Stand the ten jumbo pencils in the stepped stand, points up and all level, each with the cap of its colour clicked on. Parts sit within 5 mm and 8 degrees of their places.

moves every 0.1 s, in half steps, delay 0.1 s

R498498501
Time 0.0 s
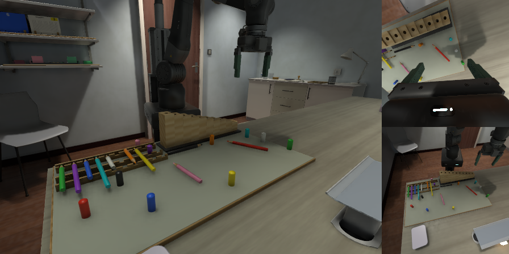C519 R552510424500600500594500535110e498406484

B496504500
B487513500
B476525500
B468533500
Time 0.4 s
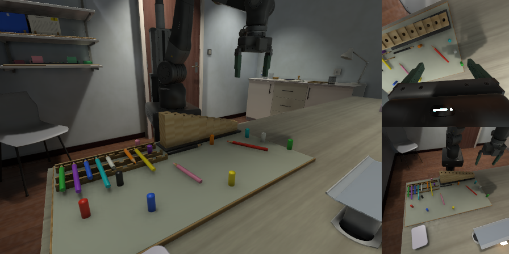C519 R554510428500600501594500535110e499406486

B466536500
B469533500
B476525500
B487513500
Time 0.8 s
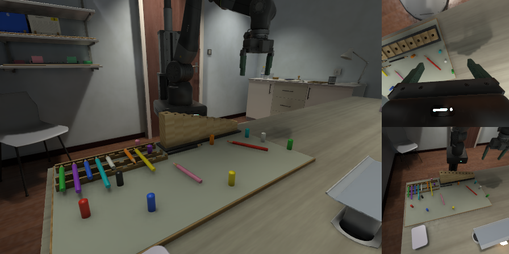C519 R564510449499600500594501535110e509406508

hold
hold
hold
hold
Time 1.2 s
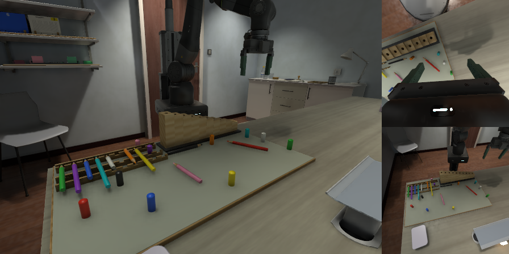C519 R564510449500600500594500535110e509406509

hold
hold
R498500501
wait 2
R485502492497498499460
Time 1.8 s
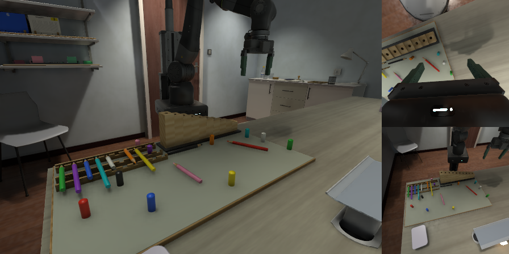C519 R564510449500600500594500535110e510406509

R469506480492498496460
R450510467490498495460
R436512457490496495460
R423518446488496495460
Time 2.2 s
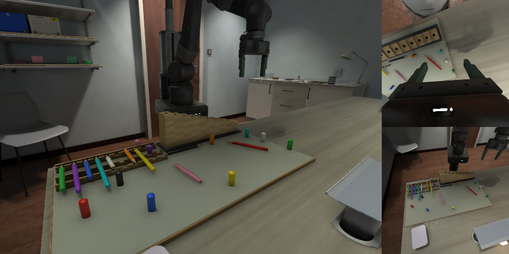C519 R557512444502600495593499537071e505405509

R414522439487496493460
R410522438487496493472
R408522438488496495500
R410522438486496496500
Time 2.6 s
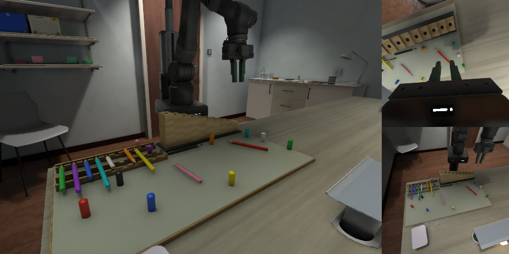C519 R538516431507599487592498540021e500404505

R410522438486496494500
R410522438487496493500
R408524440488496495500
R408526440488496495500
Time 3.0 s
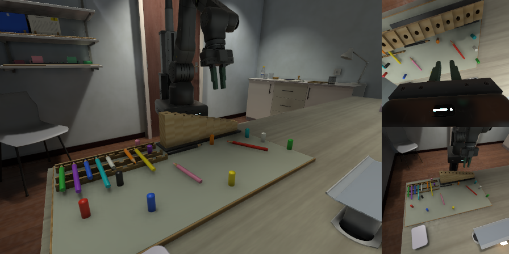C519 R519522418513597479590497543021e496406498

R408526440488496495500
R408526440486496496500
R408526440486496496500
R410528444488496495500
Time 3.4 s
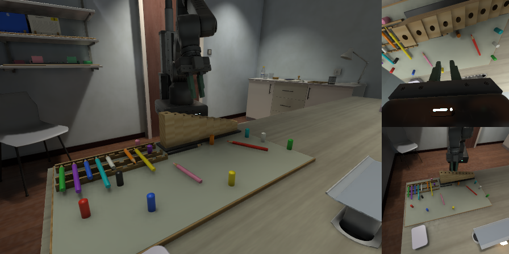C519 R499527404518594471589498546021e491409488

R410530444488496495500
R408530445488496495500
R408530447488496495500
R409532449487496493500
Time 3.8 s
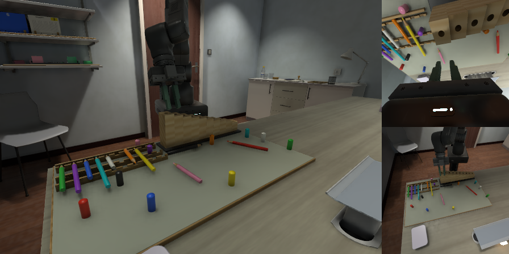C519 R482533393522591464587498549021e484413478

R407534451487496493500
R408536453488496495500
R409538455488496495500
R410544461488496495500
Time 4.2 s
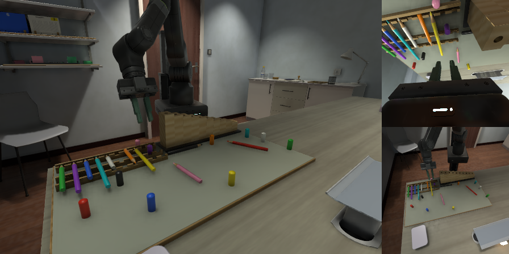C519 R460542381528586457585498552021e468424463

R410548467488496495500
R420552479487496493500
R432552492487496493500
R453542504488498495500
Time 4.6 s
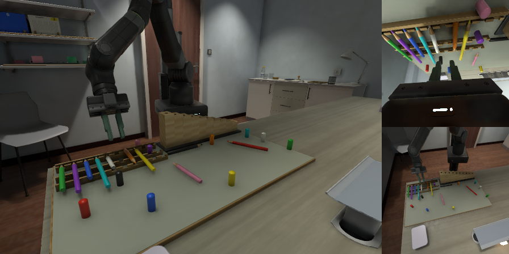C519 R441553374534580450584499555021e453435454

R474530510491498497500
R490514509
R497504505
hold
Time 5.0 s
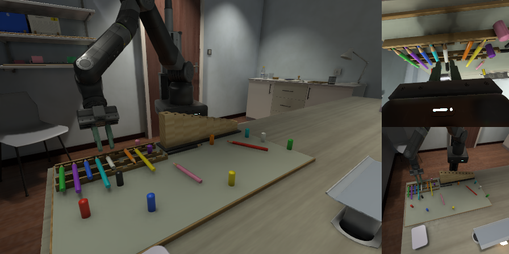C519 R436559375536576447583500556021e448439453

hold
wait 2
R503496503
hold
hold
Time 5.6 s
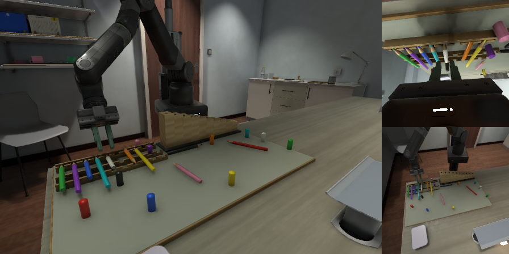C519 R436559375536577447583500556021e448438453

hold
R503514501
R503530501
R503538501
R503536501
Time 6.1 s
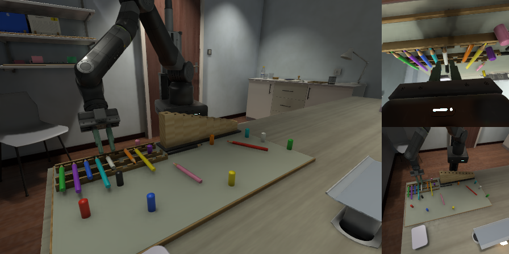C519 R437562375536577447583500556021e447441452

R503524503
R501512504
hold
R501500502
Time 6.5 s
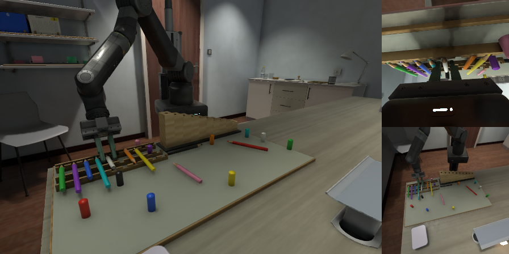C519 R437568375536577447583500556021e446444449

R501498502500500500479
hold
hold
hold
hold
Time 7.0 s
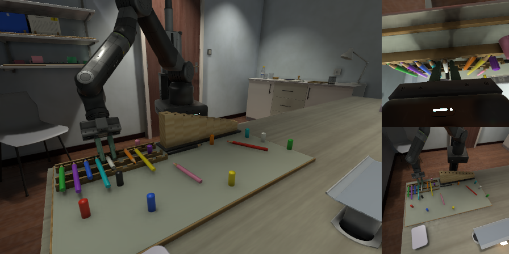C519 R437568375536577447583500556011e446444449

hold
R503496501
R503490501
R503480501501498502500
R508470500504498507500
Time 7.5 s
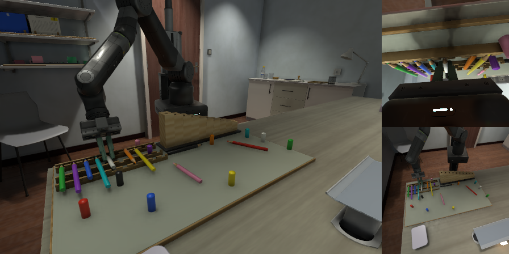C519 R437567375536577447583500556011e447443450

R516462499510496514500
R528460502517492522500
R535458506521492527500
R538458509521492529500
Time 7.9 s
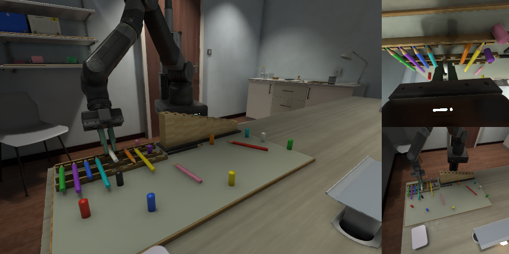C519 R441560375529585456580504560011e458436452

R540458515521492529500
R541460517523492528500
R540462521523492528500
R538462522523492526500
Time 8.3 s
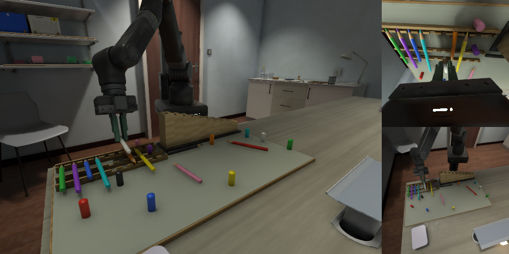C519 R449551378512596473575510566011e472429456

R537464526523492526500
R537464526523492528500
R538464528523490528500
R536462529523492526500
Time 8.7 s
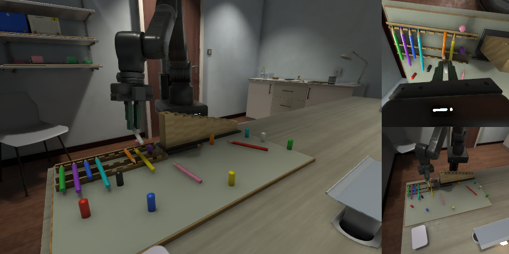C519 R457543383492599490568513572011e482426458

R535464531523492526500
R533464532523492528500
R533464532525492528500
R531464534525492526500
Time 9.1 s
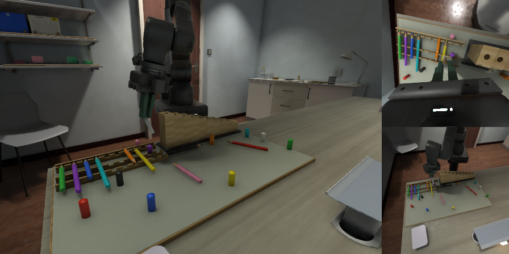C519 R464537389475597504562513578011e489425460

R532466536525492526500
R530466537523492526500
R528466537523492526500
R526468542525492528500
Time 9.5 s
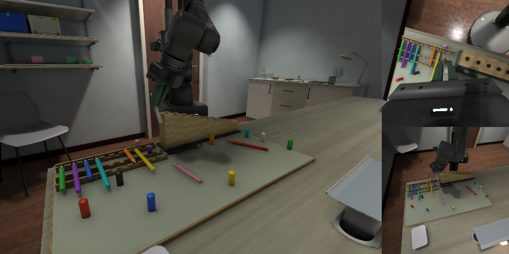C519 R471528397454586519553510584011e499425461

R524470543525492528500
R520476544525492526500
R513482542524492524500
R504492534522494523500
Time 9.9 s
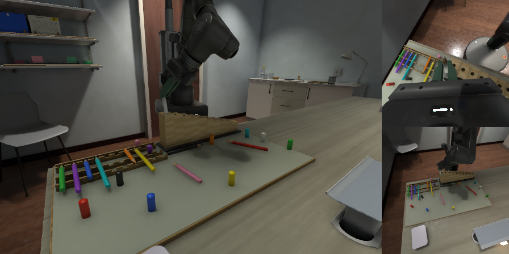C519 R476522406436571530546504588011e505427461

R497500524516496518500
R497504511
hold
R499500503500500500500
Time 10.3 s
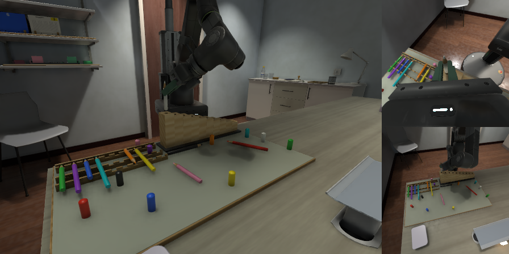C519 R476522409428561535544500590011e508429459

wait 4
R499500503
hold
hold
hold
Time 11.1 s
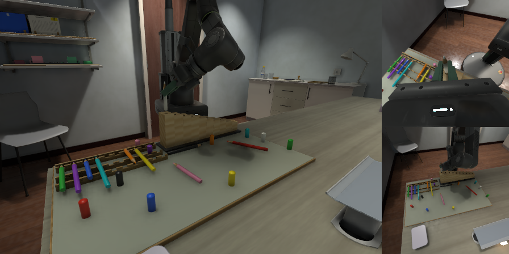C519 R476523410428560535544500590011e508429459

R500504500
R500512500
R501518502
R501520502
R501528502
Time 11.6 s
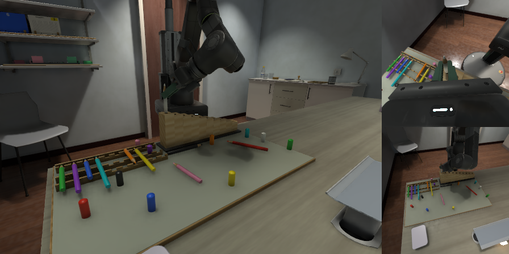C519 R476526409428560535544500590011e508431457

R501536502
R499534503
R499526503
R501514502
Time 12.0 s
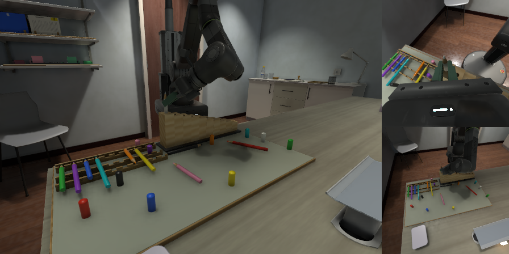C519 R476533409428560535544500590011e509434454

hold
hold
hold
R499500503500500500510
hold
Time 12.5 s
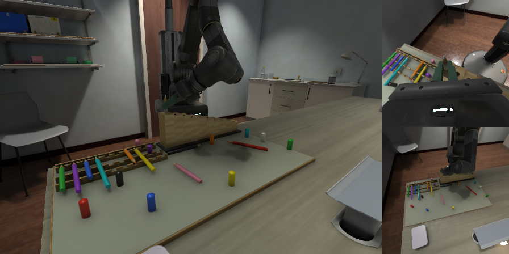C519 R476534409428560535544500590011e510434454

hold
hold
hold
hold
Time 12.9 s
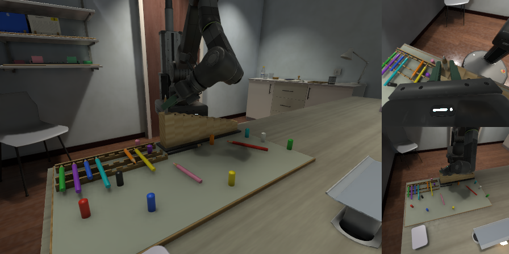C519 R476534409428560535544500590021e510434454

R505494496
R515488489
R521488473499502498500
R520494450496510495500
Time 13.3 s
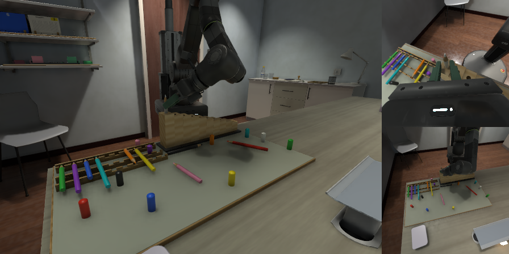C519 R479532406429561535544500590021e511435453

R501508435493518490500
R469528432490522488500
R441542439488524487500
R428550451488526487500
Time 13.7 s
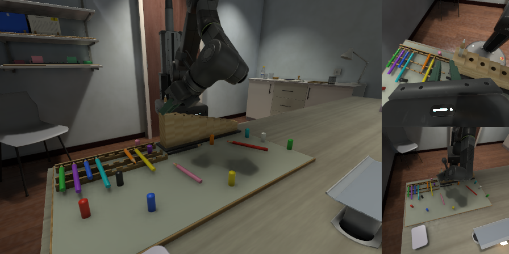C519 R474538392440568541558501582021e505445443

R424554463488526487500
R422556470488526487500
R426556477485526486500
R434556483485526486500
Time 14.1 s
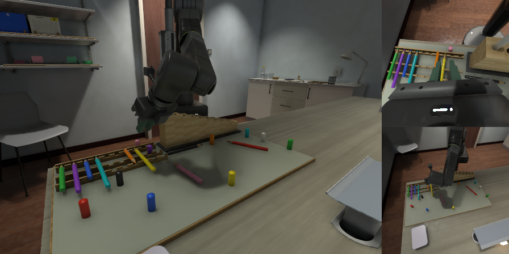C519 R459548385454576545571501570021e495452436

R450548488488522489500
R470538492491518490500
R487524500494512494500
R496508501497506497500
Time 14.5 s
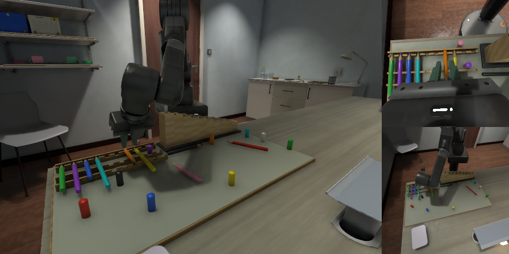C519 R450558383468583545582500558021e484458432

R501500502
hold
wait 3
R503498503
hold
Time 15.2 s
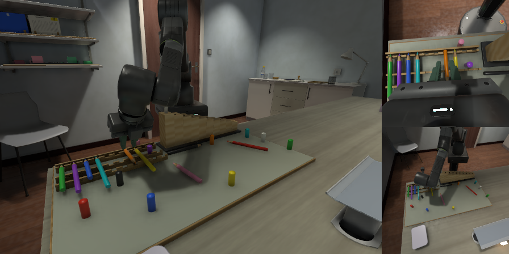C519 R450559383469584545582500557021e483459432

hold
R501496502
hold
R501500502
R501514502
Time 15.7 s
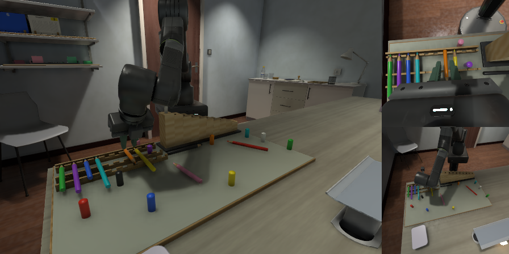C519 R450559383469584545582500557021e483459432

R501528502
R503536501500502500500
R503534501
R501522502
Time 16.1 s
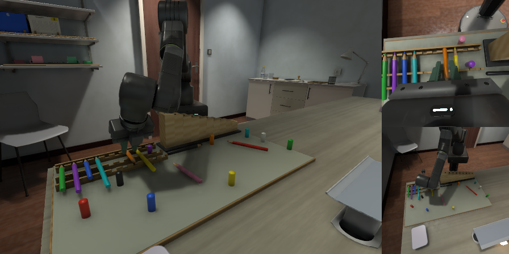C519 R450564383470584546583500556021e483462430

R501510502
hold
hold
R501498502498500501479
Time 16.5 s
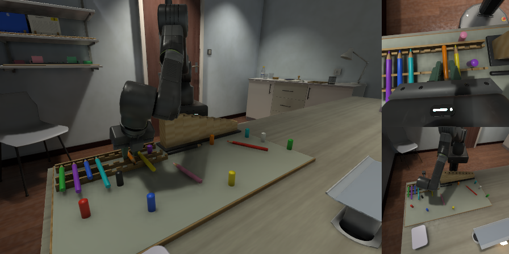C519 R450568383470584546583500556021e483464429

hold
hold
hold
hold
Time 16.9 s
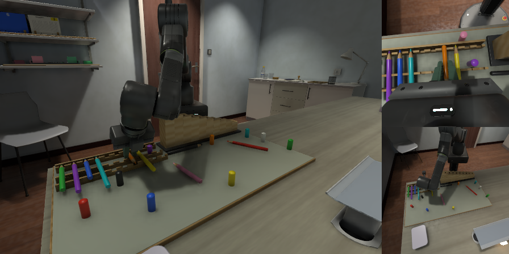C519 R450568383470584545583500556011e483464429

hold
R501496502
R501490502
R503482501
R506472498492506502500
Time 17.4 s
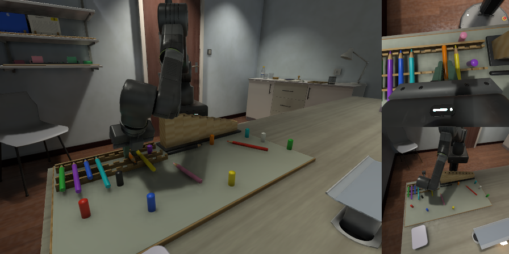C519 R450566383470584545583500556011e483463430

R509464495484512503500
R515456493476516503500
R520454492470520505500
R527454494468522506500
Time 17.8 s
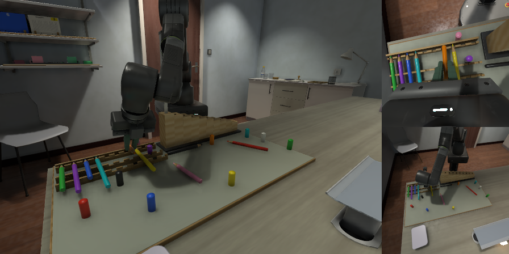C519 R452559381471589536588509547011e484456433

R530456495468524506500
R532456496468524506500
R534458500468522506500
R537460503468522506500
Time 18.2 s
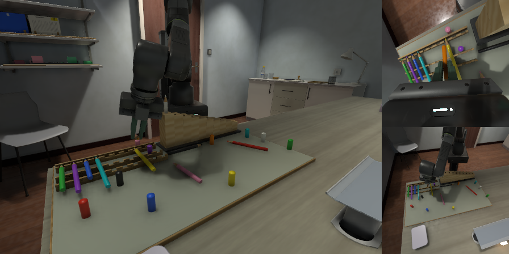C519 R459549380472594517594524525011e488440444

R538462507468522506500
R538462509468522506500
R540464513468522506500
R538466515470522505500
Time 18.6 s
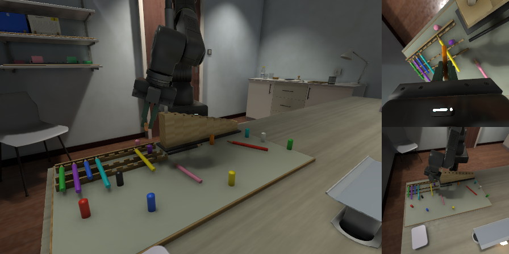C519 R467541381469595499595531502011e492429455

R539468517470522505500
R538468522468524506500
R537470526468524506500
R536472529468522506500
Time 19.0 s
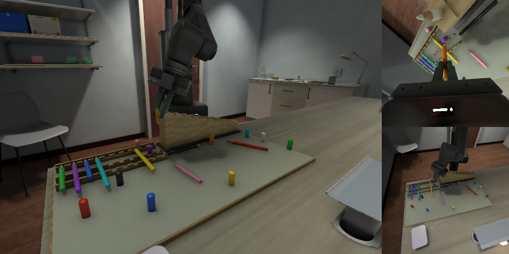C519 R475535385463592483592533479011e497422465

R534474529468522506500
R533476534468524506500
R532478536468524506500
R527480540468522506500
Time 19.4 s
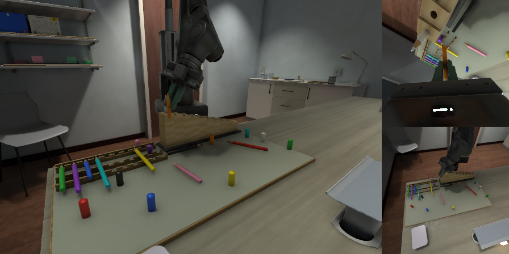C519 R483530392455584470585530456011e500416474

R522482544468522506500
R517486549468524506500
R512488551468524506500
R503494551468524506500
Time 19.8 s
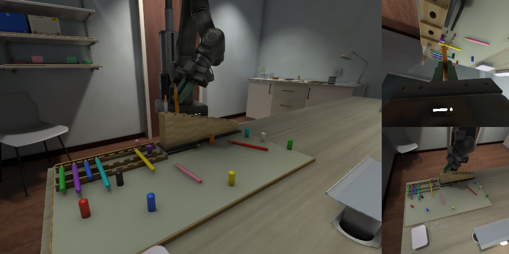C519 R487526402445573459575521437011e503413481

R497498551468524506500
R489502547470524505500
R485502540470522505500
R486504529474520504500
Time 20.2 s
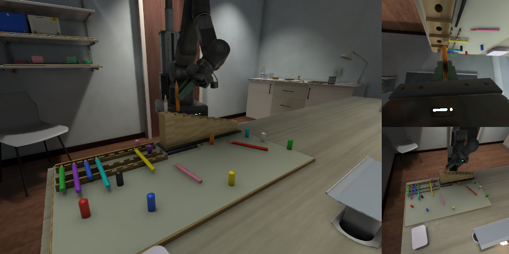C519 R485526412435560454562507422011e506414482

R489504520478516503500
R493502511
R497500503496502501500
hold
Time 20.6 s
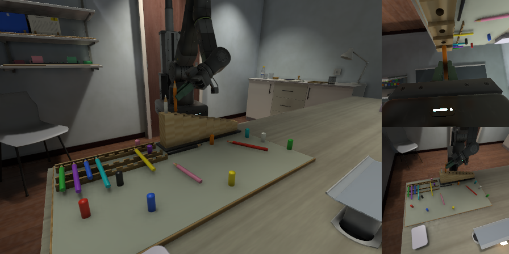C519 R484527414431554453556500417011e508415480

hold
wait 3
R496500501
hold
hold
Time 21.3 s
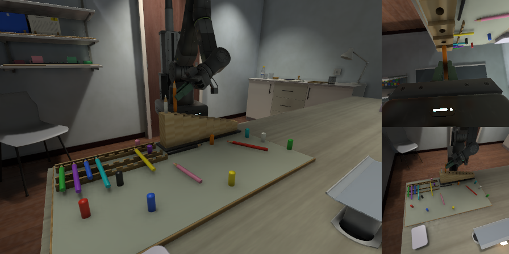C519 R483527414431554453556500417011e508415480

hold
R501506502
R501514502
R500518500499500503500
R498520501
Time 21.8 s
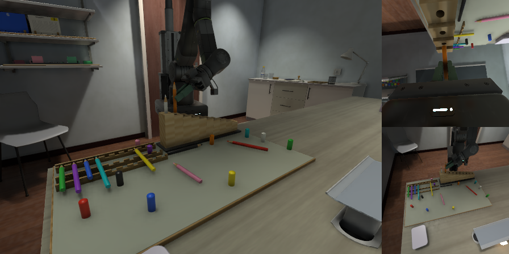C519 R484529414431554453556500417011e509417477

R499528503
R499536503
R501534502
R501526502
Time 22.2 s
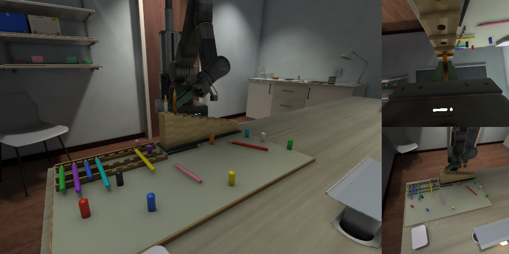C519 R483536414430553452556500417011e511421471

R501514502
hold
R498500501501500497500
hold
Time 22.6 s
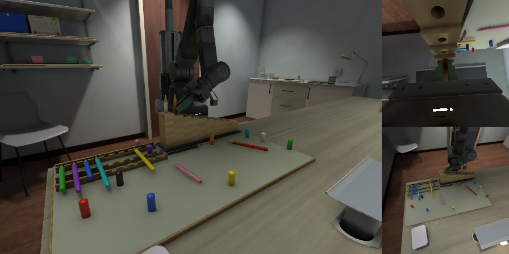C519 R484538414430553452556500417011e512422470

hold
R501500502500500500510
hold
hold
hold
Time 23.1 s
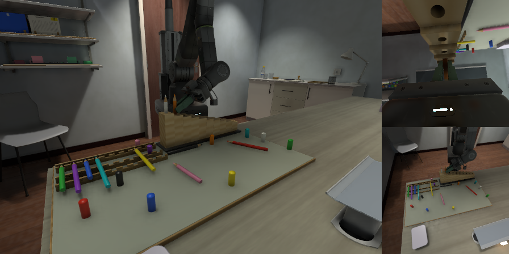C519 R483539414430554453556500417016e512422470

R501498502
R508492504
R514484506499502498500
R525472505498506492500
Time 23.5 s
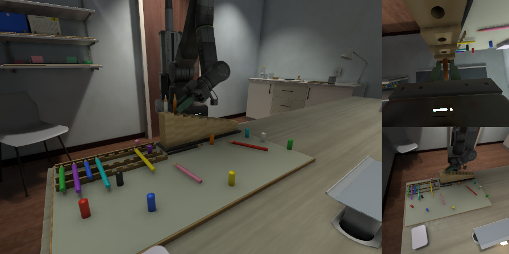C519 R484538414430554453556500417021e512422470

R534464502497510482500
R538456495494514475500
R537450484492516469500
R523452468494518466500
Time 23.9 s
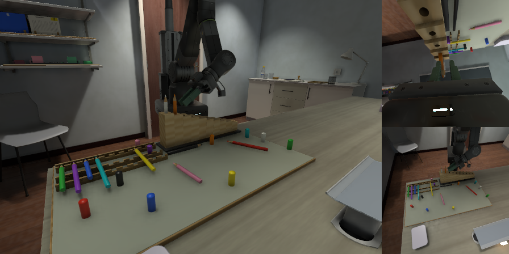C519 R492530414435562457548490413021e510414482

R505458455494520466500
R482474447494520466500
R465490446494518466500
R453502450492518467500
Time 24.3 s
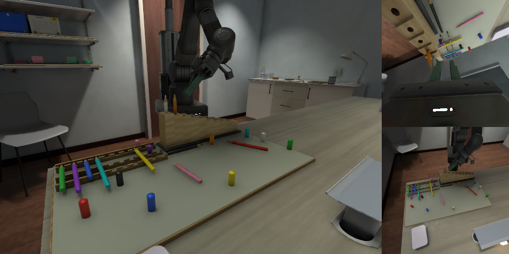C519 R492523404447576462531476408021e503412484

R450508455492518467500
R448512460492520467500
R446516462494520466500
R445520463494518466500
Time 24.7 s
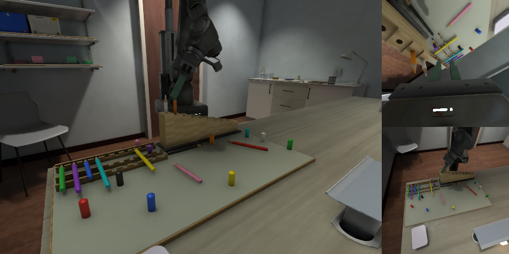C519 R481525394462585465510466407021e496413480

R445522465492518467500
R444522467492518467500
R444522469492518467500
R444524469494520466500
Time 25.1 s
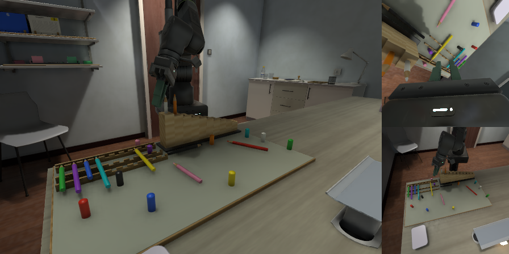C519 R469530386480591464488461409021e488415473

R445526471494520466500
R446528473494518466500
R444528475492518467500
R444528475492520467500
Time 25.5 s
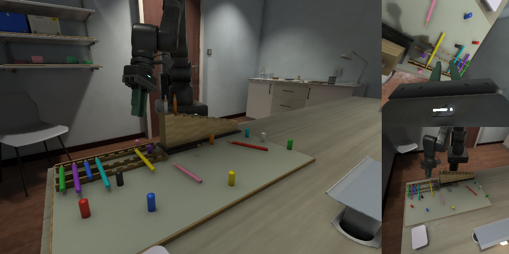C519 R457536379498592461465463414021e478420466

R446528475494520466500
R447530477494518466500
R445532479494518466500
R444532482494518466500
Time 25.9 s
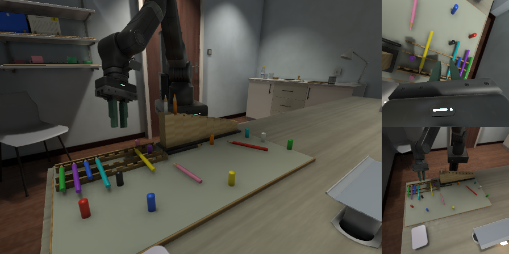C519 R445543373515589456445470422021e465428459

R446532481492520467500
R447534483492520467500
R447536485493518464500
R451536490493518464500
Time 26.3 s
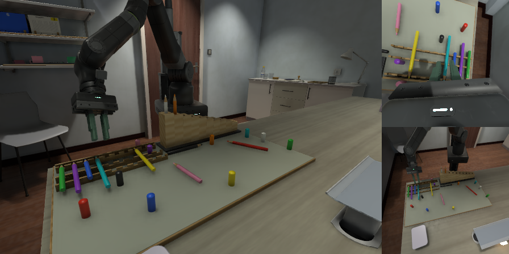C519 R434550369528582450430481431021e454435455

R458532494492518467500
R470524497494516473500
R481518500495512478500
R492508502
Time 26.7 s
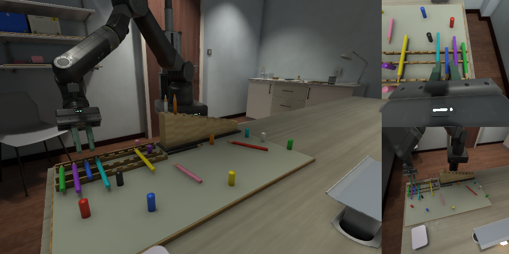C519 R425557367539571442419496441021e441445451

R499502503499502496500
hold
hold
hold
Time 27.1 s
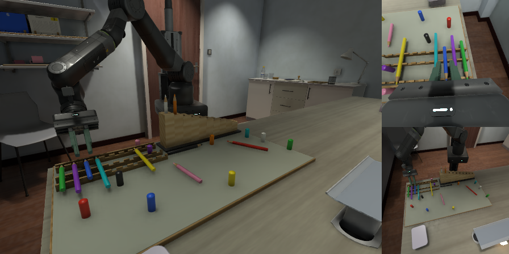C519 R424559367541568440417500444021e438447451

R501496504
R503496503
hold
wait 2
R503514503
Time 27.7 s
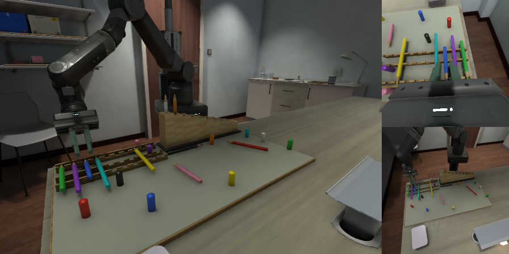C519 R424558367541568440417500444021e439447451

R503530503
R503540501
R501536502
R501524502
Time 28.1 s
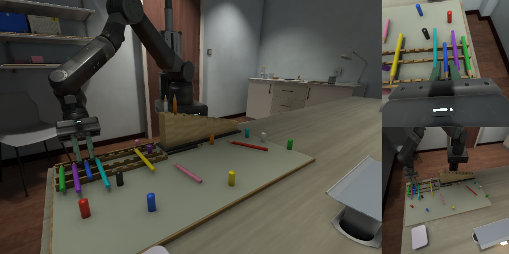C519 R425566367541568440417500444021e437452448

R501512502
R501502502
hold
R501498502500500500479
R501498502
hold
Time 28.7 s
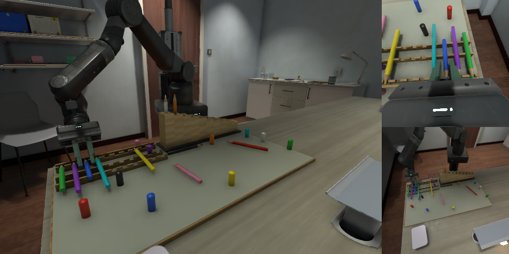C519 R424568367541568440417500444021e436453448

hold
hold
hold
R501494502
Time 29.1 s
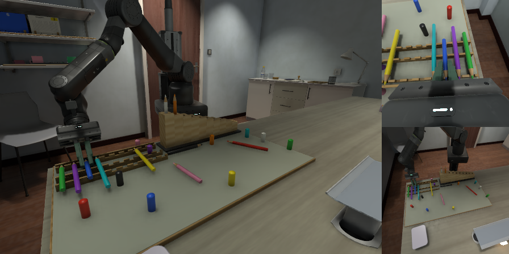C519 R424568367541568440417500444011e436453448

R501484504
R504472505501500502500
R513456507506500506500
R523444514514498512500
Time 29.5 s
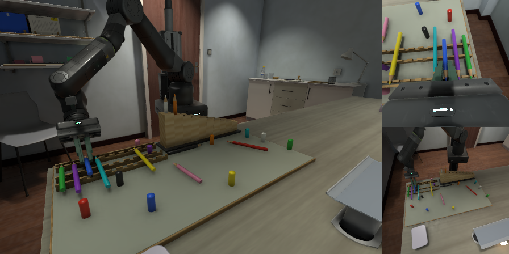C519 R425563368540570441417500444011e439448450

R540438521520496519500
R551440530526494523500
R559442534529494525500
R562446537529496525500
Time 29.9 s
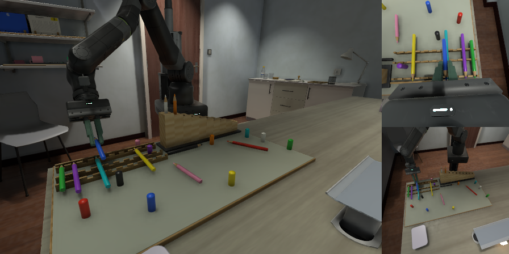C519 R435550373530585456420497440011e454434455

R564450539529496527500
R566452538529494527500
R567454540529494525500
R565456543529496525500
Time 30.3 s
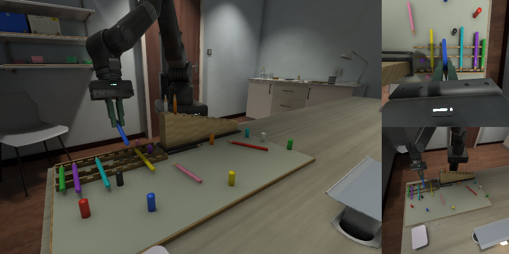C519 R449540381514596476423495437011e470424461

R565458543529496525500
R565458543527494525500
R567460546527494525500
R567460548529496525500
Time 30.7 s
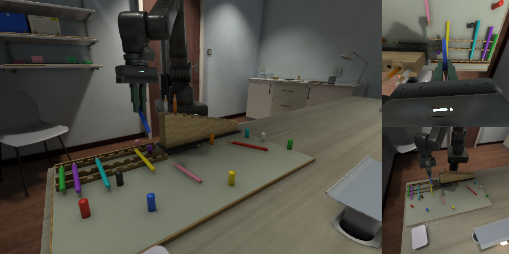C519 R461532389498600494426494433011e480421465

R567462546529496525500
R565464549529496525500
R564466551529496525500
R565468553529496525500
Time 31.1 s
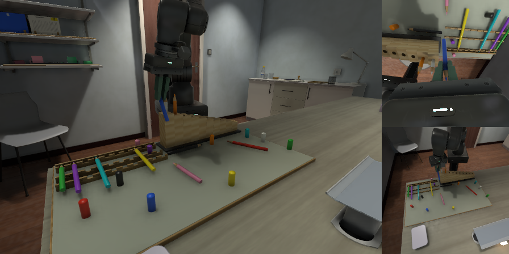C519 R477524400476596517429495429011e494418469

R563474556529494525500
R560480559530494522500
R549492562530496522500
R533504559529496525500
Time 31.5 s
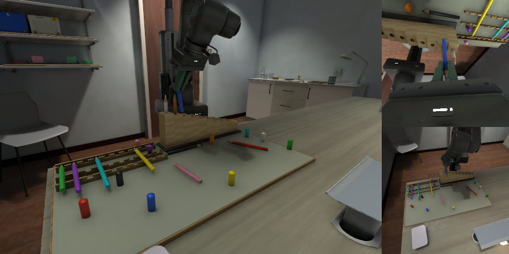C519 R489519413459584535433498426011e504420469

R514514546524496522500
R501516531517498516500
R496510516511500507500
hold
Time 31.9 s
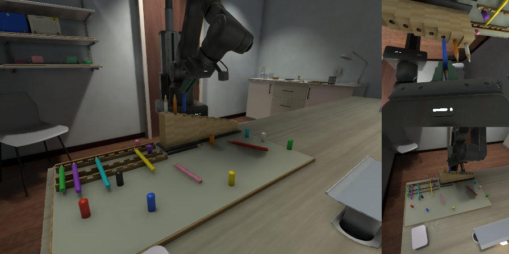C519 R491522420448573545435500424011e509424466

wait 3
R499500503
hold
R498500501
hold
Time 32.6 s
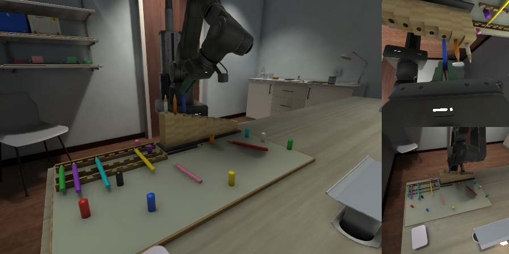C519 R491522420449573545434500424011e509424466

hold
hold
R499506503501500502500
R499516503
R501520502
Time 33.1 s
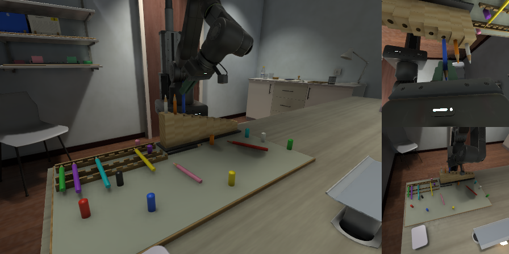C519 R491524419448572545434500425011e509425464

R501520502
R501528502
R499536503
R499534503
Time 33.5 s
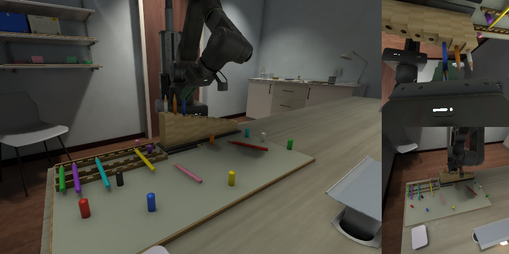C519 R491530419448572545434500425011e510427462

R499526503
R501514502
hold
hold
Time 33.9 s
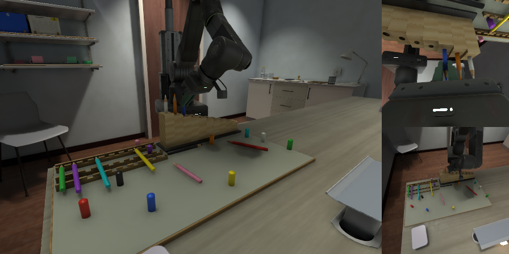C519 R491534420448572545434500424011e511429460

R501500502500500500510
R501500502500500500509
hold
hold
hold
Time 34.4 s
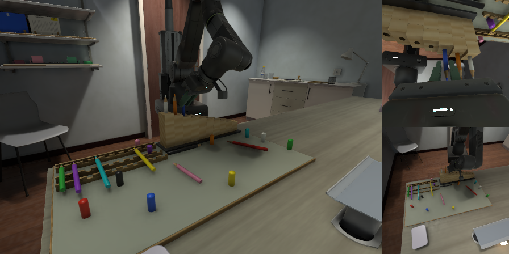C519 R491534420448572545434500424020e511429460

hold
R501494497
R506490494
R512488484497500497500
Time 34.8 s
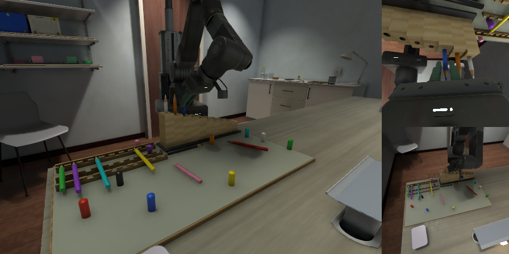C519 R492533419448572545434500424020e511429460

R516490472491502490500
R515496460485502484500
R509506449479502479500
R506514444476504476506
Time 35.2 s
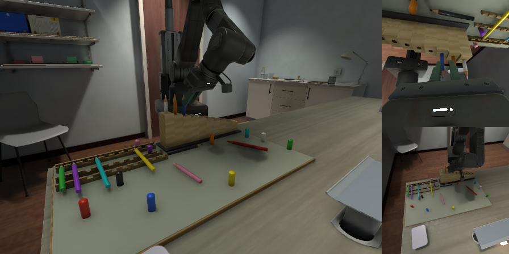C519 R495533410456582538433499425020e509428460

R501518443473504475500
R499522444473504475500
R497524444473504475500
R496526445473504475500
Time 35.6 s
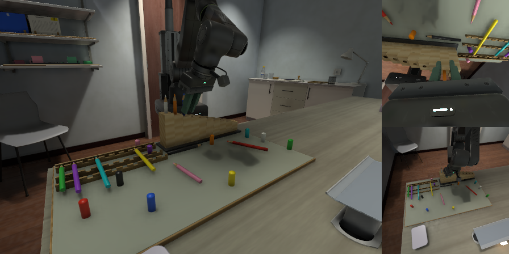C519 R495537399472593525431498428026e506428459

R496526447473504475500
R494528447473504475500
R494530447473504475500
R495530449473504475500
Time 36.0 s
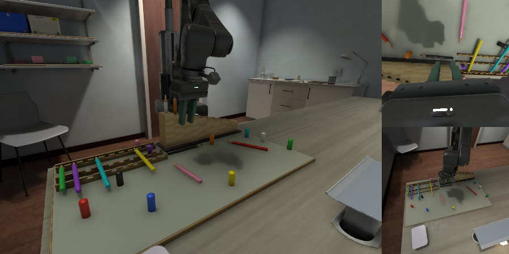C519 R494544386493600504428498431026e499429456

R495530449474504477500
R493532452474504477500
R493534452475504474500
R495534458475504474500
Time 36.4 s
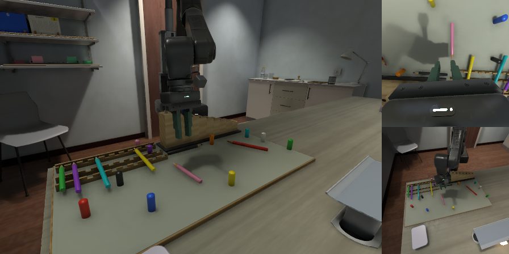C519 R493552375511598486426499433026e493432452

R497534463473504475500
R496530474476504478500
R497522484480504483500
R498514494486502488500
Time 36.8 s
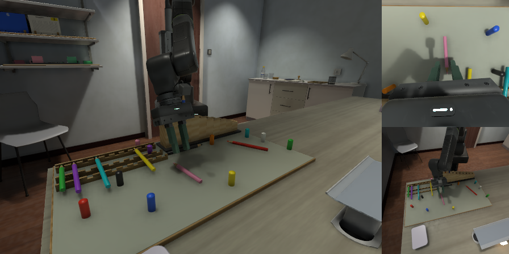C519 R492558368526592469423500436026e488435448

hold
R501500502
hold
hold
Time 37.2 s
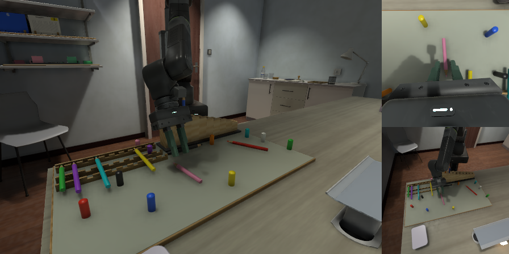C519 R492560368528590466423500436026e487436448

hold
hold
R503496503
hold
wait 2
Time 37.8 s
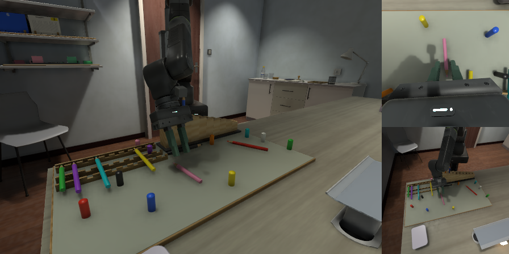C519 R492559368528590466423500436026e487435448

R501518502
R501538502
R501550502
R501546502
R501530502
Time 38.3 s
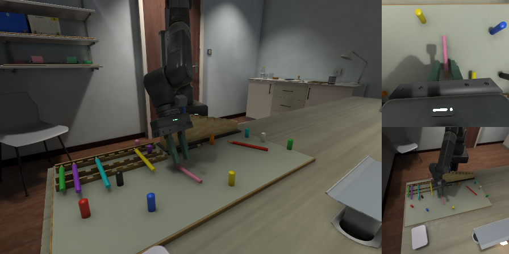C519 R492568368528590467423500436026e487441443

R501514502
hold
hold
R501498502500500500474
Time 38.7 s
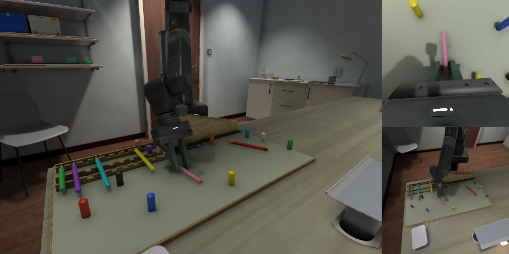C519 R492571368528590466423500436026e487442442

hold
hold
hold
hold
R501490502
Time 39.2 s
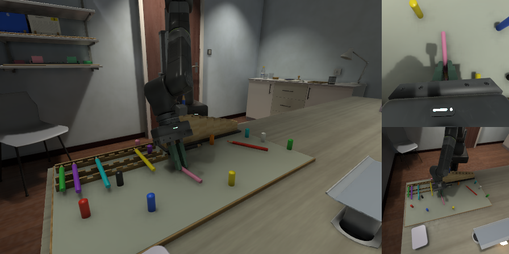C519 R492571368528590467423500436011e487442442

R501480502
R502466506504498507500
R503456510509494516500
R505450517513490523500
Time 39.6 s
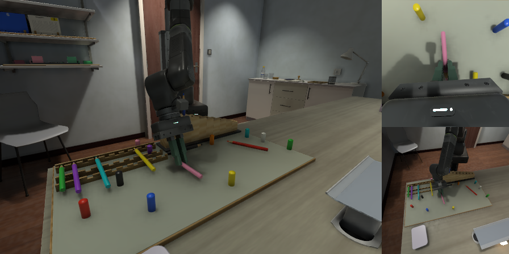C519 R493564369524592470425498434011e489438446

R508448525515490529500
R508450533518488530500
R509452537518488530500
R510456541518488530500
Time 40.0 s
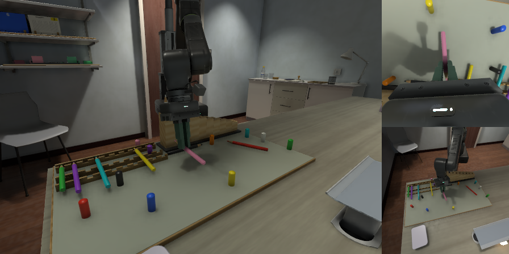C519 R494555374508598482431492428011e494434451

R511456543518488530500
R512458545518488530500
R512458545518490530500
R510460547518490530500
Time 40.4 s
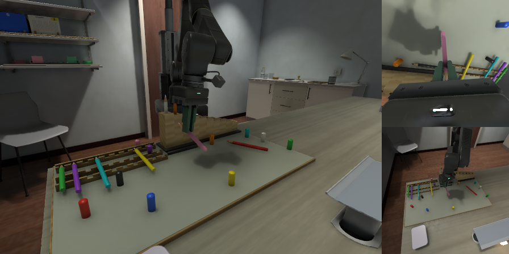C519 R496546383487599494440487421011e501429457

R510462547518488530500
R509464550518488530500
R509464550518488530500
R509464550520488530500
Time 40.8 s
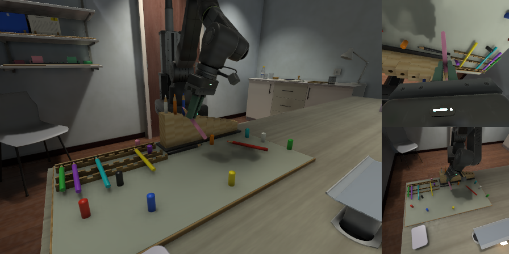C519 R498537394462592506452485414011e509426463

R507464550518488530500
R507466550518490530500
R505466551518490530500
R506468553518488532500
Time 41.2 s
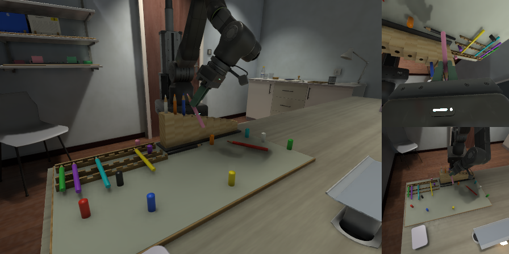C519 R500530405442580513462488408011e515425466

R504470553518488532500
R503472556518490530500
R499476557520490530500
R494482554520488530500
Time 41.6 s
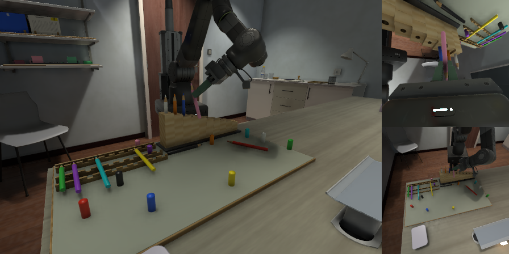C519 R501524415426565516472492404011e519425469

R491490547517488528500
R490498536514490525500
R491502524512494519500
R493502513507498510500
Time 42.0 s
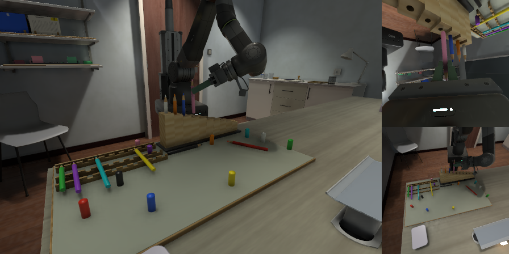C519 R499523424412545517481500402011e526428470

hold
hold
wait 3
R496500501
hold
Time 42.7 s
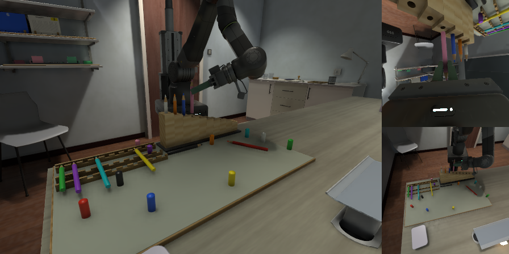C519 R499523424412544517481500402011e526428469

hold
R498500501
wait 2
R498506501
R498516501
R498520501
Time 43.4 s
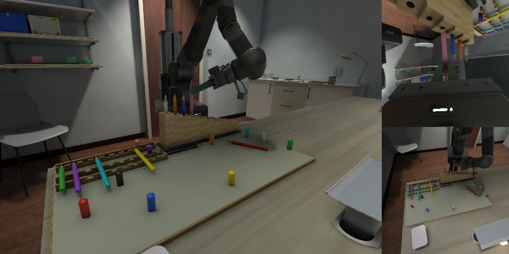C519 R498524424412544517481500402011e526429469

R499520503
R499528503
R501536502
R500534500
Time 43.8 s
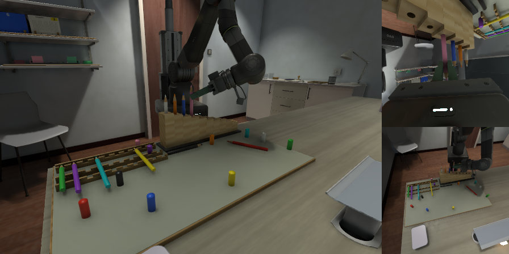C519 R498530424412544517481500402011e529433465

R499526503
R499514503
hold
hold
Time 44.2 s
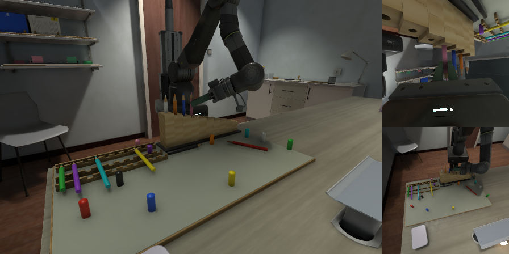C519 R499535424412544517481500402011e530435464

R498500501500500500510
hold
hold
hold
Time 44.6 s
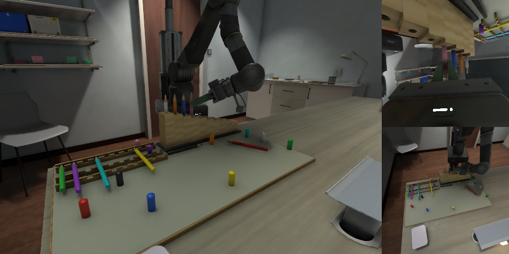C519 R499535424412543517481500402018e530435464

hold
hold
R504496499
R513490494
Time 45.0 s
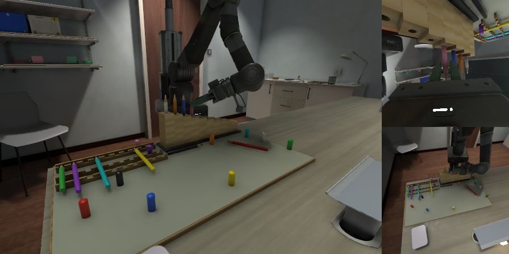C519 R499535424412544517481500402021e530435464

R515486481496500495500
R509486462492502488500
R491490444488506481500
R472496435484508474500
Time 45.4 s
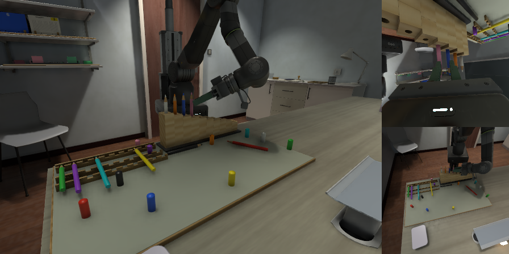C519 R501532416416552517479497402021e527434463

R457498434480510470500
R449500436478510469500
R444506440478510469500
R441506445478508469500
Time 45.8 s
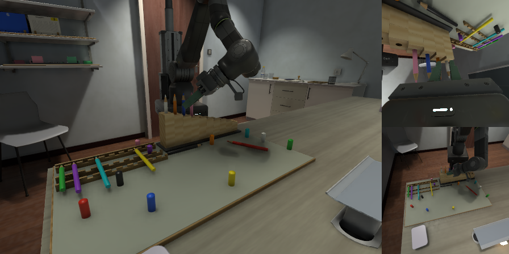C519 R492533404429569514471489405021e518431461

R440508447480508469500
R440508447480508469500
R438508448478510469500
R437510452478510469500
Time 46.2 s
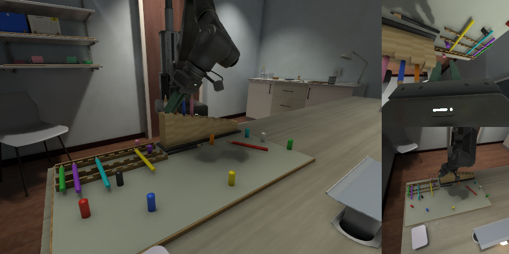C519 R477535390450587506459482410021e502427459

R435510453478510469500
R435510453478508469500
R434512456480508469500
R435512457480510470500
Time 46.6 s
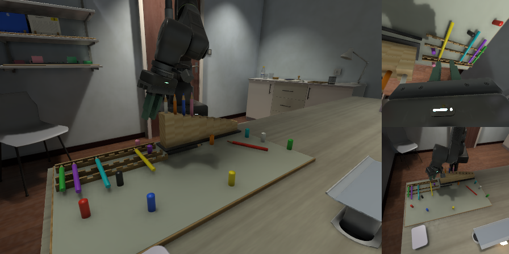C519 R463538380472596494449480416021e489427457

R433514458479510471500
R433514460478510469500
R432514462478510469500
R432514462478510469500
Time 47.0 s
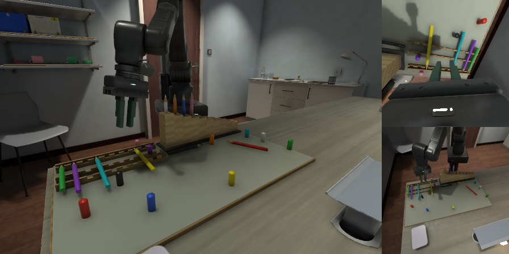C519 R448541371493598480438481424021e476430454

R432518462480508470500
R431518465480508470500
R432520469480510469500
R430522471478510469500
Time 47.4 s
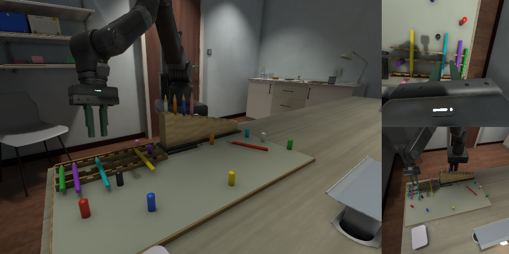C519 R433546363514593466429485431021e461437450

R432526475478510469500
R431530479480510469500
R435532487480510469500
R444536494478510469500
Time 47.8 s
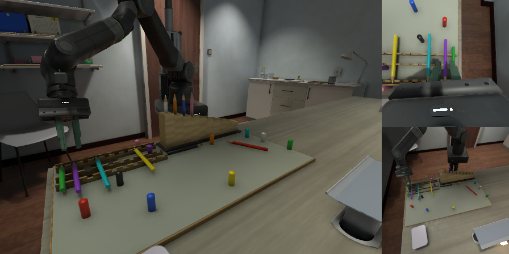C519 R418553358531582451421493439021e444448447

R457532503479510473500
R473526508485508478500
R488514510489504485500
hold
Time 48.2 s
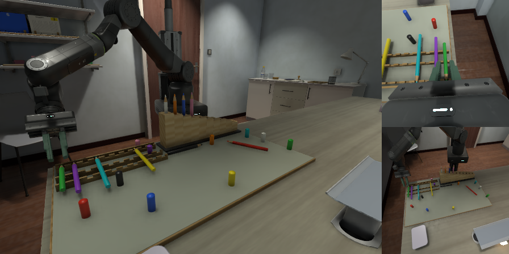C519 R412558358540570441418499443021e435454448

hold
hold
R501498502
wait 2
R503498503
hold
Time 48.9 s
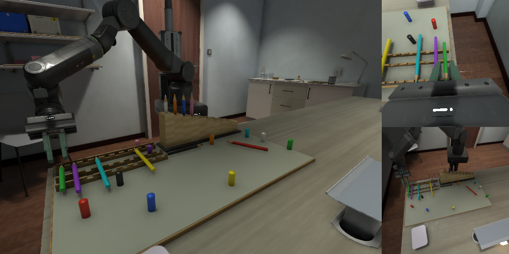C519 R412559358541568440417500444021e433455448

hold
hold
R501512502
R503528501
R503538501
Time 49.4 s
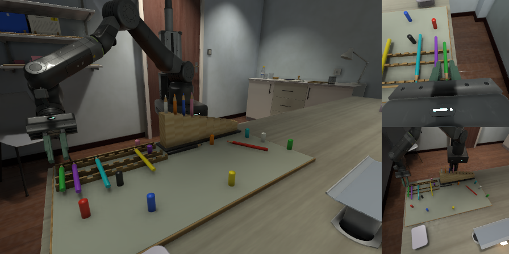C519 R412560358541568440417500443021e433456448

R501536502
R499522503
R501510504
hold
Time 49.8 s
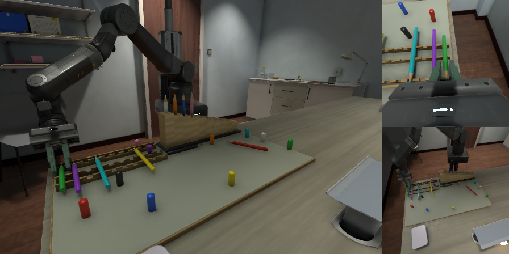C519 R412567358541568440417500443021e432461446

hold
R501498502500500500479
hold
hold
hold
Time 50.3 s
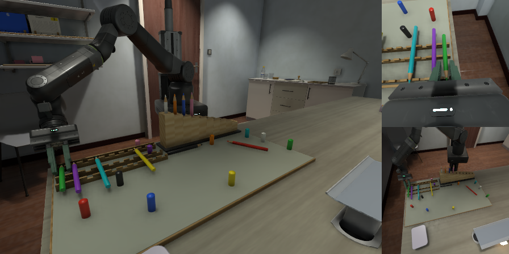C519 R412568358541568440417500444021e432461446

hold
hold
R501494502
R503482503
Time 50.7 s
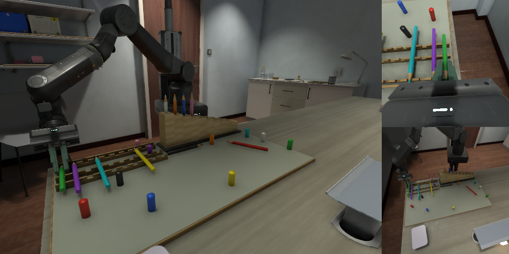C519 R412568358541568440417500444011e432461446

R509466508
R529456518506498506500
R551452530514494512500
R573452540521492521500
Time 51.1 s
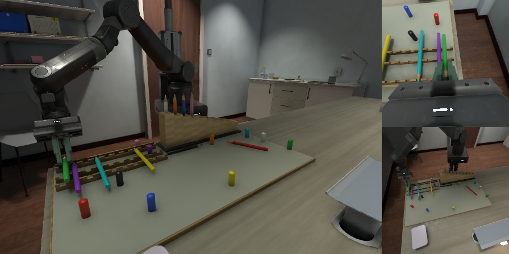C519 R418559362539573444419499442011e438451448

R584456547525490526500
R593458549527490527500
R593460549527490527500
R593460551525488528500
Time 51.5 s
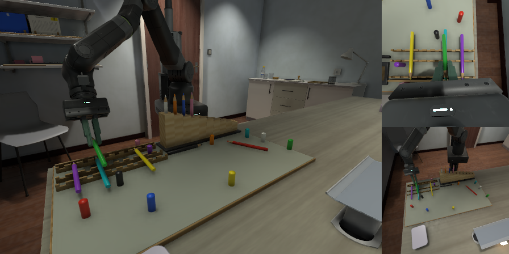C519 R436551372527588462423495436011e457435453

R593460551525488528500
R594462553525490528500
R594464553525490528500
R592462553525488528500
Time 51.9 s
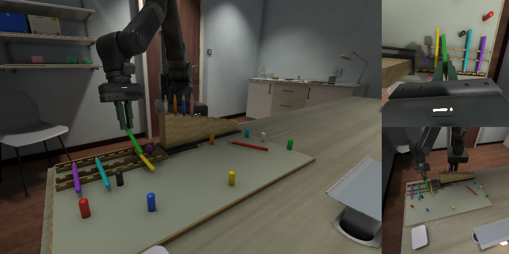C519 R454544381512597478429493430011e471426459

R590462554525488528500
R590464556525490528500
R589464556525490528500
R587464559525490528500
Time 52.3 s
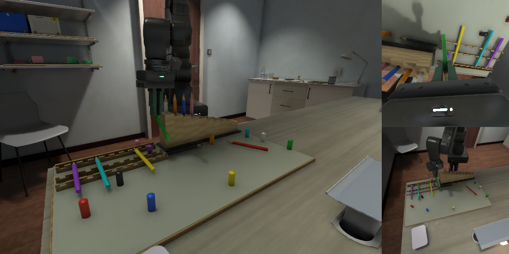C519 R476535394489599499438492422011e490419467

R588464561525490528500
R587464563523488528500
R583464566523488528500
R579466572523490528500
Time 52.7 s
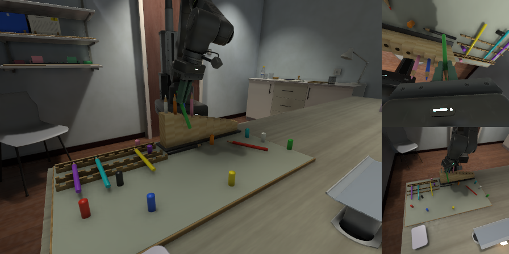C519 R494527408467593514447494416011e503418473

R572470576523492528500
R556478579524490530500
R536486577523490528500
R513496563520492525500
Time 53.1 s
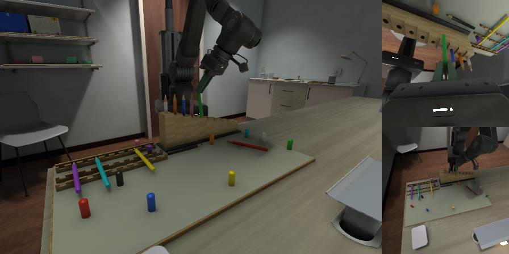C519 R506522424446580525454497411011e514418477

R497502545516496518500
R493502523509498510500
hold
hold
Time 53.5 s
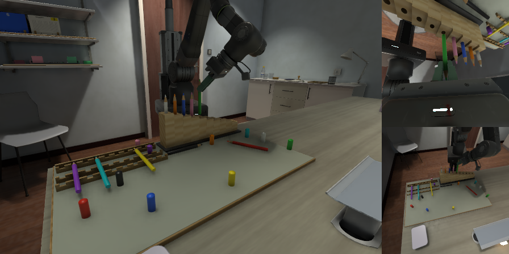C519 R506522430439573530457500410011e517419477

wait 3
R498500501
hold
hold
R499500503
hold
R499500503
R498506501501500502500
R498514501503500501500
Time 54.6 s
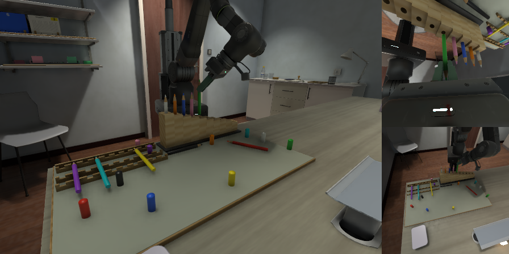C519 R506523430439573530457500410011e517420477

R500520500
R499520503
R499528503
R499536503
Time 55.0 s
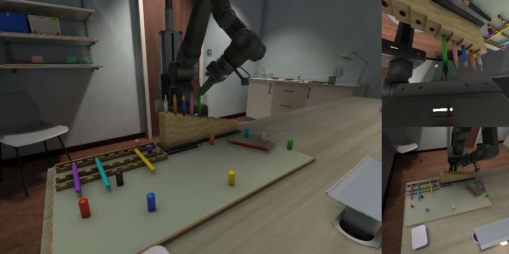C519 R506527429438572531457501410011e518421475

R499534503
R499524503
R499514503
hold
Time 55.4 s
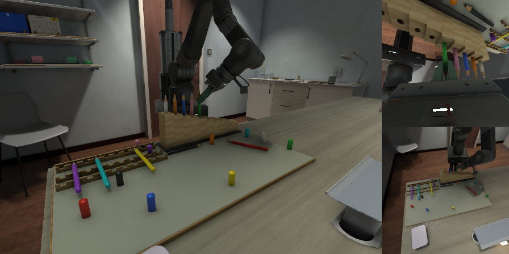C519 R506534430438573531457501410011e521424471

hold
R498500501500500500510
hold
hold
hold
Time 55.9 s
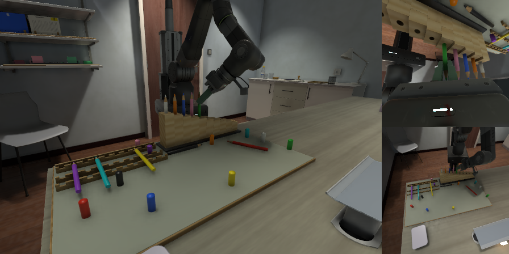C519 R506534429438572531457501410018e521425471

hold
hold
R504496499
R509492495
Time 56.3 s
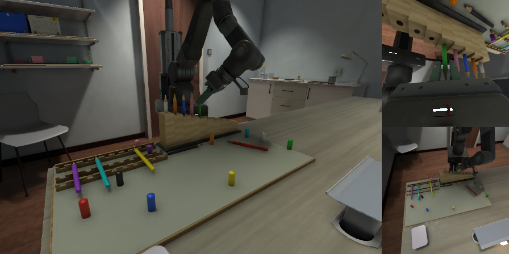C519 R506534429438572531457501410021e521425471

R515486489501498496500
R519480480500492487500
R520478469500486479500
R518478457501484470500
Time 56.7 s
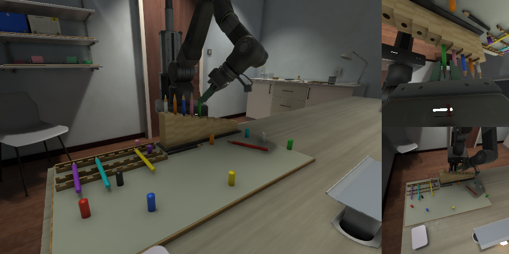C519 R509531426441576528460504408021e520423473

R509484449503482468500
R499490444503480468500
R491498442500478466500
R483506445500480466500
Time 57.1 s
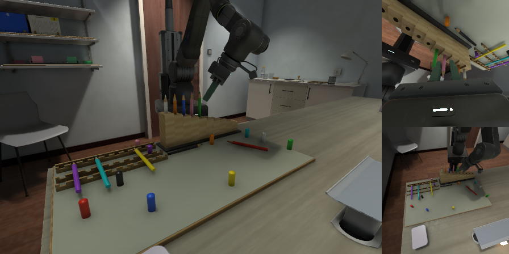C519 R511528414457587523476513404021e514422471

R476512451500480466500
R473518454501480468500
R468522458501480468500
R467526460502478466500
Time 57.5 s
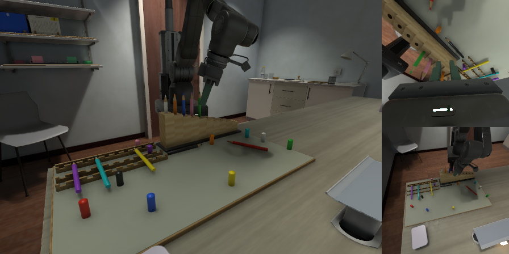C519 R506532403477595519494518402021e506423466

R464530465502478466500
R463532469501480468500
R463534476501480468500
R462536480500480466500
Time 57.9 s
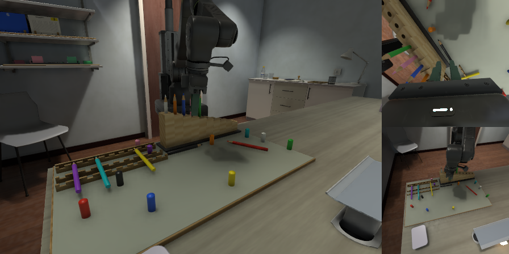C519 R499538396498598518514518403021e498426459

R461538483502480466500
R462540487503480468500
R465544494501480468500
R467544502501480468500
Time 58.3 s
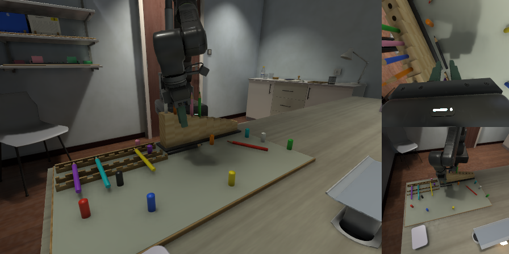C519 R491547392520596521532514406021e488433450

R471542507500478466500
R476540511502478466500
R481534514501482470500
R487524512501486477500
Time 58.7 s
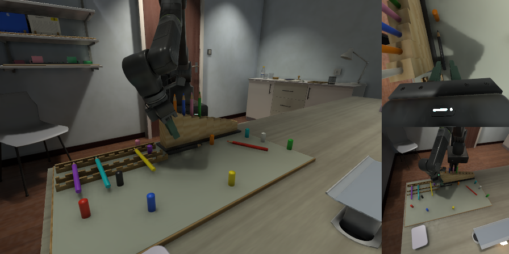C519 R485556393537589526547506412021e481440444

R495512510502490485500
R499504504500494494500
R501498504499498498500
hold
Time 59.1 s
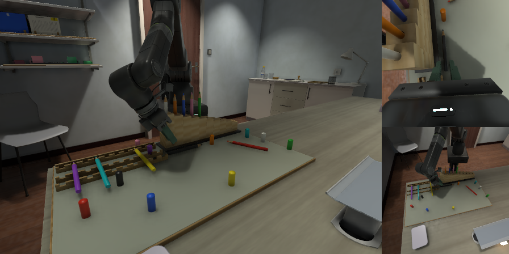C519 R483559394546584530554500416021e476444441

hold
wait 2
R503498503
hold
hold
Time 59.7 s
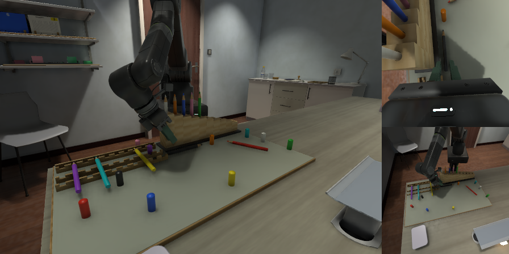C519 R483559395546584530554500416021e476444441

hold
R503516501
R502536499
R502546499
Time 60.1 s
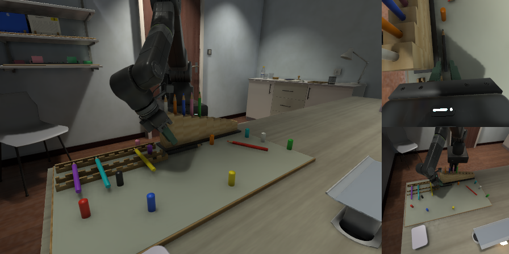C519 R484563394546584530554500416021e476446439

R501542502
R501530504
R501516502
hold
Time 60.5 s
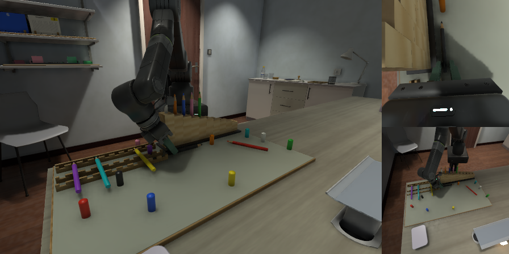C519 R484570395546584530554500416021e476450437

R501500502
R501498502500500500479
hold
hold
hold
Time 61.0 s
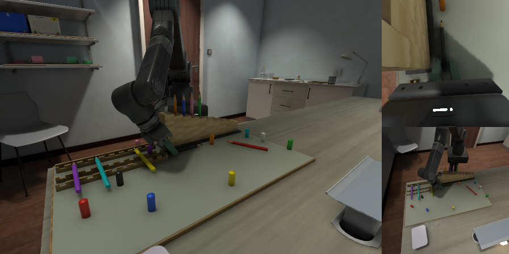C519 R483570394546584530554500416011e476451436

R501496502
R504486499
R509476495
R524474482
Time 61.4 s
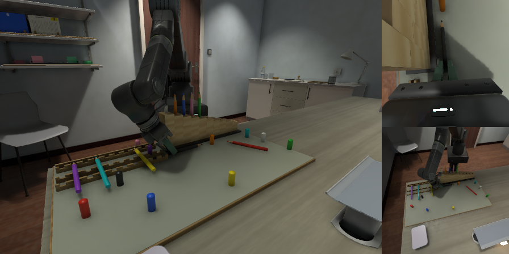C519 R484568394546584530554500416011e477450437

R538480467
R546498461
R545516461
R530522474
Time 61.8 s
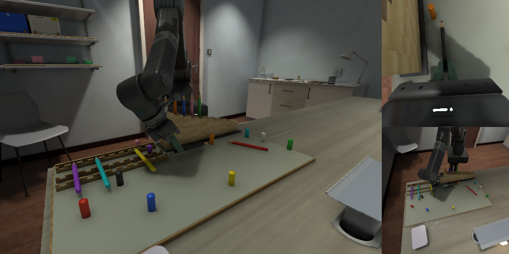C519 R492567387546584530555501416011e482454434

R514518490
R504510499
hold
hold
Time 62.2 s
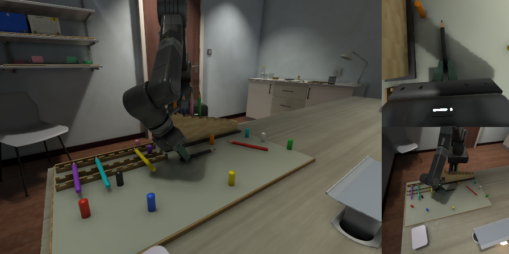C519 R495570384546584530554500416011e483456433

hold
hold
hold
R501498502500500500515
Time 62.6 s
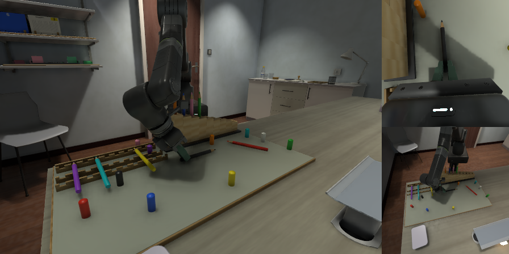C519 R495570384546584530554500416011e483456433

hold
hold
hold
hold
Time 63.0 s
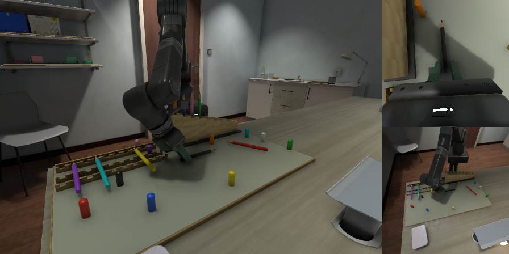C519 R495570384546584530554500416026e483456433

hold
R501496502
R501492502
R501484502
R501478504
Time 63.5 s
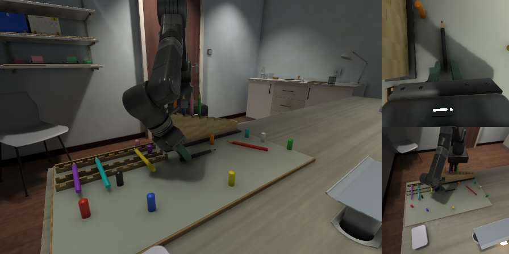C519 R494569384546584530554500416026e483455433

R503474503497500505500
R503470503491500513500
R505468503485500519500
R508468506481500527500
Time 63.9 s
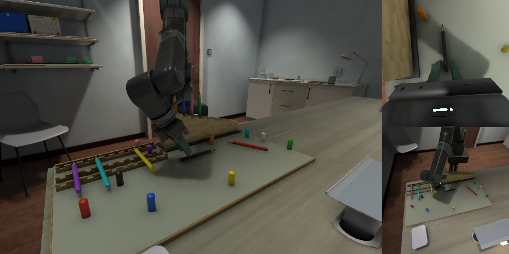C519 R495563384539589525554500416026e485448438

R511472509480500531500
R516474512480500531500
R519478513480498531500
R521480514478498532500
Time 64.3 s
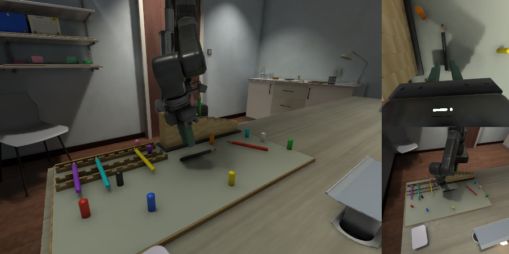C519 R498558386517598511555500416026e494437448

R524484516478500532500
R524486518478500532500
R525492520480500531500
R525496520480500531500
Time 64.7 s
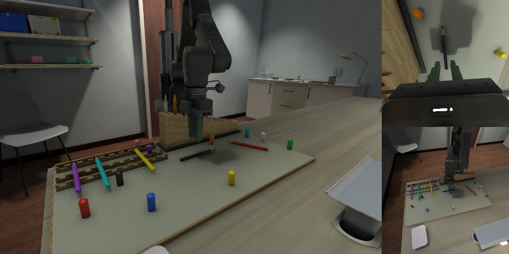C519 R503555390494600496555500416026e504430456

R524500518478500532500
R524502518478500532500
R522508516480500531500
R516514512480500531500
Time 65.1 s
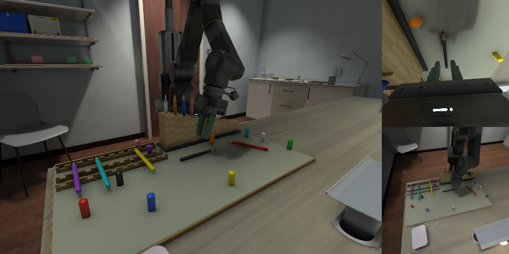C519 R508556393471594481555500416026e514430461

R511516507480498529500
R505512503482498522500
R501506502488500514500
R498502501
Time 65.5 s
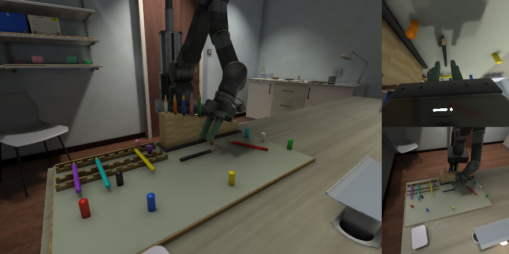C519 R510559394455584470556500417026e521433460

hold
hold
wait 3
R496500501
hold
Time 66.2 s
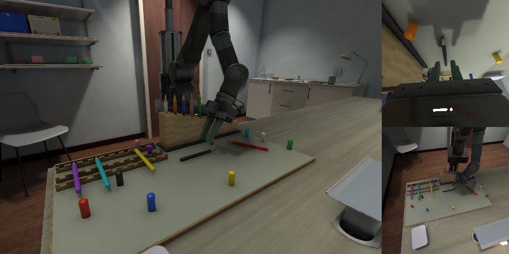C519 R510559394455584470555500417026e521434459

R496498501
hold
hold
R499520503
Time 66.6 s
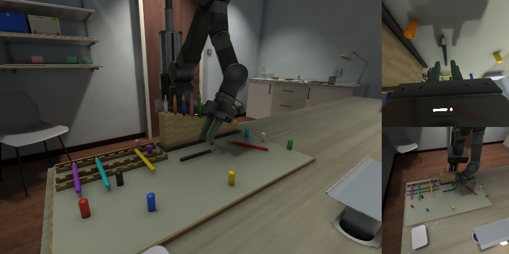C519 R509559394455584470555500417026e521434459

R499540503
R500550500
R500544500
R499532503500500500500
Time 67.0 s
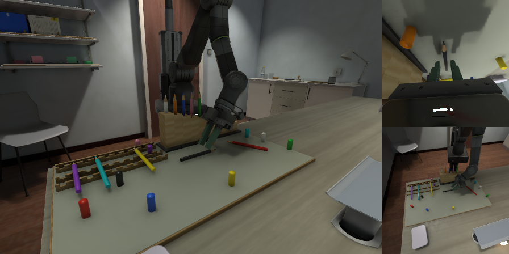C519 R509566394455584470555500417026e522438455

R499516503
hold
hold
R501498502500500500474
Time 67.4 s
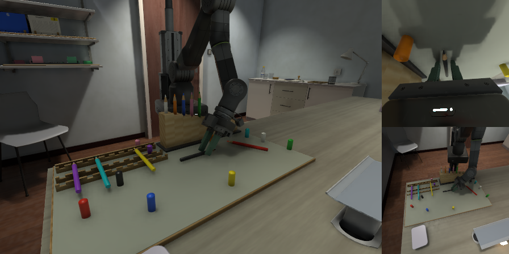C519 R509571394455584470555500417026e523441453

hold
hold
R498498501
hold
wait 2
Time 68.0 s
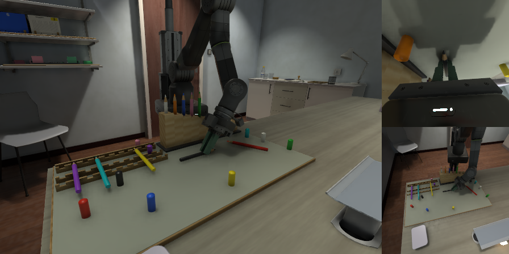C519 R509570394455584470555500417011e523441453

R499490503
R499482503
R501470502500506492500
R501462502499512484500
R501452502498516473500
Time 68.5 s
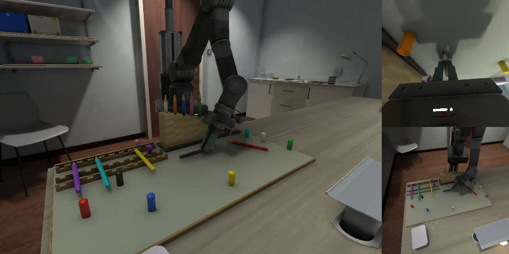C519 R509567394456585471554499416011e522439455

R501448504499518469500
R502446508498520467500
R504446507498520467500
R507446508498520467500
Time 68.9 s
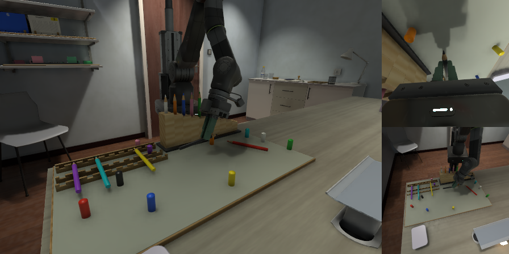C519 R510555395474593474539486409011e513426464

R508446512498520467500
R509448514498520467500
R509450516498520467500
R510450520498520465500
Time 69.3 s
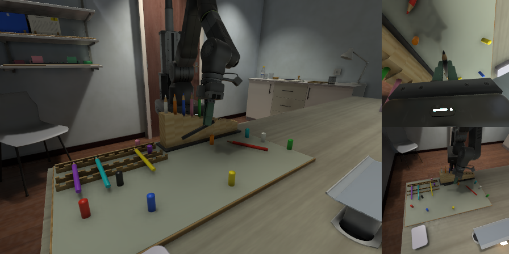C519 R511545397492597475523478405011e507420471

R511452524498520465500
R512454526498520467500
R515456527498520467500
R516458533498520467500
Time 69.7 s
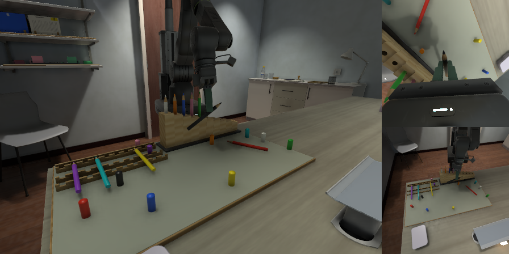C519 R514534402515595473499473404011e499411484

R514462538498520467500
R513466542498520467500
R512470546498520465500
R509476550498520465500
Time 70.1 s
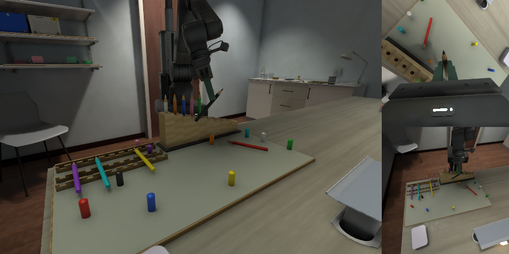C519 R518526410533589467478474406011e493406495

R506482553500520466500
R500490554500520466500
R494496556498520467500
R489500554498520467500
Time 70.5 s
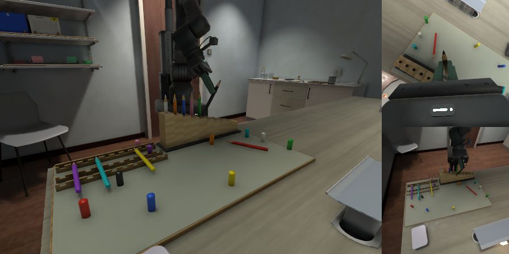C519 R518523421549578460458481411011e488404504

R487504552500520465500
R485506546500520465500
R483506539498518467500
R486506529497516471500
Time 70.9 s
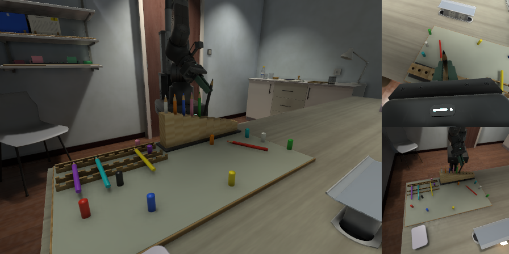C519 R515524431560563451441493419011e483403504

R491504518497514478500
R497500509
R499500504501502496500
hold
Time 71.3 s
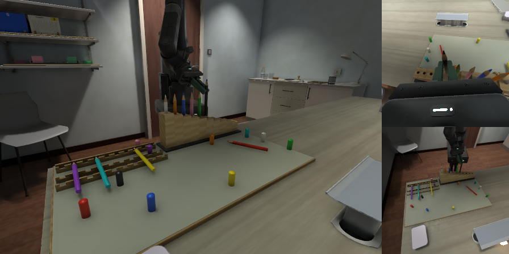C519 R513525434563555445435499424011e480404501

hold
hold
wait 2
R502500499
hold
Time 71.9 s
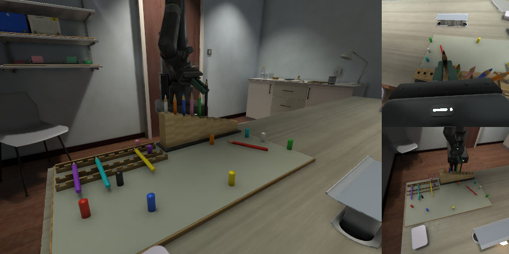C519 R513525434563555445434500424011e480404500

hold
hold
R503506501498500501500
R504514499
R504518499
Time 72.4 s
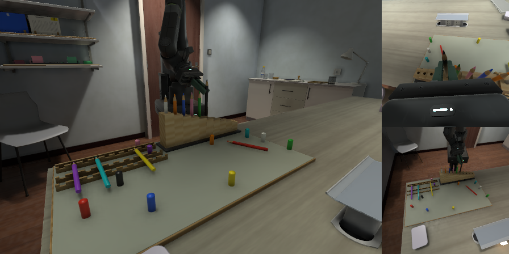C519 R514526434563554445434500424011e480405498

R502522499
R501530502
R501536502
R501534502
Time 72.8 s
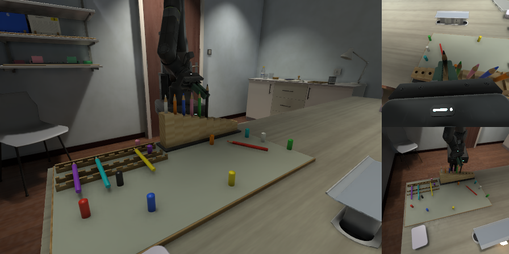C519 R514532434563554445434500425011e478409488

R501526502
R501514502
hold
hold
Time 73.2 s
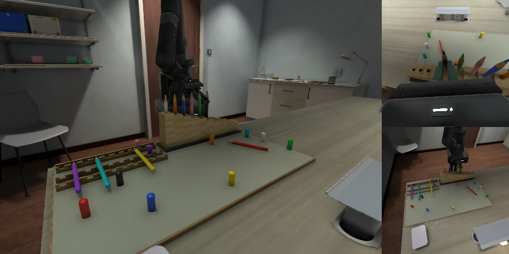C519 R514536434563554445434500425011e476411482

R500500500500500500510
hold
hold
R501500502
hold
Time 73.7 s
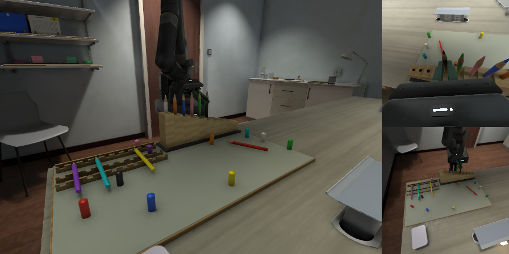C519 R514536434563554445434500425016e476411482

hold
R501498502
R495488506
R490474507
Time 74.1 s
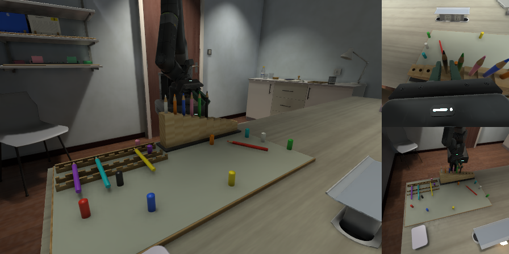C519 R514536434563554445434500425021e476410484

R492454502
R504440492501498502500
R526438477504498507500
R547450462510496514505
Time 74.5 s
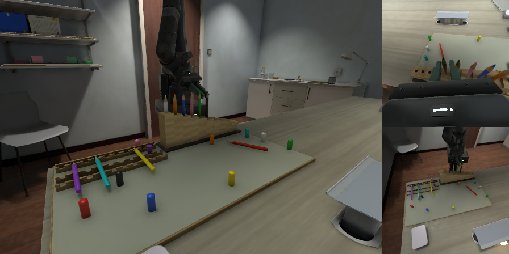C519 R513527434564554445435499424021e479406496

R565480453517496520500
R571514451520496523500
R569540453520494525500
R563556460521494527500
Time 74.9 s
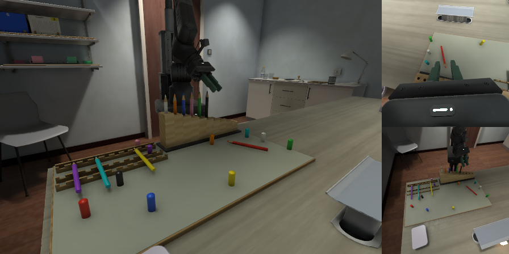C519 R527524424556570456438499421026e491405500

R555568468519494528500
R548576473519494528500
R539582477521494527500
R531584484519494528500
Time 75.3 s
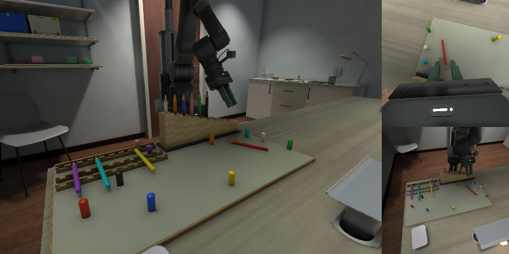C519 R539539417541586471443499418026e506413484

R520580490519494528500
R513572494517494528500
R506556498513494523500
R503538501512496517500
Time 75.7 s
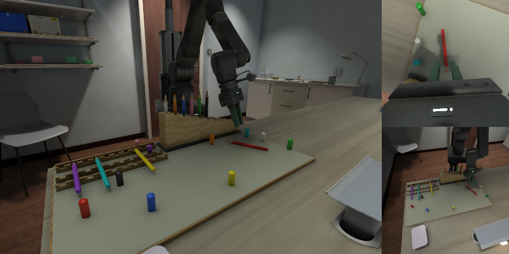C519 R543556414523596485447500415026e518423472

R498518501507498510500
hold
hold
hold
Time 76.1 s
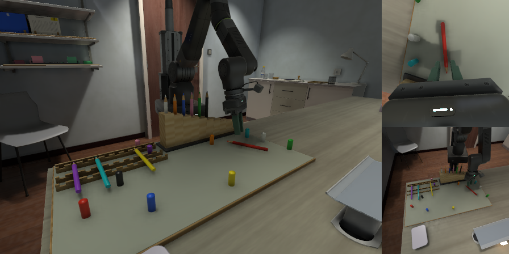C519 R543560414517598490448500414026e520425470

hold
hold
hold
R499498503
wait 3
R498518501
R496538501
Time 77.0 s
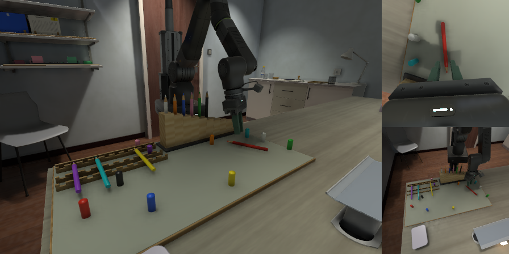C519 R543561414518598489448500414026e521426469

R496548501
R498544501
R499530503
R498514501
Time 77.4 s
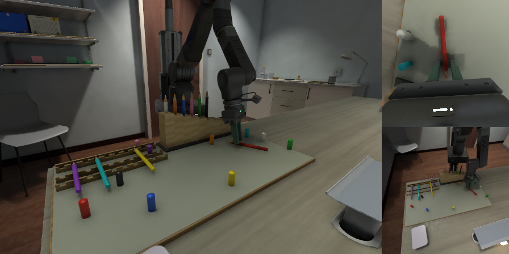C519 R543571414518598490448500414026e524431464

hold
hold
R501498502500500500474
hold
hold
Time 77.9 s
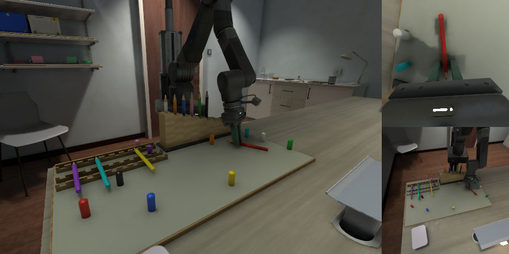C519 R543571414518598490448500414025e524431464

hold
R498500501
hold
R498498501
R498492501
R499484503
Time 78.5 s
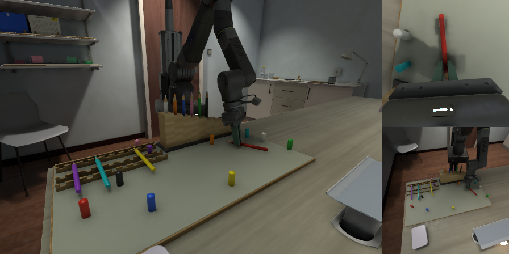C519 R543571414518598490448500414011e524431464

R499472504502496508500
R497464505503494518500
R494458508506492527500
R491454511509490535500
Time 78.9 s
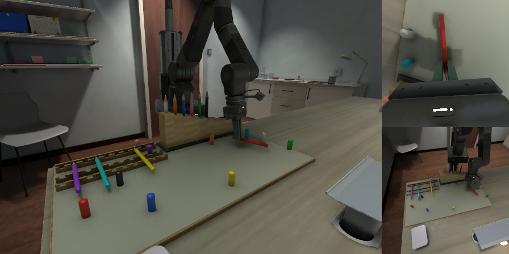C519 R543565415509599492451498413011e524429467

R487452512507488537500
R484454515507488537500
R481456520509488537500
R482456522509488537500
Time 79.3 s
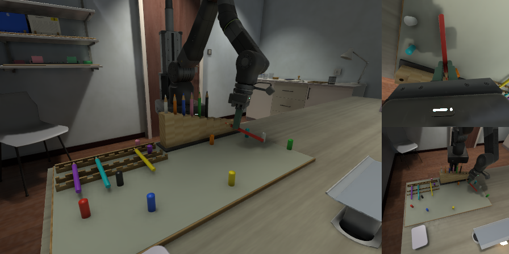C519 R539554418479598499462490408011e527426474

R480458523509488537500
R478460524509490537500
R478460524509490537500
R479460525507488537500
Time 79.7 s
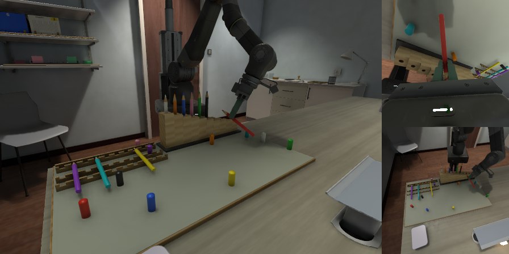C519 R535545423453588502473488405011e531426477

R477460526507488537500
R477460526509488537500
R476460524509490537500
R477462526510490539500
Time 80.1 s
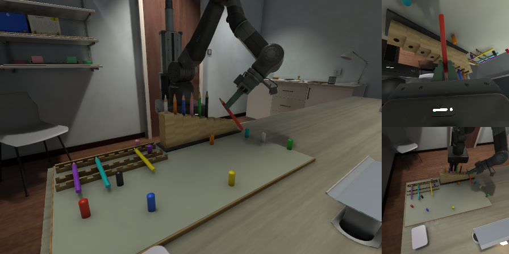C519 R530536428431572502485488402011e536427479

R475464527510488539500
R475464527509488537500
R475462527509490537500
R475462529509490537500
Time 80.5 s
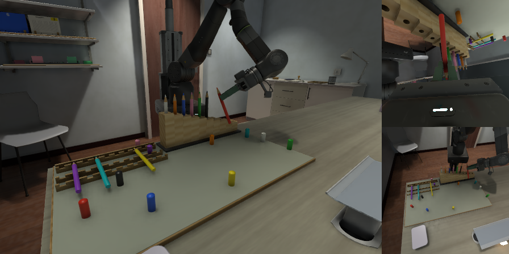C519 R526529433415553500495491400011e539429481

R475468527507488537500
R476474524507488536500
R481486519508490531500
R488496514507494523500
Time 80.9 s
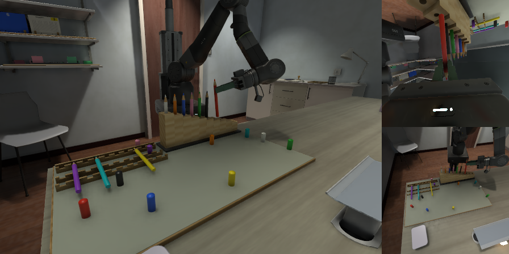C519 R521523438404526494506498400011e545432482

R494500508504496513500
hold
R496500501
hold
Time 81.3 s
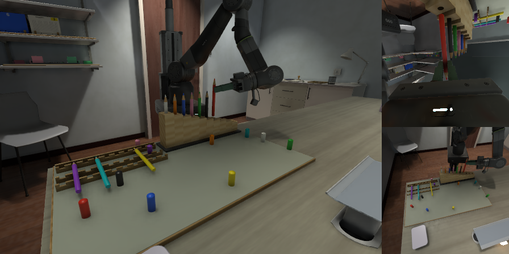C519 R521523439402520492508500400011e547434482

hold
hold
R498506501
R498514501
R498518501
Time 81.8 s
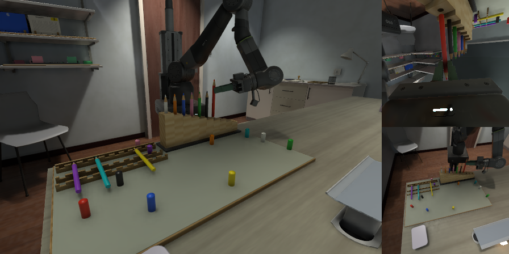C519 R521524439402521493508500400011e547434481

R499520503
R499528503
R498534501
R498534501
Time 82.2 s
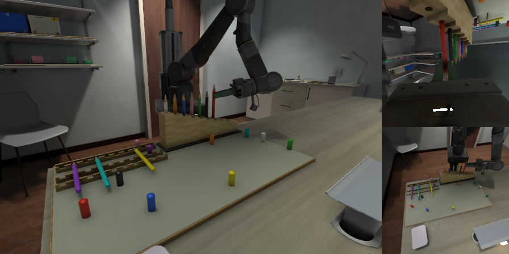C519 R521531439402520493508500400011e550439479

R496526501
R497514503
hold
hold
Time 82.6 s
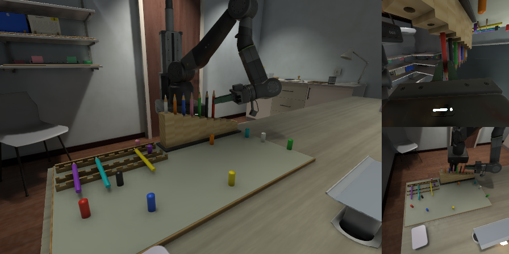C519 R521535439402520492508500400011e552442478

hold
R498500501500500500510
hold
hold
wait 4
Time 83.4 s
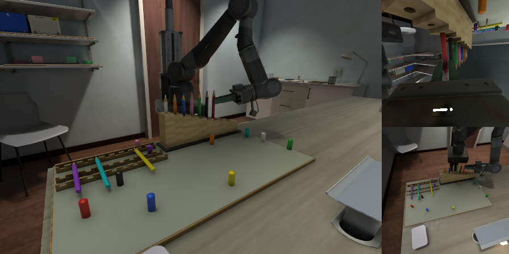C519 R521535439402520492508500400021e552442478

hold
R502492499
R512484498
R522472489498502494500
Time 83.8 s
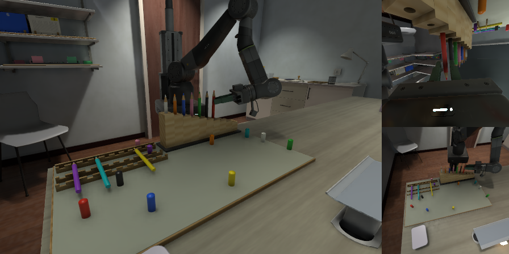C519 R521534439402520493508500400021e552441478

R526458477494506487500
R512452459489508478500
R492454440487510471500
R468462430486510467500
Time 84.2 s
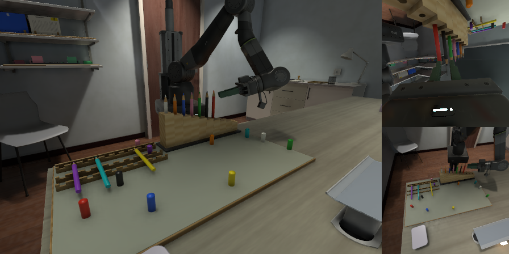C519 R526527434404529495504496400021e547436479

R449474430486510467500
R438488433486510467500
R431498438485512465500
R427504441483512465500
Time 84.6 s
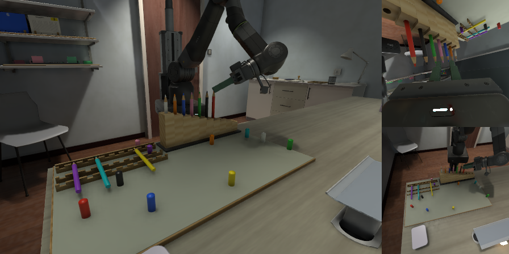C519 R515521417416554499492485402021e528426475

R426506443483510465500
R425510448484510467500
R424512450484510467500
R422516451484512467500
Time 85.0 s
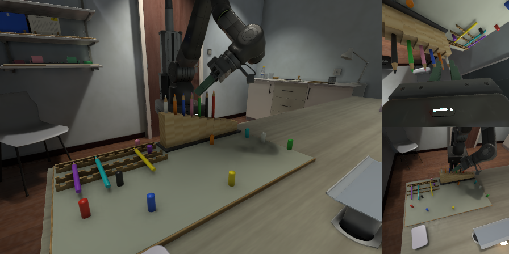C519 R499523405432573498478477405021e513421472

R423518453483512465500
R423518453483510465500
R423520455484510467500
R423522455484512467500
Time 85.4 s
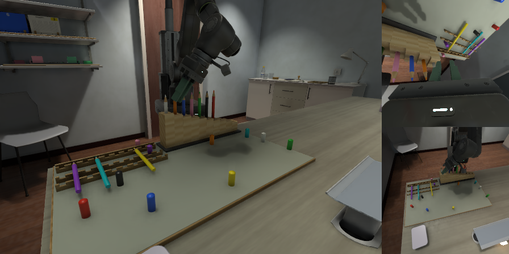C519 R482527394452588493464473411021e500419469

R423524455484512467500
R422524457484512467500
R422526459484512467500
R423526461482512468500
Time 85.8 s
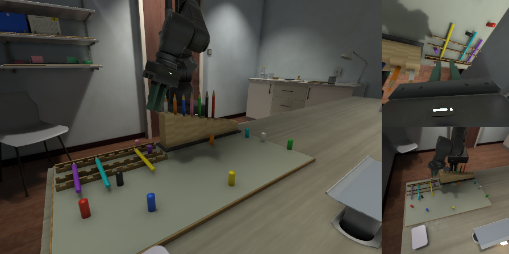C519 R465533384474596486449474418021e488421464

R423528461482512468500
R423528461484512467500
R423532461484512467500
R424532463482512468500
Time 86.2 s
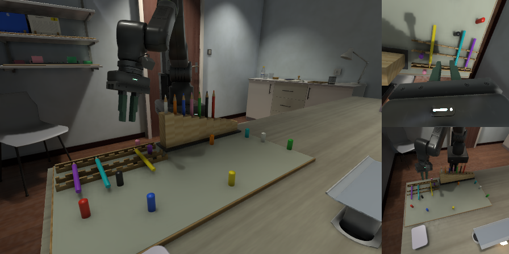C519 R451539376494597477437478425021e477425460

R424534465482512468500
R426536464482510468500
R428540464482510468500
R433540466481512466500
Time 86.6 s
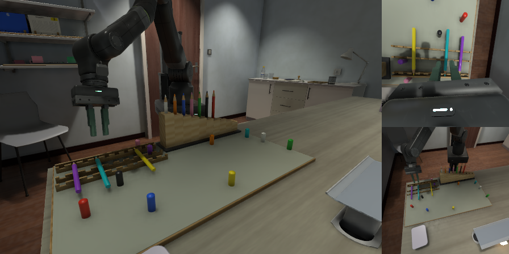C519 R432548367517591463426487434021e457437451

R441540472483512465500
R456538478484510469500
R475532487487508477500
R489520493489506485500
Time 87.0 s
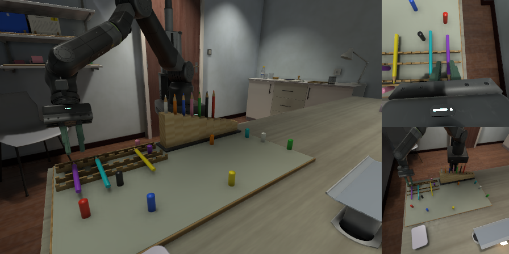C519 R420557361534580450419498442021e442449447

hold
hold
hold
hold
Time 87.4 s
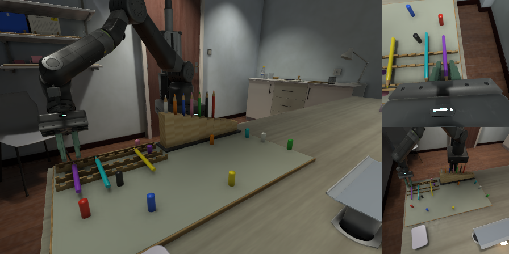C519 R420559360536577447418500443021e441450447

hold
hold
R503498503
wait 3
R501514504
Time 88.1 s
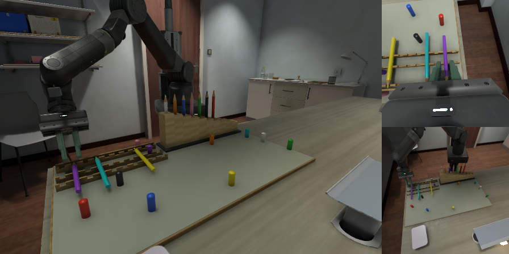C519 R420559360536577447418500443021e441450447

R501530504
R501538502
R501534502500502500500
R501524502
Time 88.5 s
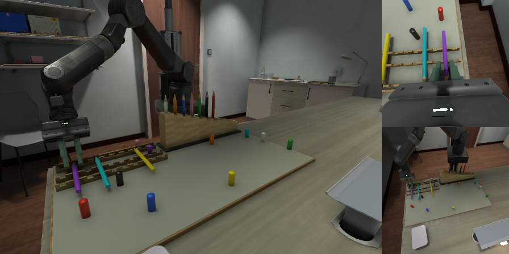C519 R420566360536577447417500444021e440455445

R501510502500500500500
R501502502
hold
hold
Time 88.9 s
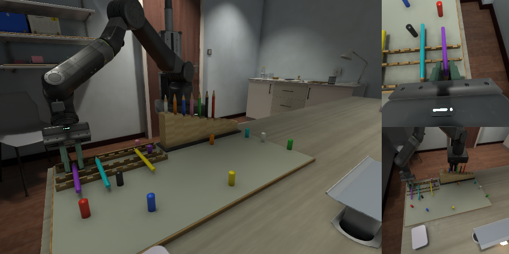C519 R420568360536577447417500444021e439456444

R501496502500500500479
hold
hold
hold
hold
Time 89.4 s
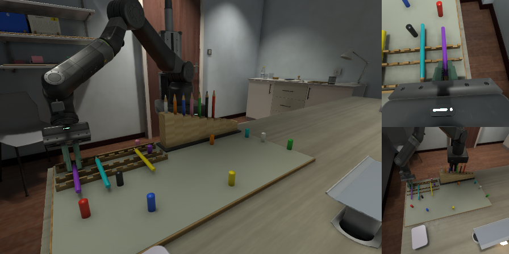C519 R420568360536577447417500444011e439456444

hold
R503496501
R503482503
R506466505
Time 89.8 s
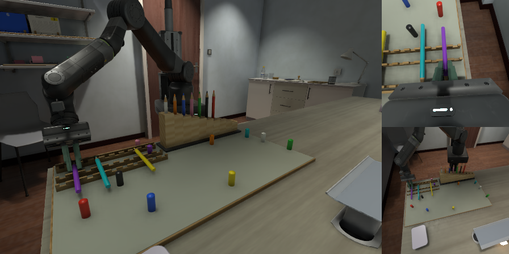C519 R420567360536577447417500444011e440455445

R518446511504496507500
R536436520509494514500
R558434532513490521500
R575440540516488524500
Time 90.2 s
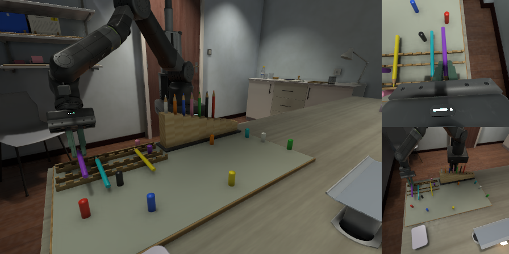C519 R427555364531583453420496440011e449443449

R585446545519488528500
R588452548519488528500
R589458552518488526500
R589464552518488526500
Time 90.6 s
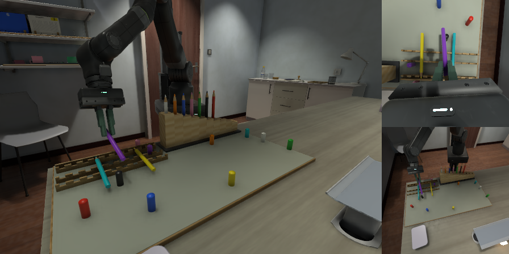C519 R446545374517593467427489432011e467429457

R592468553519486528500
R592468553517486528500
R592470555516488526500
R590472556518488526500
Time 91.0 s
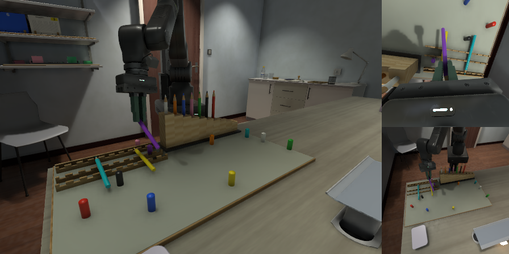C519 R465538385500598480437484424011e483420466

R591474558519488528500
R591476558519488528500
R590476560518488526500
R588478561518488526500
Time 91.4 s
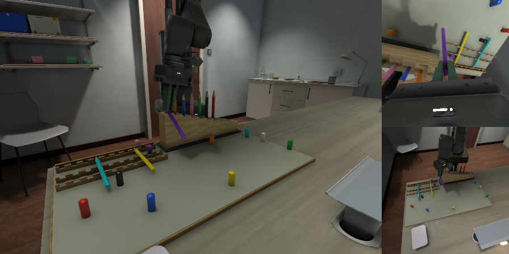C519 R485533397481598493448484416011e496417473

R588478563518488526500
R588480563518488526500
R585482566518488526500
R583484566518488526500
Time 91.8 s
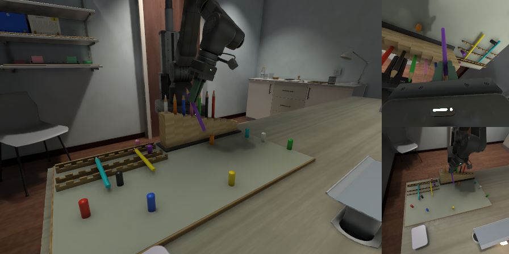C519 R501529409464593502457485411011e505416477

R582484569518488526500
R581486571518488526500
R576488577519488528500
R569490581519488528500
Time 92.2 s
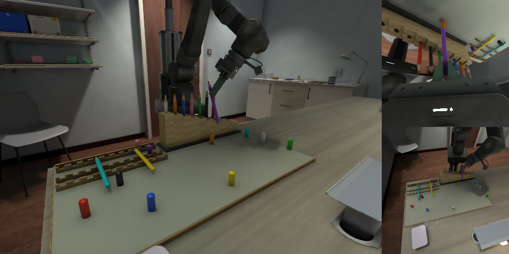C519 R521525426443582510470491405011e521418483

R553496582518488526500
R533500580518490524500
R511504564515492522500
R497504543512492517500
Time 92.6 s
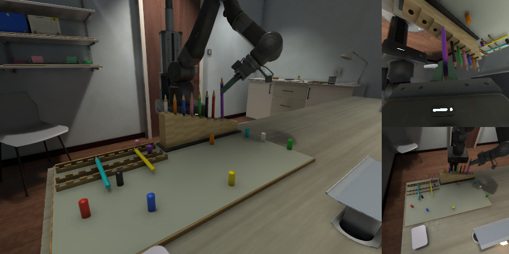C519 R529525442428568513479497402011e532421487

R490504522509496508500
hold
hold
hold
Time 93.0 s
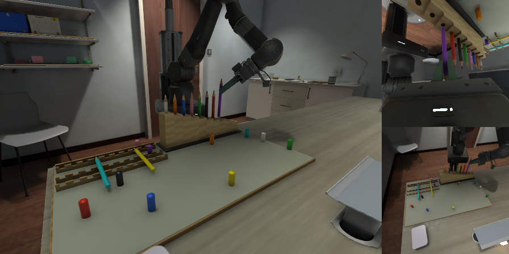C519 R528526445425565515481500402011e533422487

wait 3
R496498501
hold
R496500501
hold
hold
R498506501497500499500
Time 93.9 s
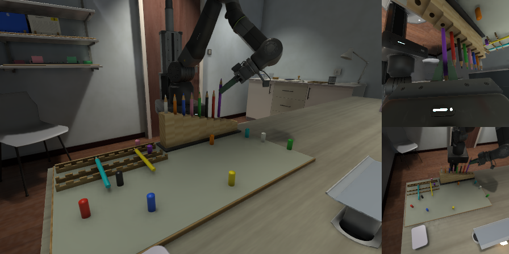C519 R528526445425565515481500402011e533422487

R500514500499500496500
R501518502499500496500
R499520503
R496528501
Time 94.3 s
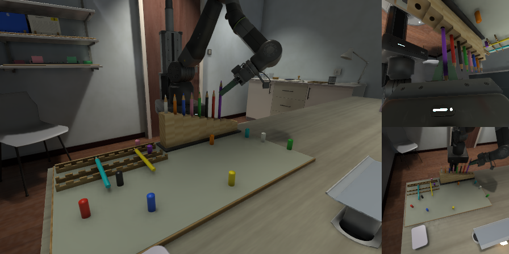C519 R528529445426566514481500402011e534423486

R498536501
R498534501
R498526501
hold
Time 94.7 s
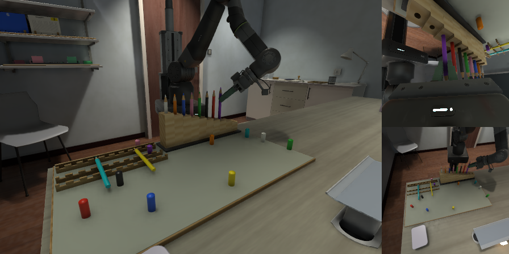C519 R528536444426566514481500402011e538426483

R499502503
hold
R498500501
R498500501500500500510
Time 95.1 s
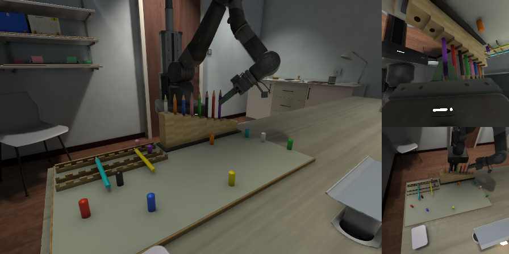C519 R528537445426566514481500402011e538427483

hold
hold
R498500501499500498500
hold
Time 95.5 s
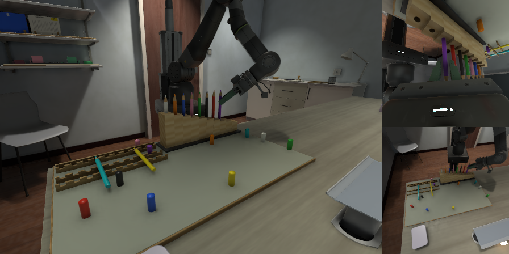C519 R528537444426566514481500402021e538427483

R508492498
R519486492
R523480474
R519476452
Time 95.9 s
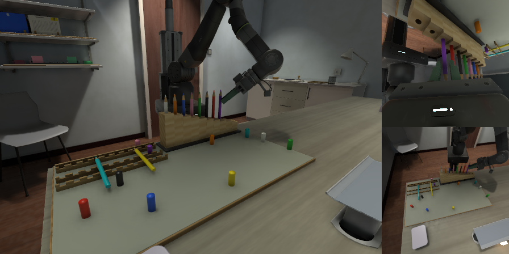C519 R531535443426566514481500402021e538427483

R499478429496504495500
R474484416491508486500
R454490414489512478500
R445494417485516473500
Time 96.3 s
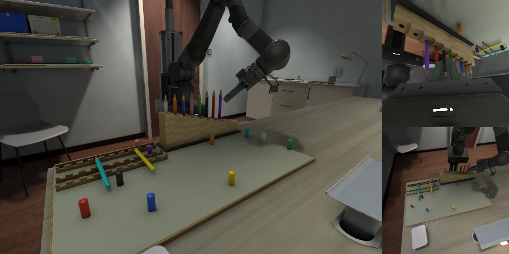C519 R528531425434573515475497403021e532427476

R438498421480518470500
R433500424480516470500
R430502429480516470500
R429506432480518470500
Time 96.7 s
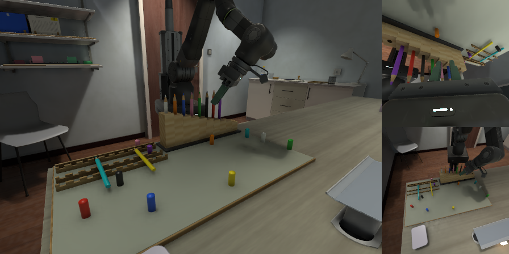C519 R514532408453588511462491408021e518424470

R426508437480518470500
R423512440481518472500
R422516443481518472500
R420518445480518470500
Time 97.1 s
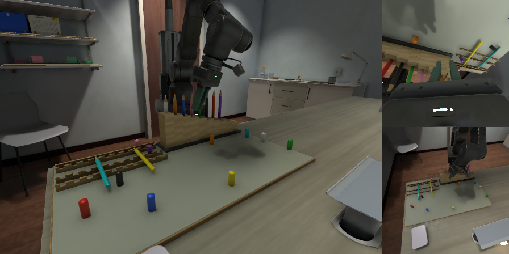C519 R500534396472596505449489415021e508423467

R418522450480518470500
R415526455479518473500
R415532463479516473500
R416538472479516473500
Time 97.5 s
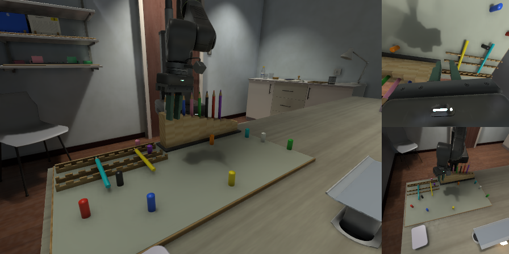C519 R482540385493599493435490424021e494423462

R417546482479518473500
R419552494479518473500
R429554507479518473500
R442552516479518473500
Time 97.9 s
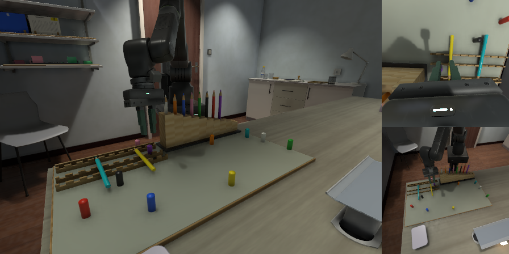C519 R463552382514596476423495436021e477428457

R460544521482514476500
R476530518486512481500
R491514511490508488500
R498504507
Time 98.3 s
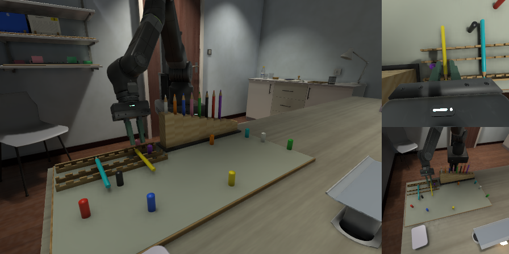C519 R457559385524590464417499444021e467430455

hold
hold
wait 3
R505498503
hold
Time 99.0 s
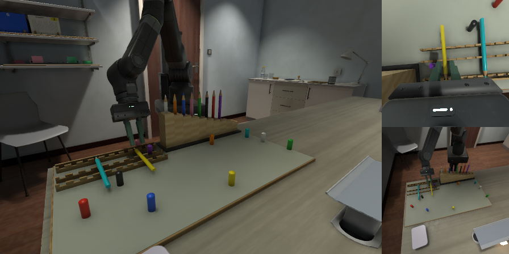C519 R457559385524590464417500444021e467430455

hold
hold
R501514504
R501530504
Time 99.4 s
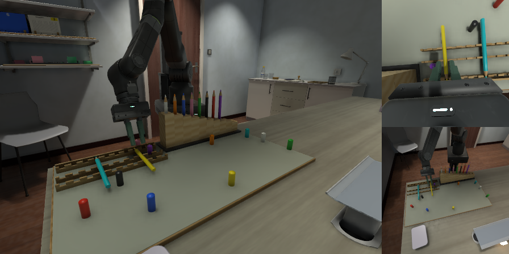C519 R457560385524590463417500444021e467431455

R501538504
R501536502500500500500
R501524502
R501510502
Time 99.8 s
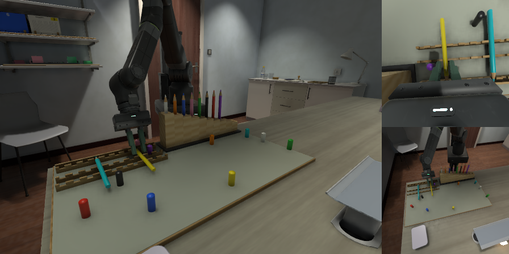C519 R457568385525590464417500444021e466435450

hold
hold
R501500502500500500479
hold
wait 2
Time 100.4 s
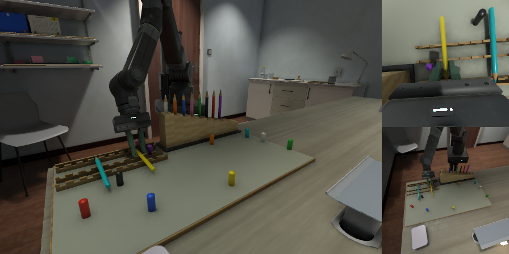C519 R457568385525590464417500444012e466435450

hold
hold
R501496502
R501484502
R503468501501500502500
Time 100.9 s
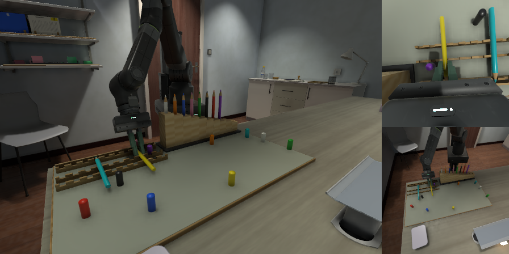C519 R457568385525590464417500444011e466435451

R509446501508496506500
R515430502516494510500
R527418506522492516500
R538412513527490521500
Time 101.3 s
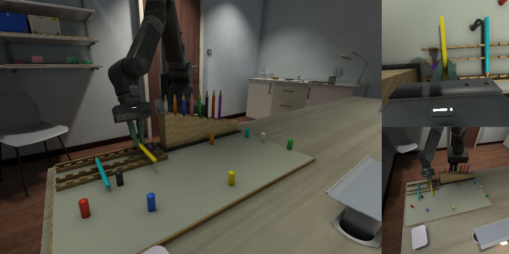C519 R459556385521594472419500441011e473427457

R547412523530488524500
R554420532530486524500
R560428538528486523500
R564434543528486523500
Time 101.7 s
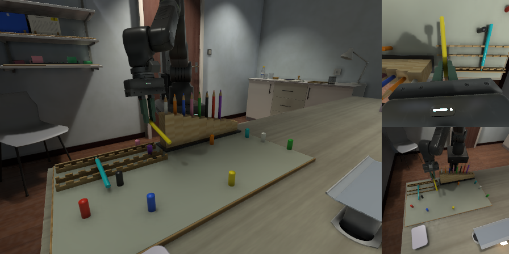C519 R468540390507599492424500435011e482422463

R567440548528484523500
R570446552528484523500
R572452555528484523500
R573458559526482523500
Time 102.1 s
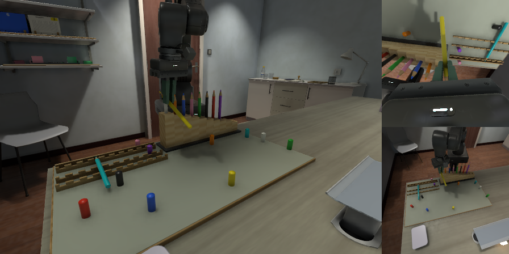C519 R484526401487598514433502426011e495418471

R571464562524480524500
R572468564524480524500
R574472565522480525500
R575476567522480525500
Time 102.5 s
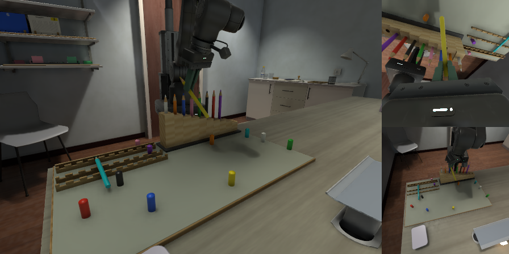C519 R500518414467590528444505417011e506417476

R573482567520480525500
R571488568518478526500
R572496570515478529500
R570502571513478529500
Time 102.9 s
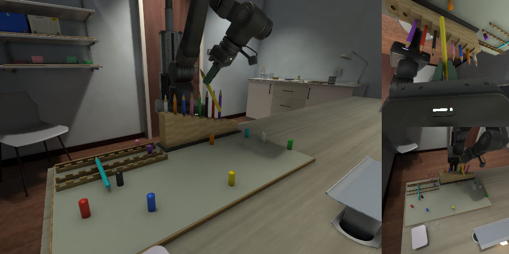C519 R514515426448579532455507411011e516418479

R568512571511478528500
R564522570509478529500
R553532563506480532500
R539540553502482533500
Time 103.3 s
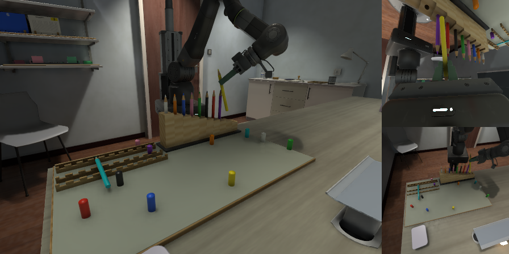C519 R530518443424560526472505404011e535424484

R524538537500484527500
R509530522498488521500
R501516510
hold
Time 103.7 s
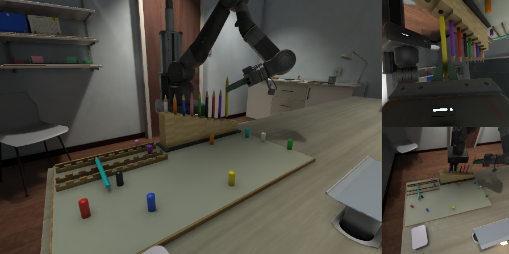C519 R535525449412545517481500402011e545431485

hold
R498498501500500500500
hold
R497504503
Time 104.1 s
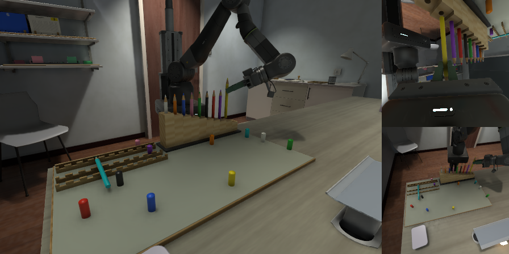C519 R535526450412544517481500402011e546431485

R496510501
R496516501501500502500
R496520501
R498526501
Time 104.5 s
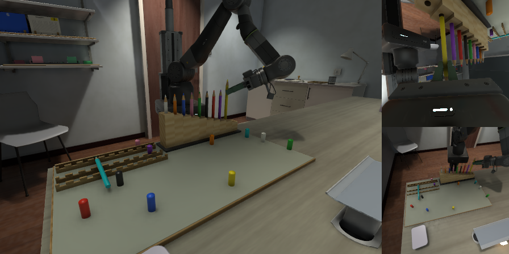C519 R535528450411543517481500402011e548434484

R498532501
R498534501
R497530503
R497520503
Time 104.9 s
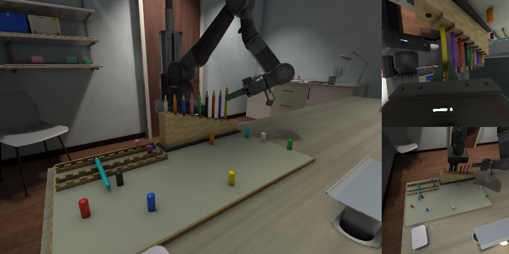C519 R535535450411543517481500402011e551438482

hold
R498500501
hold
hold
R498500501499500498510
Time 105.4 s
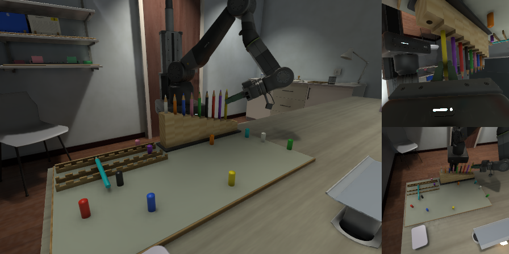C519 R535537450411543517481500402011e552438482

hold
hold
hold
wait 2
R504494499
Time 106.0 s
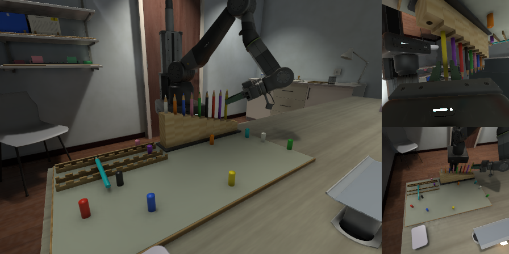C519 R535537450411543517481500402021e552438482

R515488495
R523480478499502496500
R519474454495504489500
R496474434488508481500
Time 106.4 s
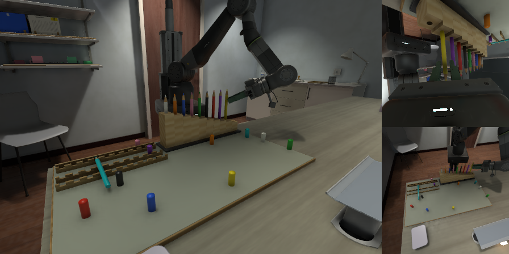C519 R539534446412545517480500402021e550438481

R464480425484510474500
R438486423480510470500
R426492424480512470500
R420496431480512470500
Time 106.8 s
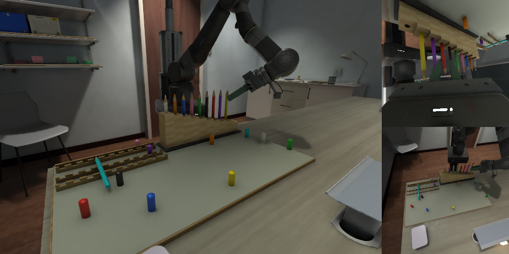C519 R531531430424563517472492404021e536430475

R417500436480512470500
R414500439480510470500
R413502441479510473500
R413504443479512473500
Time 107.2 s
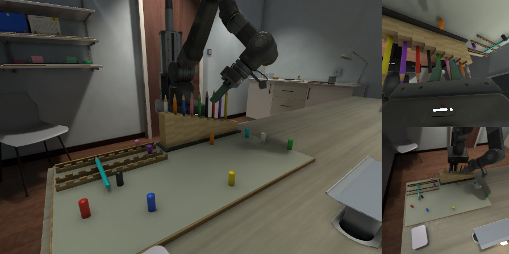C519 R513531416442580513461487409021e519423472

R413508443480512470500
R411508444480510470500
R410510446480510470500
R411512448479512471500
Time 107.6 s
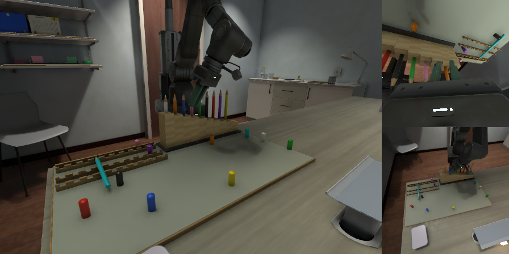C519 R494533403461592505450484415021e504420470

R413514449479512471500
R413516449481512472500
R411518450481512472500
R409520451479512471500
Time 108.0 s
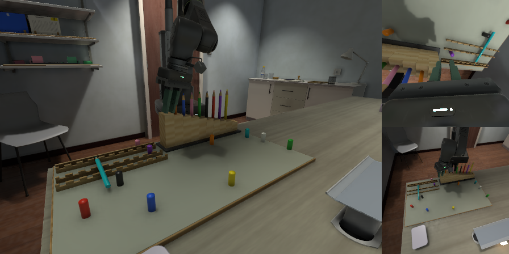C519 R475537392482598494439484423021e490421465

R411522454479512471500
R412526454481512472500
R414530453481512472500
R415536455479512471500
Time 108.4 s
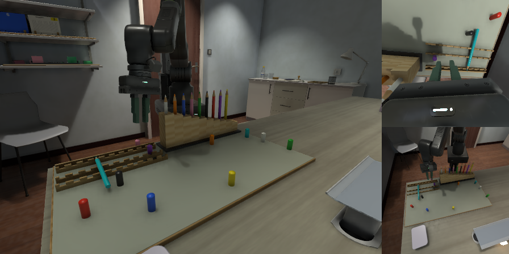C519 R456542381502598480429488431021e475426459

R416542459479512471500
R424546463481512472500
R436548468481510472500
R451544477482510474500
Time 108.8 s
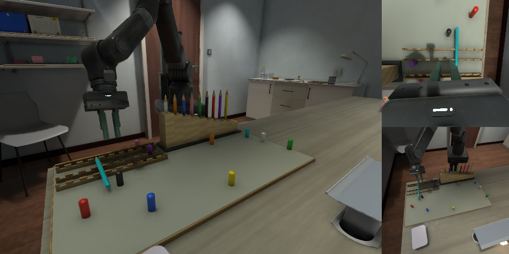C519 R440551373518593467422494438021e463433453

R466534485483510478500
R483520493487506485500
R496508499
hold
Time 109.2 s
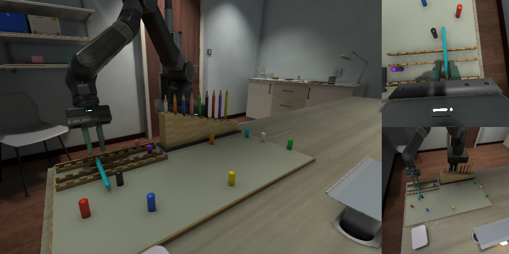C519 R432559369531584455417500444021e451442449

hold
hold
R503514501
R503532501
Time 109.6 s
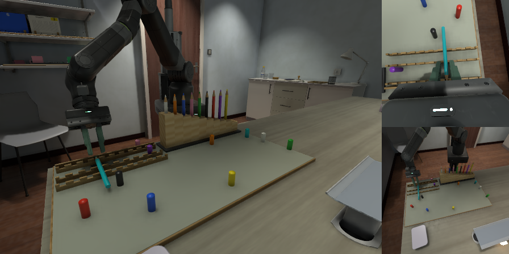C519 R432559368531584455417500444021e451442449

R503540501
R501536502
R501524504500500500500
R501510504
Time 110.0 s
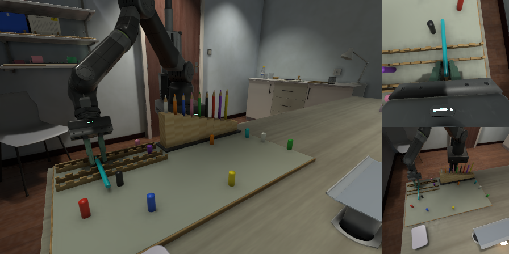C519 R432568368531584455417500444021e449447446

R501500502
hold
R501498502500500500479
hold
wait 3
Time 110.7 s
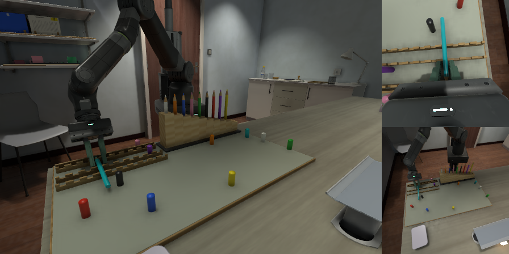C519 R432568368531584455417500444021e449447446

hold
hold
hold
R503490501
R504476501
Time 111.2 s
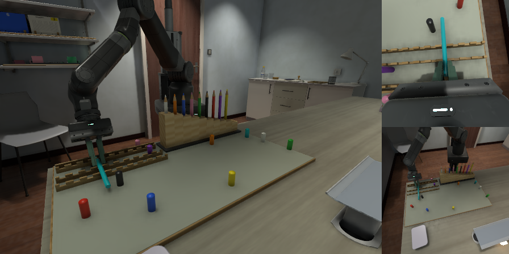C519 R432568368531584455417500444011e449447446

R512456498
R524440497
R543430503501496504500
R561428515504492511500
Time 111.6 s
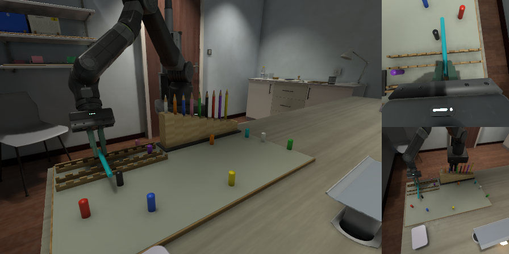C519 R436558368531584455418500443011e452442448

R573430526506486521500
R580438534508482527500
R583446539509480531500
R583454546510480532500
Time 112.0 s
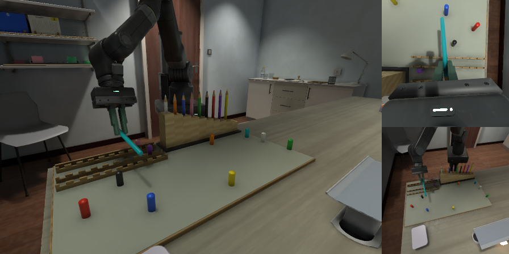C519 R454543374519591464427488433011e470426459

R584458549510480532500
R584462554510480532500
R584466556510480532500
R583468558509478531500
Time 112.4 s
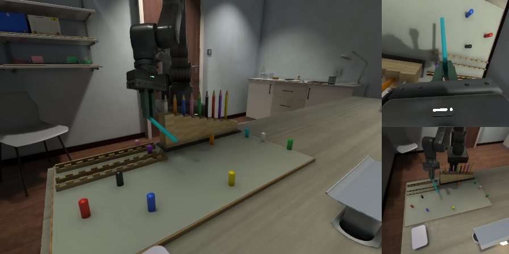C519 R472535385500596472442478422011e486417470

R583470560511478530500
R582472561512480532500
R582476561510480532500
R581478565510480532500
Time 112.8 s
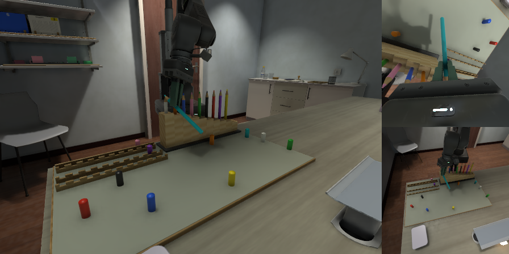C519 R487530397484596478459473413011e494414478

R579478566509480531500
R579480566511480530500
R578482568512480532500
R576486571512480532500
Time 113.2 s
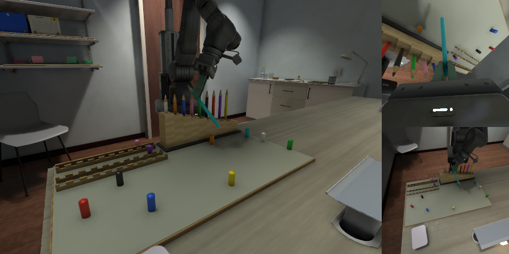C519 R505526410464591481479472406011e504411486

R576486571511480530500
R576488571511480530500
R574490571512480532500
R573494574512482532500
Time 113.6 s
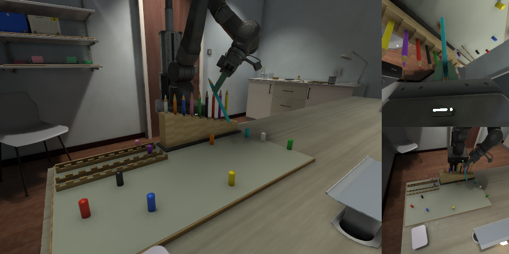C519 R523522427444580480503478402011e519412494

R570496577512482532500
R568500579512480532500
R560504578512480532500
R548510575512482532500
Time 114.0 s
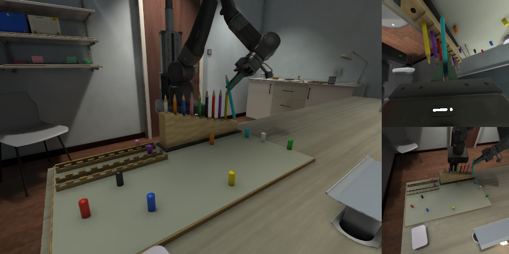C519 R538522444429566476522489403011e533417500

R532514563511484528500
R514518546509486522500
R502514527507490515500
hold
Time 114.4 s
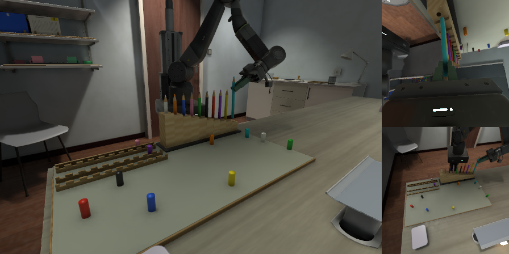C519 R543525454421555472533499406011e543422504

hold
hold
R498500501500500500500
R496504501
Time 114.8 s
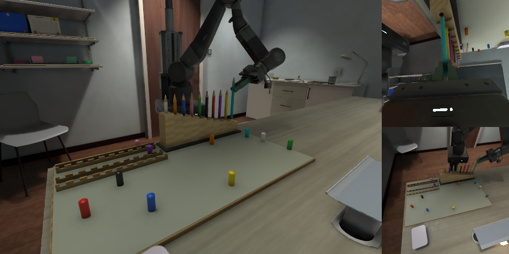C519 R543525454421555472533500406011e543422504

R496514501
R496520499
R496520499
R496524501
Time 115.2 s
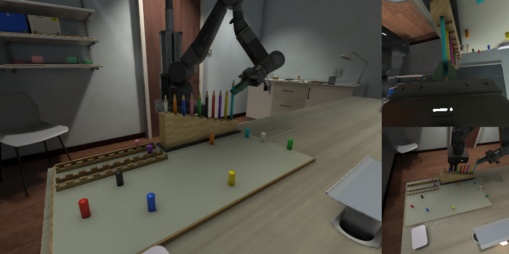C519 R543529454421554472533500406011e545424503

R498532501
R498534501
R498530501
R498520501
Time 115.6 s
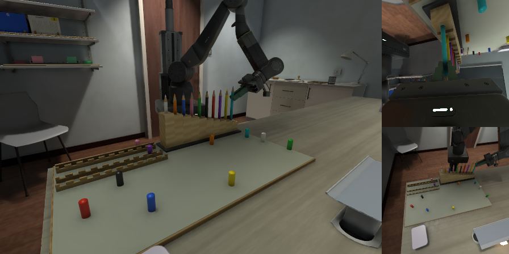C519 R543535454421554472533500406011e549427501

hold
R498502501
R498502501502500499500
hold
hold
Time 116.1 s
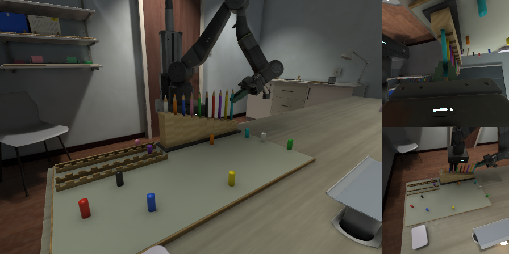C519 R543537454421554472533500406011e550428501

R496502501500500500510
hold
hold
hold
hold
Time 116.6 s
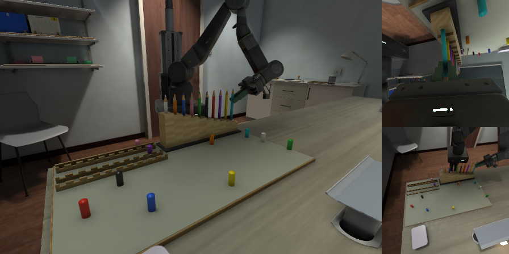C519 R543537454420554472533500406016e551429501

hold
R503492501
R509484503
R518474503502502493500
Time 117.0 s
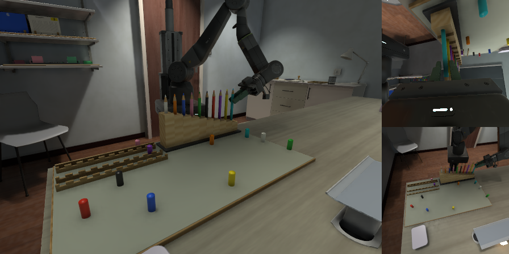C519 R543537454420554472533500406021e550428501

R525462501504504486500
R533458486506506477500
R542468466505508469500
R545490450506508465511
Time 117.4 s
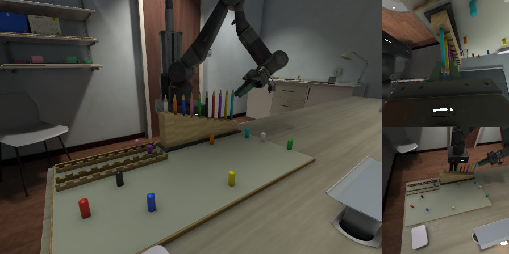C519 R550529452427564477530499405021e543422501

R543514443508508464500
R539532442508508464500
R535542443507510462500
R530548447507510462500
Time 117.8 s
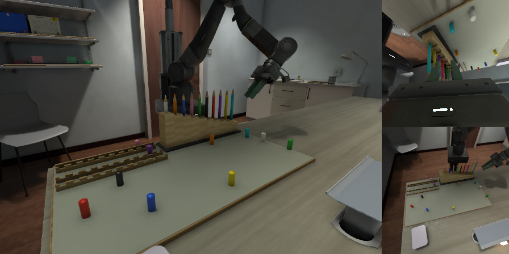C519 R559533440446583485523498403032e541424494

R526554450505508463500
R525556452505508463500
R524558457507508462500
R521558460507508462500
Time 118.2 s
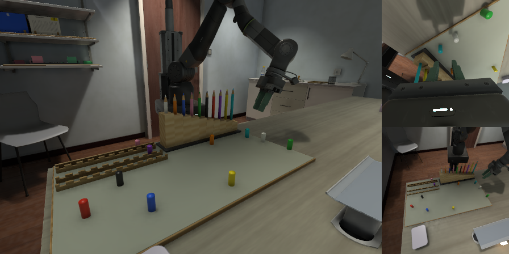C519 R566545429469595493515498401032e540428484

R517556467507508462500
R511546476506508467500
R506534486504508474500
R502520493502504480500
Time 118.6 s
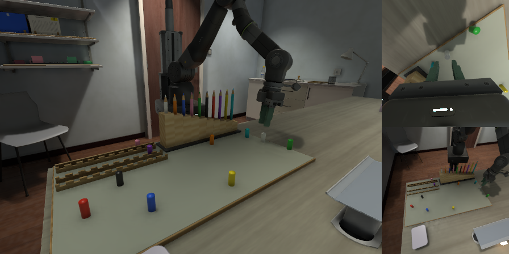C519 R569557423494600499509500400032e538431476

hold
hold
R499498503
hold
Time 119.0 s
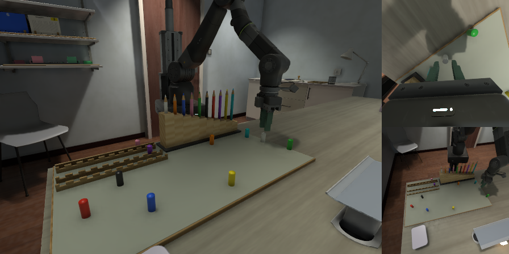C519 R570559422500600500508500400032e537431475

hold
hold
R496500501
hold
R496498501
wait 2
R498518501
R498536501
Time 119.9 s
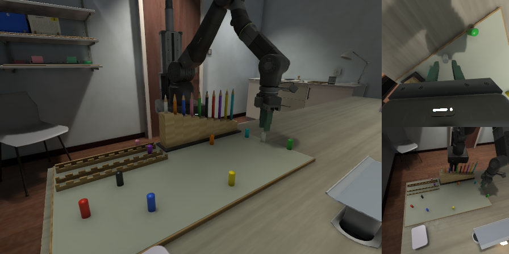C519 R569559422500600500508500400032e538432475

R498546501
R498542501
R498530501
R498514501
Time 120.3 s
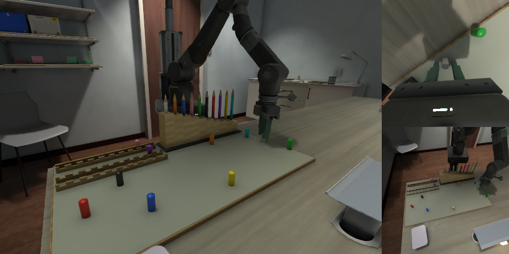C519 R569568422500600500508500400032e541436472

hold
hold
R499498503500500500468
hold
hold
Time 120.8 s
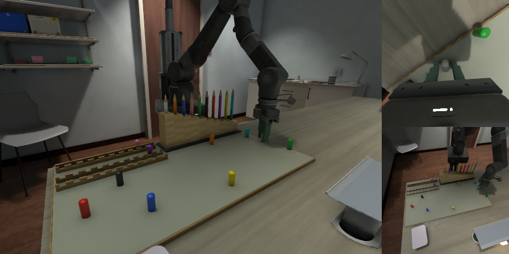C519 R569570422500600500508500400032e542437471

hold
hold
hold
R498496501
R496482499
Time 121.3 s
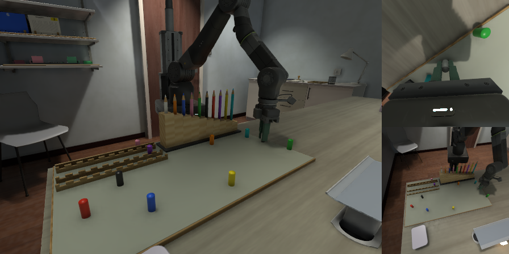C519 R569570422500600500508500400016e542437471

R492466500
R477448499500502500500
R459436496500504500500
R434430491500506500500
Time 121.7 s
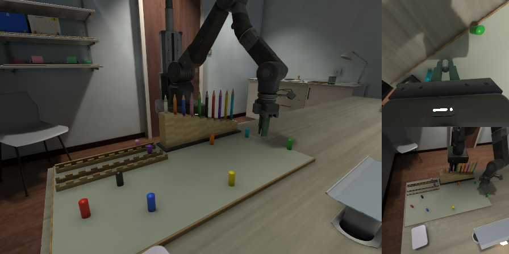C519 R566561422500600500507500400016e535430474

R415432489500508500500
R406438487500508500500
R402442488500508500500
R402446488500508500500
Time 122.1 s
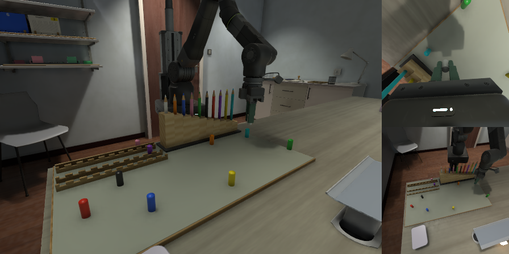C519 R548548419500600500501500400016e521420478

R400446487501508502500
R400448487501508502500
R400450487501508502500
R398452488501508502500
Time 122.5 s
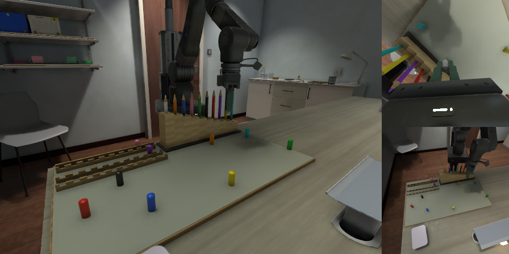C519 R527536416500600500495500400016e507414482

R398454488500506500500
R398454488500506500500
R398456488499508503500
R398458488499508503500
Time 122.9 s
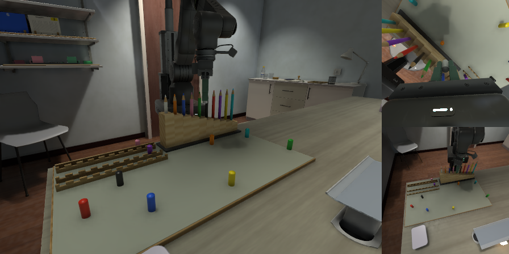C519 R505526413501600500490500400016e496410486

R398460488501508502500
R404466488500508500500
R413474489500508500500
R435488493501506502500
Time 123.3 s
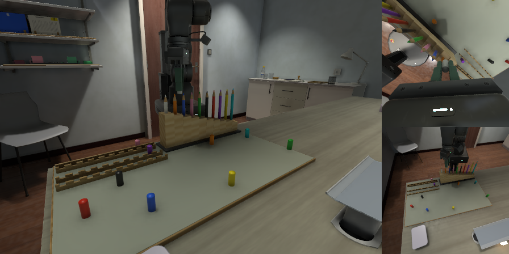C519 R484519410501600500484500401016e488409487

R459500496501504502500
R481504500
hold
hold
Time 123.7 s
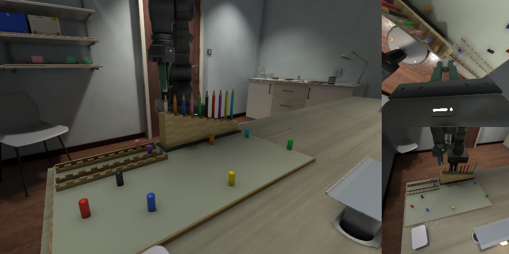C519 R476519409500600501482501402016e487409486

hold
hold
hold
R503498501
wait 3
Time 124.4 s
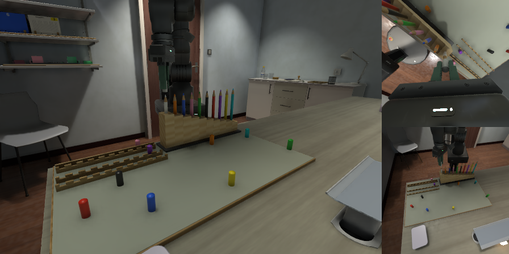C519 R476518409500600501482501402016e487409486

R501512504498500501500
R504526505
R503538503
R501540502
R501536502
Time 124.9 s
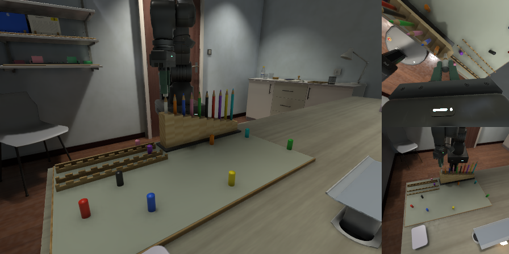C519 R477525409500600500482500402016e487411482

R501528502
R501522502
R499518503
R501522502499500498500
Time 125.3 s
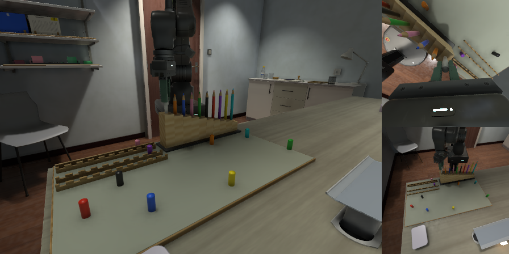C519 R477529409500600500482500402016e487412480

R501526502
hold
R501526502
hold
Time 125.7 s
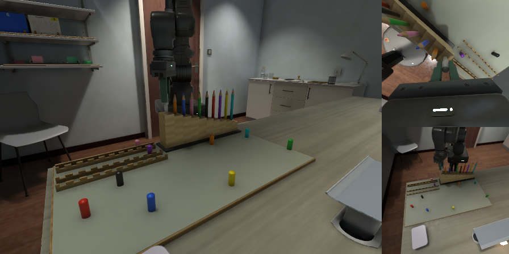C519 R477530409500600499482499402016e487412480

hold
R501512502
R501502502501500502510
R501498502500500500509
hold
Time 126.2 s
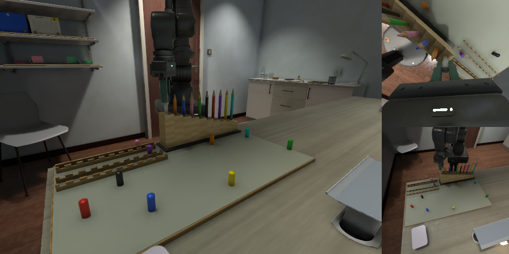C519 R477530409500600499482499402016e487412480

R499498503500500500500
hold
hold
R501496502
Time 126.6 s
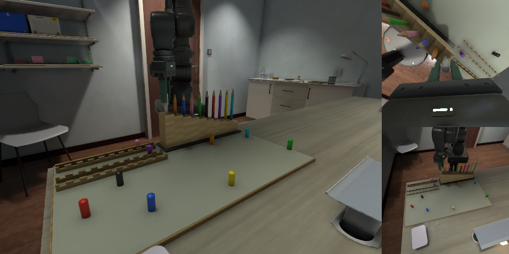C519 R476530409500600500482500402025e487412480

R503482501
R508470498
R531478492
R557500489500502500500
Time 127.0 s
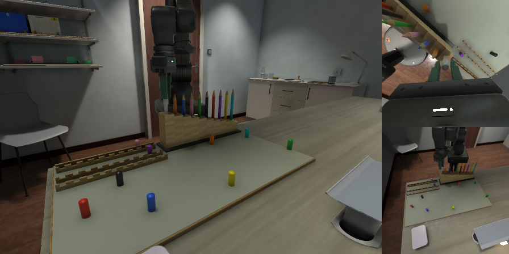C519 R478526408500600499482499402025e487411482

R579530490503504503500
R588552494504508507507
R590564501505512509500
R588568506505514511500
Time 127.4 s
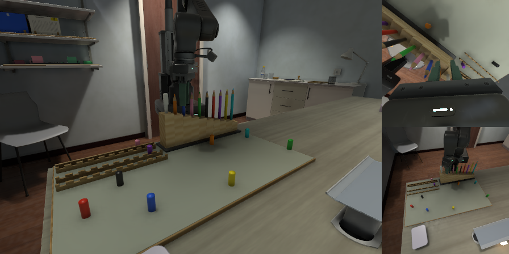C519 R497535407496600503476501403025e498416475

R584570514506516513500
R579572519504516511500
R565570528502516512500
R549562535502516512500
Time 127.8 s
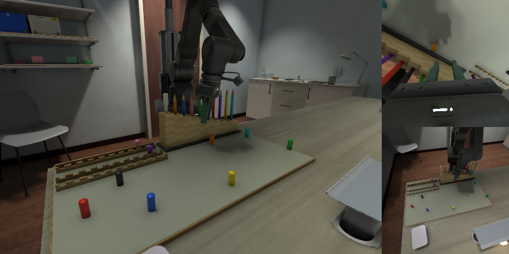C519 R514551410486599507464502407032e512424467

R530546535501514510500
R511530530500512506500
R501514516
R498504507500502500500
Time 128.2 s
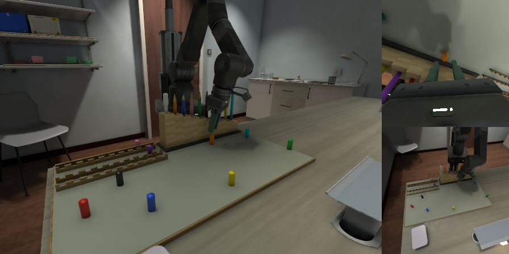C519 R518558416481598509457500410032e517427465

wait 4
R498498501
hold
hold
R498500501
hold
hold
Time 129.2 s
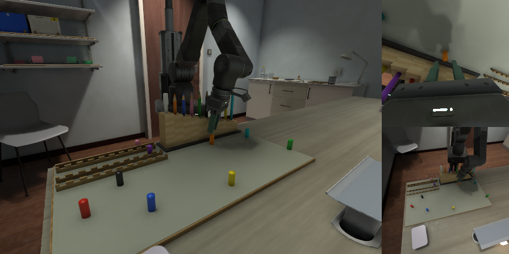C519 R518558416481598509457500410032e517427465

R499514503
R499530503
R498540501
R498536501
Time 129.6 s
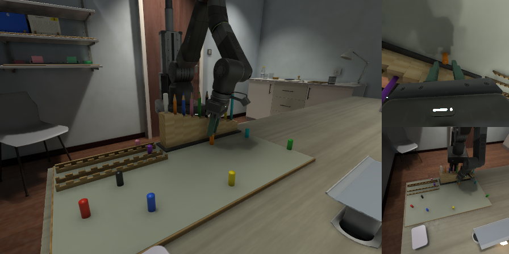C519 R517563416481598509457500410032e518429463

R499524503
R501510502
hold
R500500500
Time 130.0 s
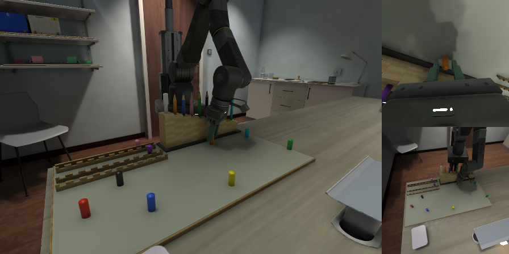C519 R517567416481598509457500410032e520432460

R498500501500500500468
hold
hold
hold
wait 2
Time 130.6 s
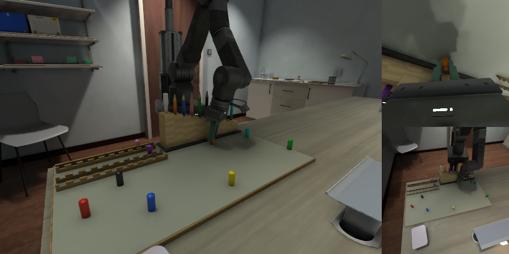C519 R517568416481598509457500410016e520432460

R499496503
R499484503
R496470501
R491450499500494500500
R482434497500488500500
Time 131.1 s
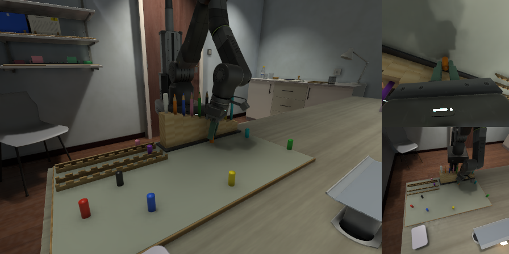C519 R517563416481598509457500410016e518429463

R471422494500484500500
R462416491500480500500
R455414489500478500500
R450416488501478502500
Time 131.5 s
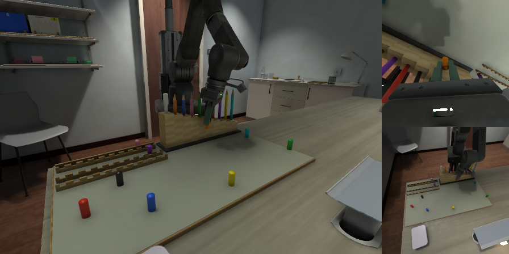C519 R510546414481598506469500405016e509419473

R446418489501478502500
R445420490500476500500
R439424494500476500500
R438428496501478502500
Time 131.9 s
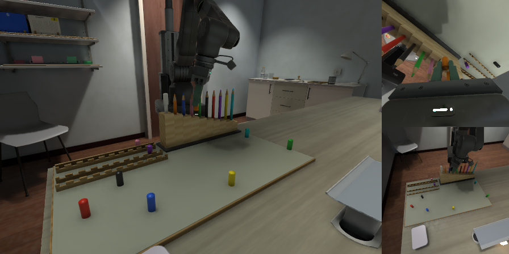C519 R499529412480598503486500401016e500412482

R438436502501478502500
R442450509500478500500
R454470514500482500500
R467490516499486503500
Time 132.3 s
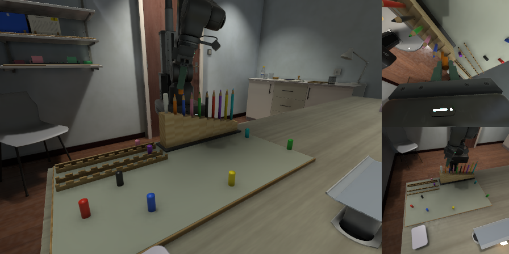C519 R487518412480598500501500400016e494409488

R485498513
R495498506500498500500
hold
hold
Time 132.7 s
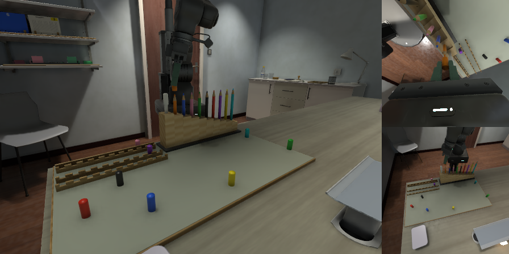C519 R483516414479598499508500400016e492407491

R501514502
R499528503
R499538503
R501540502
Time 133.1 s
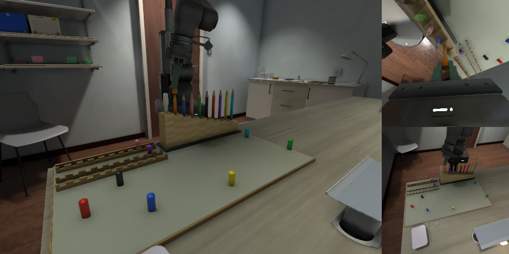C519 R483519414479598499507500400016e493408490

R501538502
R501530502
R499522503499500498500
R499518503
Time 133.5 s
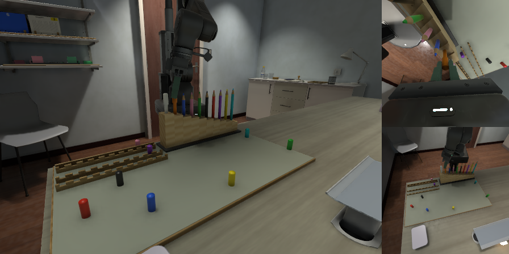C519 R483527414479598499507500400016e494410485

R498522501
R498526501
hold
hold
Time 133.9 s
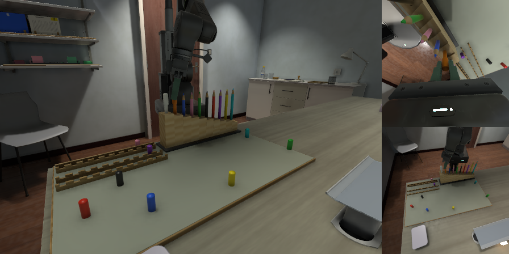C519 R483528414480598498508500400017e494410484

hold
R501510502
R501502502500500500510
R501500502500500500509
hold
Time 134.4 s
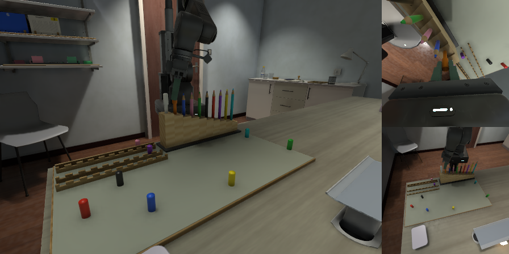C519 R483528414479598499508500400016e494410484

hold
hold
hold
R501496502
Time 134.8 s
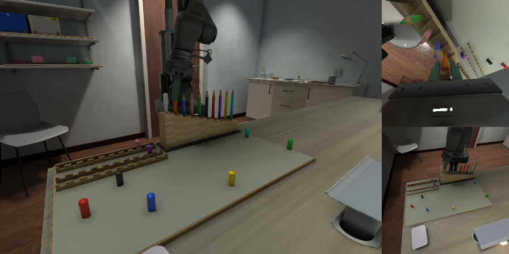C519 R483529414480598499508500400025e494410484

R499484503
R497468503
R489454493
R482450476
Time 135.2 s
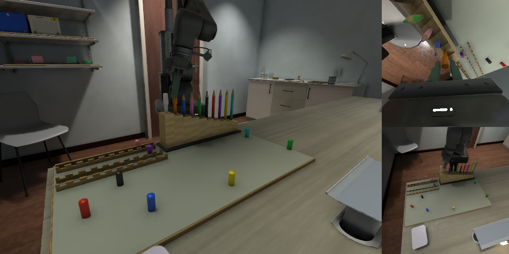C519 R482524414480598499508500400025e493409487

R478474444500492500500
R480506416500482500507
R484530402501474502500
R488536401499468503500
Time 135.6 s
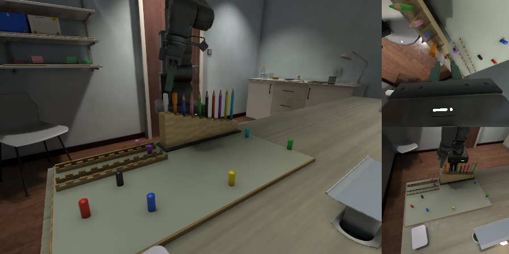C519 R479520403480598497514500401025e492412481

R491538402498466501500
R492540406498466501500
R492542406498466501500
R494544408498466501500
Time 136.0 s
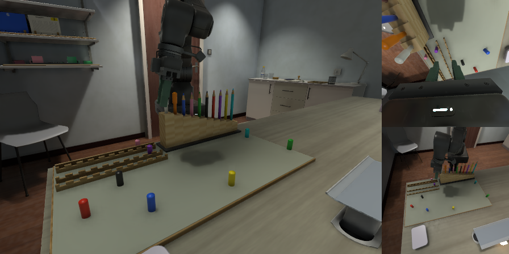C519 R476530379481598492540500408032e493425460

R496546407498466501500
R497546409498466501500
R499548408498466501500
R501548410498466501500
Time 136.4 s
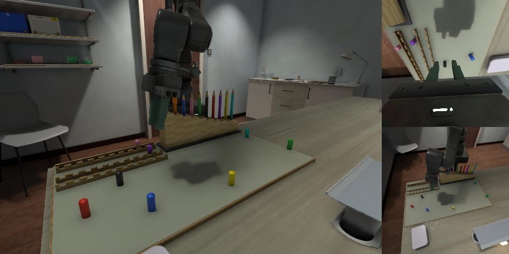C519 R475539361483598488559500419032e492436448

R501550410498466501500
R502550411498466501500
R506548419500466500500
R508544431500466500500
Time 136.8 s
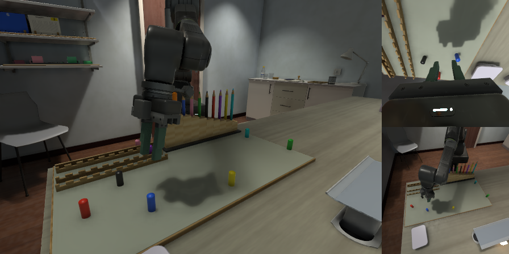C519 R476551339487598484580501439032e492459432

R510534451499470498500
R509524468497478499500
R506510486498488501500
hold
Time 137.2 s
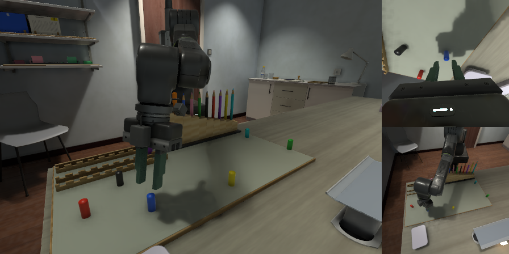C519 R477558329491598481590500456032e492470427

hold
hold
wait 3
R503498503
hold
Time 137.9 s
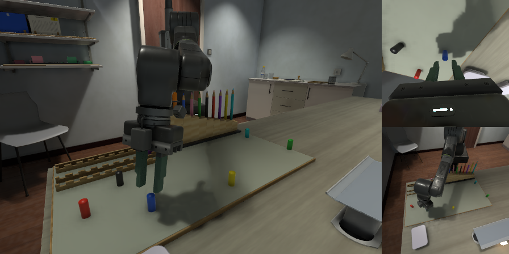C519 R477558329491598481590500457032e492470427

hold
hold
R499516504
R499536504
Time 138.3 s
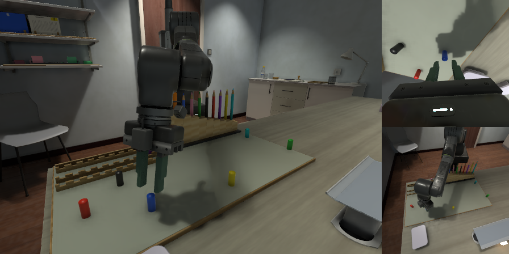C519 R478560329491598481590500457032e492470427

R501546502
R501542502
R501530504
R501514502
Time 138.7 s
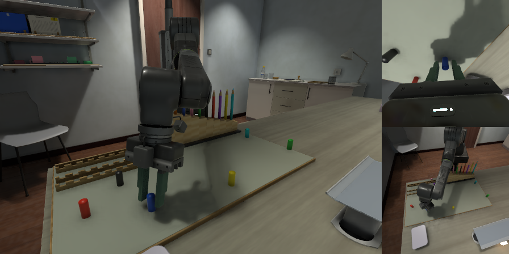C519 R478568329491598482590500457032e492474425

hold
hold
R501498502500500500468
hold
hold
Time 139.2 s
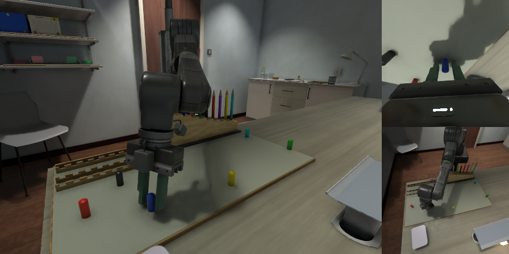C519 R478569329491598481590500457032e492476425

hold
hold
hold
R501494504
R501480504
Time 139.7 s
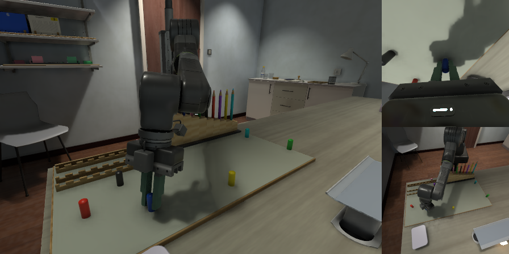C519 R478570329491598481590500457016e492476425

R502464508
R505448522
R506436540
R509430564
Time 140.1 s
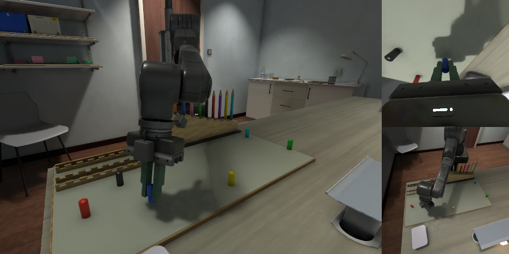C519 R478561332491598481590500457016e492465429

R513432582
R516436591
R514440594
R515444596
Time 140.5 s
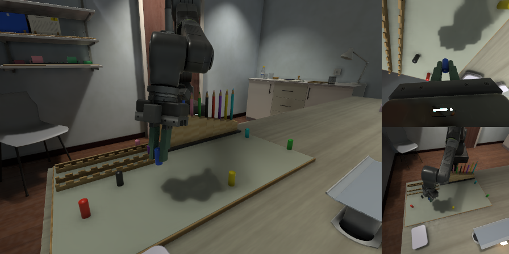C519 R480549346491598481590500457016e493447439

R515446596
R515448596
R516450598
R516452600
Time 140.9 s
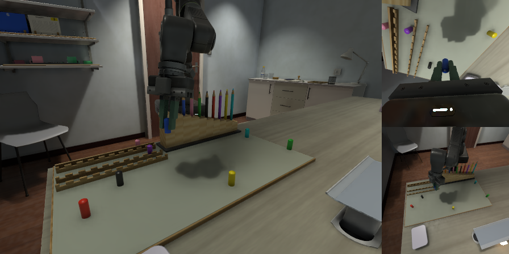C519 R484536369491598481590500457016e494425460

R514452600
R514454600
R514456600
R516456600
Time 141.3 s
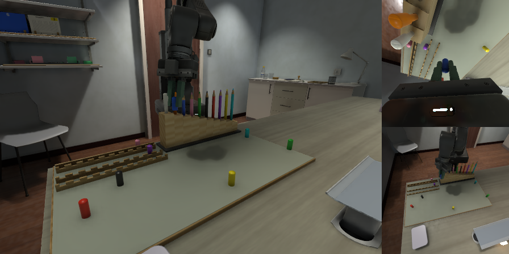C519 R486528388491598481590500457016e494416474

R516458600
R514466594
R511476584
R509490564
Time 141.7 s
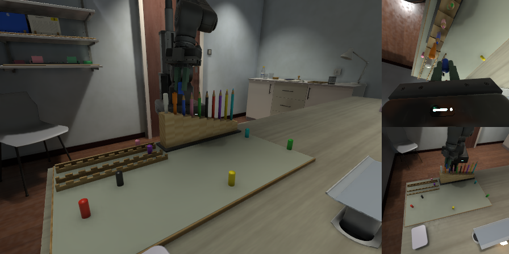C519 R490519411490598481590500457016e492405498

R507500542
R504504520
hold
R500500500
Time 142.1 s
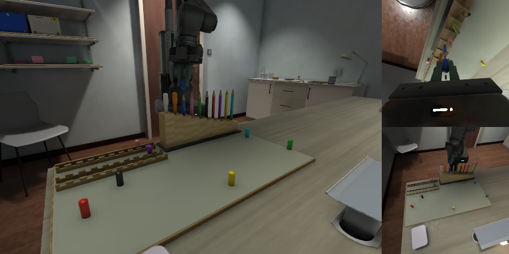C519 R491518419491598481590500457016e491404502

hold
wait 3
R500500500
hold
R498500501
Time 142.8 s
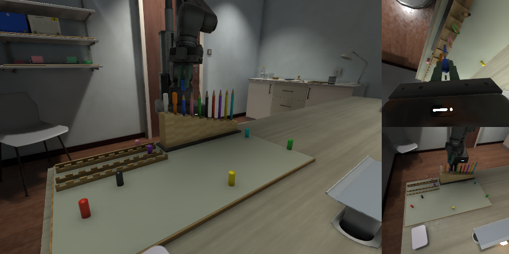C519 R491518419491598481590500457016e491404502

hold
hold
R501512502
R501524502499500498500
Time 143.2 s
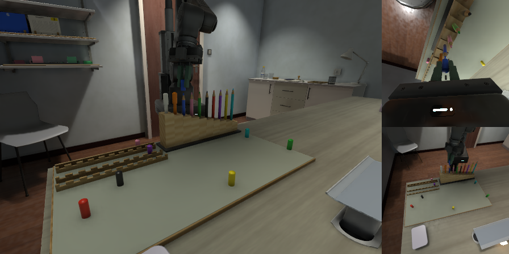C519 R491519419491598481590500457016e491404501

R501536502
R501540502
R501538502
R500528500500500500500
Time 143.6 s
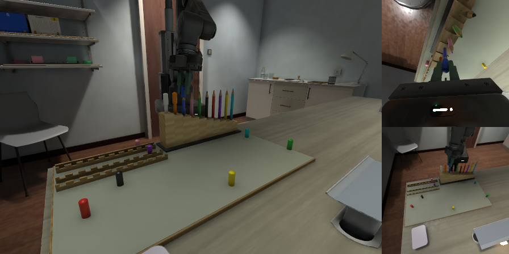C519 R491527419491598481590500456016e493406496

R498522501
R498518501
R498522501502500499500
R498526501
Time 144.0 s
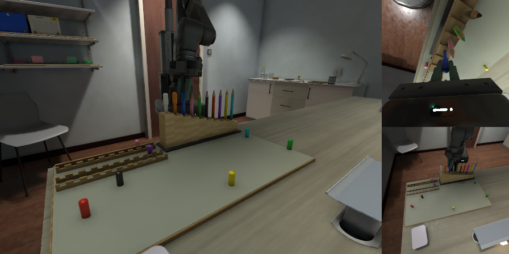C519 R491529419491598481590500457016e493406494

hold
hold
hold
R501512502
R501502504502500499510
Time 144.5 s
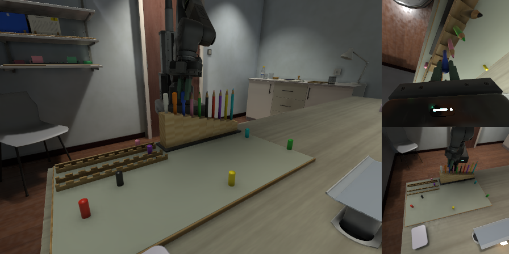C519 R491530418491598481590499457016e494407494

R501498502502500499509
hold
hold
R499496503
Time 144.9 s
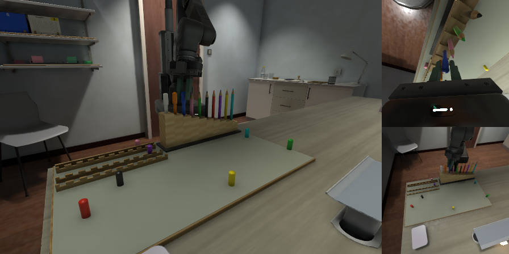C519 R491530419491598482590500457025e493407494

R498486501
R499472498
R492456488
R479448479500498500500
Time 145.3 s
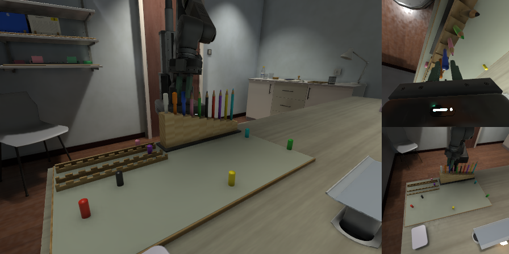C519 R491527418491598482590500457025e493406496

R455452470500490500500
R437462465503482501507
R422480465507472502500
R416500472507464502500
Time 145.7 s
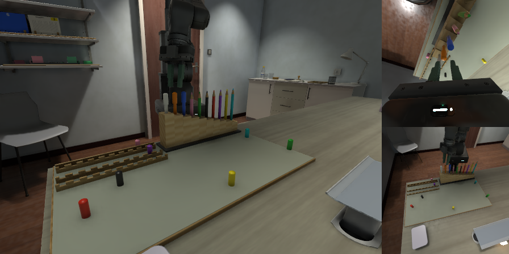C519 R480516411493598482594500466025e488406496

R416520478507462502500
R421536482507462502500
R431552486507460502500
R440564487507460502500
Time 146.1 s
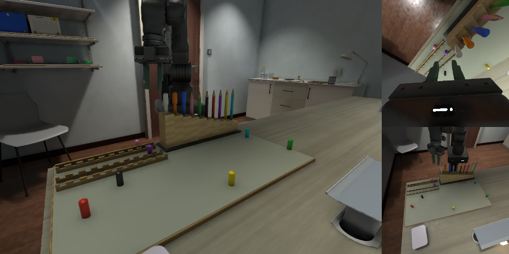C519 R463522406497599487600502493032e482410485

R451576492507462502500
R463582495507462502500
R474584498507462502500
R480584498507462502500
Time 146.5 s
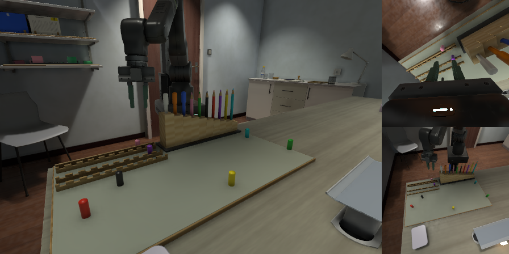C519 R454536404500600491598502519032e478415474

R487580500509460501500
R492572500509462501500
R498554501507468502500
R501536502505476503500
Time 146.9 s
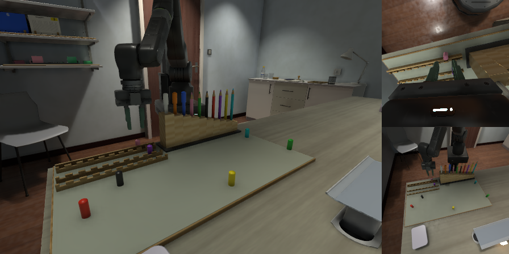C519 R450555403500600498587500549032e474426458

R501518504503486501500
R501504502
R501498502
hold
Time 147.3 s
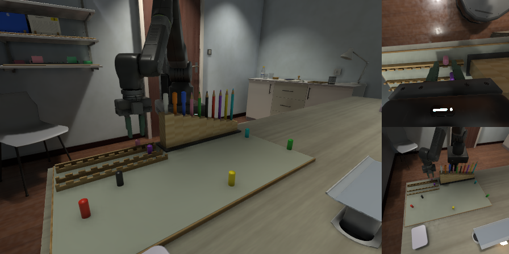C519 R450559403500600500582500557032e474428456

hold
hold
hold
R501496504
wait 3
R503514503
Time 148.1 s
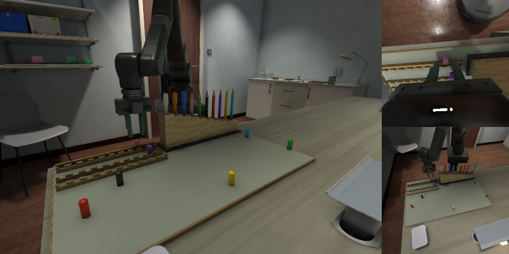C519 R450559404500600500583500556032e474428457

R503530503
R503538503
R501534502
R501524502
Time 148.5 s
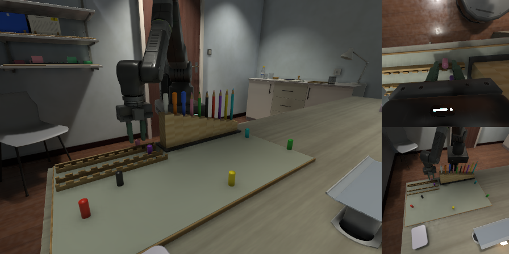C519 R451566404500600500583500556032e474432452

R501510502
hold
hold
R501498502500500500468
hold
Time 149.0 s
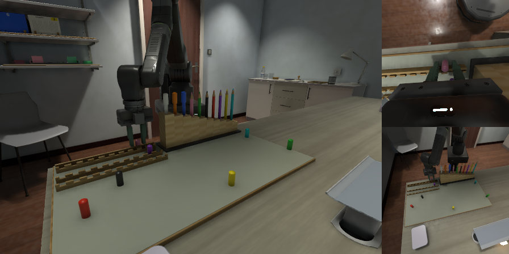C519 R451568404500600500583500556032e473433451

hold
hold
R501496502
R502484499
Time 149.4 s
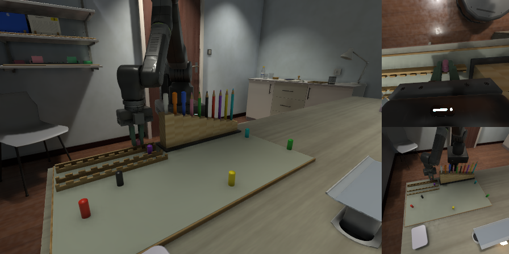C519 R451568404500600500583500556016e473433451

R505468496
R512448492500506500500
R519430486498514501500
R528416481498520501500
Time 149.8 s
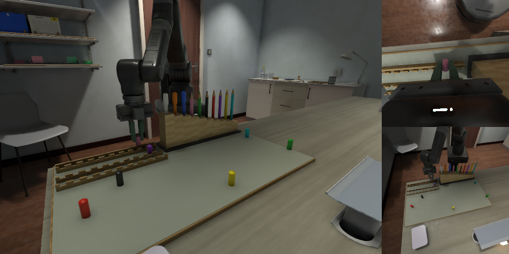C519 R452562403500600501584500555016e475430455

R534408481500524500500
R543408485500526500500
R551410488500526500500
R558414499500524500500
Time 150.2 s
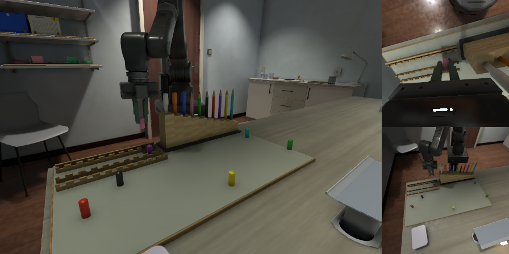C519 R460541398499600500593501538016e481420466

R564418505500524500500
R570426516500526500500
R575434527499526498500
R577444539499524498500
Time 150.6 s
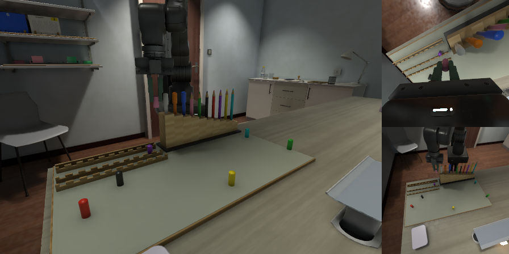C519 R474524400499600500598501519016e487413478

R578454549500524500500
R577468560502526499500
R573480567501526497500
R560492572499526498500
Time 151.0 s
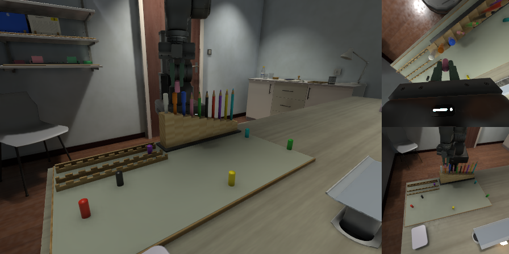C519 R491515411499600500600501501016e492407491

R547502569499524498500
R526506557499520498500
R508508539499516498500
R500506521502510499500
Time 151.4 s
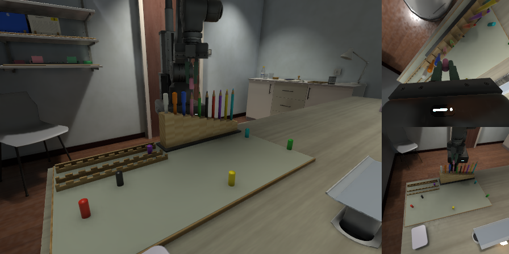C519 R499516424500600499599500484016e492405501

hold
hold
hold
R499498503
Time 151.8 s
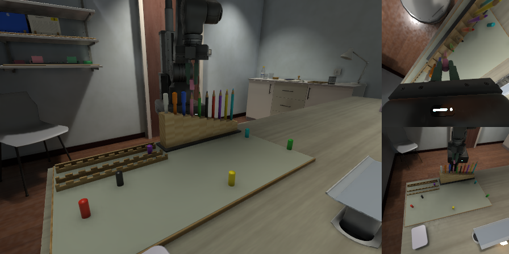C519 R499516425500600500598500481016e492405501

hold
hold
R499500503
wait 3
R500494500494500500500
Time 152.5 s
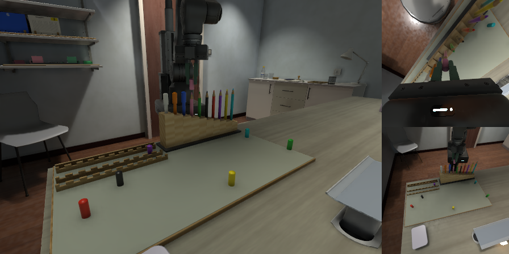C519 R499516426500600500598500481016e492405501

R500490500488500502500
R500494500486500502500
R500500500488500502500
R499504498488500502500
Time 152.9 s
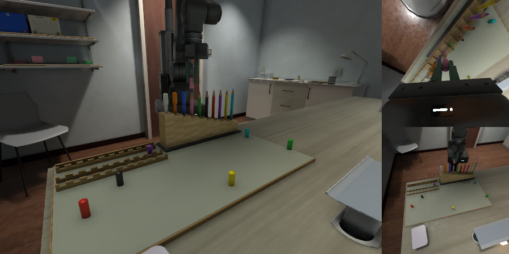C519 R499515425499600492598500481016e491404505

R500504500488500502500
R501502502492500502500
hold
hold
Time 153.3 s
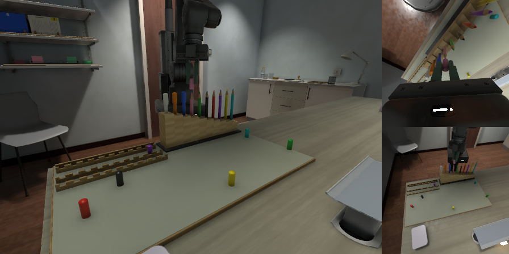C519 R499516425497599486598500481016e491403507

hold
hold
R500500500
R499500498
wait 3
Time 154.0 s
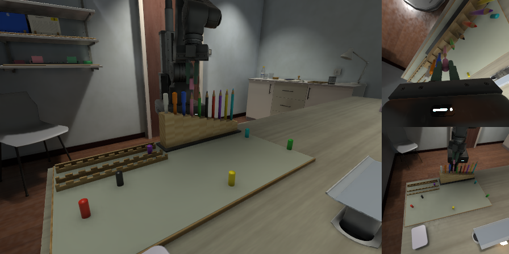C519 R499516425497599486598500481016e491403507

R499514503
R499528503
R501538502
R501542502
R501536502
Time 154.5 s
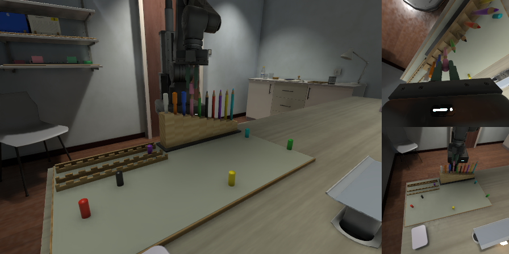C519 R499521425497599486598500481016e492404503

R501528502
R499522503
R498520501
R498522501502500499500
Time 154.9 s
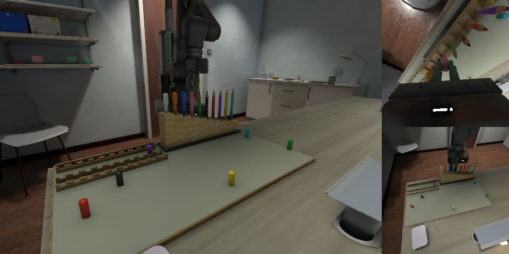C519 R499527425497599486598500481016e494405499

R500526500
R500526500504500499500
hold
hold
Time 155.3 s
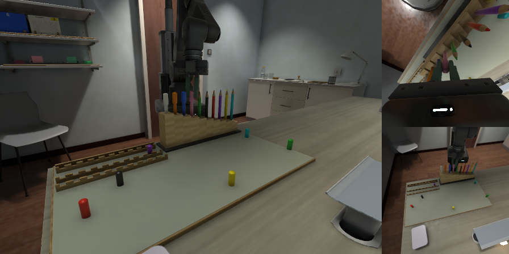C519 R499529425498599486598500481016e494406498

hold
R499508503
R499502503500500500510
R501500502500500500509
hold
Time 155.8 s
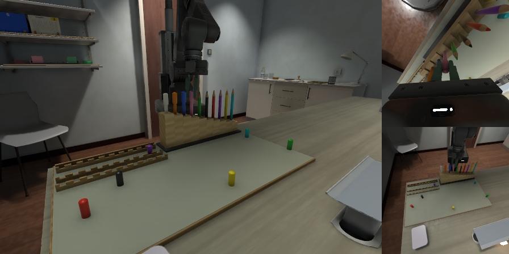C519 R499529425498599485598499481016e494406498

hold
hold
R499498503
R499496503
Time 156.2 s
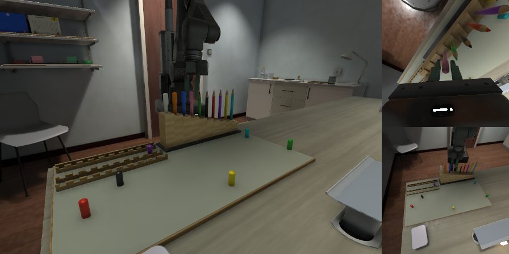C519 R499529425498599486598500481025e494406498

R499482503
R499466504
R513450509
R536446510
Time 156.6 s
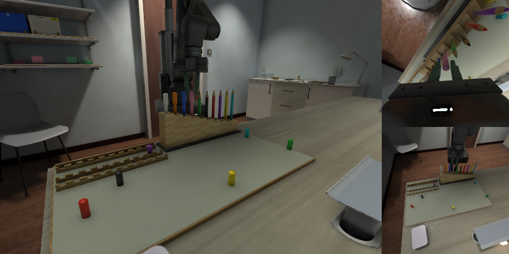C519 R499524425498599486598500481025e492404503

R571466499
R598492486502500499507
R611514478504500501500
R609522475506500498500
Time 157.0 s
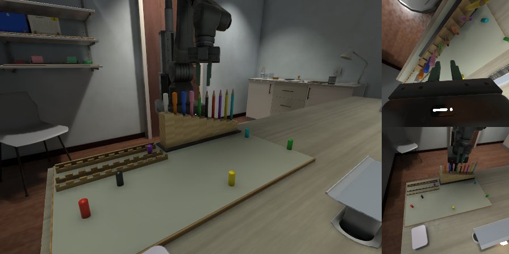C519 R515519424498599487598500481025e498405501

R607528473506500498500
R605532474504500499500
R603536474504500499500
R601538473505500496500
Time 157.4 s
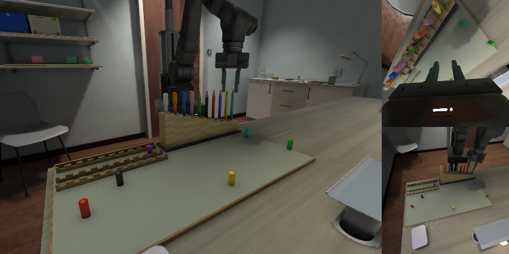C519 R539525418497600490598501481032e512412490

R601542473
R599546474503500497500
R595550475504500499500
R592554474504500499500
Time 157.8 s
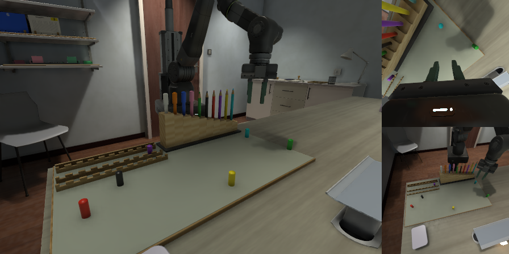C519 R560535412498600494598500481032e527422480

R590560474503498497500
R585566478505500496500
R572568482506500498500
R557564487
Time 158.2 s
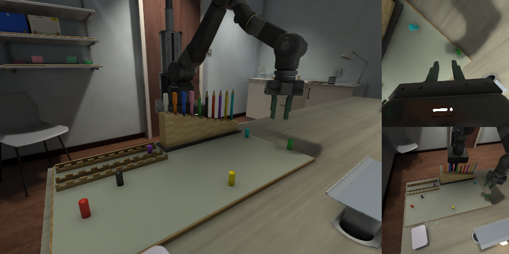C519 R578546408499600497598500481032e538433473

R537552491501500497500
R522536495501500497500
R508518498
R503504501
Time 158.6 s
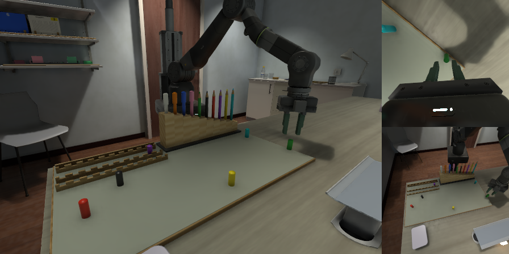C519 R587559405499600500598500481032e546444467

hold
hold
hold
hold
R496498499
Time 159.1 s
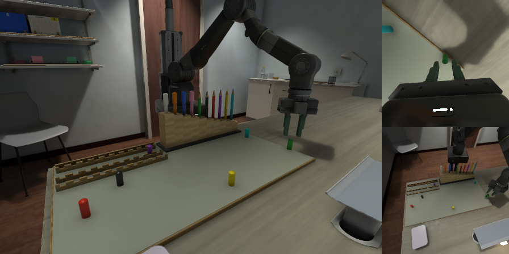C519 R588559405500600500598500481032e546444467

hold
hold
hold
R498516501
R498534501
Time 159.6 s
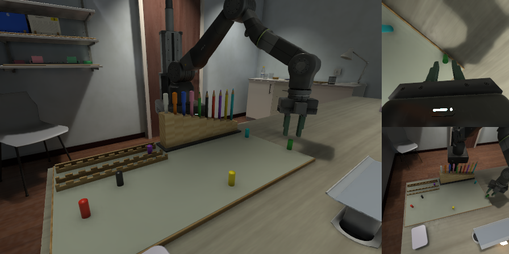C519 R587559405500600500598500481032e546444467

R498544501
R498540501
R497528503
R497514503
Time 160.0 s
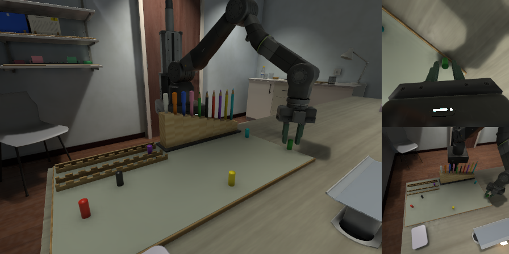C519 R587568405500600500598500481032e549450465

R498502501
hold
R498498501502500499468
hold
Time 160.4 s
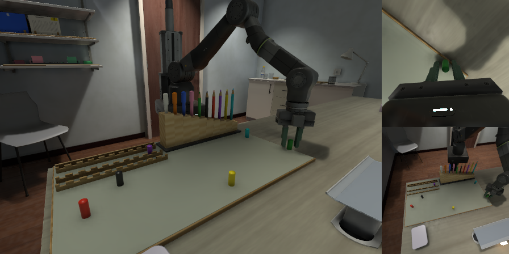C519 R587569405500600500598500481032e549450464

R498498501500500500500
hold
hold
hold
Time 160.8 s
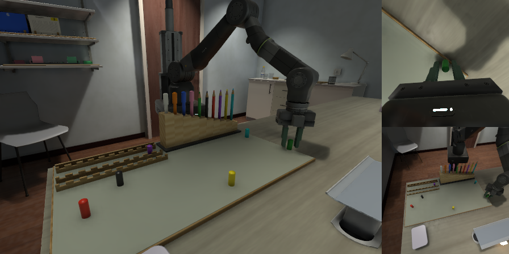C519 R587569405500600500598500481032e549450464

hold
hold
R498496501
R498484501
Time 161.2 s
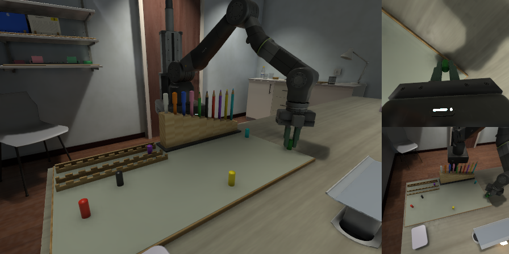C519 R587569405500600500598500481016e549450464

R494468502
R481450506
R464438511
R443434518
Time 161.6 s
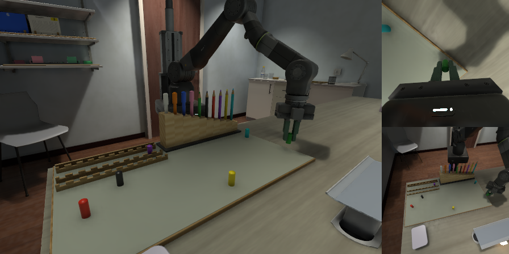C519 R583560406500600500598500481016e545443467

R427436522
R418438525
R414444527
R414448527
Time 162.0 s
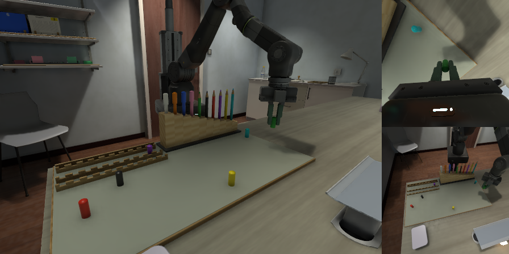C519 R567547411500600500598500481016e532429474

R412450527
R412450527
R412452527
R410454526
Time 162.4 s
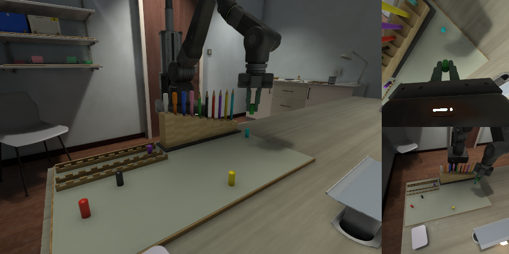C519 R551538416500600500598500481016e522420479

R410454526
R410456528
R411456530
R408458528
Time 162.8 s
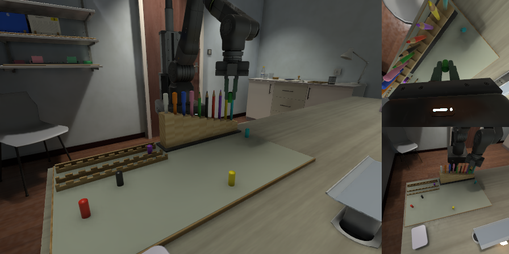C519 R529527422500600500598500481016e506410491

R410458528
R416462526
R425470523
R443482518
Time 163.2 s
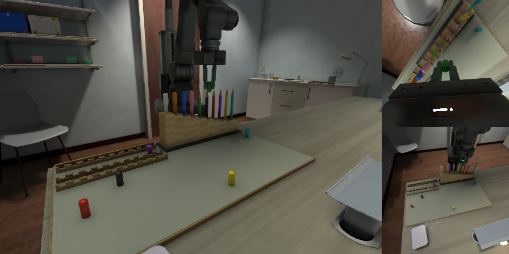C519 R511520428500600500598500481016e496405500

R462490512
R480496508
hold
hold
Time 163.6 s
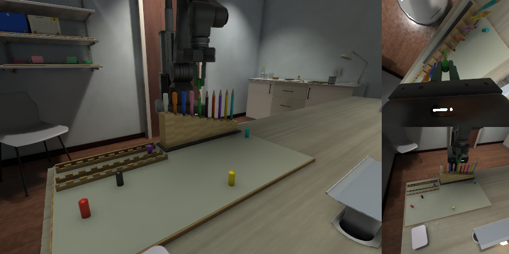C519 R506518429500600500598500481016e494404503

hold
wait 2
R503500501
hold
hold
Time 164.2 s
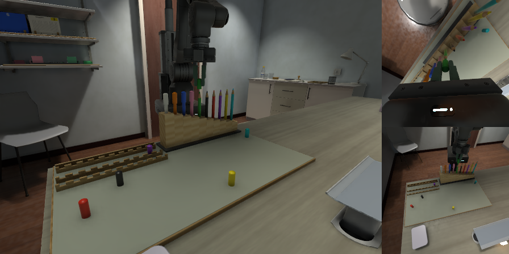C519 R506518429500600500598500481016e494404502

hold
R500512500
R501524502
R501536502
R501540502
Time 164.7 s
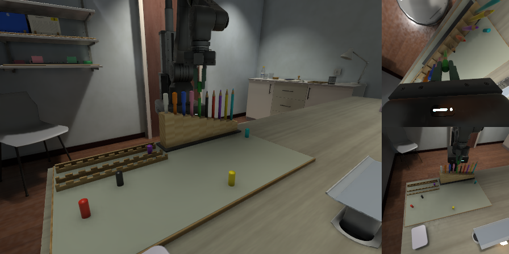C519 R506523429500600500598500481016e495405500

R500538500
R500528500
R499522503
R499518503
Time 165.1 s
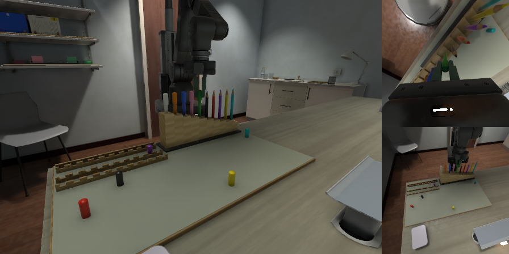C519 R506529429500600500598500481016e497407495

R501522502
R501526502
hold
hold
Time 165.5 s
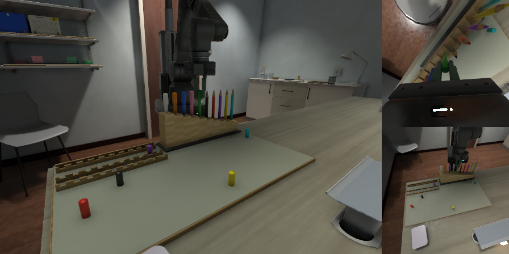C519 R506530429500600499598500481016e497407495

hold
R501512502
R499502503502500499510
R499500503500500500509
R501498502500500500500
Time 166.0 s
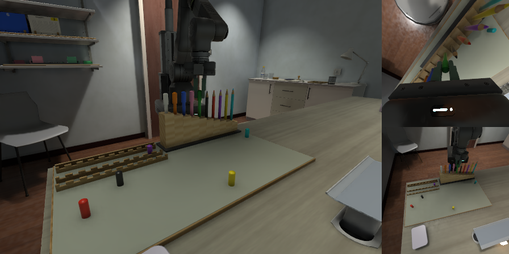C519 R506530429500600500598500481016e497407496

hold
R500496500
R498484501
R497468499
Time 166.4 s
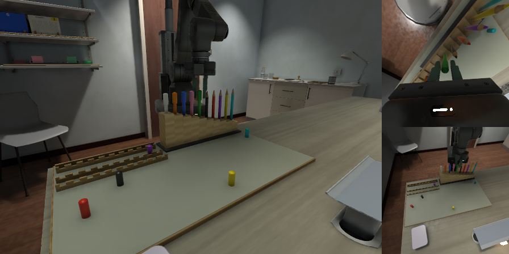C519 R506530429500600500598500481025e497407495

R491450490
R482444474
R465456448
R450478427500500500507
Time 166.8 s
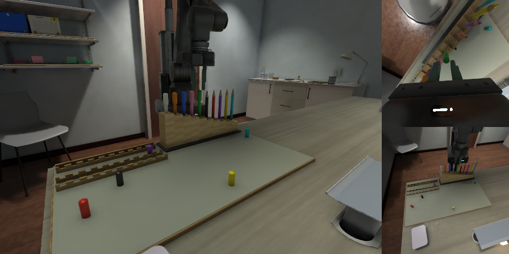C519 R504519425500600500598500481025e494405498

R443502417
R443518417
R446528418
R446532420
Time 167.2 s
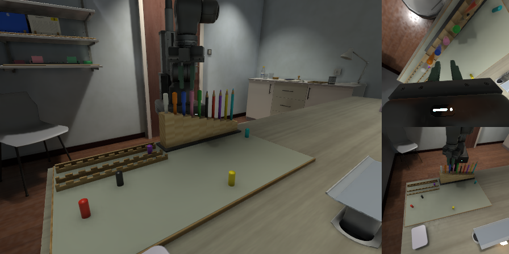C519 R492520407500600500598500482031e492411482

R447536422
R447538422
R447542424
R448544426
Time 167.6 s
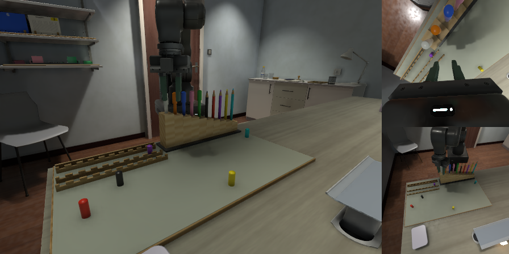C519 R482527392500600500598500481032e490418469

R450546425
R450546425
R450550427
R451550429
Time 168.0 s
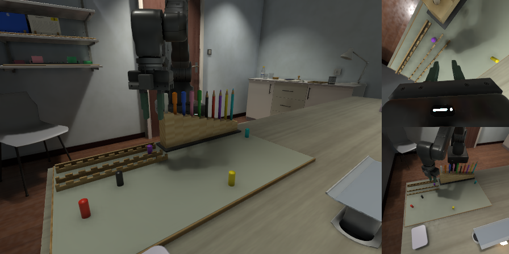C519 R469539373500600500598500481032e484434450

R452552431
R452554433
R458554440
R463550449
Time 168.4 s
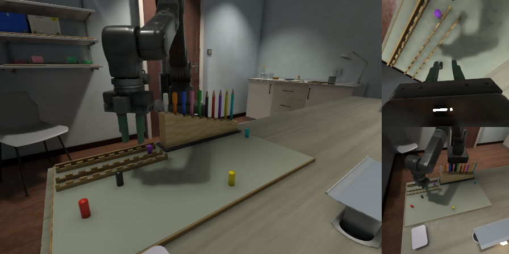C519 R460549360500600500598500482032e479446439

R474540464
R483530480
R494514494
R500502500
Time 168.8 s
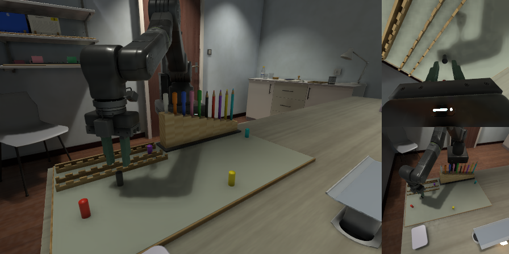C519 R453559351500600500598500481032e476459432

hold
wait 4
R503496501
hold
hold
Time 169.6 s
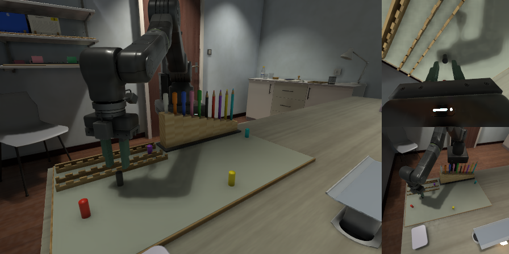C519 R454559351500600500598500482032e476459432

R501498504
hold
R501508502
R499526503
R499540503
R499544504
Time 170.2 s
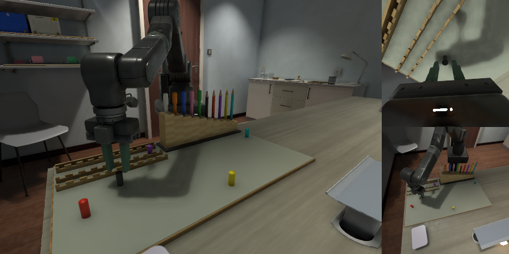C519 R453564351500600500598500481032e476462430

R501536504
R501522502
R501506502
hold
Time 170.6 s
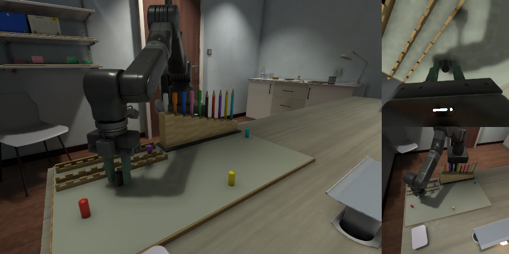C519 R453570351500600500598500481032e476465429

hold
R503498501500500500468
hold
hold
hold
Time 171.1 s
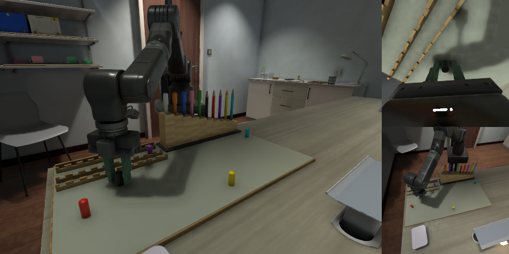C519 R453570351500600500598500481032e476465429

hold
hold
R501496502
R501482504
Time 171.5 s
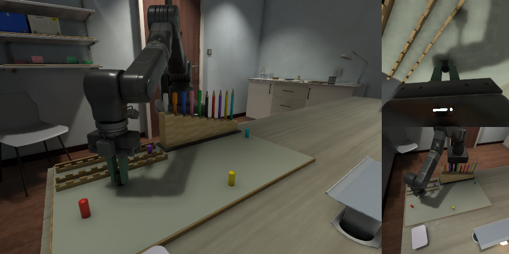C519 R453570351500600500598500481016e476465429

R504464507
R516448518
R529438533
R543434550
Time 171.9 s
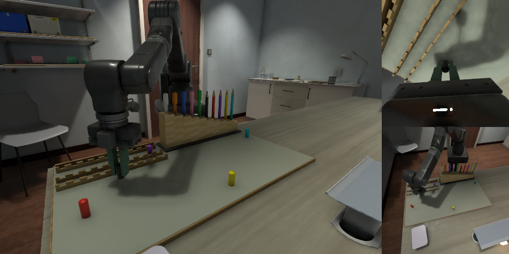C519 R456562354500600500598500482016e478456433

R555436563
R564440570
R565444574
R563450577
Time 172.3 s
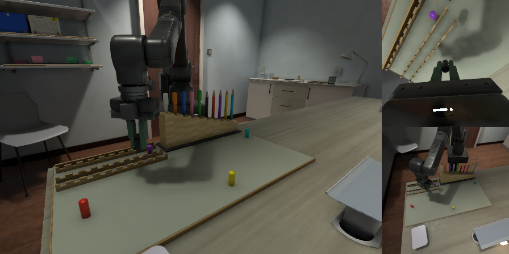C519 R467549367500600499598500482016e484438446

R563452577
R564452579
R566452578
R564454579
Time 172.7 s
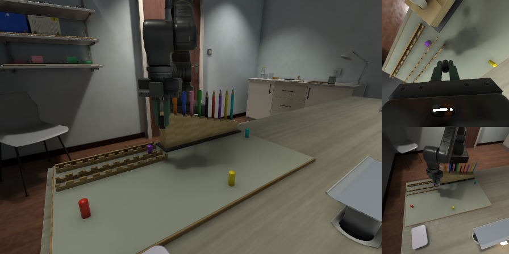C519 R481539383500600499598500481016e491424461

R564456579
R563458581
R563460581
R561460582
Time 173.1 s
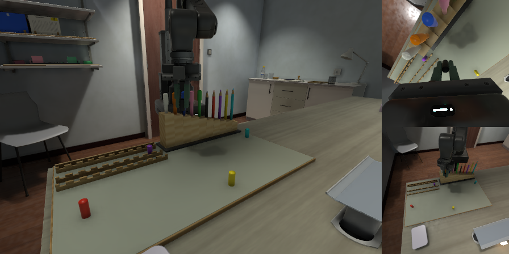C519 R495529400500600499598500481016e496414477

R559460584
R558462587
R556466587
R547472584
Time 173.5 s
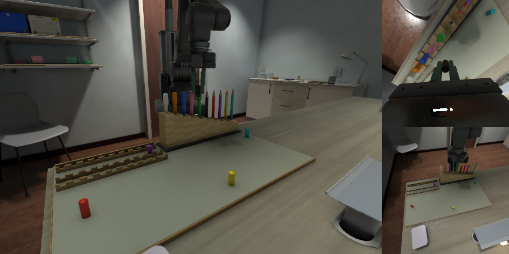C519 R508521418500600499598500481016e497407494

R536480577
R519490561
R505498542
R498502521
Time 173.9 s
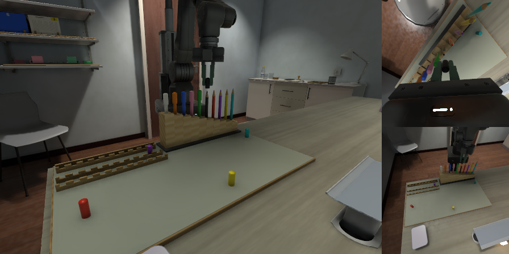C519 R514518432500600499598500482016e495404504

hold
hold
hold
R501498502
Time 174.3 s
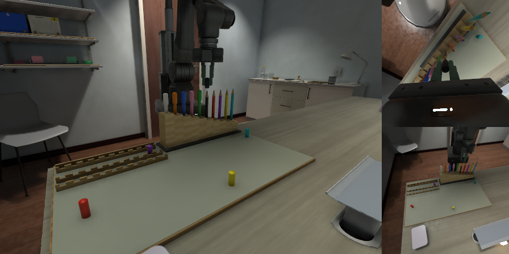C519 R514518434500600500598500481016e495404506

hold
R501506502
R500520500
R500532500
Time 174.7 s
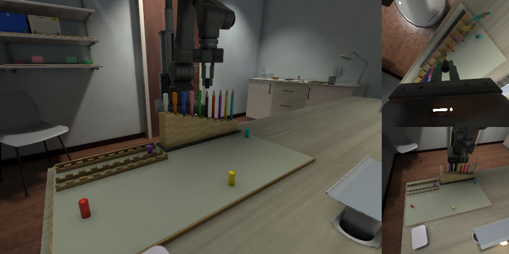C519 R514520435500600500598500481016e495404505

R499540503
R499540503
R500532500
R500526500
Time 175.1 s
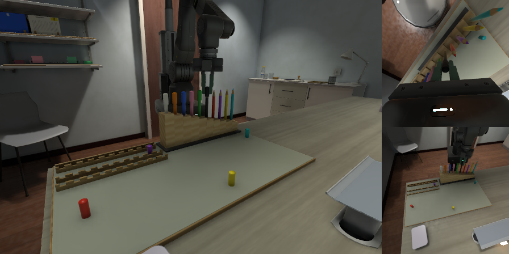C519 R514528435500600500598500481016e498406500

R499520503
R499520503
R501524502502500499500
R501526502
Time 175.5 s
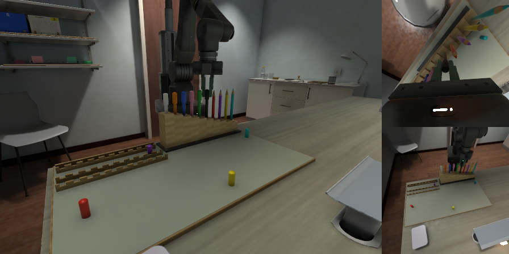C519 R514529435500600499598500482016e499406499

hold
hold
hold
R501510502
R501500502502500499510
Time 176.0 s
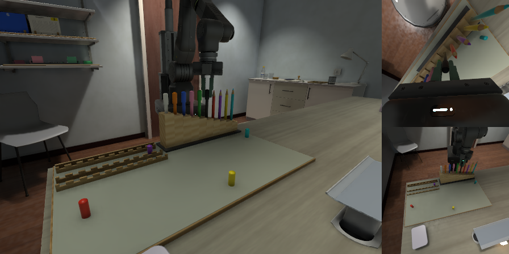C519 R514530435500600500598500482016e499406498

R499498503502500499509
R499498503
hold
R500496500
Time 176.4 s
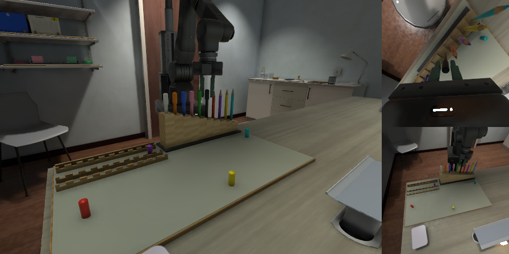C519 R514530435500600501598500482025e499406499

R502482499
R501464497
R497448484
R491440465
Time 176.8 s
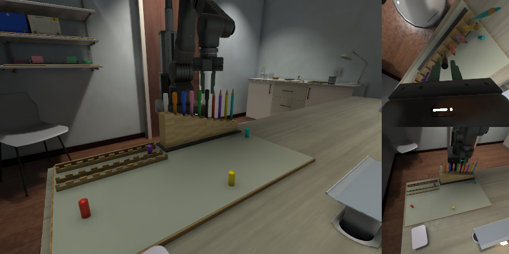C519 R514523433500600500598500482025e497405502

R474452437
R458472412500500500507
R448492401
R445504402
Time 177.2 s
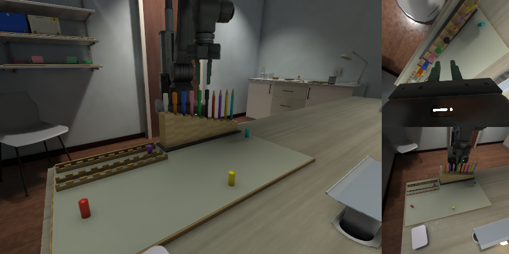C519 R506516416501600501598499482025e496407493

R443512404
R441518405
R442522407497502503500
R443524409495504504500
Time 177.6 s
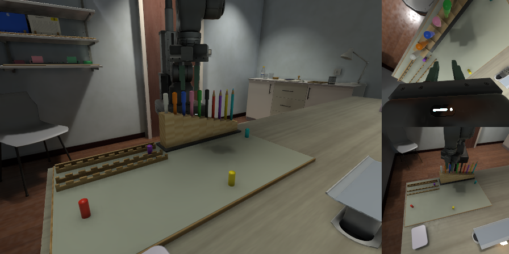C519 R496519398501600501598500482032e495413480

R443526411493506504500
R441528411490508503500
R441532411490508503500
R441534411491508505500
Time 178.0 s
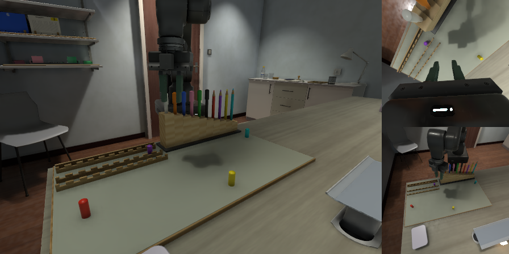C519 R481526375498600496597501476032e490425460

R441534411491508505500
R442536413490508503500
R442538415492508502500
R442540415492508502500
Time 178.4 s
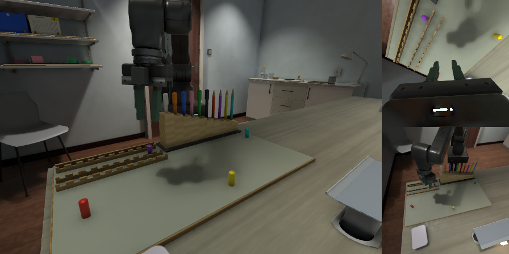C519 R469534356495599491595502470032e486439445

R442542415492508502500
R443546417490508503500
R442548420490510503500
R445552425492510502500
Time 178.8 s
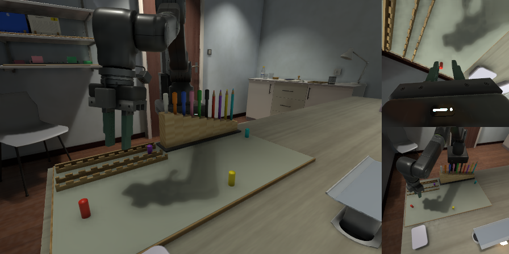C519 R456545338493599486593502464032e480458432

R450554432492510500500
R458552444492508500500
R470542463494508502500
R484532482496506501500
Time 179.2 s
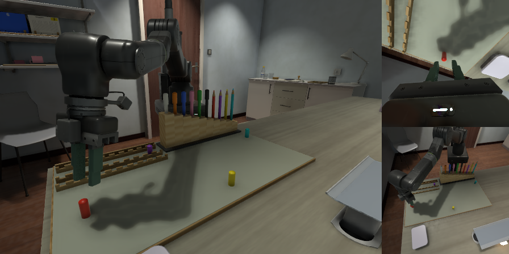C519 R446556325491598483591501458032e475480424

R494516494
R498504501
R501498502498500501500
hold
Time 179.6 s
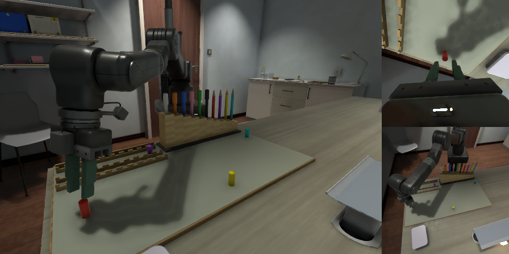C519 R445558324491598482590500457032e474482423

hold
R503518503
R503538503
R501548502
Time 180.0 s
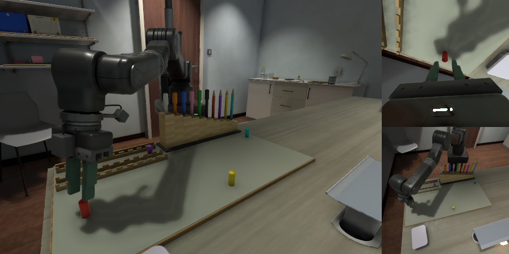C519 R445563324491598482590500457032e474484422

R501542502
R501530504
R501512502
R501502502
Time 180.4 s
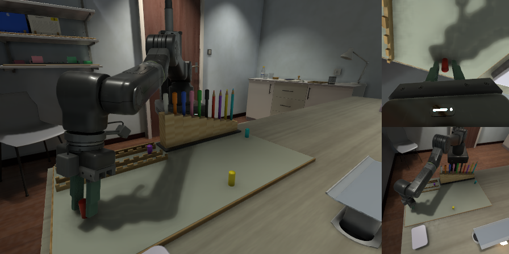C519 R445569324491598482590500457032e474488422

hold
R501498504500500500468
hold
hold
hold
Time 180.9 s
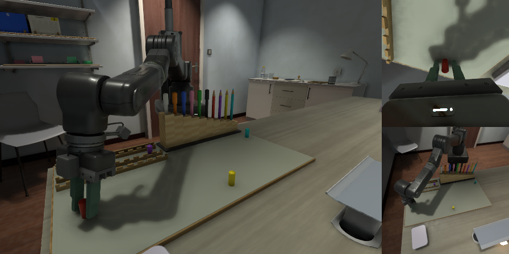C519 R445570324491598482590500457018e474488422

hold
hold
R501494502
R503482503
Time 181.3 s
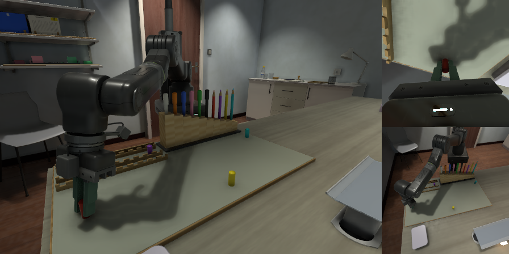C519 R445569324491598482590500457016e474488422

R506466506
R517450522500502500500
R529442539
R543440558500504500500
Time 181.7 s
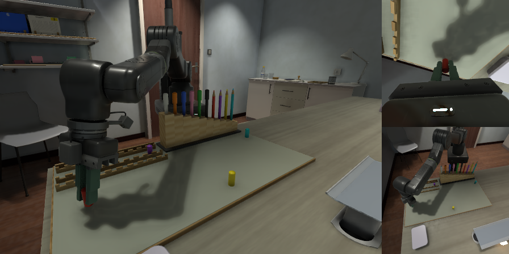C519 R448561328491598482590500456016e476475425

R553446570500506500500
R560450578500506500500
R560454580500506500500
R559458582
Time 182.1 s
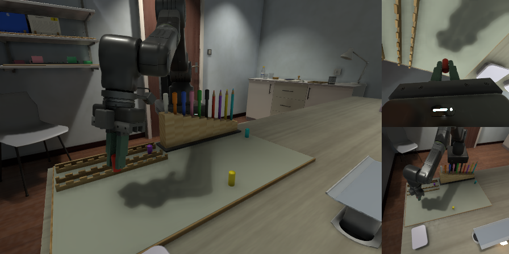C519 R459551342490598481588500453016e481456433

R561462582502504499500
R561462582502506499500
R561462582502506499500
R561462582500506500500
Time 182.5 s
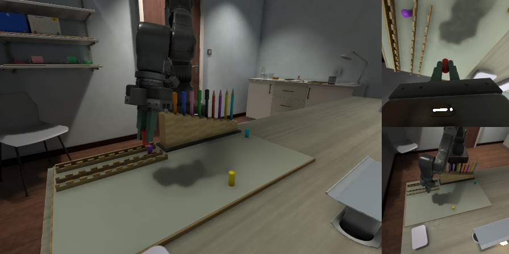C519 R473542361489598482586500449016e490435449

R561464584500506500500
R559466584
R559466584502504499500
R559466584502506499500
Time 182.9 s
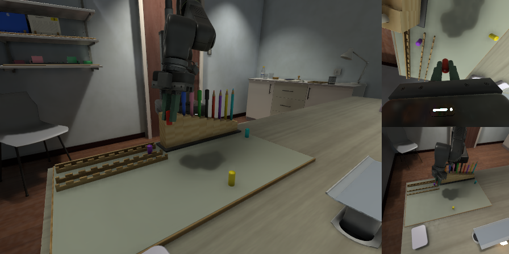C519 R484536376488598482584500446016e494425460

R559468584500506500500
R558468585500506500500
R558468585501506497500
R558470585501504497500
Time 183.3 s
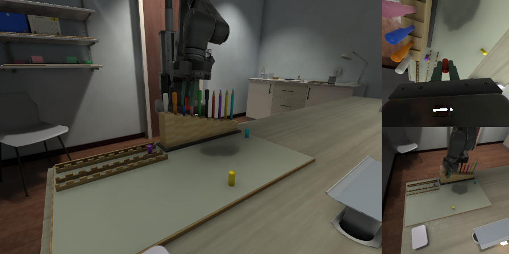C519 R499528397488598483581500442016e499413479

R558472587502504499500
R556472587500506500500
R554472588500506500500
R553474590502506499500
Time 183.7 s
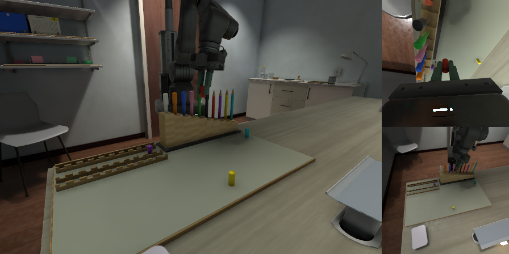C519 R509523413487598483579500439016e500409491

R549476592502506499500
R541480586
R532486578501504497500
R519494561501506497500
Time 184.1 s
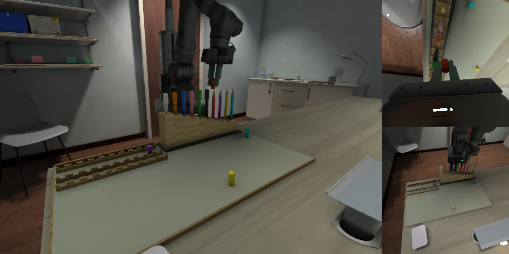C519 R520518434487598484577500436016e498403509

R507502542
R500504521
hold
hold
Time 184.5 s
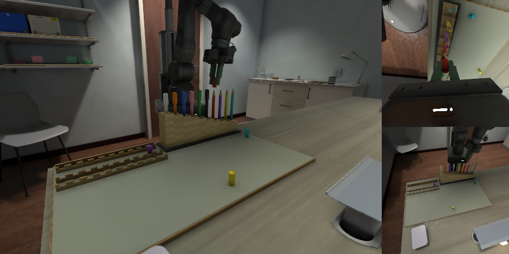C519 R521518439487598484576500435016e496403512

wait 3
R498500501
R497500499
hold
hold
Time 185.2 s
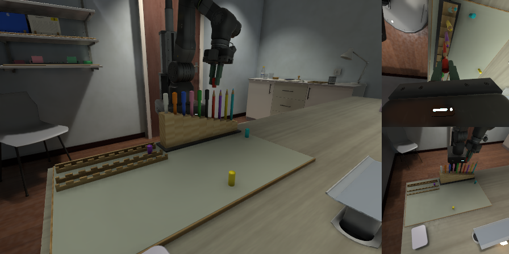C519 R521518439487598484576500435016e496403512

hold
R499512503
R499526503501500502500
R500538500
R500542500
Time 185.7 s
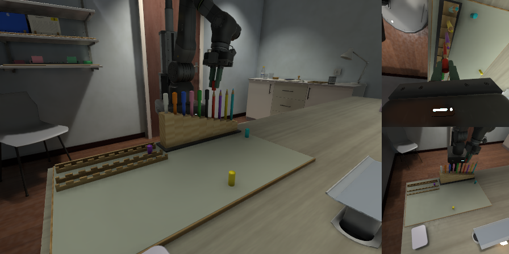C519 R521522439486598485576501435016e498403510

R498538501
R498528501
R498522501
R498518501
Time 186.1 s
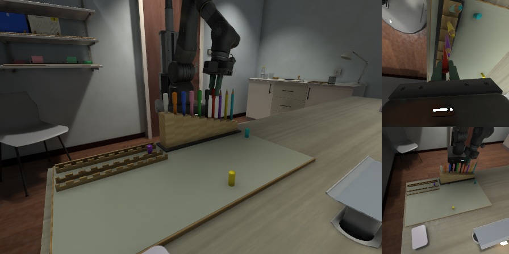C519 R521529439486598485576501435016e502405505

R498522501
R498526501
R497526499502500499500
hold
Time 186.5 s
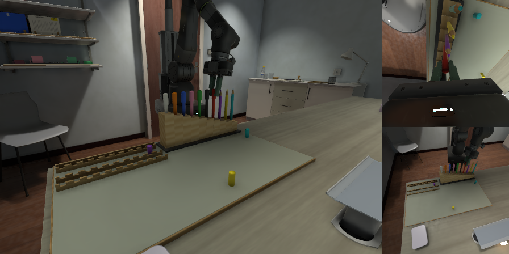C519 R521530439486598484576500435016e502405504

hold
hold
R498512501
R499500503502502499510
R499498503500502500509
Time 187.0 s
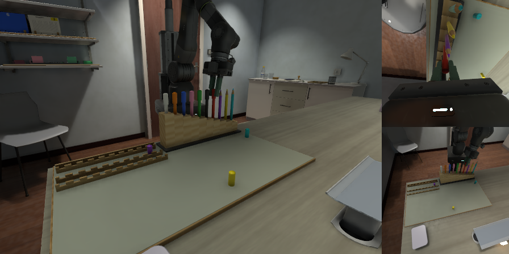C519 R521530439486598484576500435016e502405505

R501498502500500500500
hold
R500496500
R497484499
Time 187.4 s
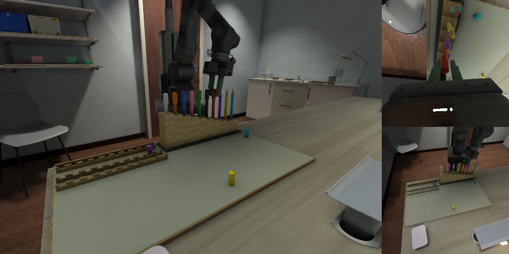C519 R521529439486598485576500435025e502405505

R497468497
R489452485
R476444470
R458454446502504499500
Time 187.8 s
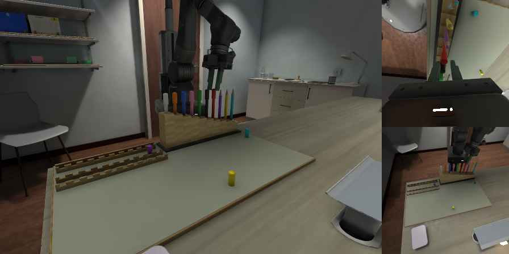C519 R519522437486598485576500435025e499404508

R447470429501510497507
R437490419503514497500
R433504420503516495500
R433516420503516495500
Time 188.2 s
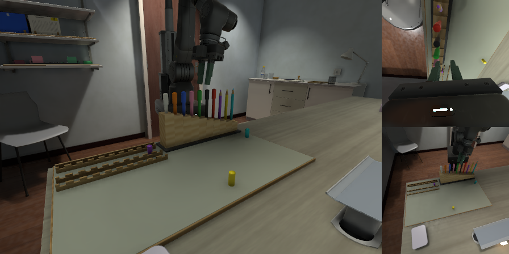C519 R506517419488599488569500428032e496405499

R433522424503516495500
R431530427503516495500
R433538431503518495500
R432544435503518495500
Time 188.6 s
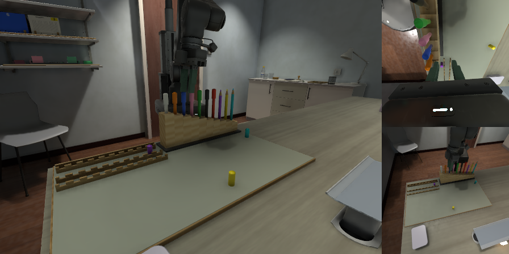C519 R491523403491599492560499420032e495411482

R434550441503516495500
R434556449503516495500
R435564457503518495500
R436572468503518495500
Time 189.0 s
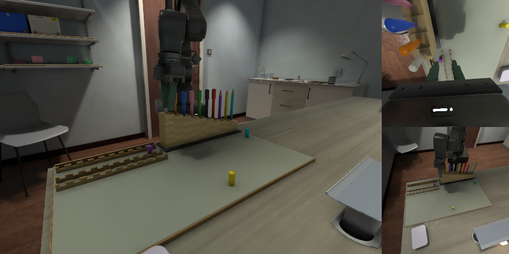C519 R477536391495600496549499413032e489420466

R442578480503516495500
R451578498503516495500
R464572511503516495500
R476554518501514496500
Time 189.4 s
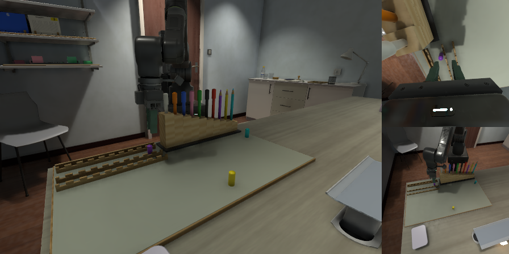C519 R466553389499600499538500407032e483429454

R486536515501510497500
R495516510502506499500
R499504504500502500500
hold
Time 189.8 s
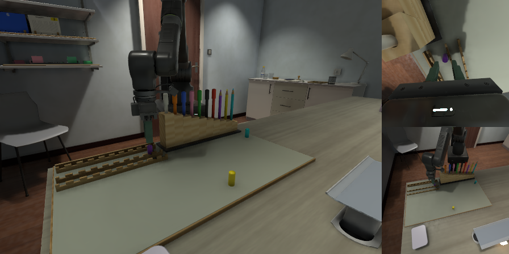C519 R464558391500600501533501406032e482432452

hold
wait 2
R503498503
hold
hold
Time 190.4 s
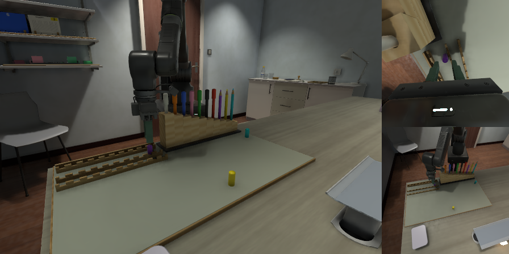C519 R464558391500600500533500406032e482431452

hold
R501510504
R501524504
R503532501
R501532502
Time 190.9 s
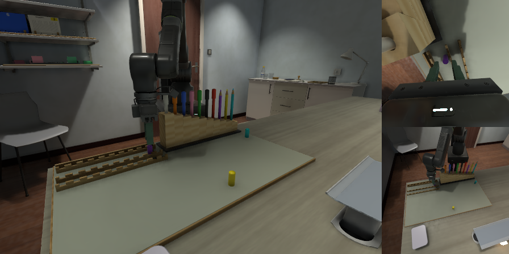C519 R464561391500600500533500406032e482434450

R501520502
R501510502
hold
hold
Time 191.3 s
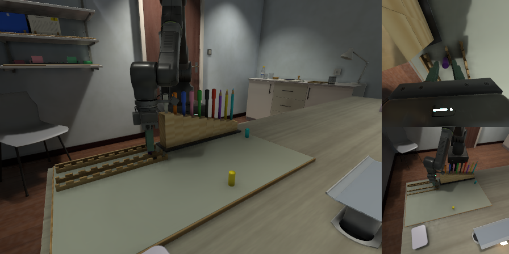C519 R464565391500600500533500406032e482435448

R501498502500500500468
hold
hold
hold
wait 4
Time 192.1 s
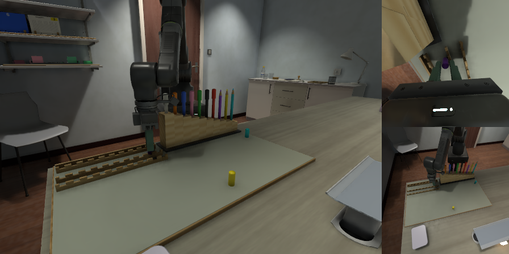C519 R464566391500600500533500406016e482436448

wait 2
R501496502
R503482501
R506464500
R515440500
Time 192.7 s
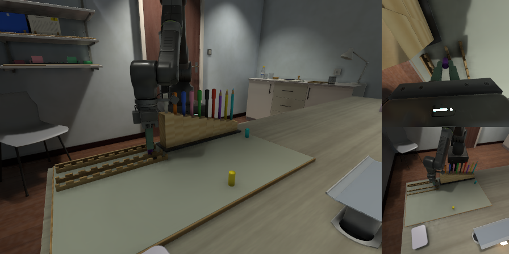C519 R465562391500600500533500406016e482434450

R523422499
R532408503
R543402510
R555402521
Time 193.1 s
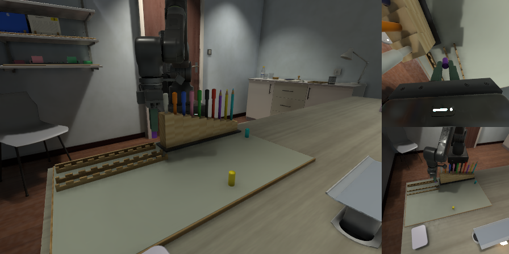C519 R471544391500600500533500406016e486424460

R562408531
R567418542
R570426550
R573436559
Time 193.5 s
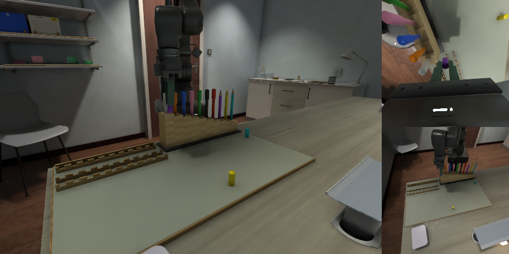C519 R485526400500600500533500406016e491414476

R577444566
R577454573
R576464577
R575472581
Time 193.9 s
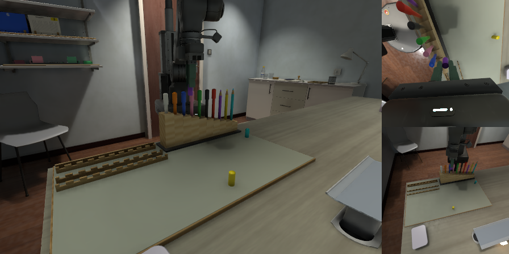C519 R502516414499600500533500406016e495407493

R576478583
R575486586
R573492586
R567500580
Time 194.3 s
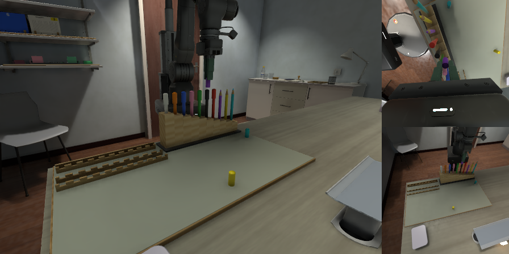C519 R518512433499600500533500406016e495403507

R559506570
R545510551
R531512534
R515508516
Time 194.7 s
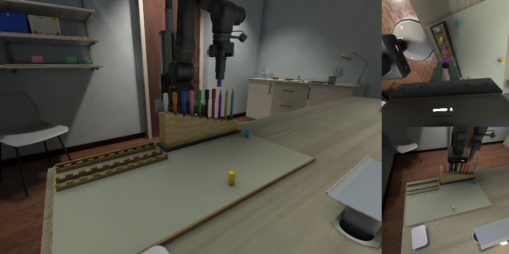C519 R527514444499600500533500406016e495403512

hold
hold
hold
hold
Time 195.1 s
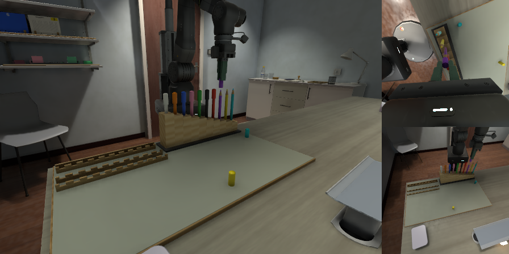C519 R529514445500600500533500406016e495403513

hold
R497500499
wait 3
R499512503499500498500
R498526501
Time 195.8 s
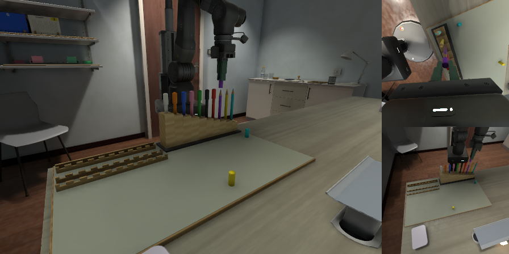C519 R528515444500600500533500406016e496403512

R498536501
R500540500
R498536501
R498530501
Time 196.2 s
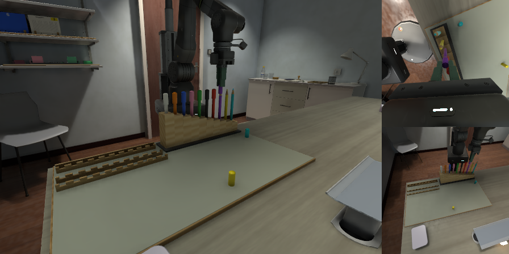C519 R528523445500600500533500406016e499404508

R498522501
R499522503
R499526503
R501526502
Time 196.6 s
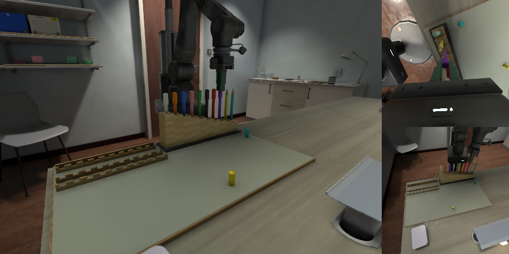C519 R528526444501600500533499406016e500404506

R500522500
R498516501
hold
hold
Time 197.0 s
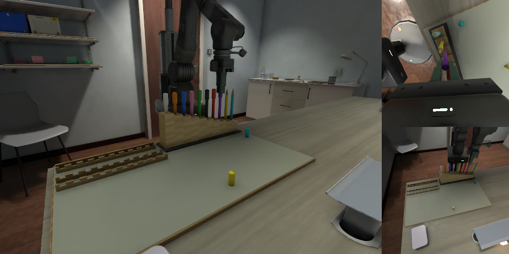C519 R528527444501600500533500406016e501405505

R498506501
R498500501500500500510
R498500501500500500509
hold
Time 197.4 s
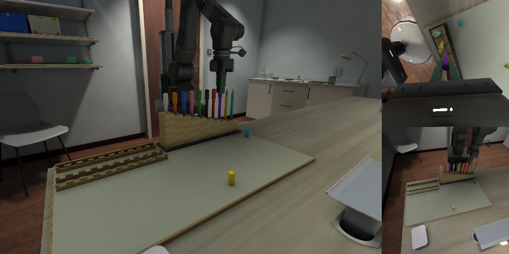C519 R528527444501600500533500406025e501405506

hold
R501494502
R499482503
R498468501
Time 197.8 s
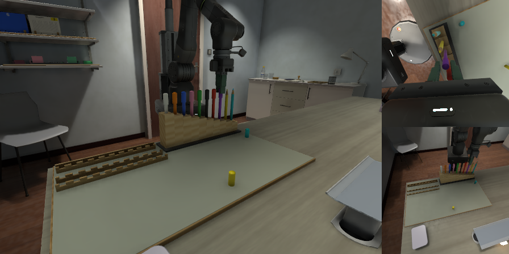C519 R528526445501600500533500406025e500404507

R495458483
R493460458
R492484427
R493512404502500499507
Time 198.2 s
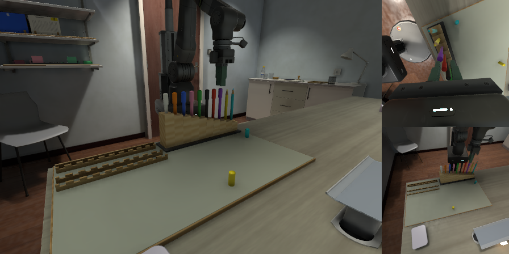C519 R527519436501600500533499406025e499404505

R496530392
R496534392499500498500
R497536396
R498540398
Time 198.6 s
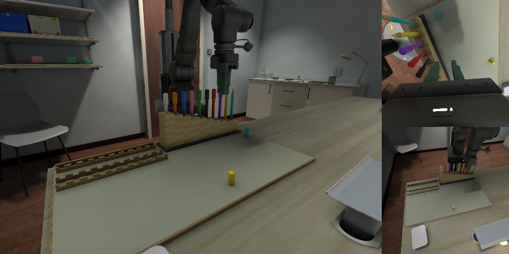C519 R526526413502600501533500406032e506412485

R498542398
R496542399
R496544399
R497544401
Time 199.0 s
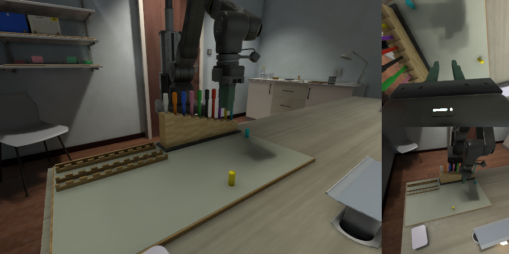C519 R526535391502600501533500406032e510424465

R499546402
R499548402498500501500
R497550403
R496550405499500503500
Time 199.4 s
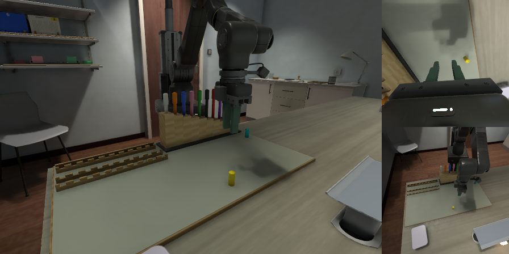C519 R526545372502600501533501406032e512437452

R495550416
R495550428
R495542451
R497532471498500501500
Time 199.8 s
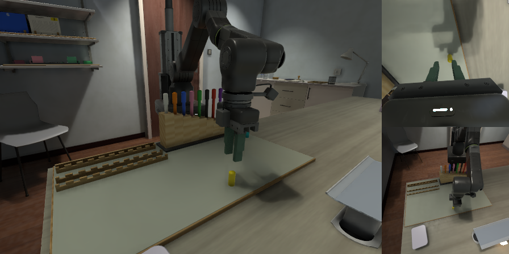C519 R525557353500600501533501406032e514459436

R498514488
hold
hold
hold
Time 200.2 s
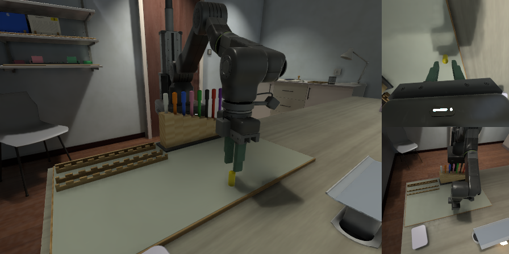C519 R524559352500600500533500406032e514461435

hold
hold
hold
R501498504
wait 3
R498516501
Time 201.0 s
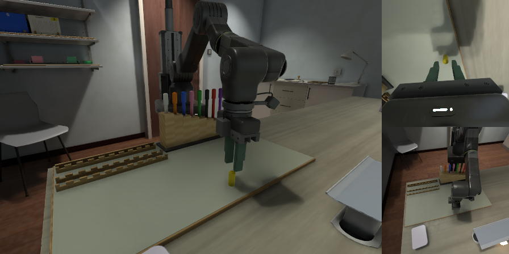C519 R525559352500600500533500406032e514461435

R498534501
R498546501
R501542502
R501528502
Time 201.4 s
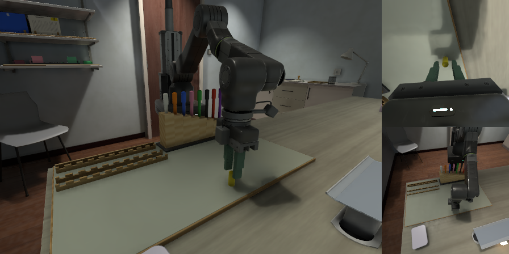C519 R524566352500600501533500406032e514466433

R499514503
R499504503
hold
hold
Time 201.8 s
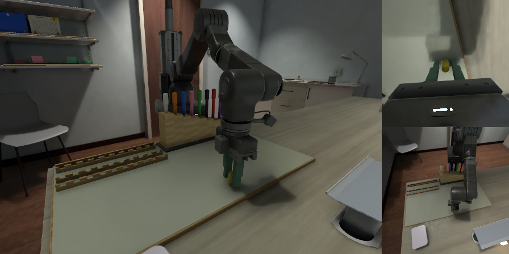C519 R524570352500600500533500406032e515467433

R501498502498500501468
hold
R501498502500500500500
hold
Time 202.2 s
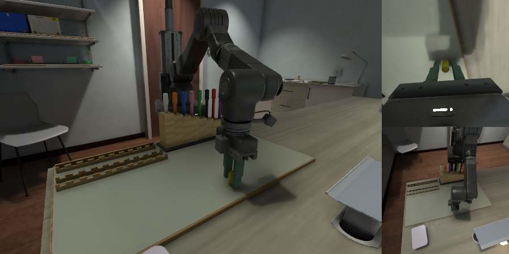C519 R524569352500600500533500406016e515466433

hold
hold
R499490503
R499476503
R500458513
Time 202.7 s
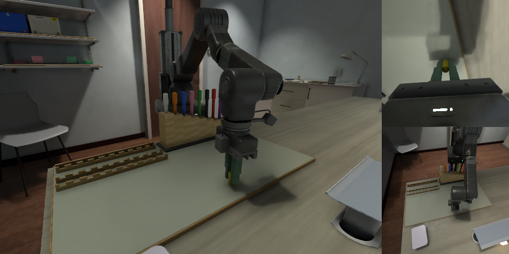C519 R524568352500600500533500406016e515466433

R503444530
R508434552
R509434570
R509440585
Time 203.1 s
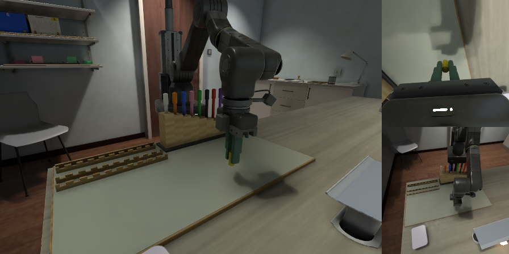C519 R525557359500600500533500406016e514455439

R509444591
R512446593
R512448593
R510452593
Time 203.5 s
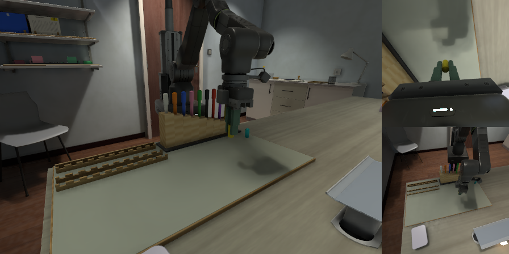C519 R528543381500600499533499406016e513433457

R511454595
R511454597
R511454597
R511456597
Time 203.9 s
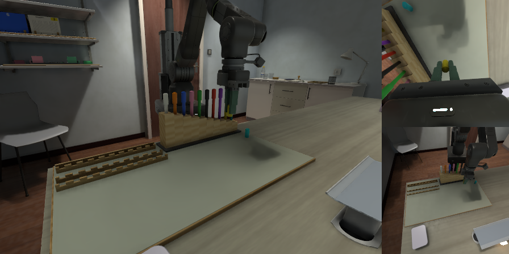C519 R530534402500600499533500406016e511419474

R511458595
R511460597
R511460597
R510462600
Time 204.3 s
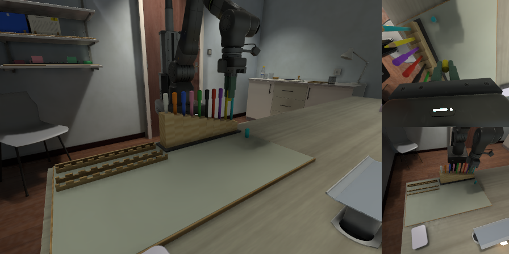C519 R533525422500600499533500406016e507410491

R510462600
R511468595
R511474589
R508484573
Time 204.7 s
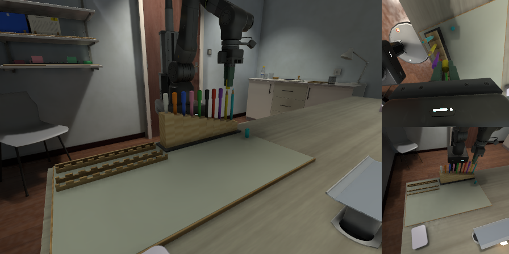C519 R535518443500600499533500406016e500404508

R505496551
R503504529
hold
hold
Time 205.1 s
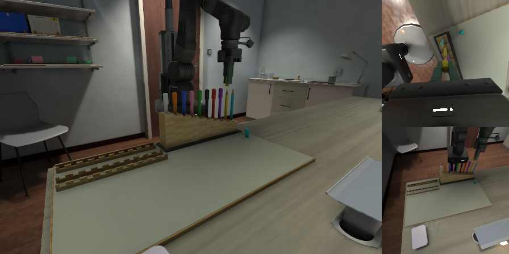C519 R536518450500600500533500406016e498403513

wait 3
R498502501
hold
hold
R500498500
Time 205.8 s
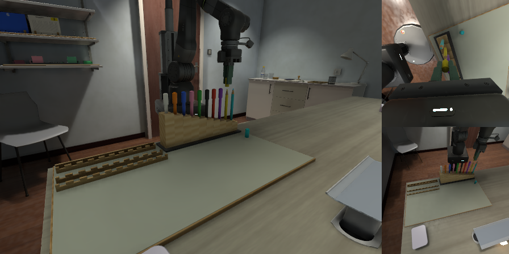C519 R536518450500600500533500406016e498403512

hold
R500502500
R498512501
R500522500501500497500
R500534500
R500540500500500500500
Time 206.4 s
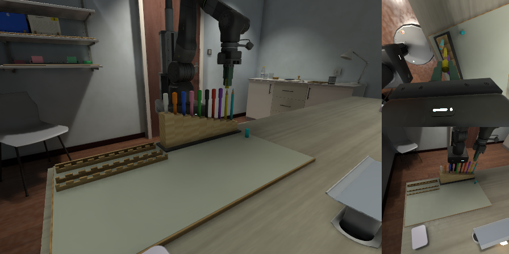C519 R536522450501600501533500406016e500404510

R500536500
R499530503
R499522503
R500518500
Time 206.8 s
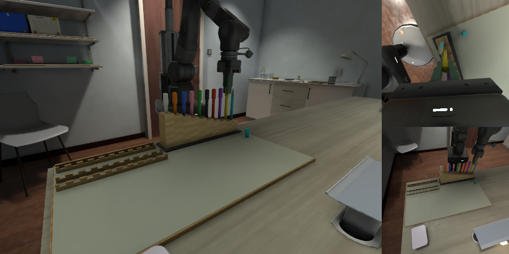C519 R536529450500600500533500406016e504405507

R498520501
R498524501
hold
hold
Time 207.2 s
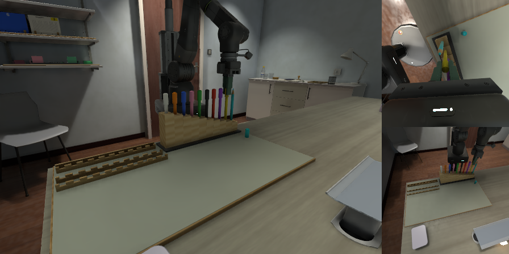C519 R536530450501600500533500406016e504405506

R498522501
hold
R499520503
R499510503
R498500501500500500510
R500496500500500500509
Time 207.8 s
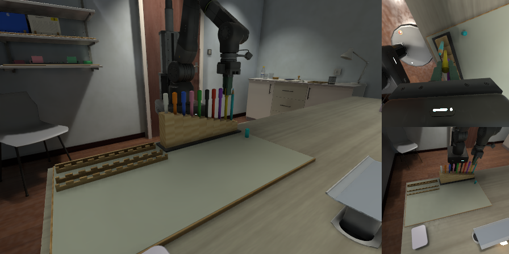C519 R536530450500600500533500406016e504405506

hold
hold
R498496501
R498482501
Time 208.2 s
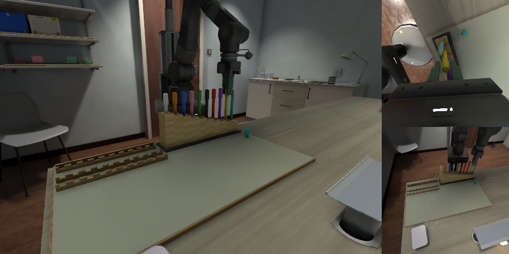C519 R536529450500600500533500406025e504405506

R500466500
R507444496
R515440487
R537482470502496499500
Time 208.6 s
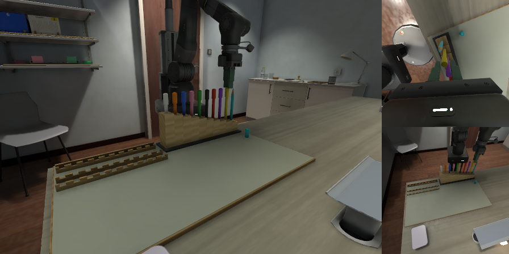C519 R538519448500600500533500406025e500403511

R557536453502492499507
R561576452502488499500
R553590461500484500500
R541598471499484498500
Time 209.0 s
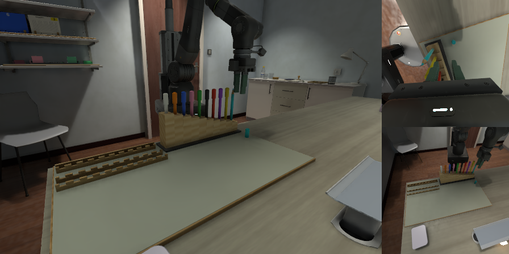C519 R550532439500600501541501409032e514410496

R535602477499484498500
R526598484497482499500
R520588490498482501500
R511566496498486501500
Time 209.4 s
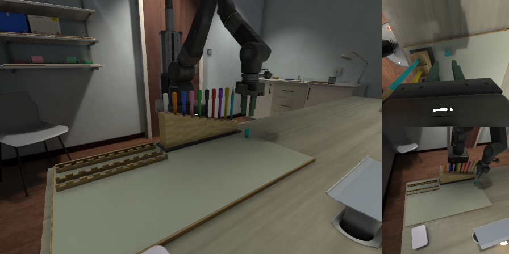C519 R556553435500600501552501415032e528421484

R506544500498490501500
R501520502
hold
hold
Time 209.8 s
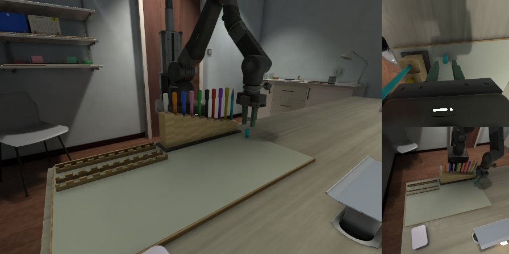C519 R557559435500600500556500417032e532424481

hold
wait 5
R497516503
R497534503
R498546501
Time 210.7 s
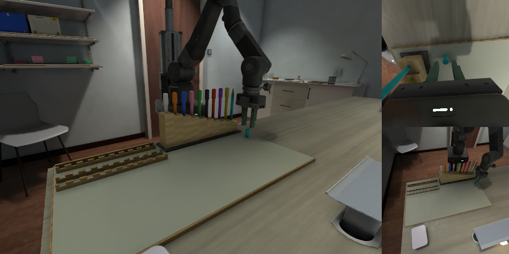C519 R557563435500600500556500417032e534426479

R498544501
R498528501
R499512503
hold
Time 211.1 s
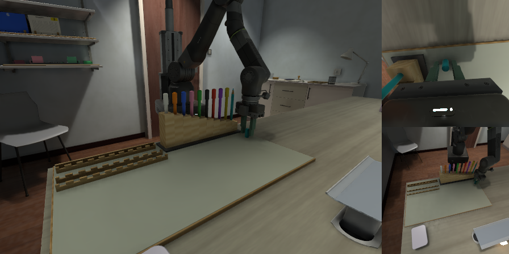C519 R557569435500600500556500417032e537430476

hold
R498500501500500500468
hold
hold
hold
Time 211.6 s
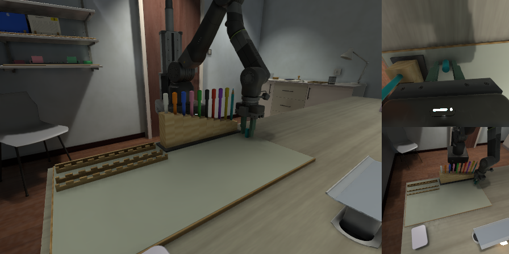C519 R557570435500600500556501417032e537430476

hold
hold
R498494501
R498482501
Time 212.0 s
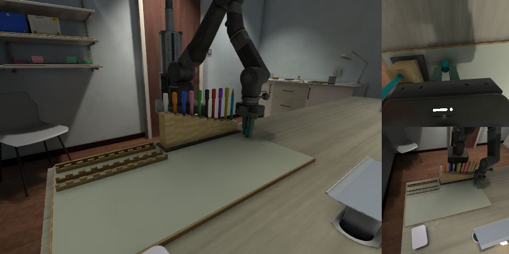C519 R557569435500600500556501417016e537430476

R499466503
R497444505
R494424508
R490408514
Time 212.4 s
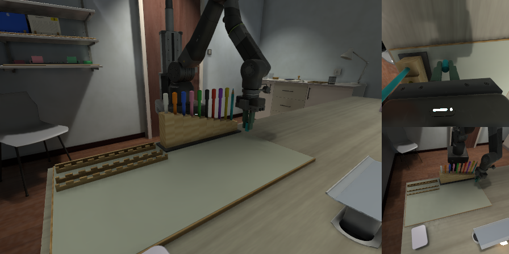C519 R556558436500600500556500417016e531423482

R485398519
R481396527
R478398530
R473402535
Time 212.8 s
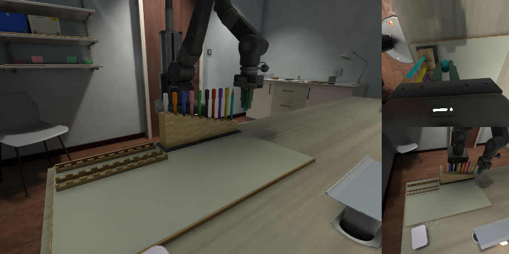C519 R553536441500600500556500417016e518412495

R471406542
R467420548
R465438550
R469468543500500500500
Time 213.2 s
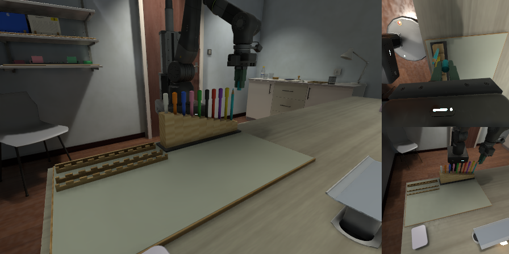C519 R547521449500600500556500417016e507405507

R477492532
R489502518
hold
hold
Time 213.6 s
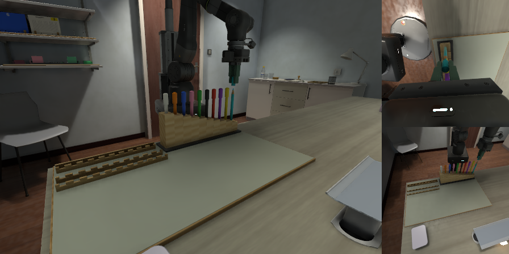C519 R543518455500600500556500417016e500403514

hold
hold
R497512499
R497526499
R500538500
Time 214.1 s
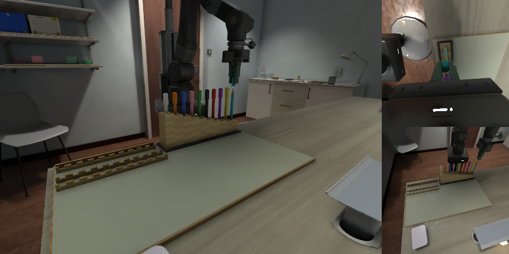C519 R543519455500600500556500417016e500403513

R500542500
R500536500
R498528501
R498522501
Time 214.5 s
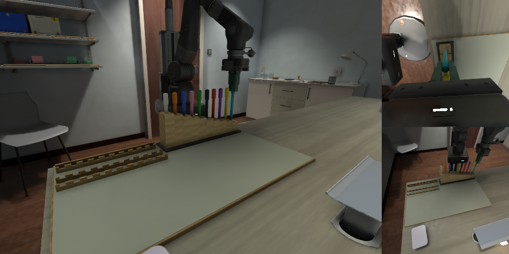C519 R543528455500600500556500417016e506405508

R498518501
R498520501
R498524501
R498526501
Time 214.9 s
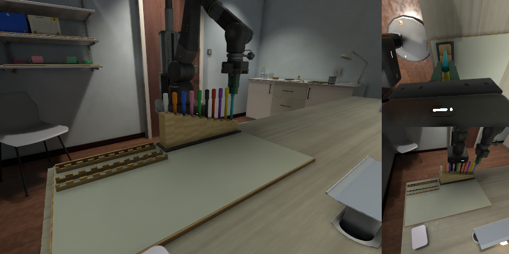C519 R543529454500600500556500417016e506405508

hold
hold
R499510503
R499500503502500499510
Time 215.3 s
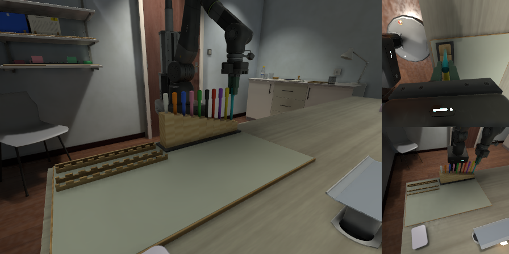C519 R543530455500600500556500417016e506405508

R498498501502500499509
hold
hold
hold
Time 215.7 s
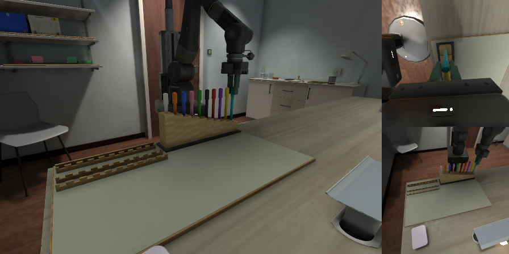C519 R543530455500600501556500417025e506405508

hold
R500496500
R500480500
R498458501
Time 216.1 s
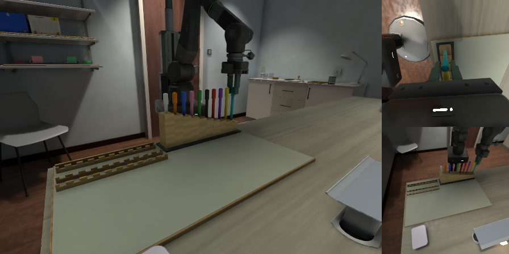C519 R543528454500600501556500417025e505405509

R498434501
R498418501500500500525
R498412501
R499420503
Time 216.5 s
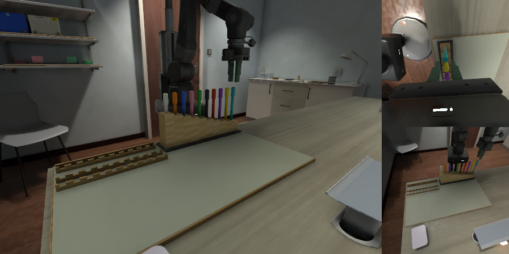C519 R543512454501600500556500417025e496402516

R501438502
R500458500
R500480500
hold
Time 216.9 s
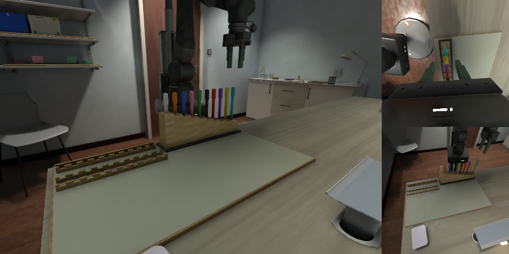C519 R543502455500600501556500417050e492402520

R500500500
hold
hold
R498500501
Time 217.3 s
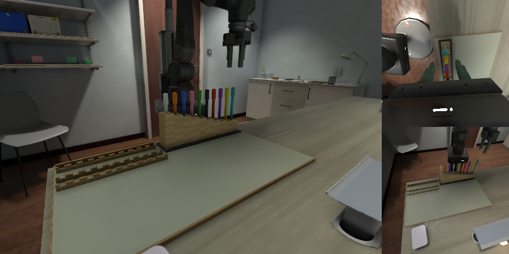C519 R543502455500600501556500417050e492402520

hold
hold
hold
R500500500
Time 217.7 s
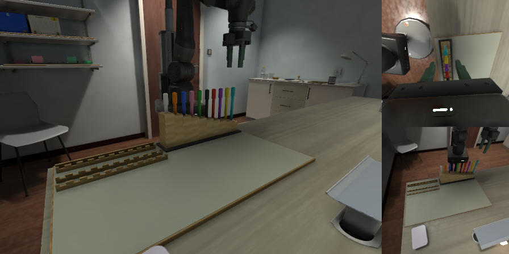C519 R543502455500600501556500417050e492402520

hold
hold
R498500501
done
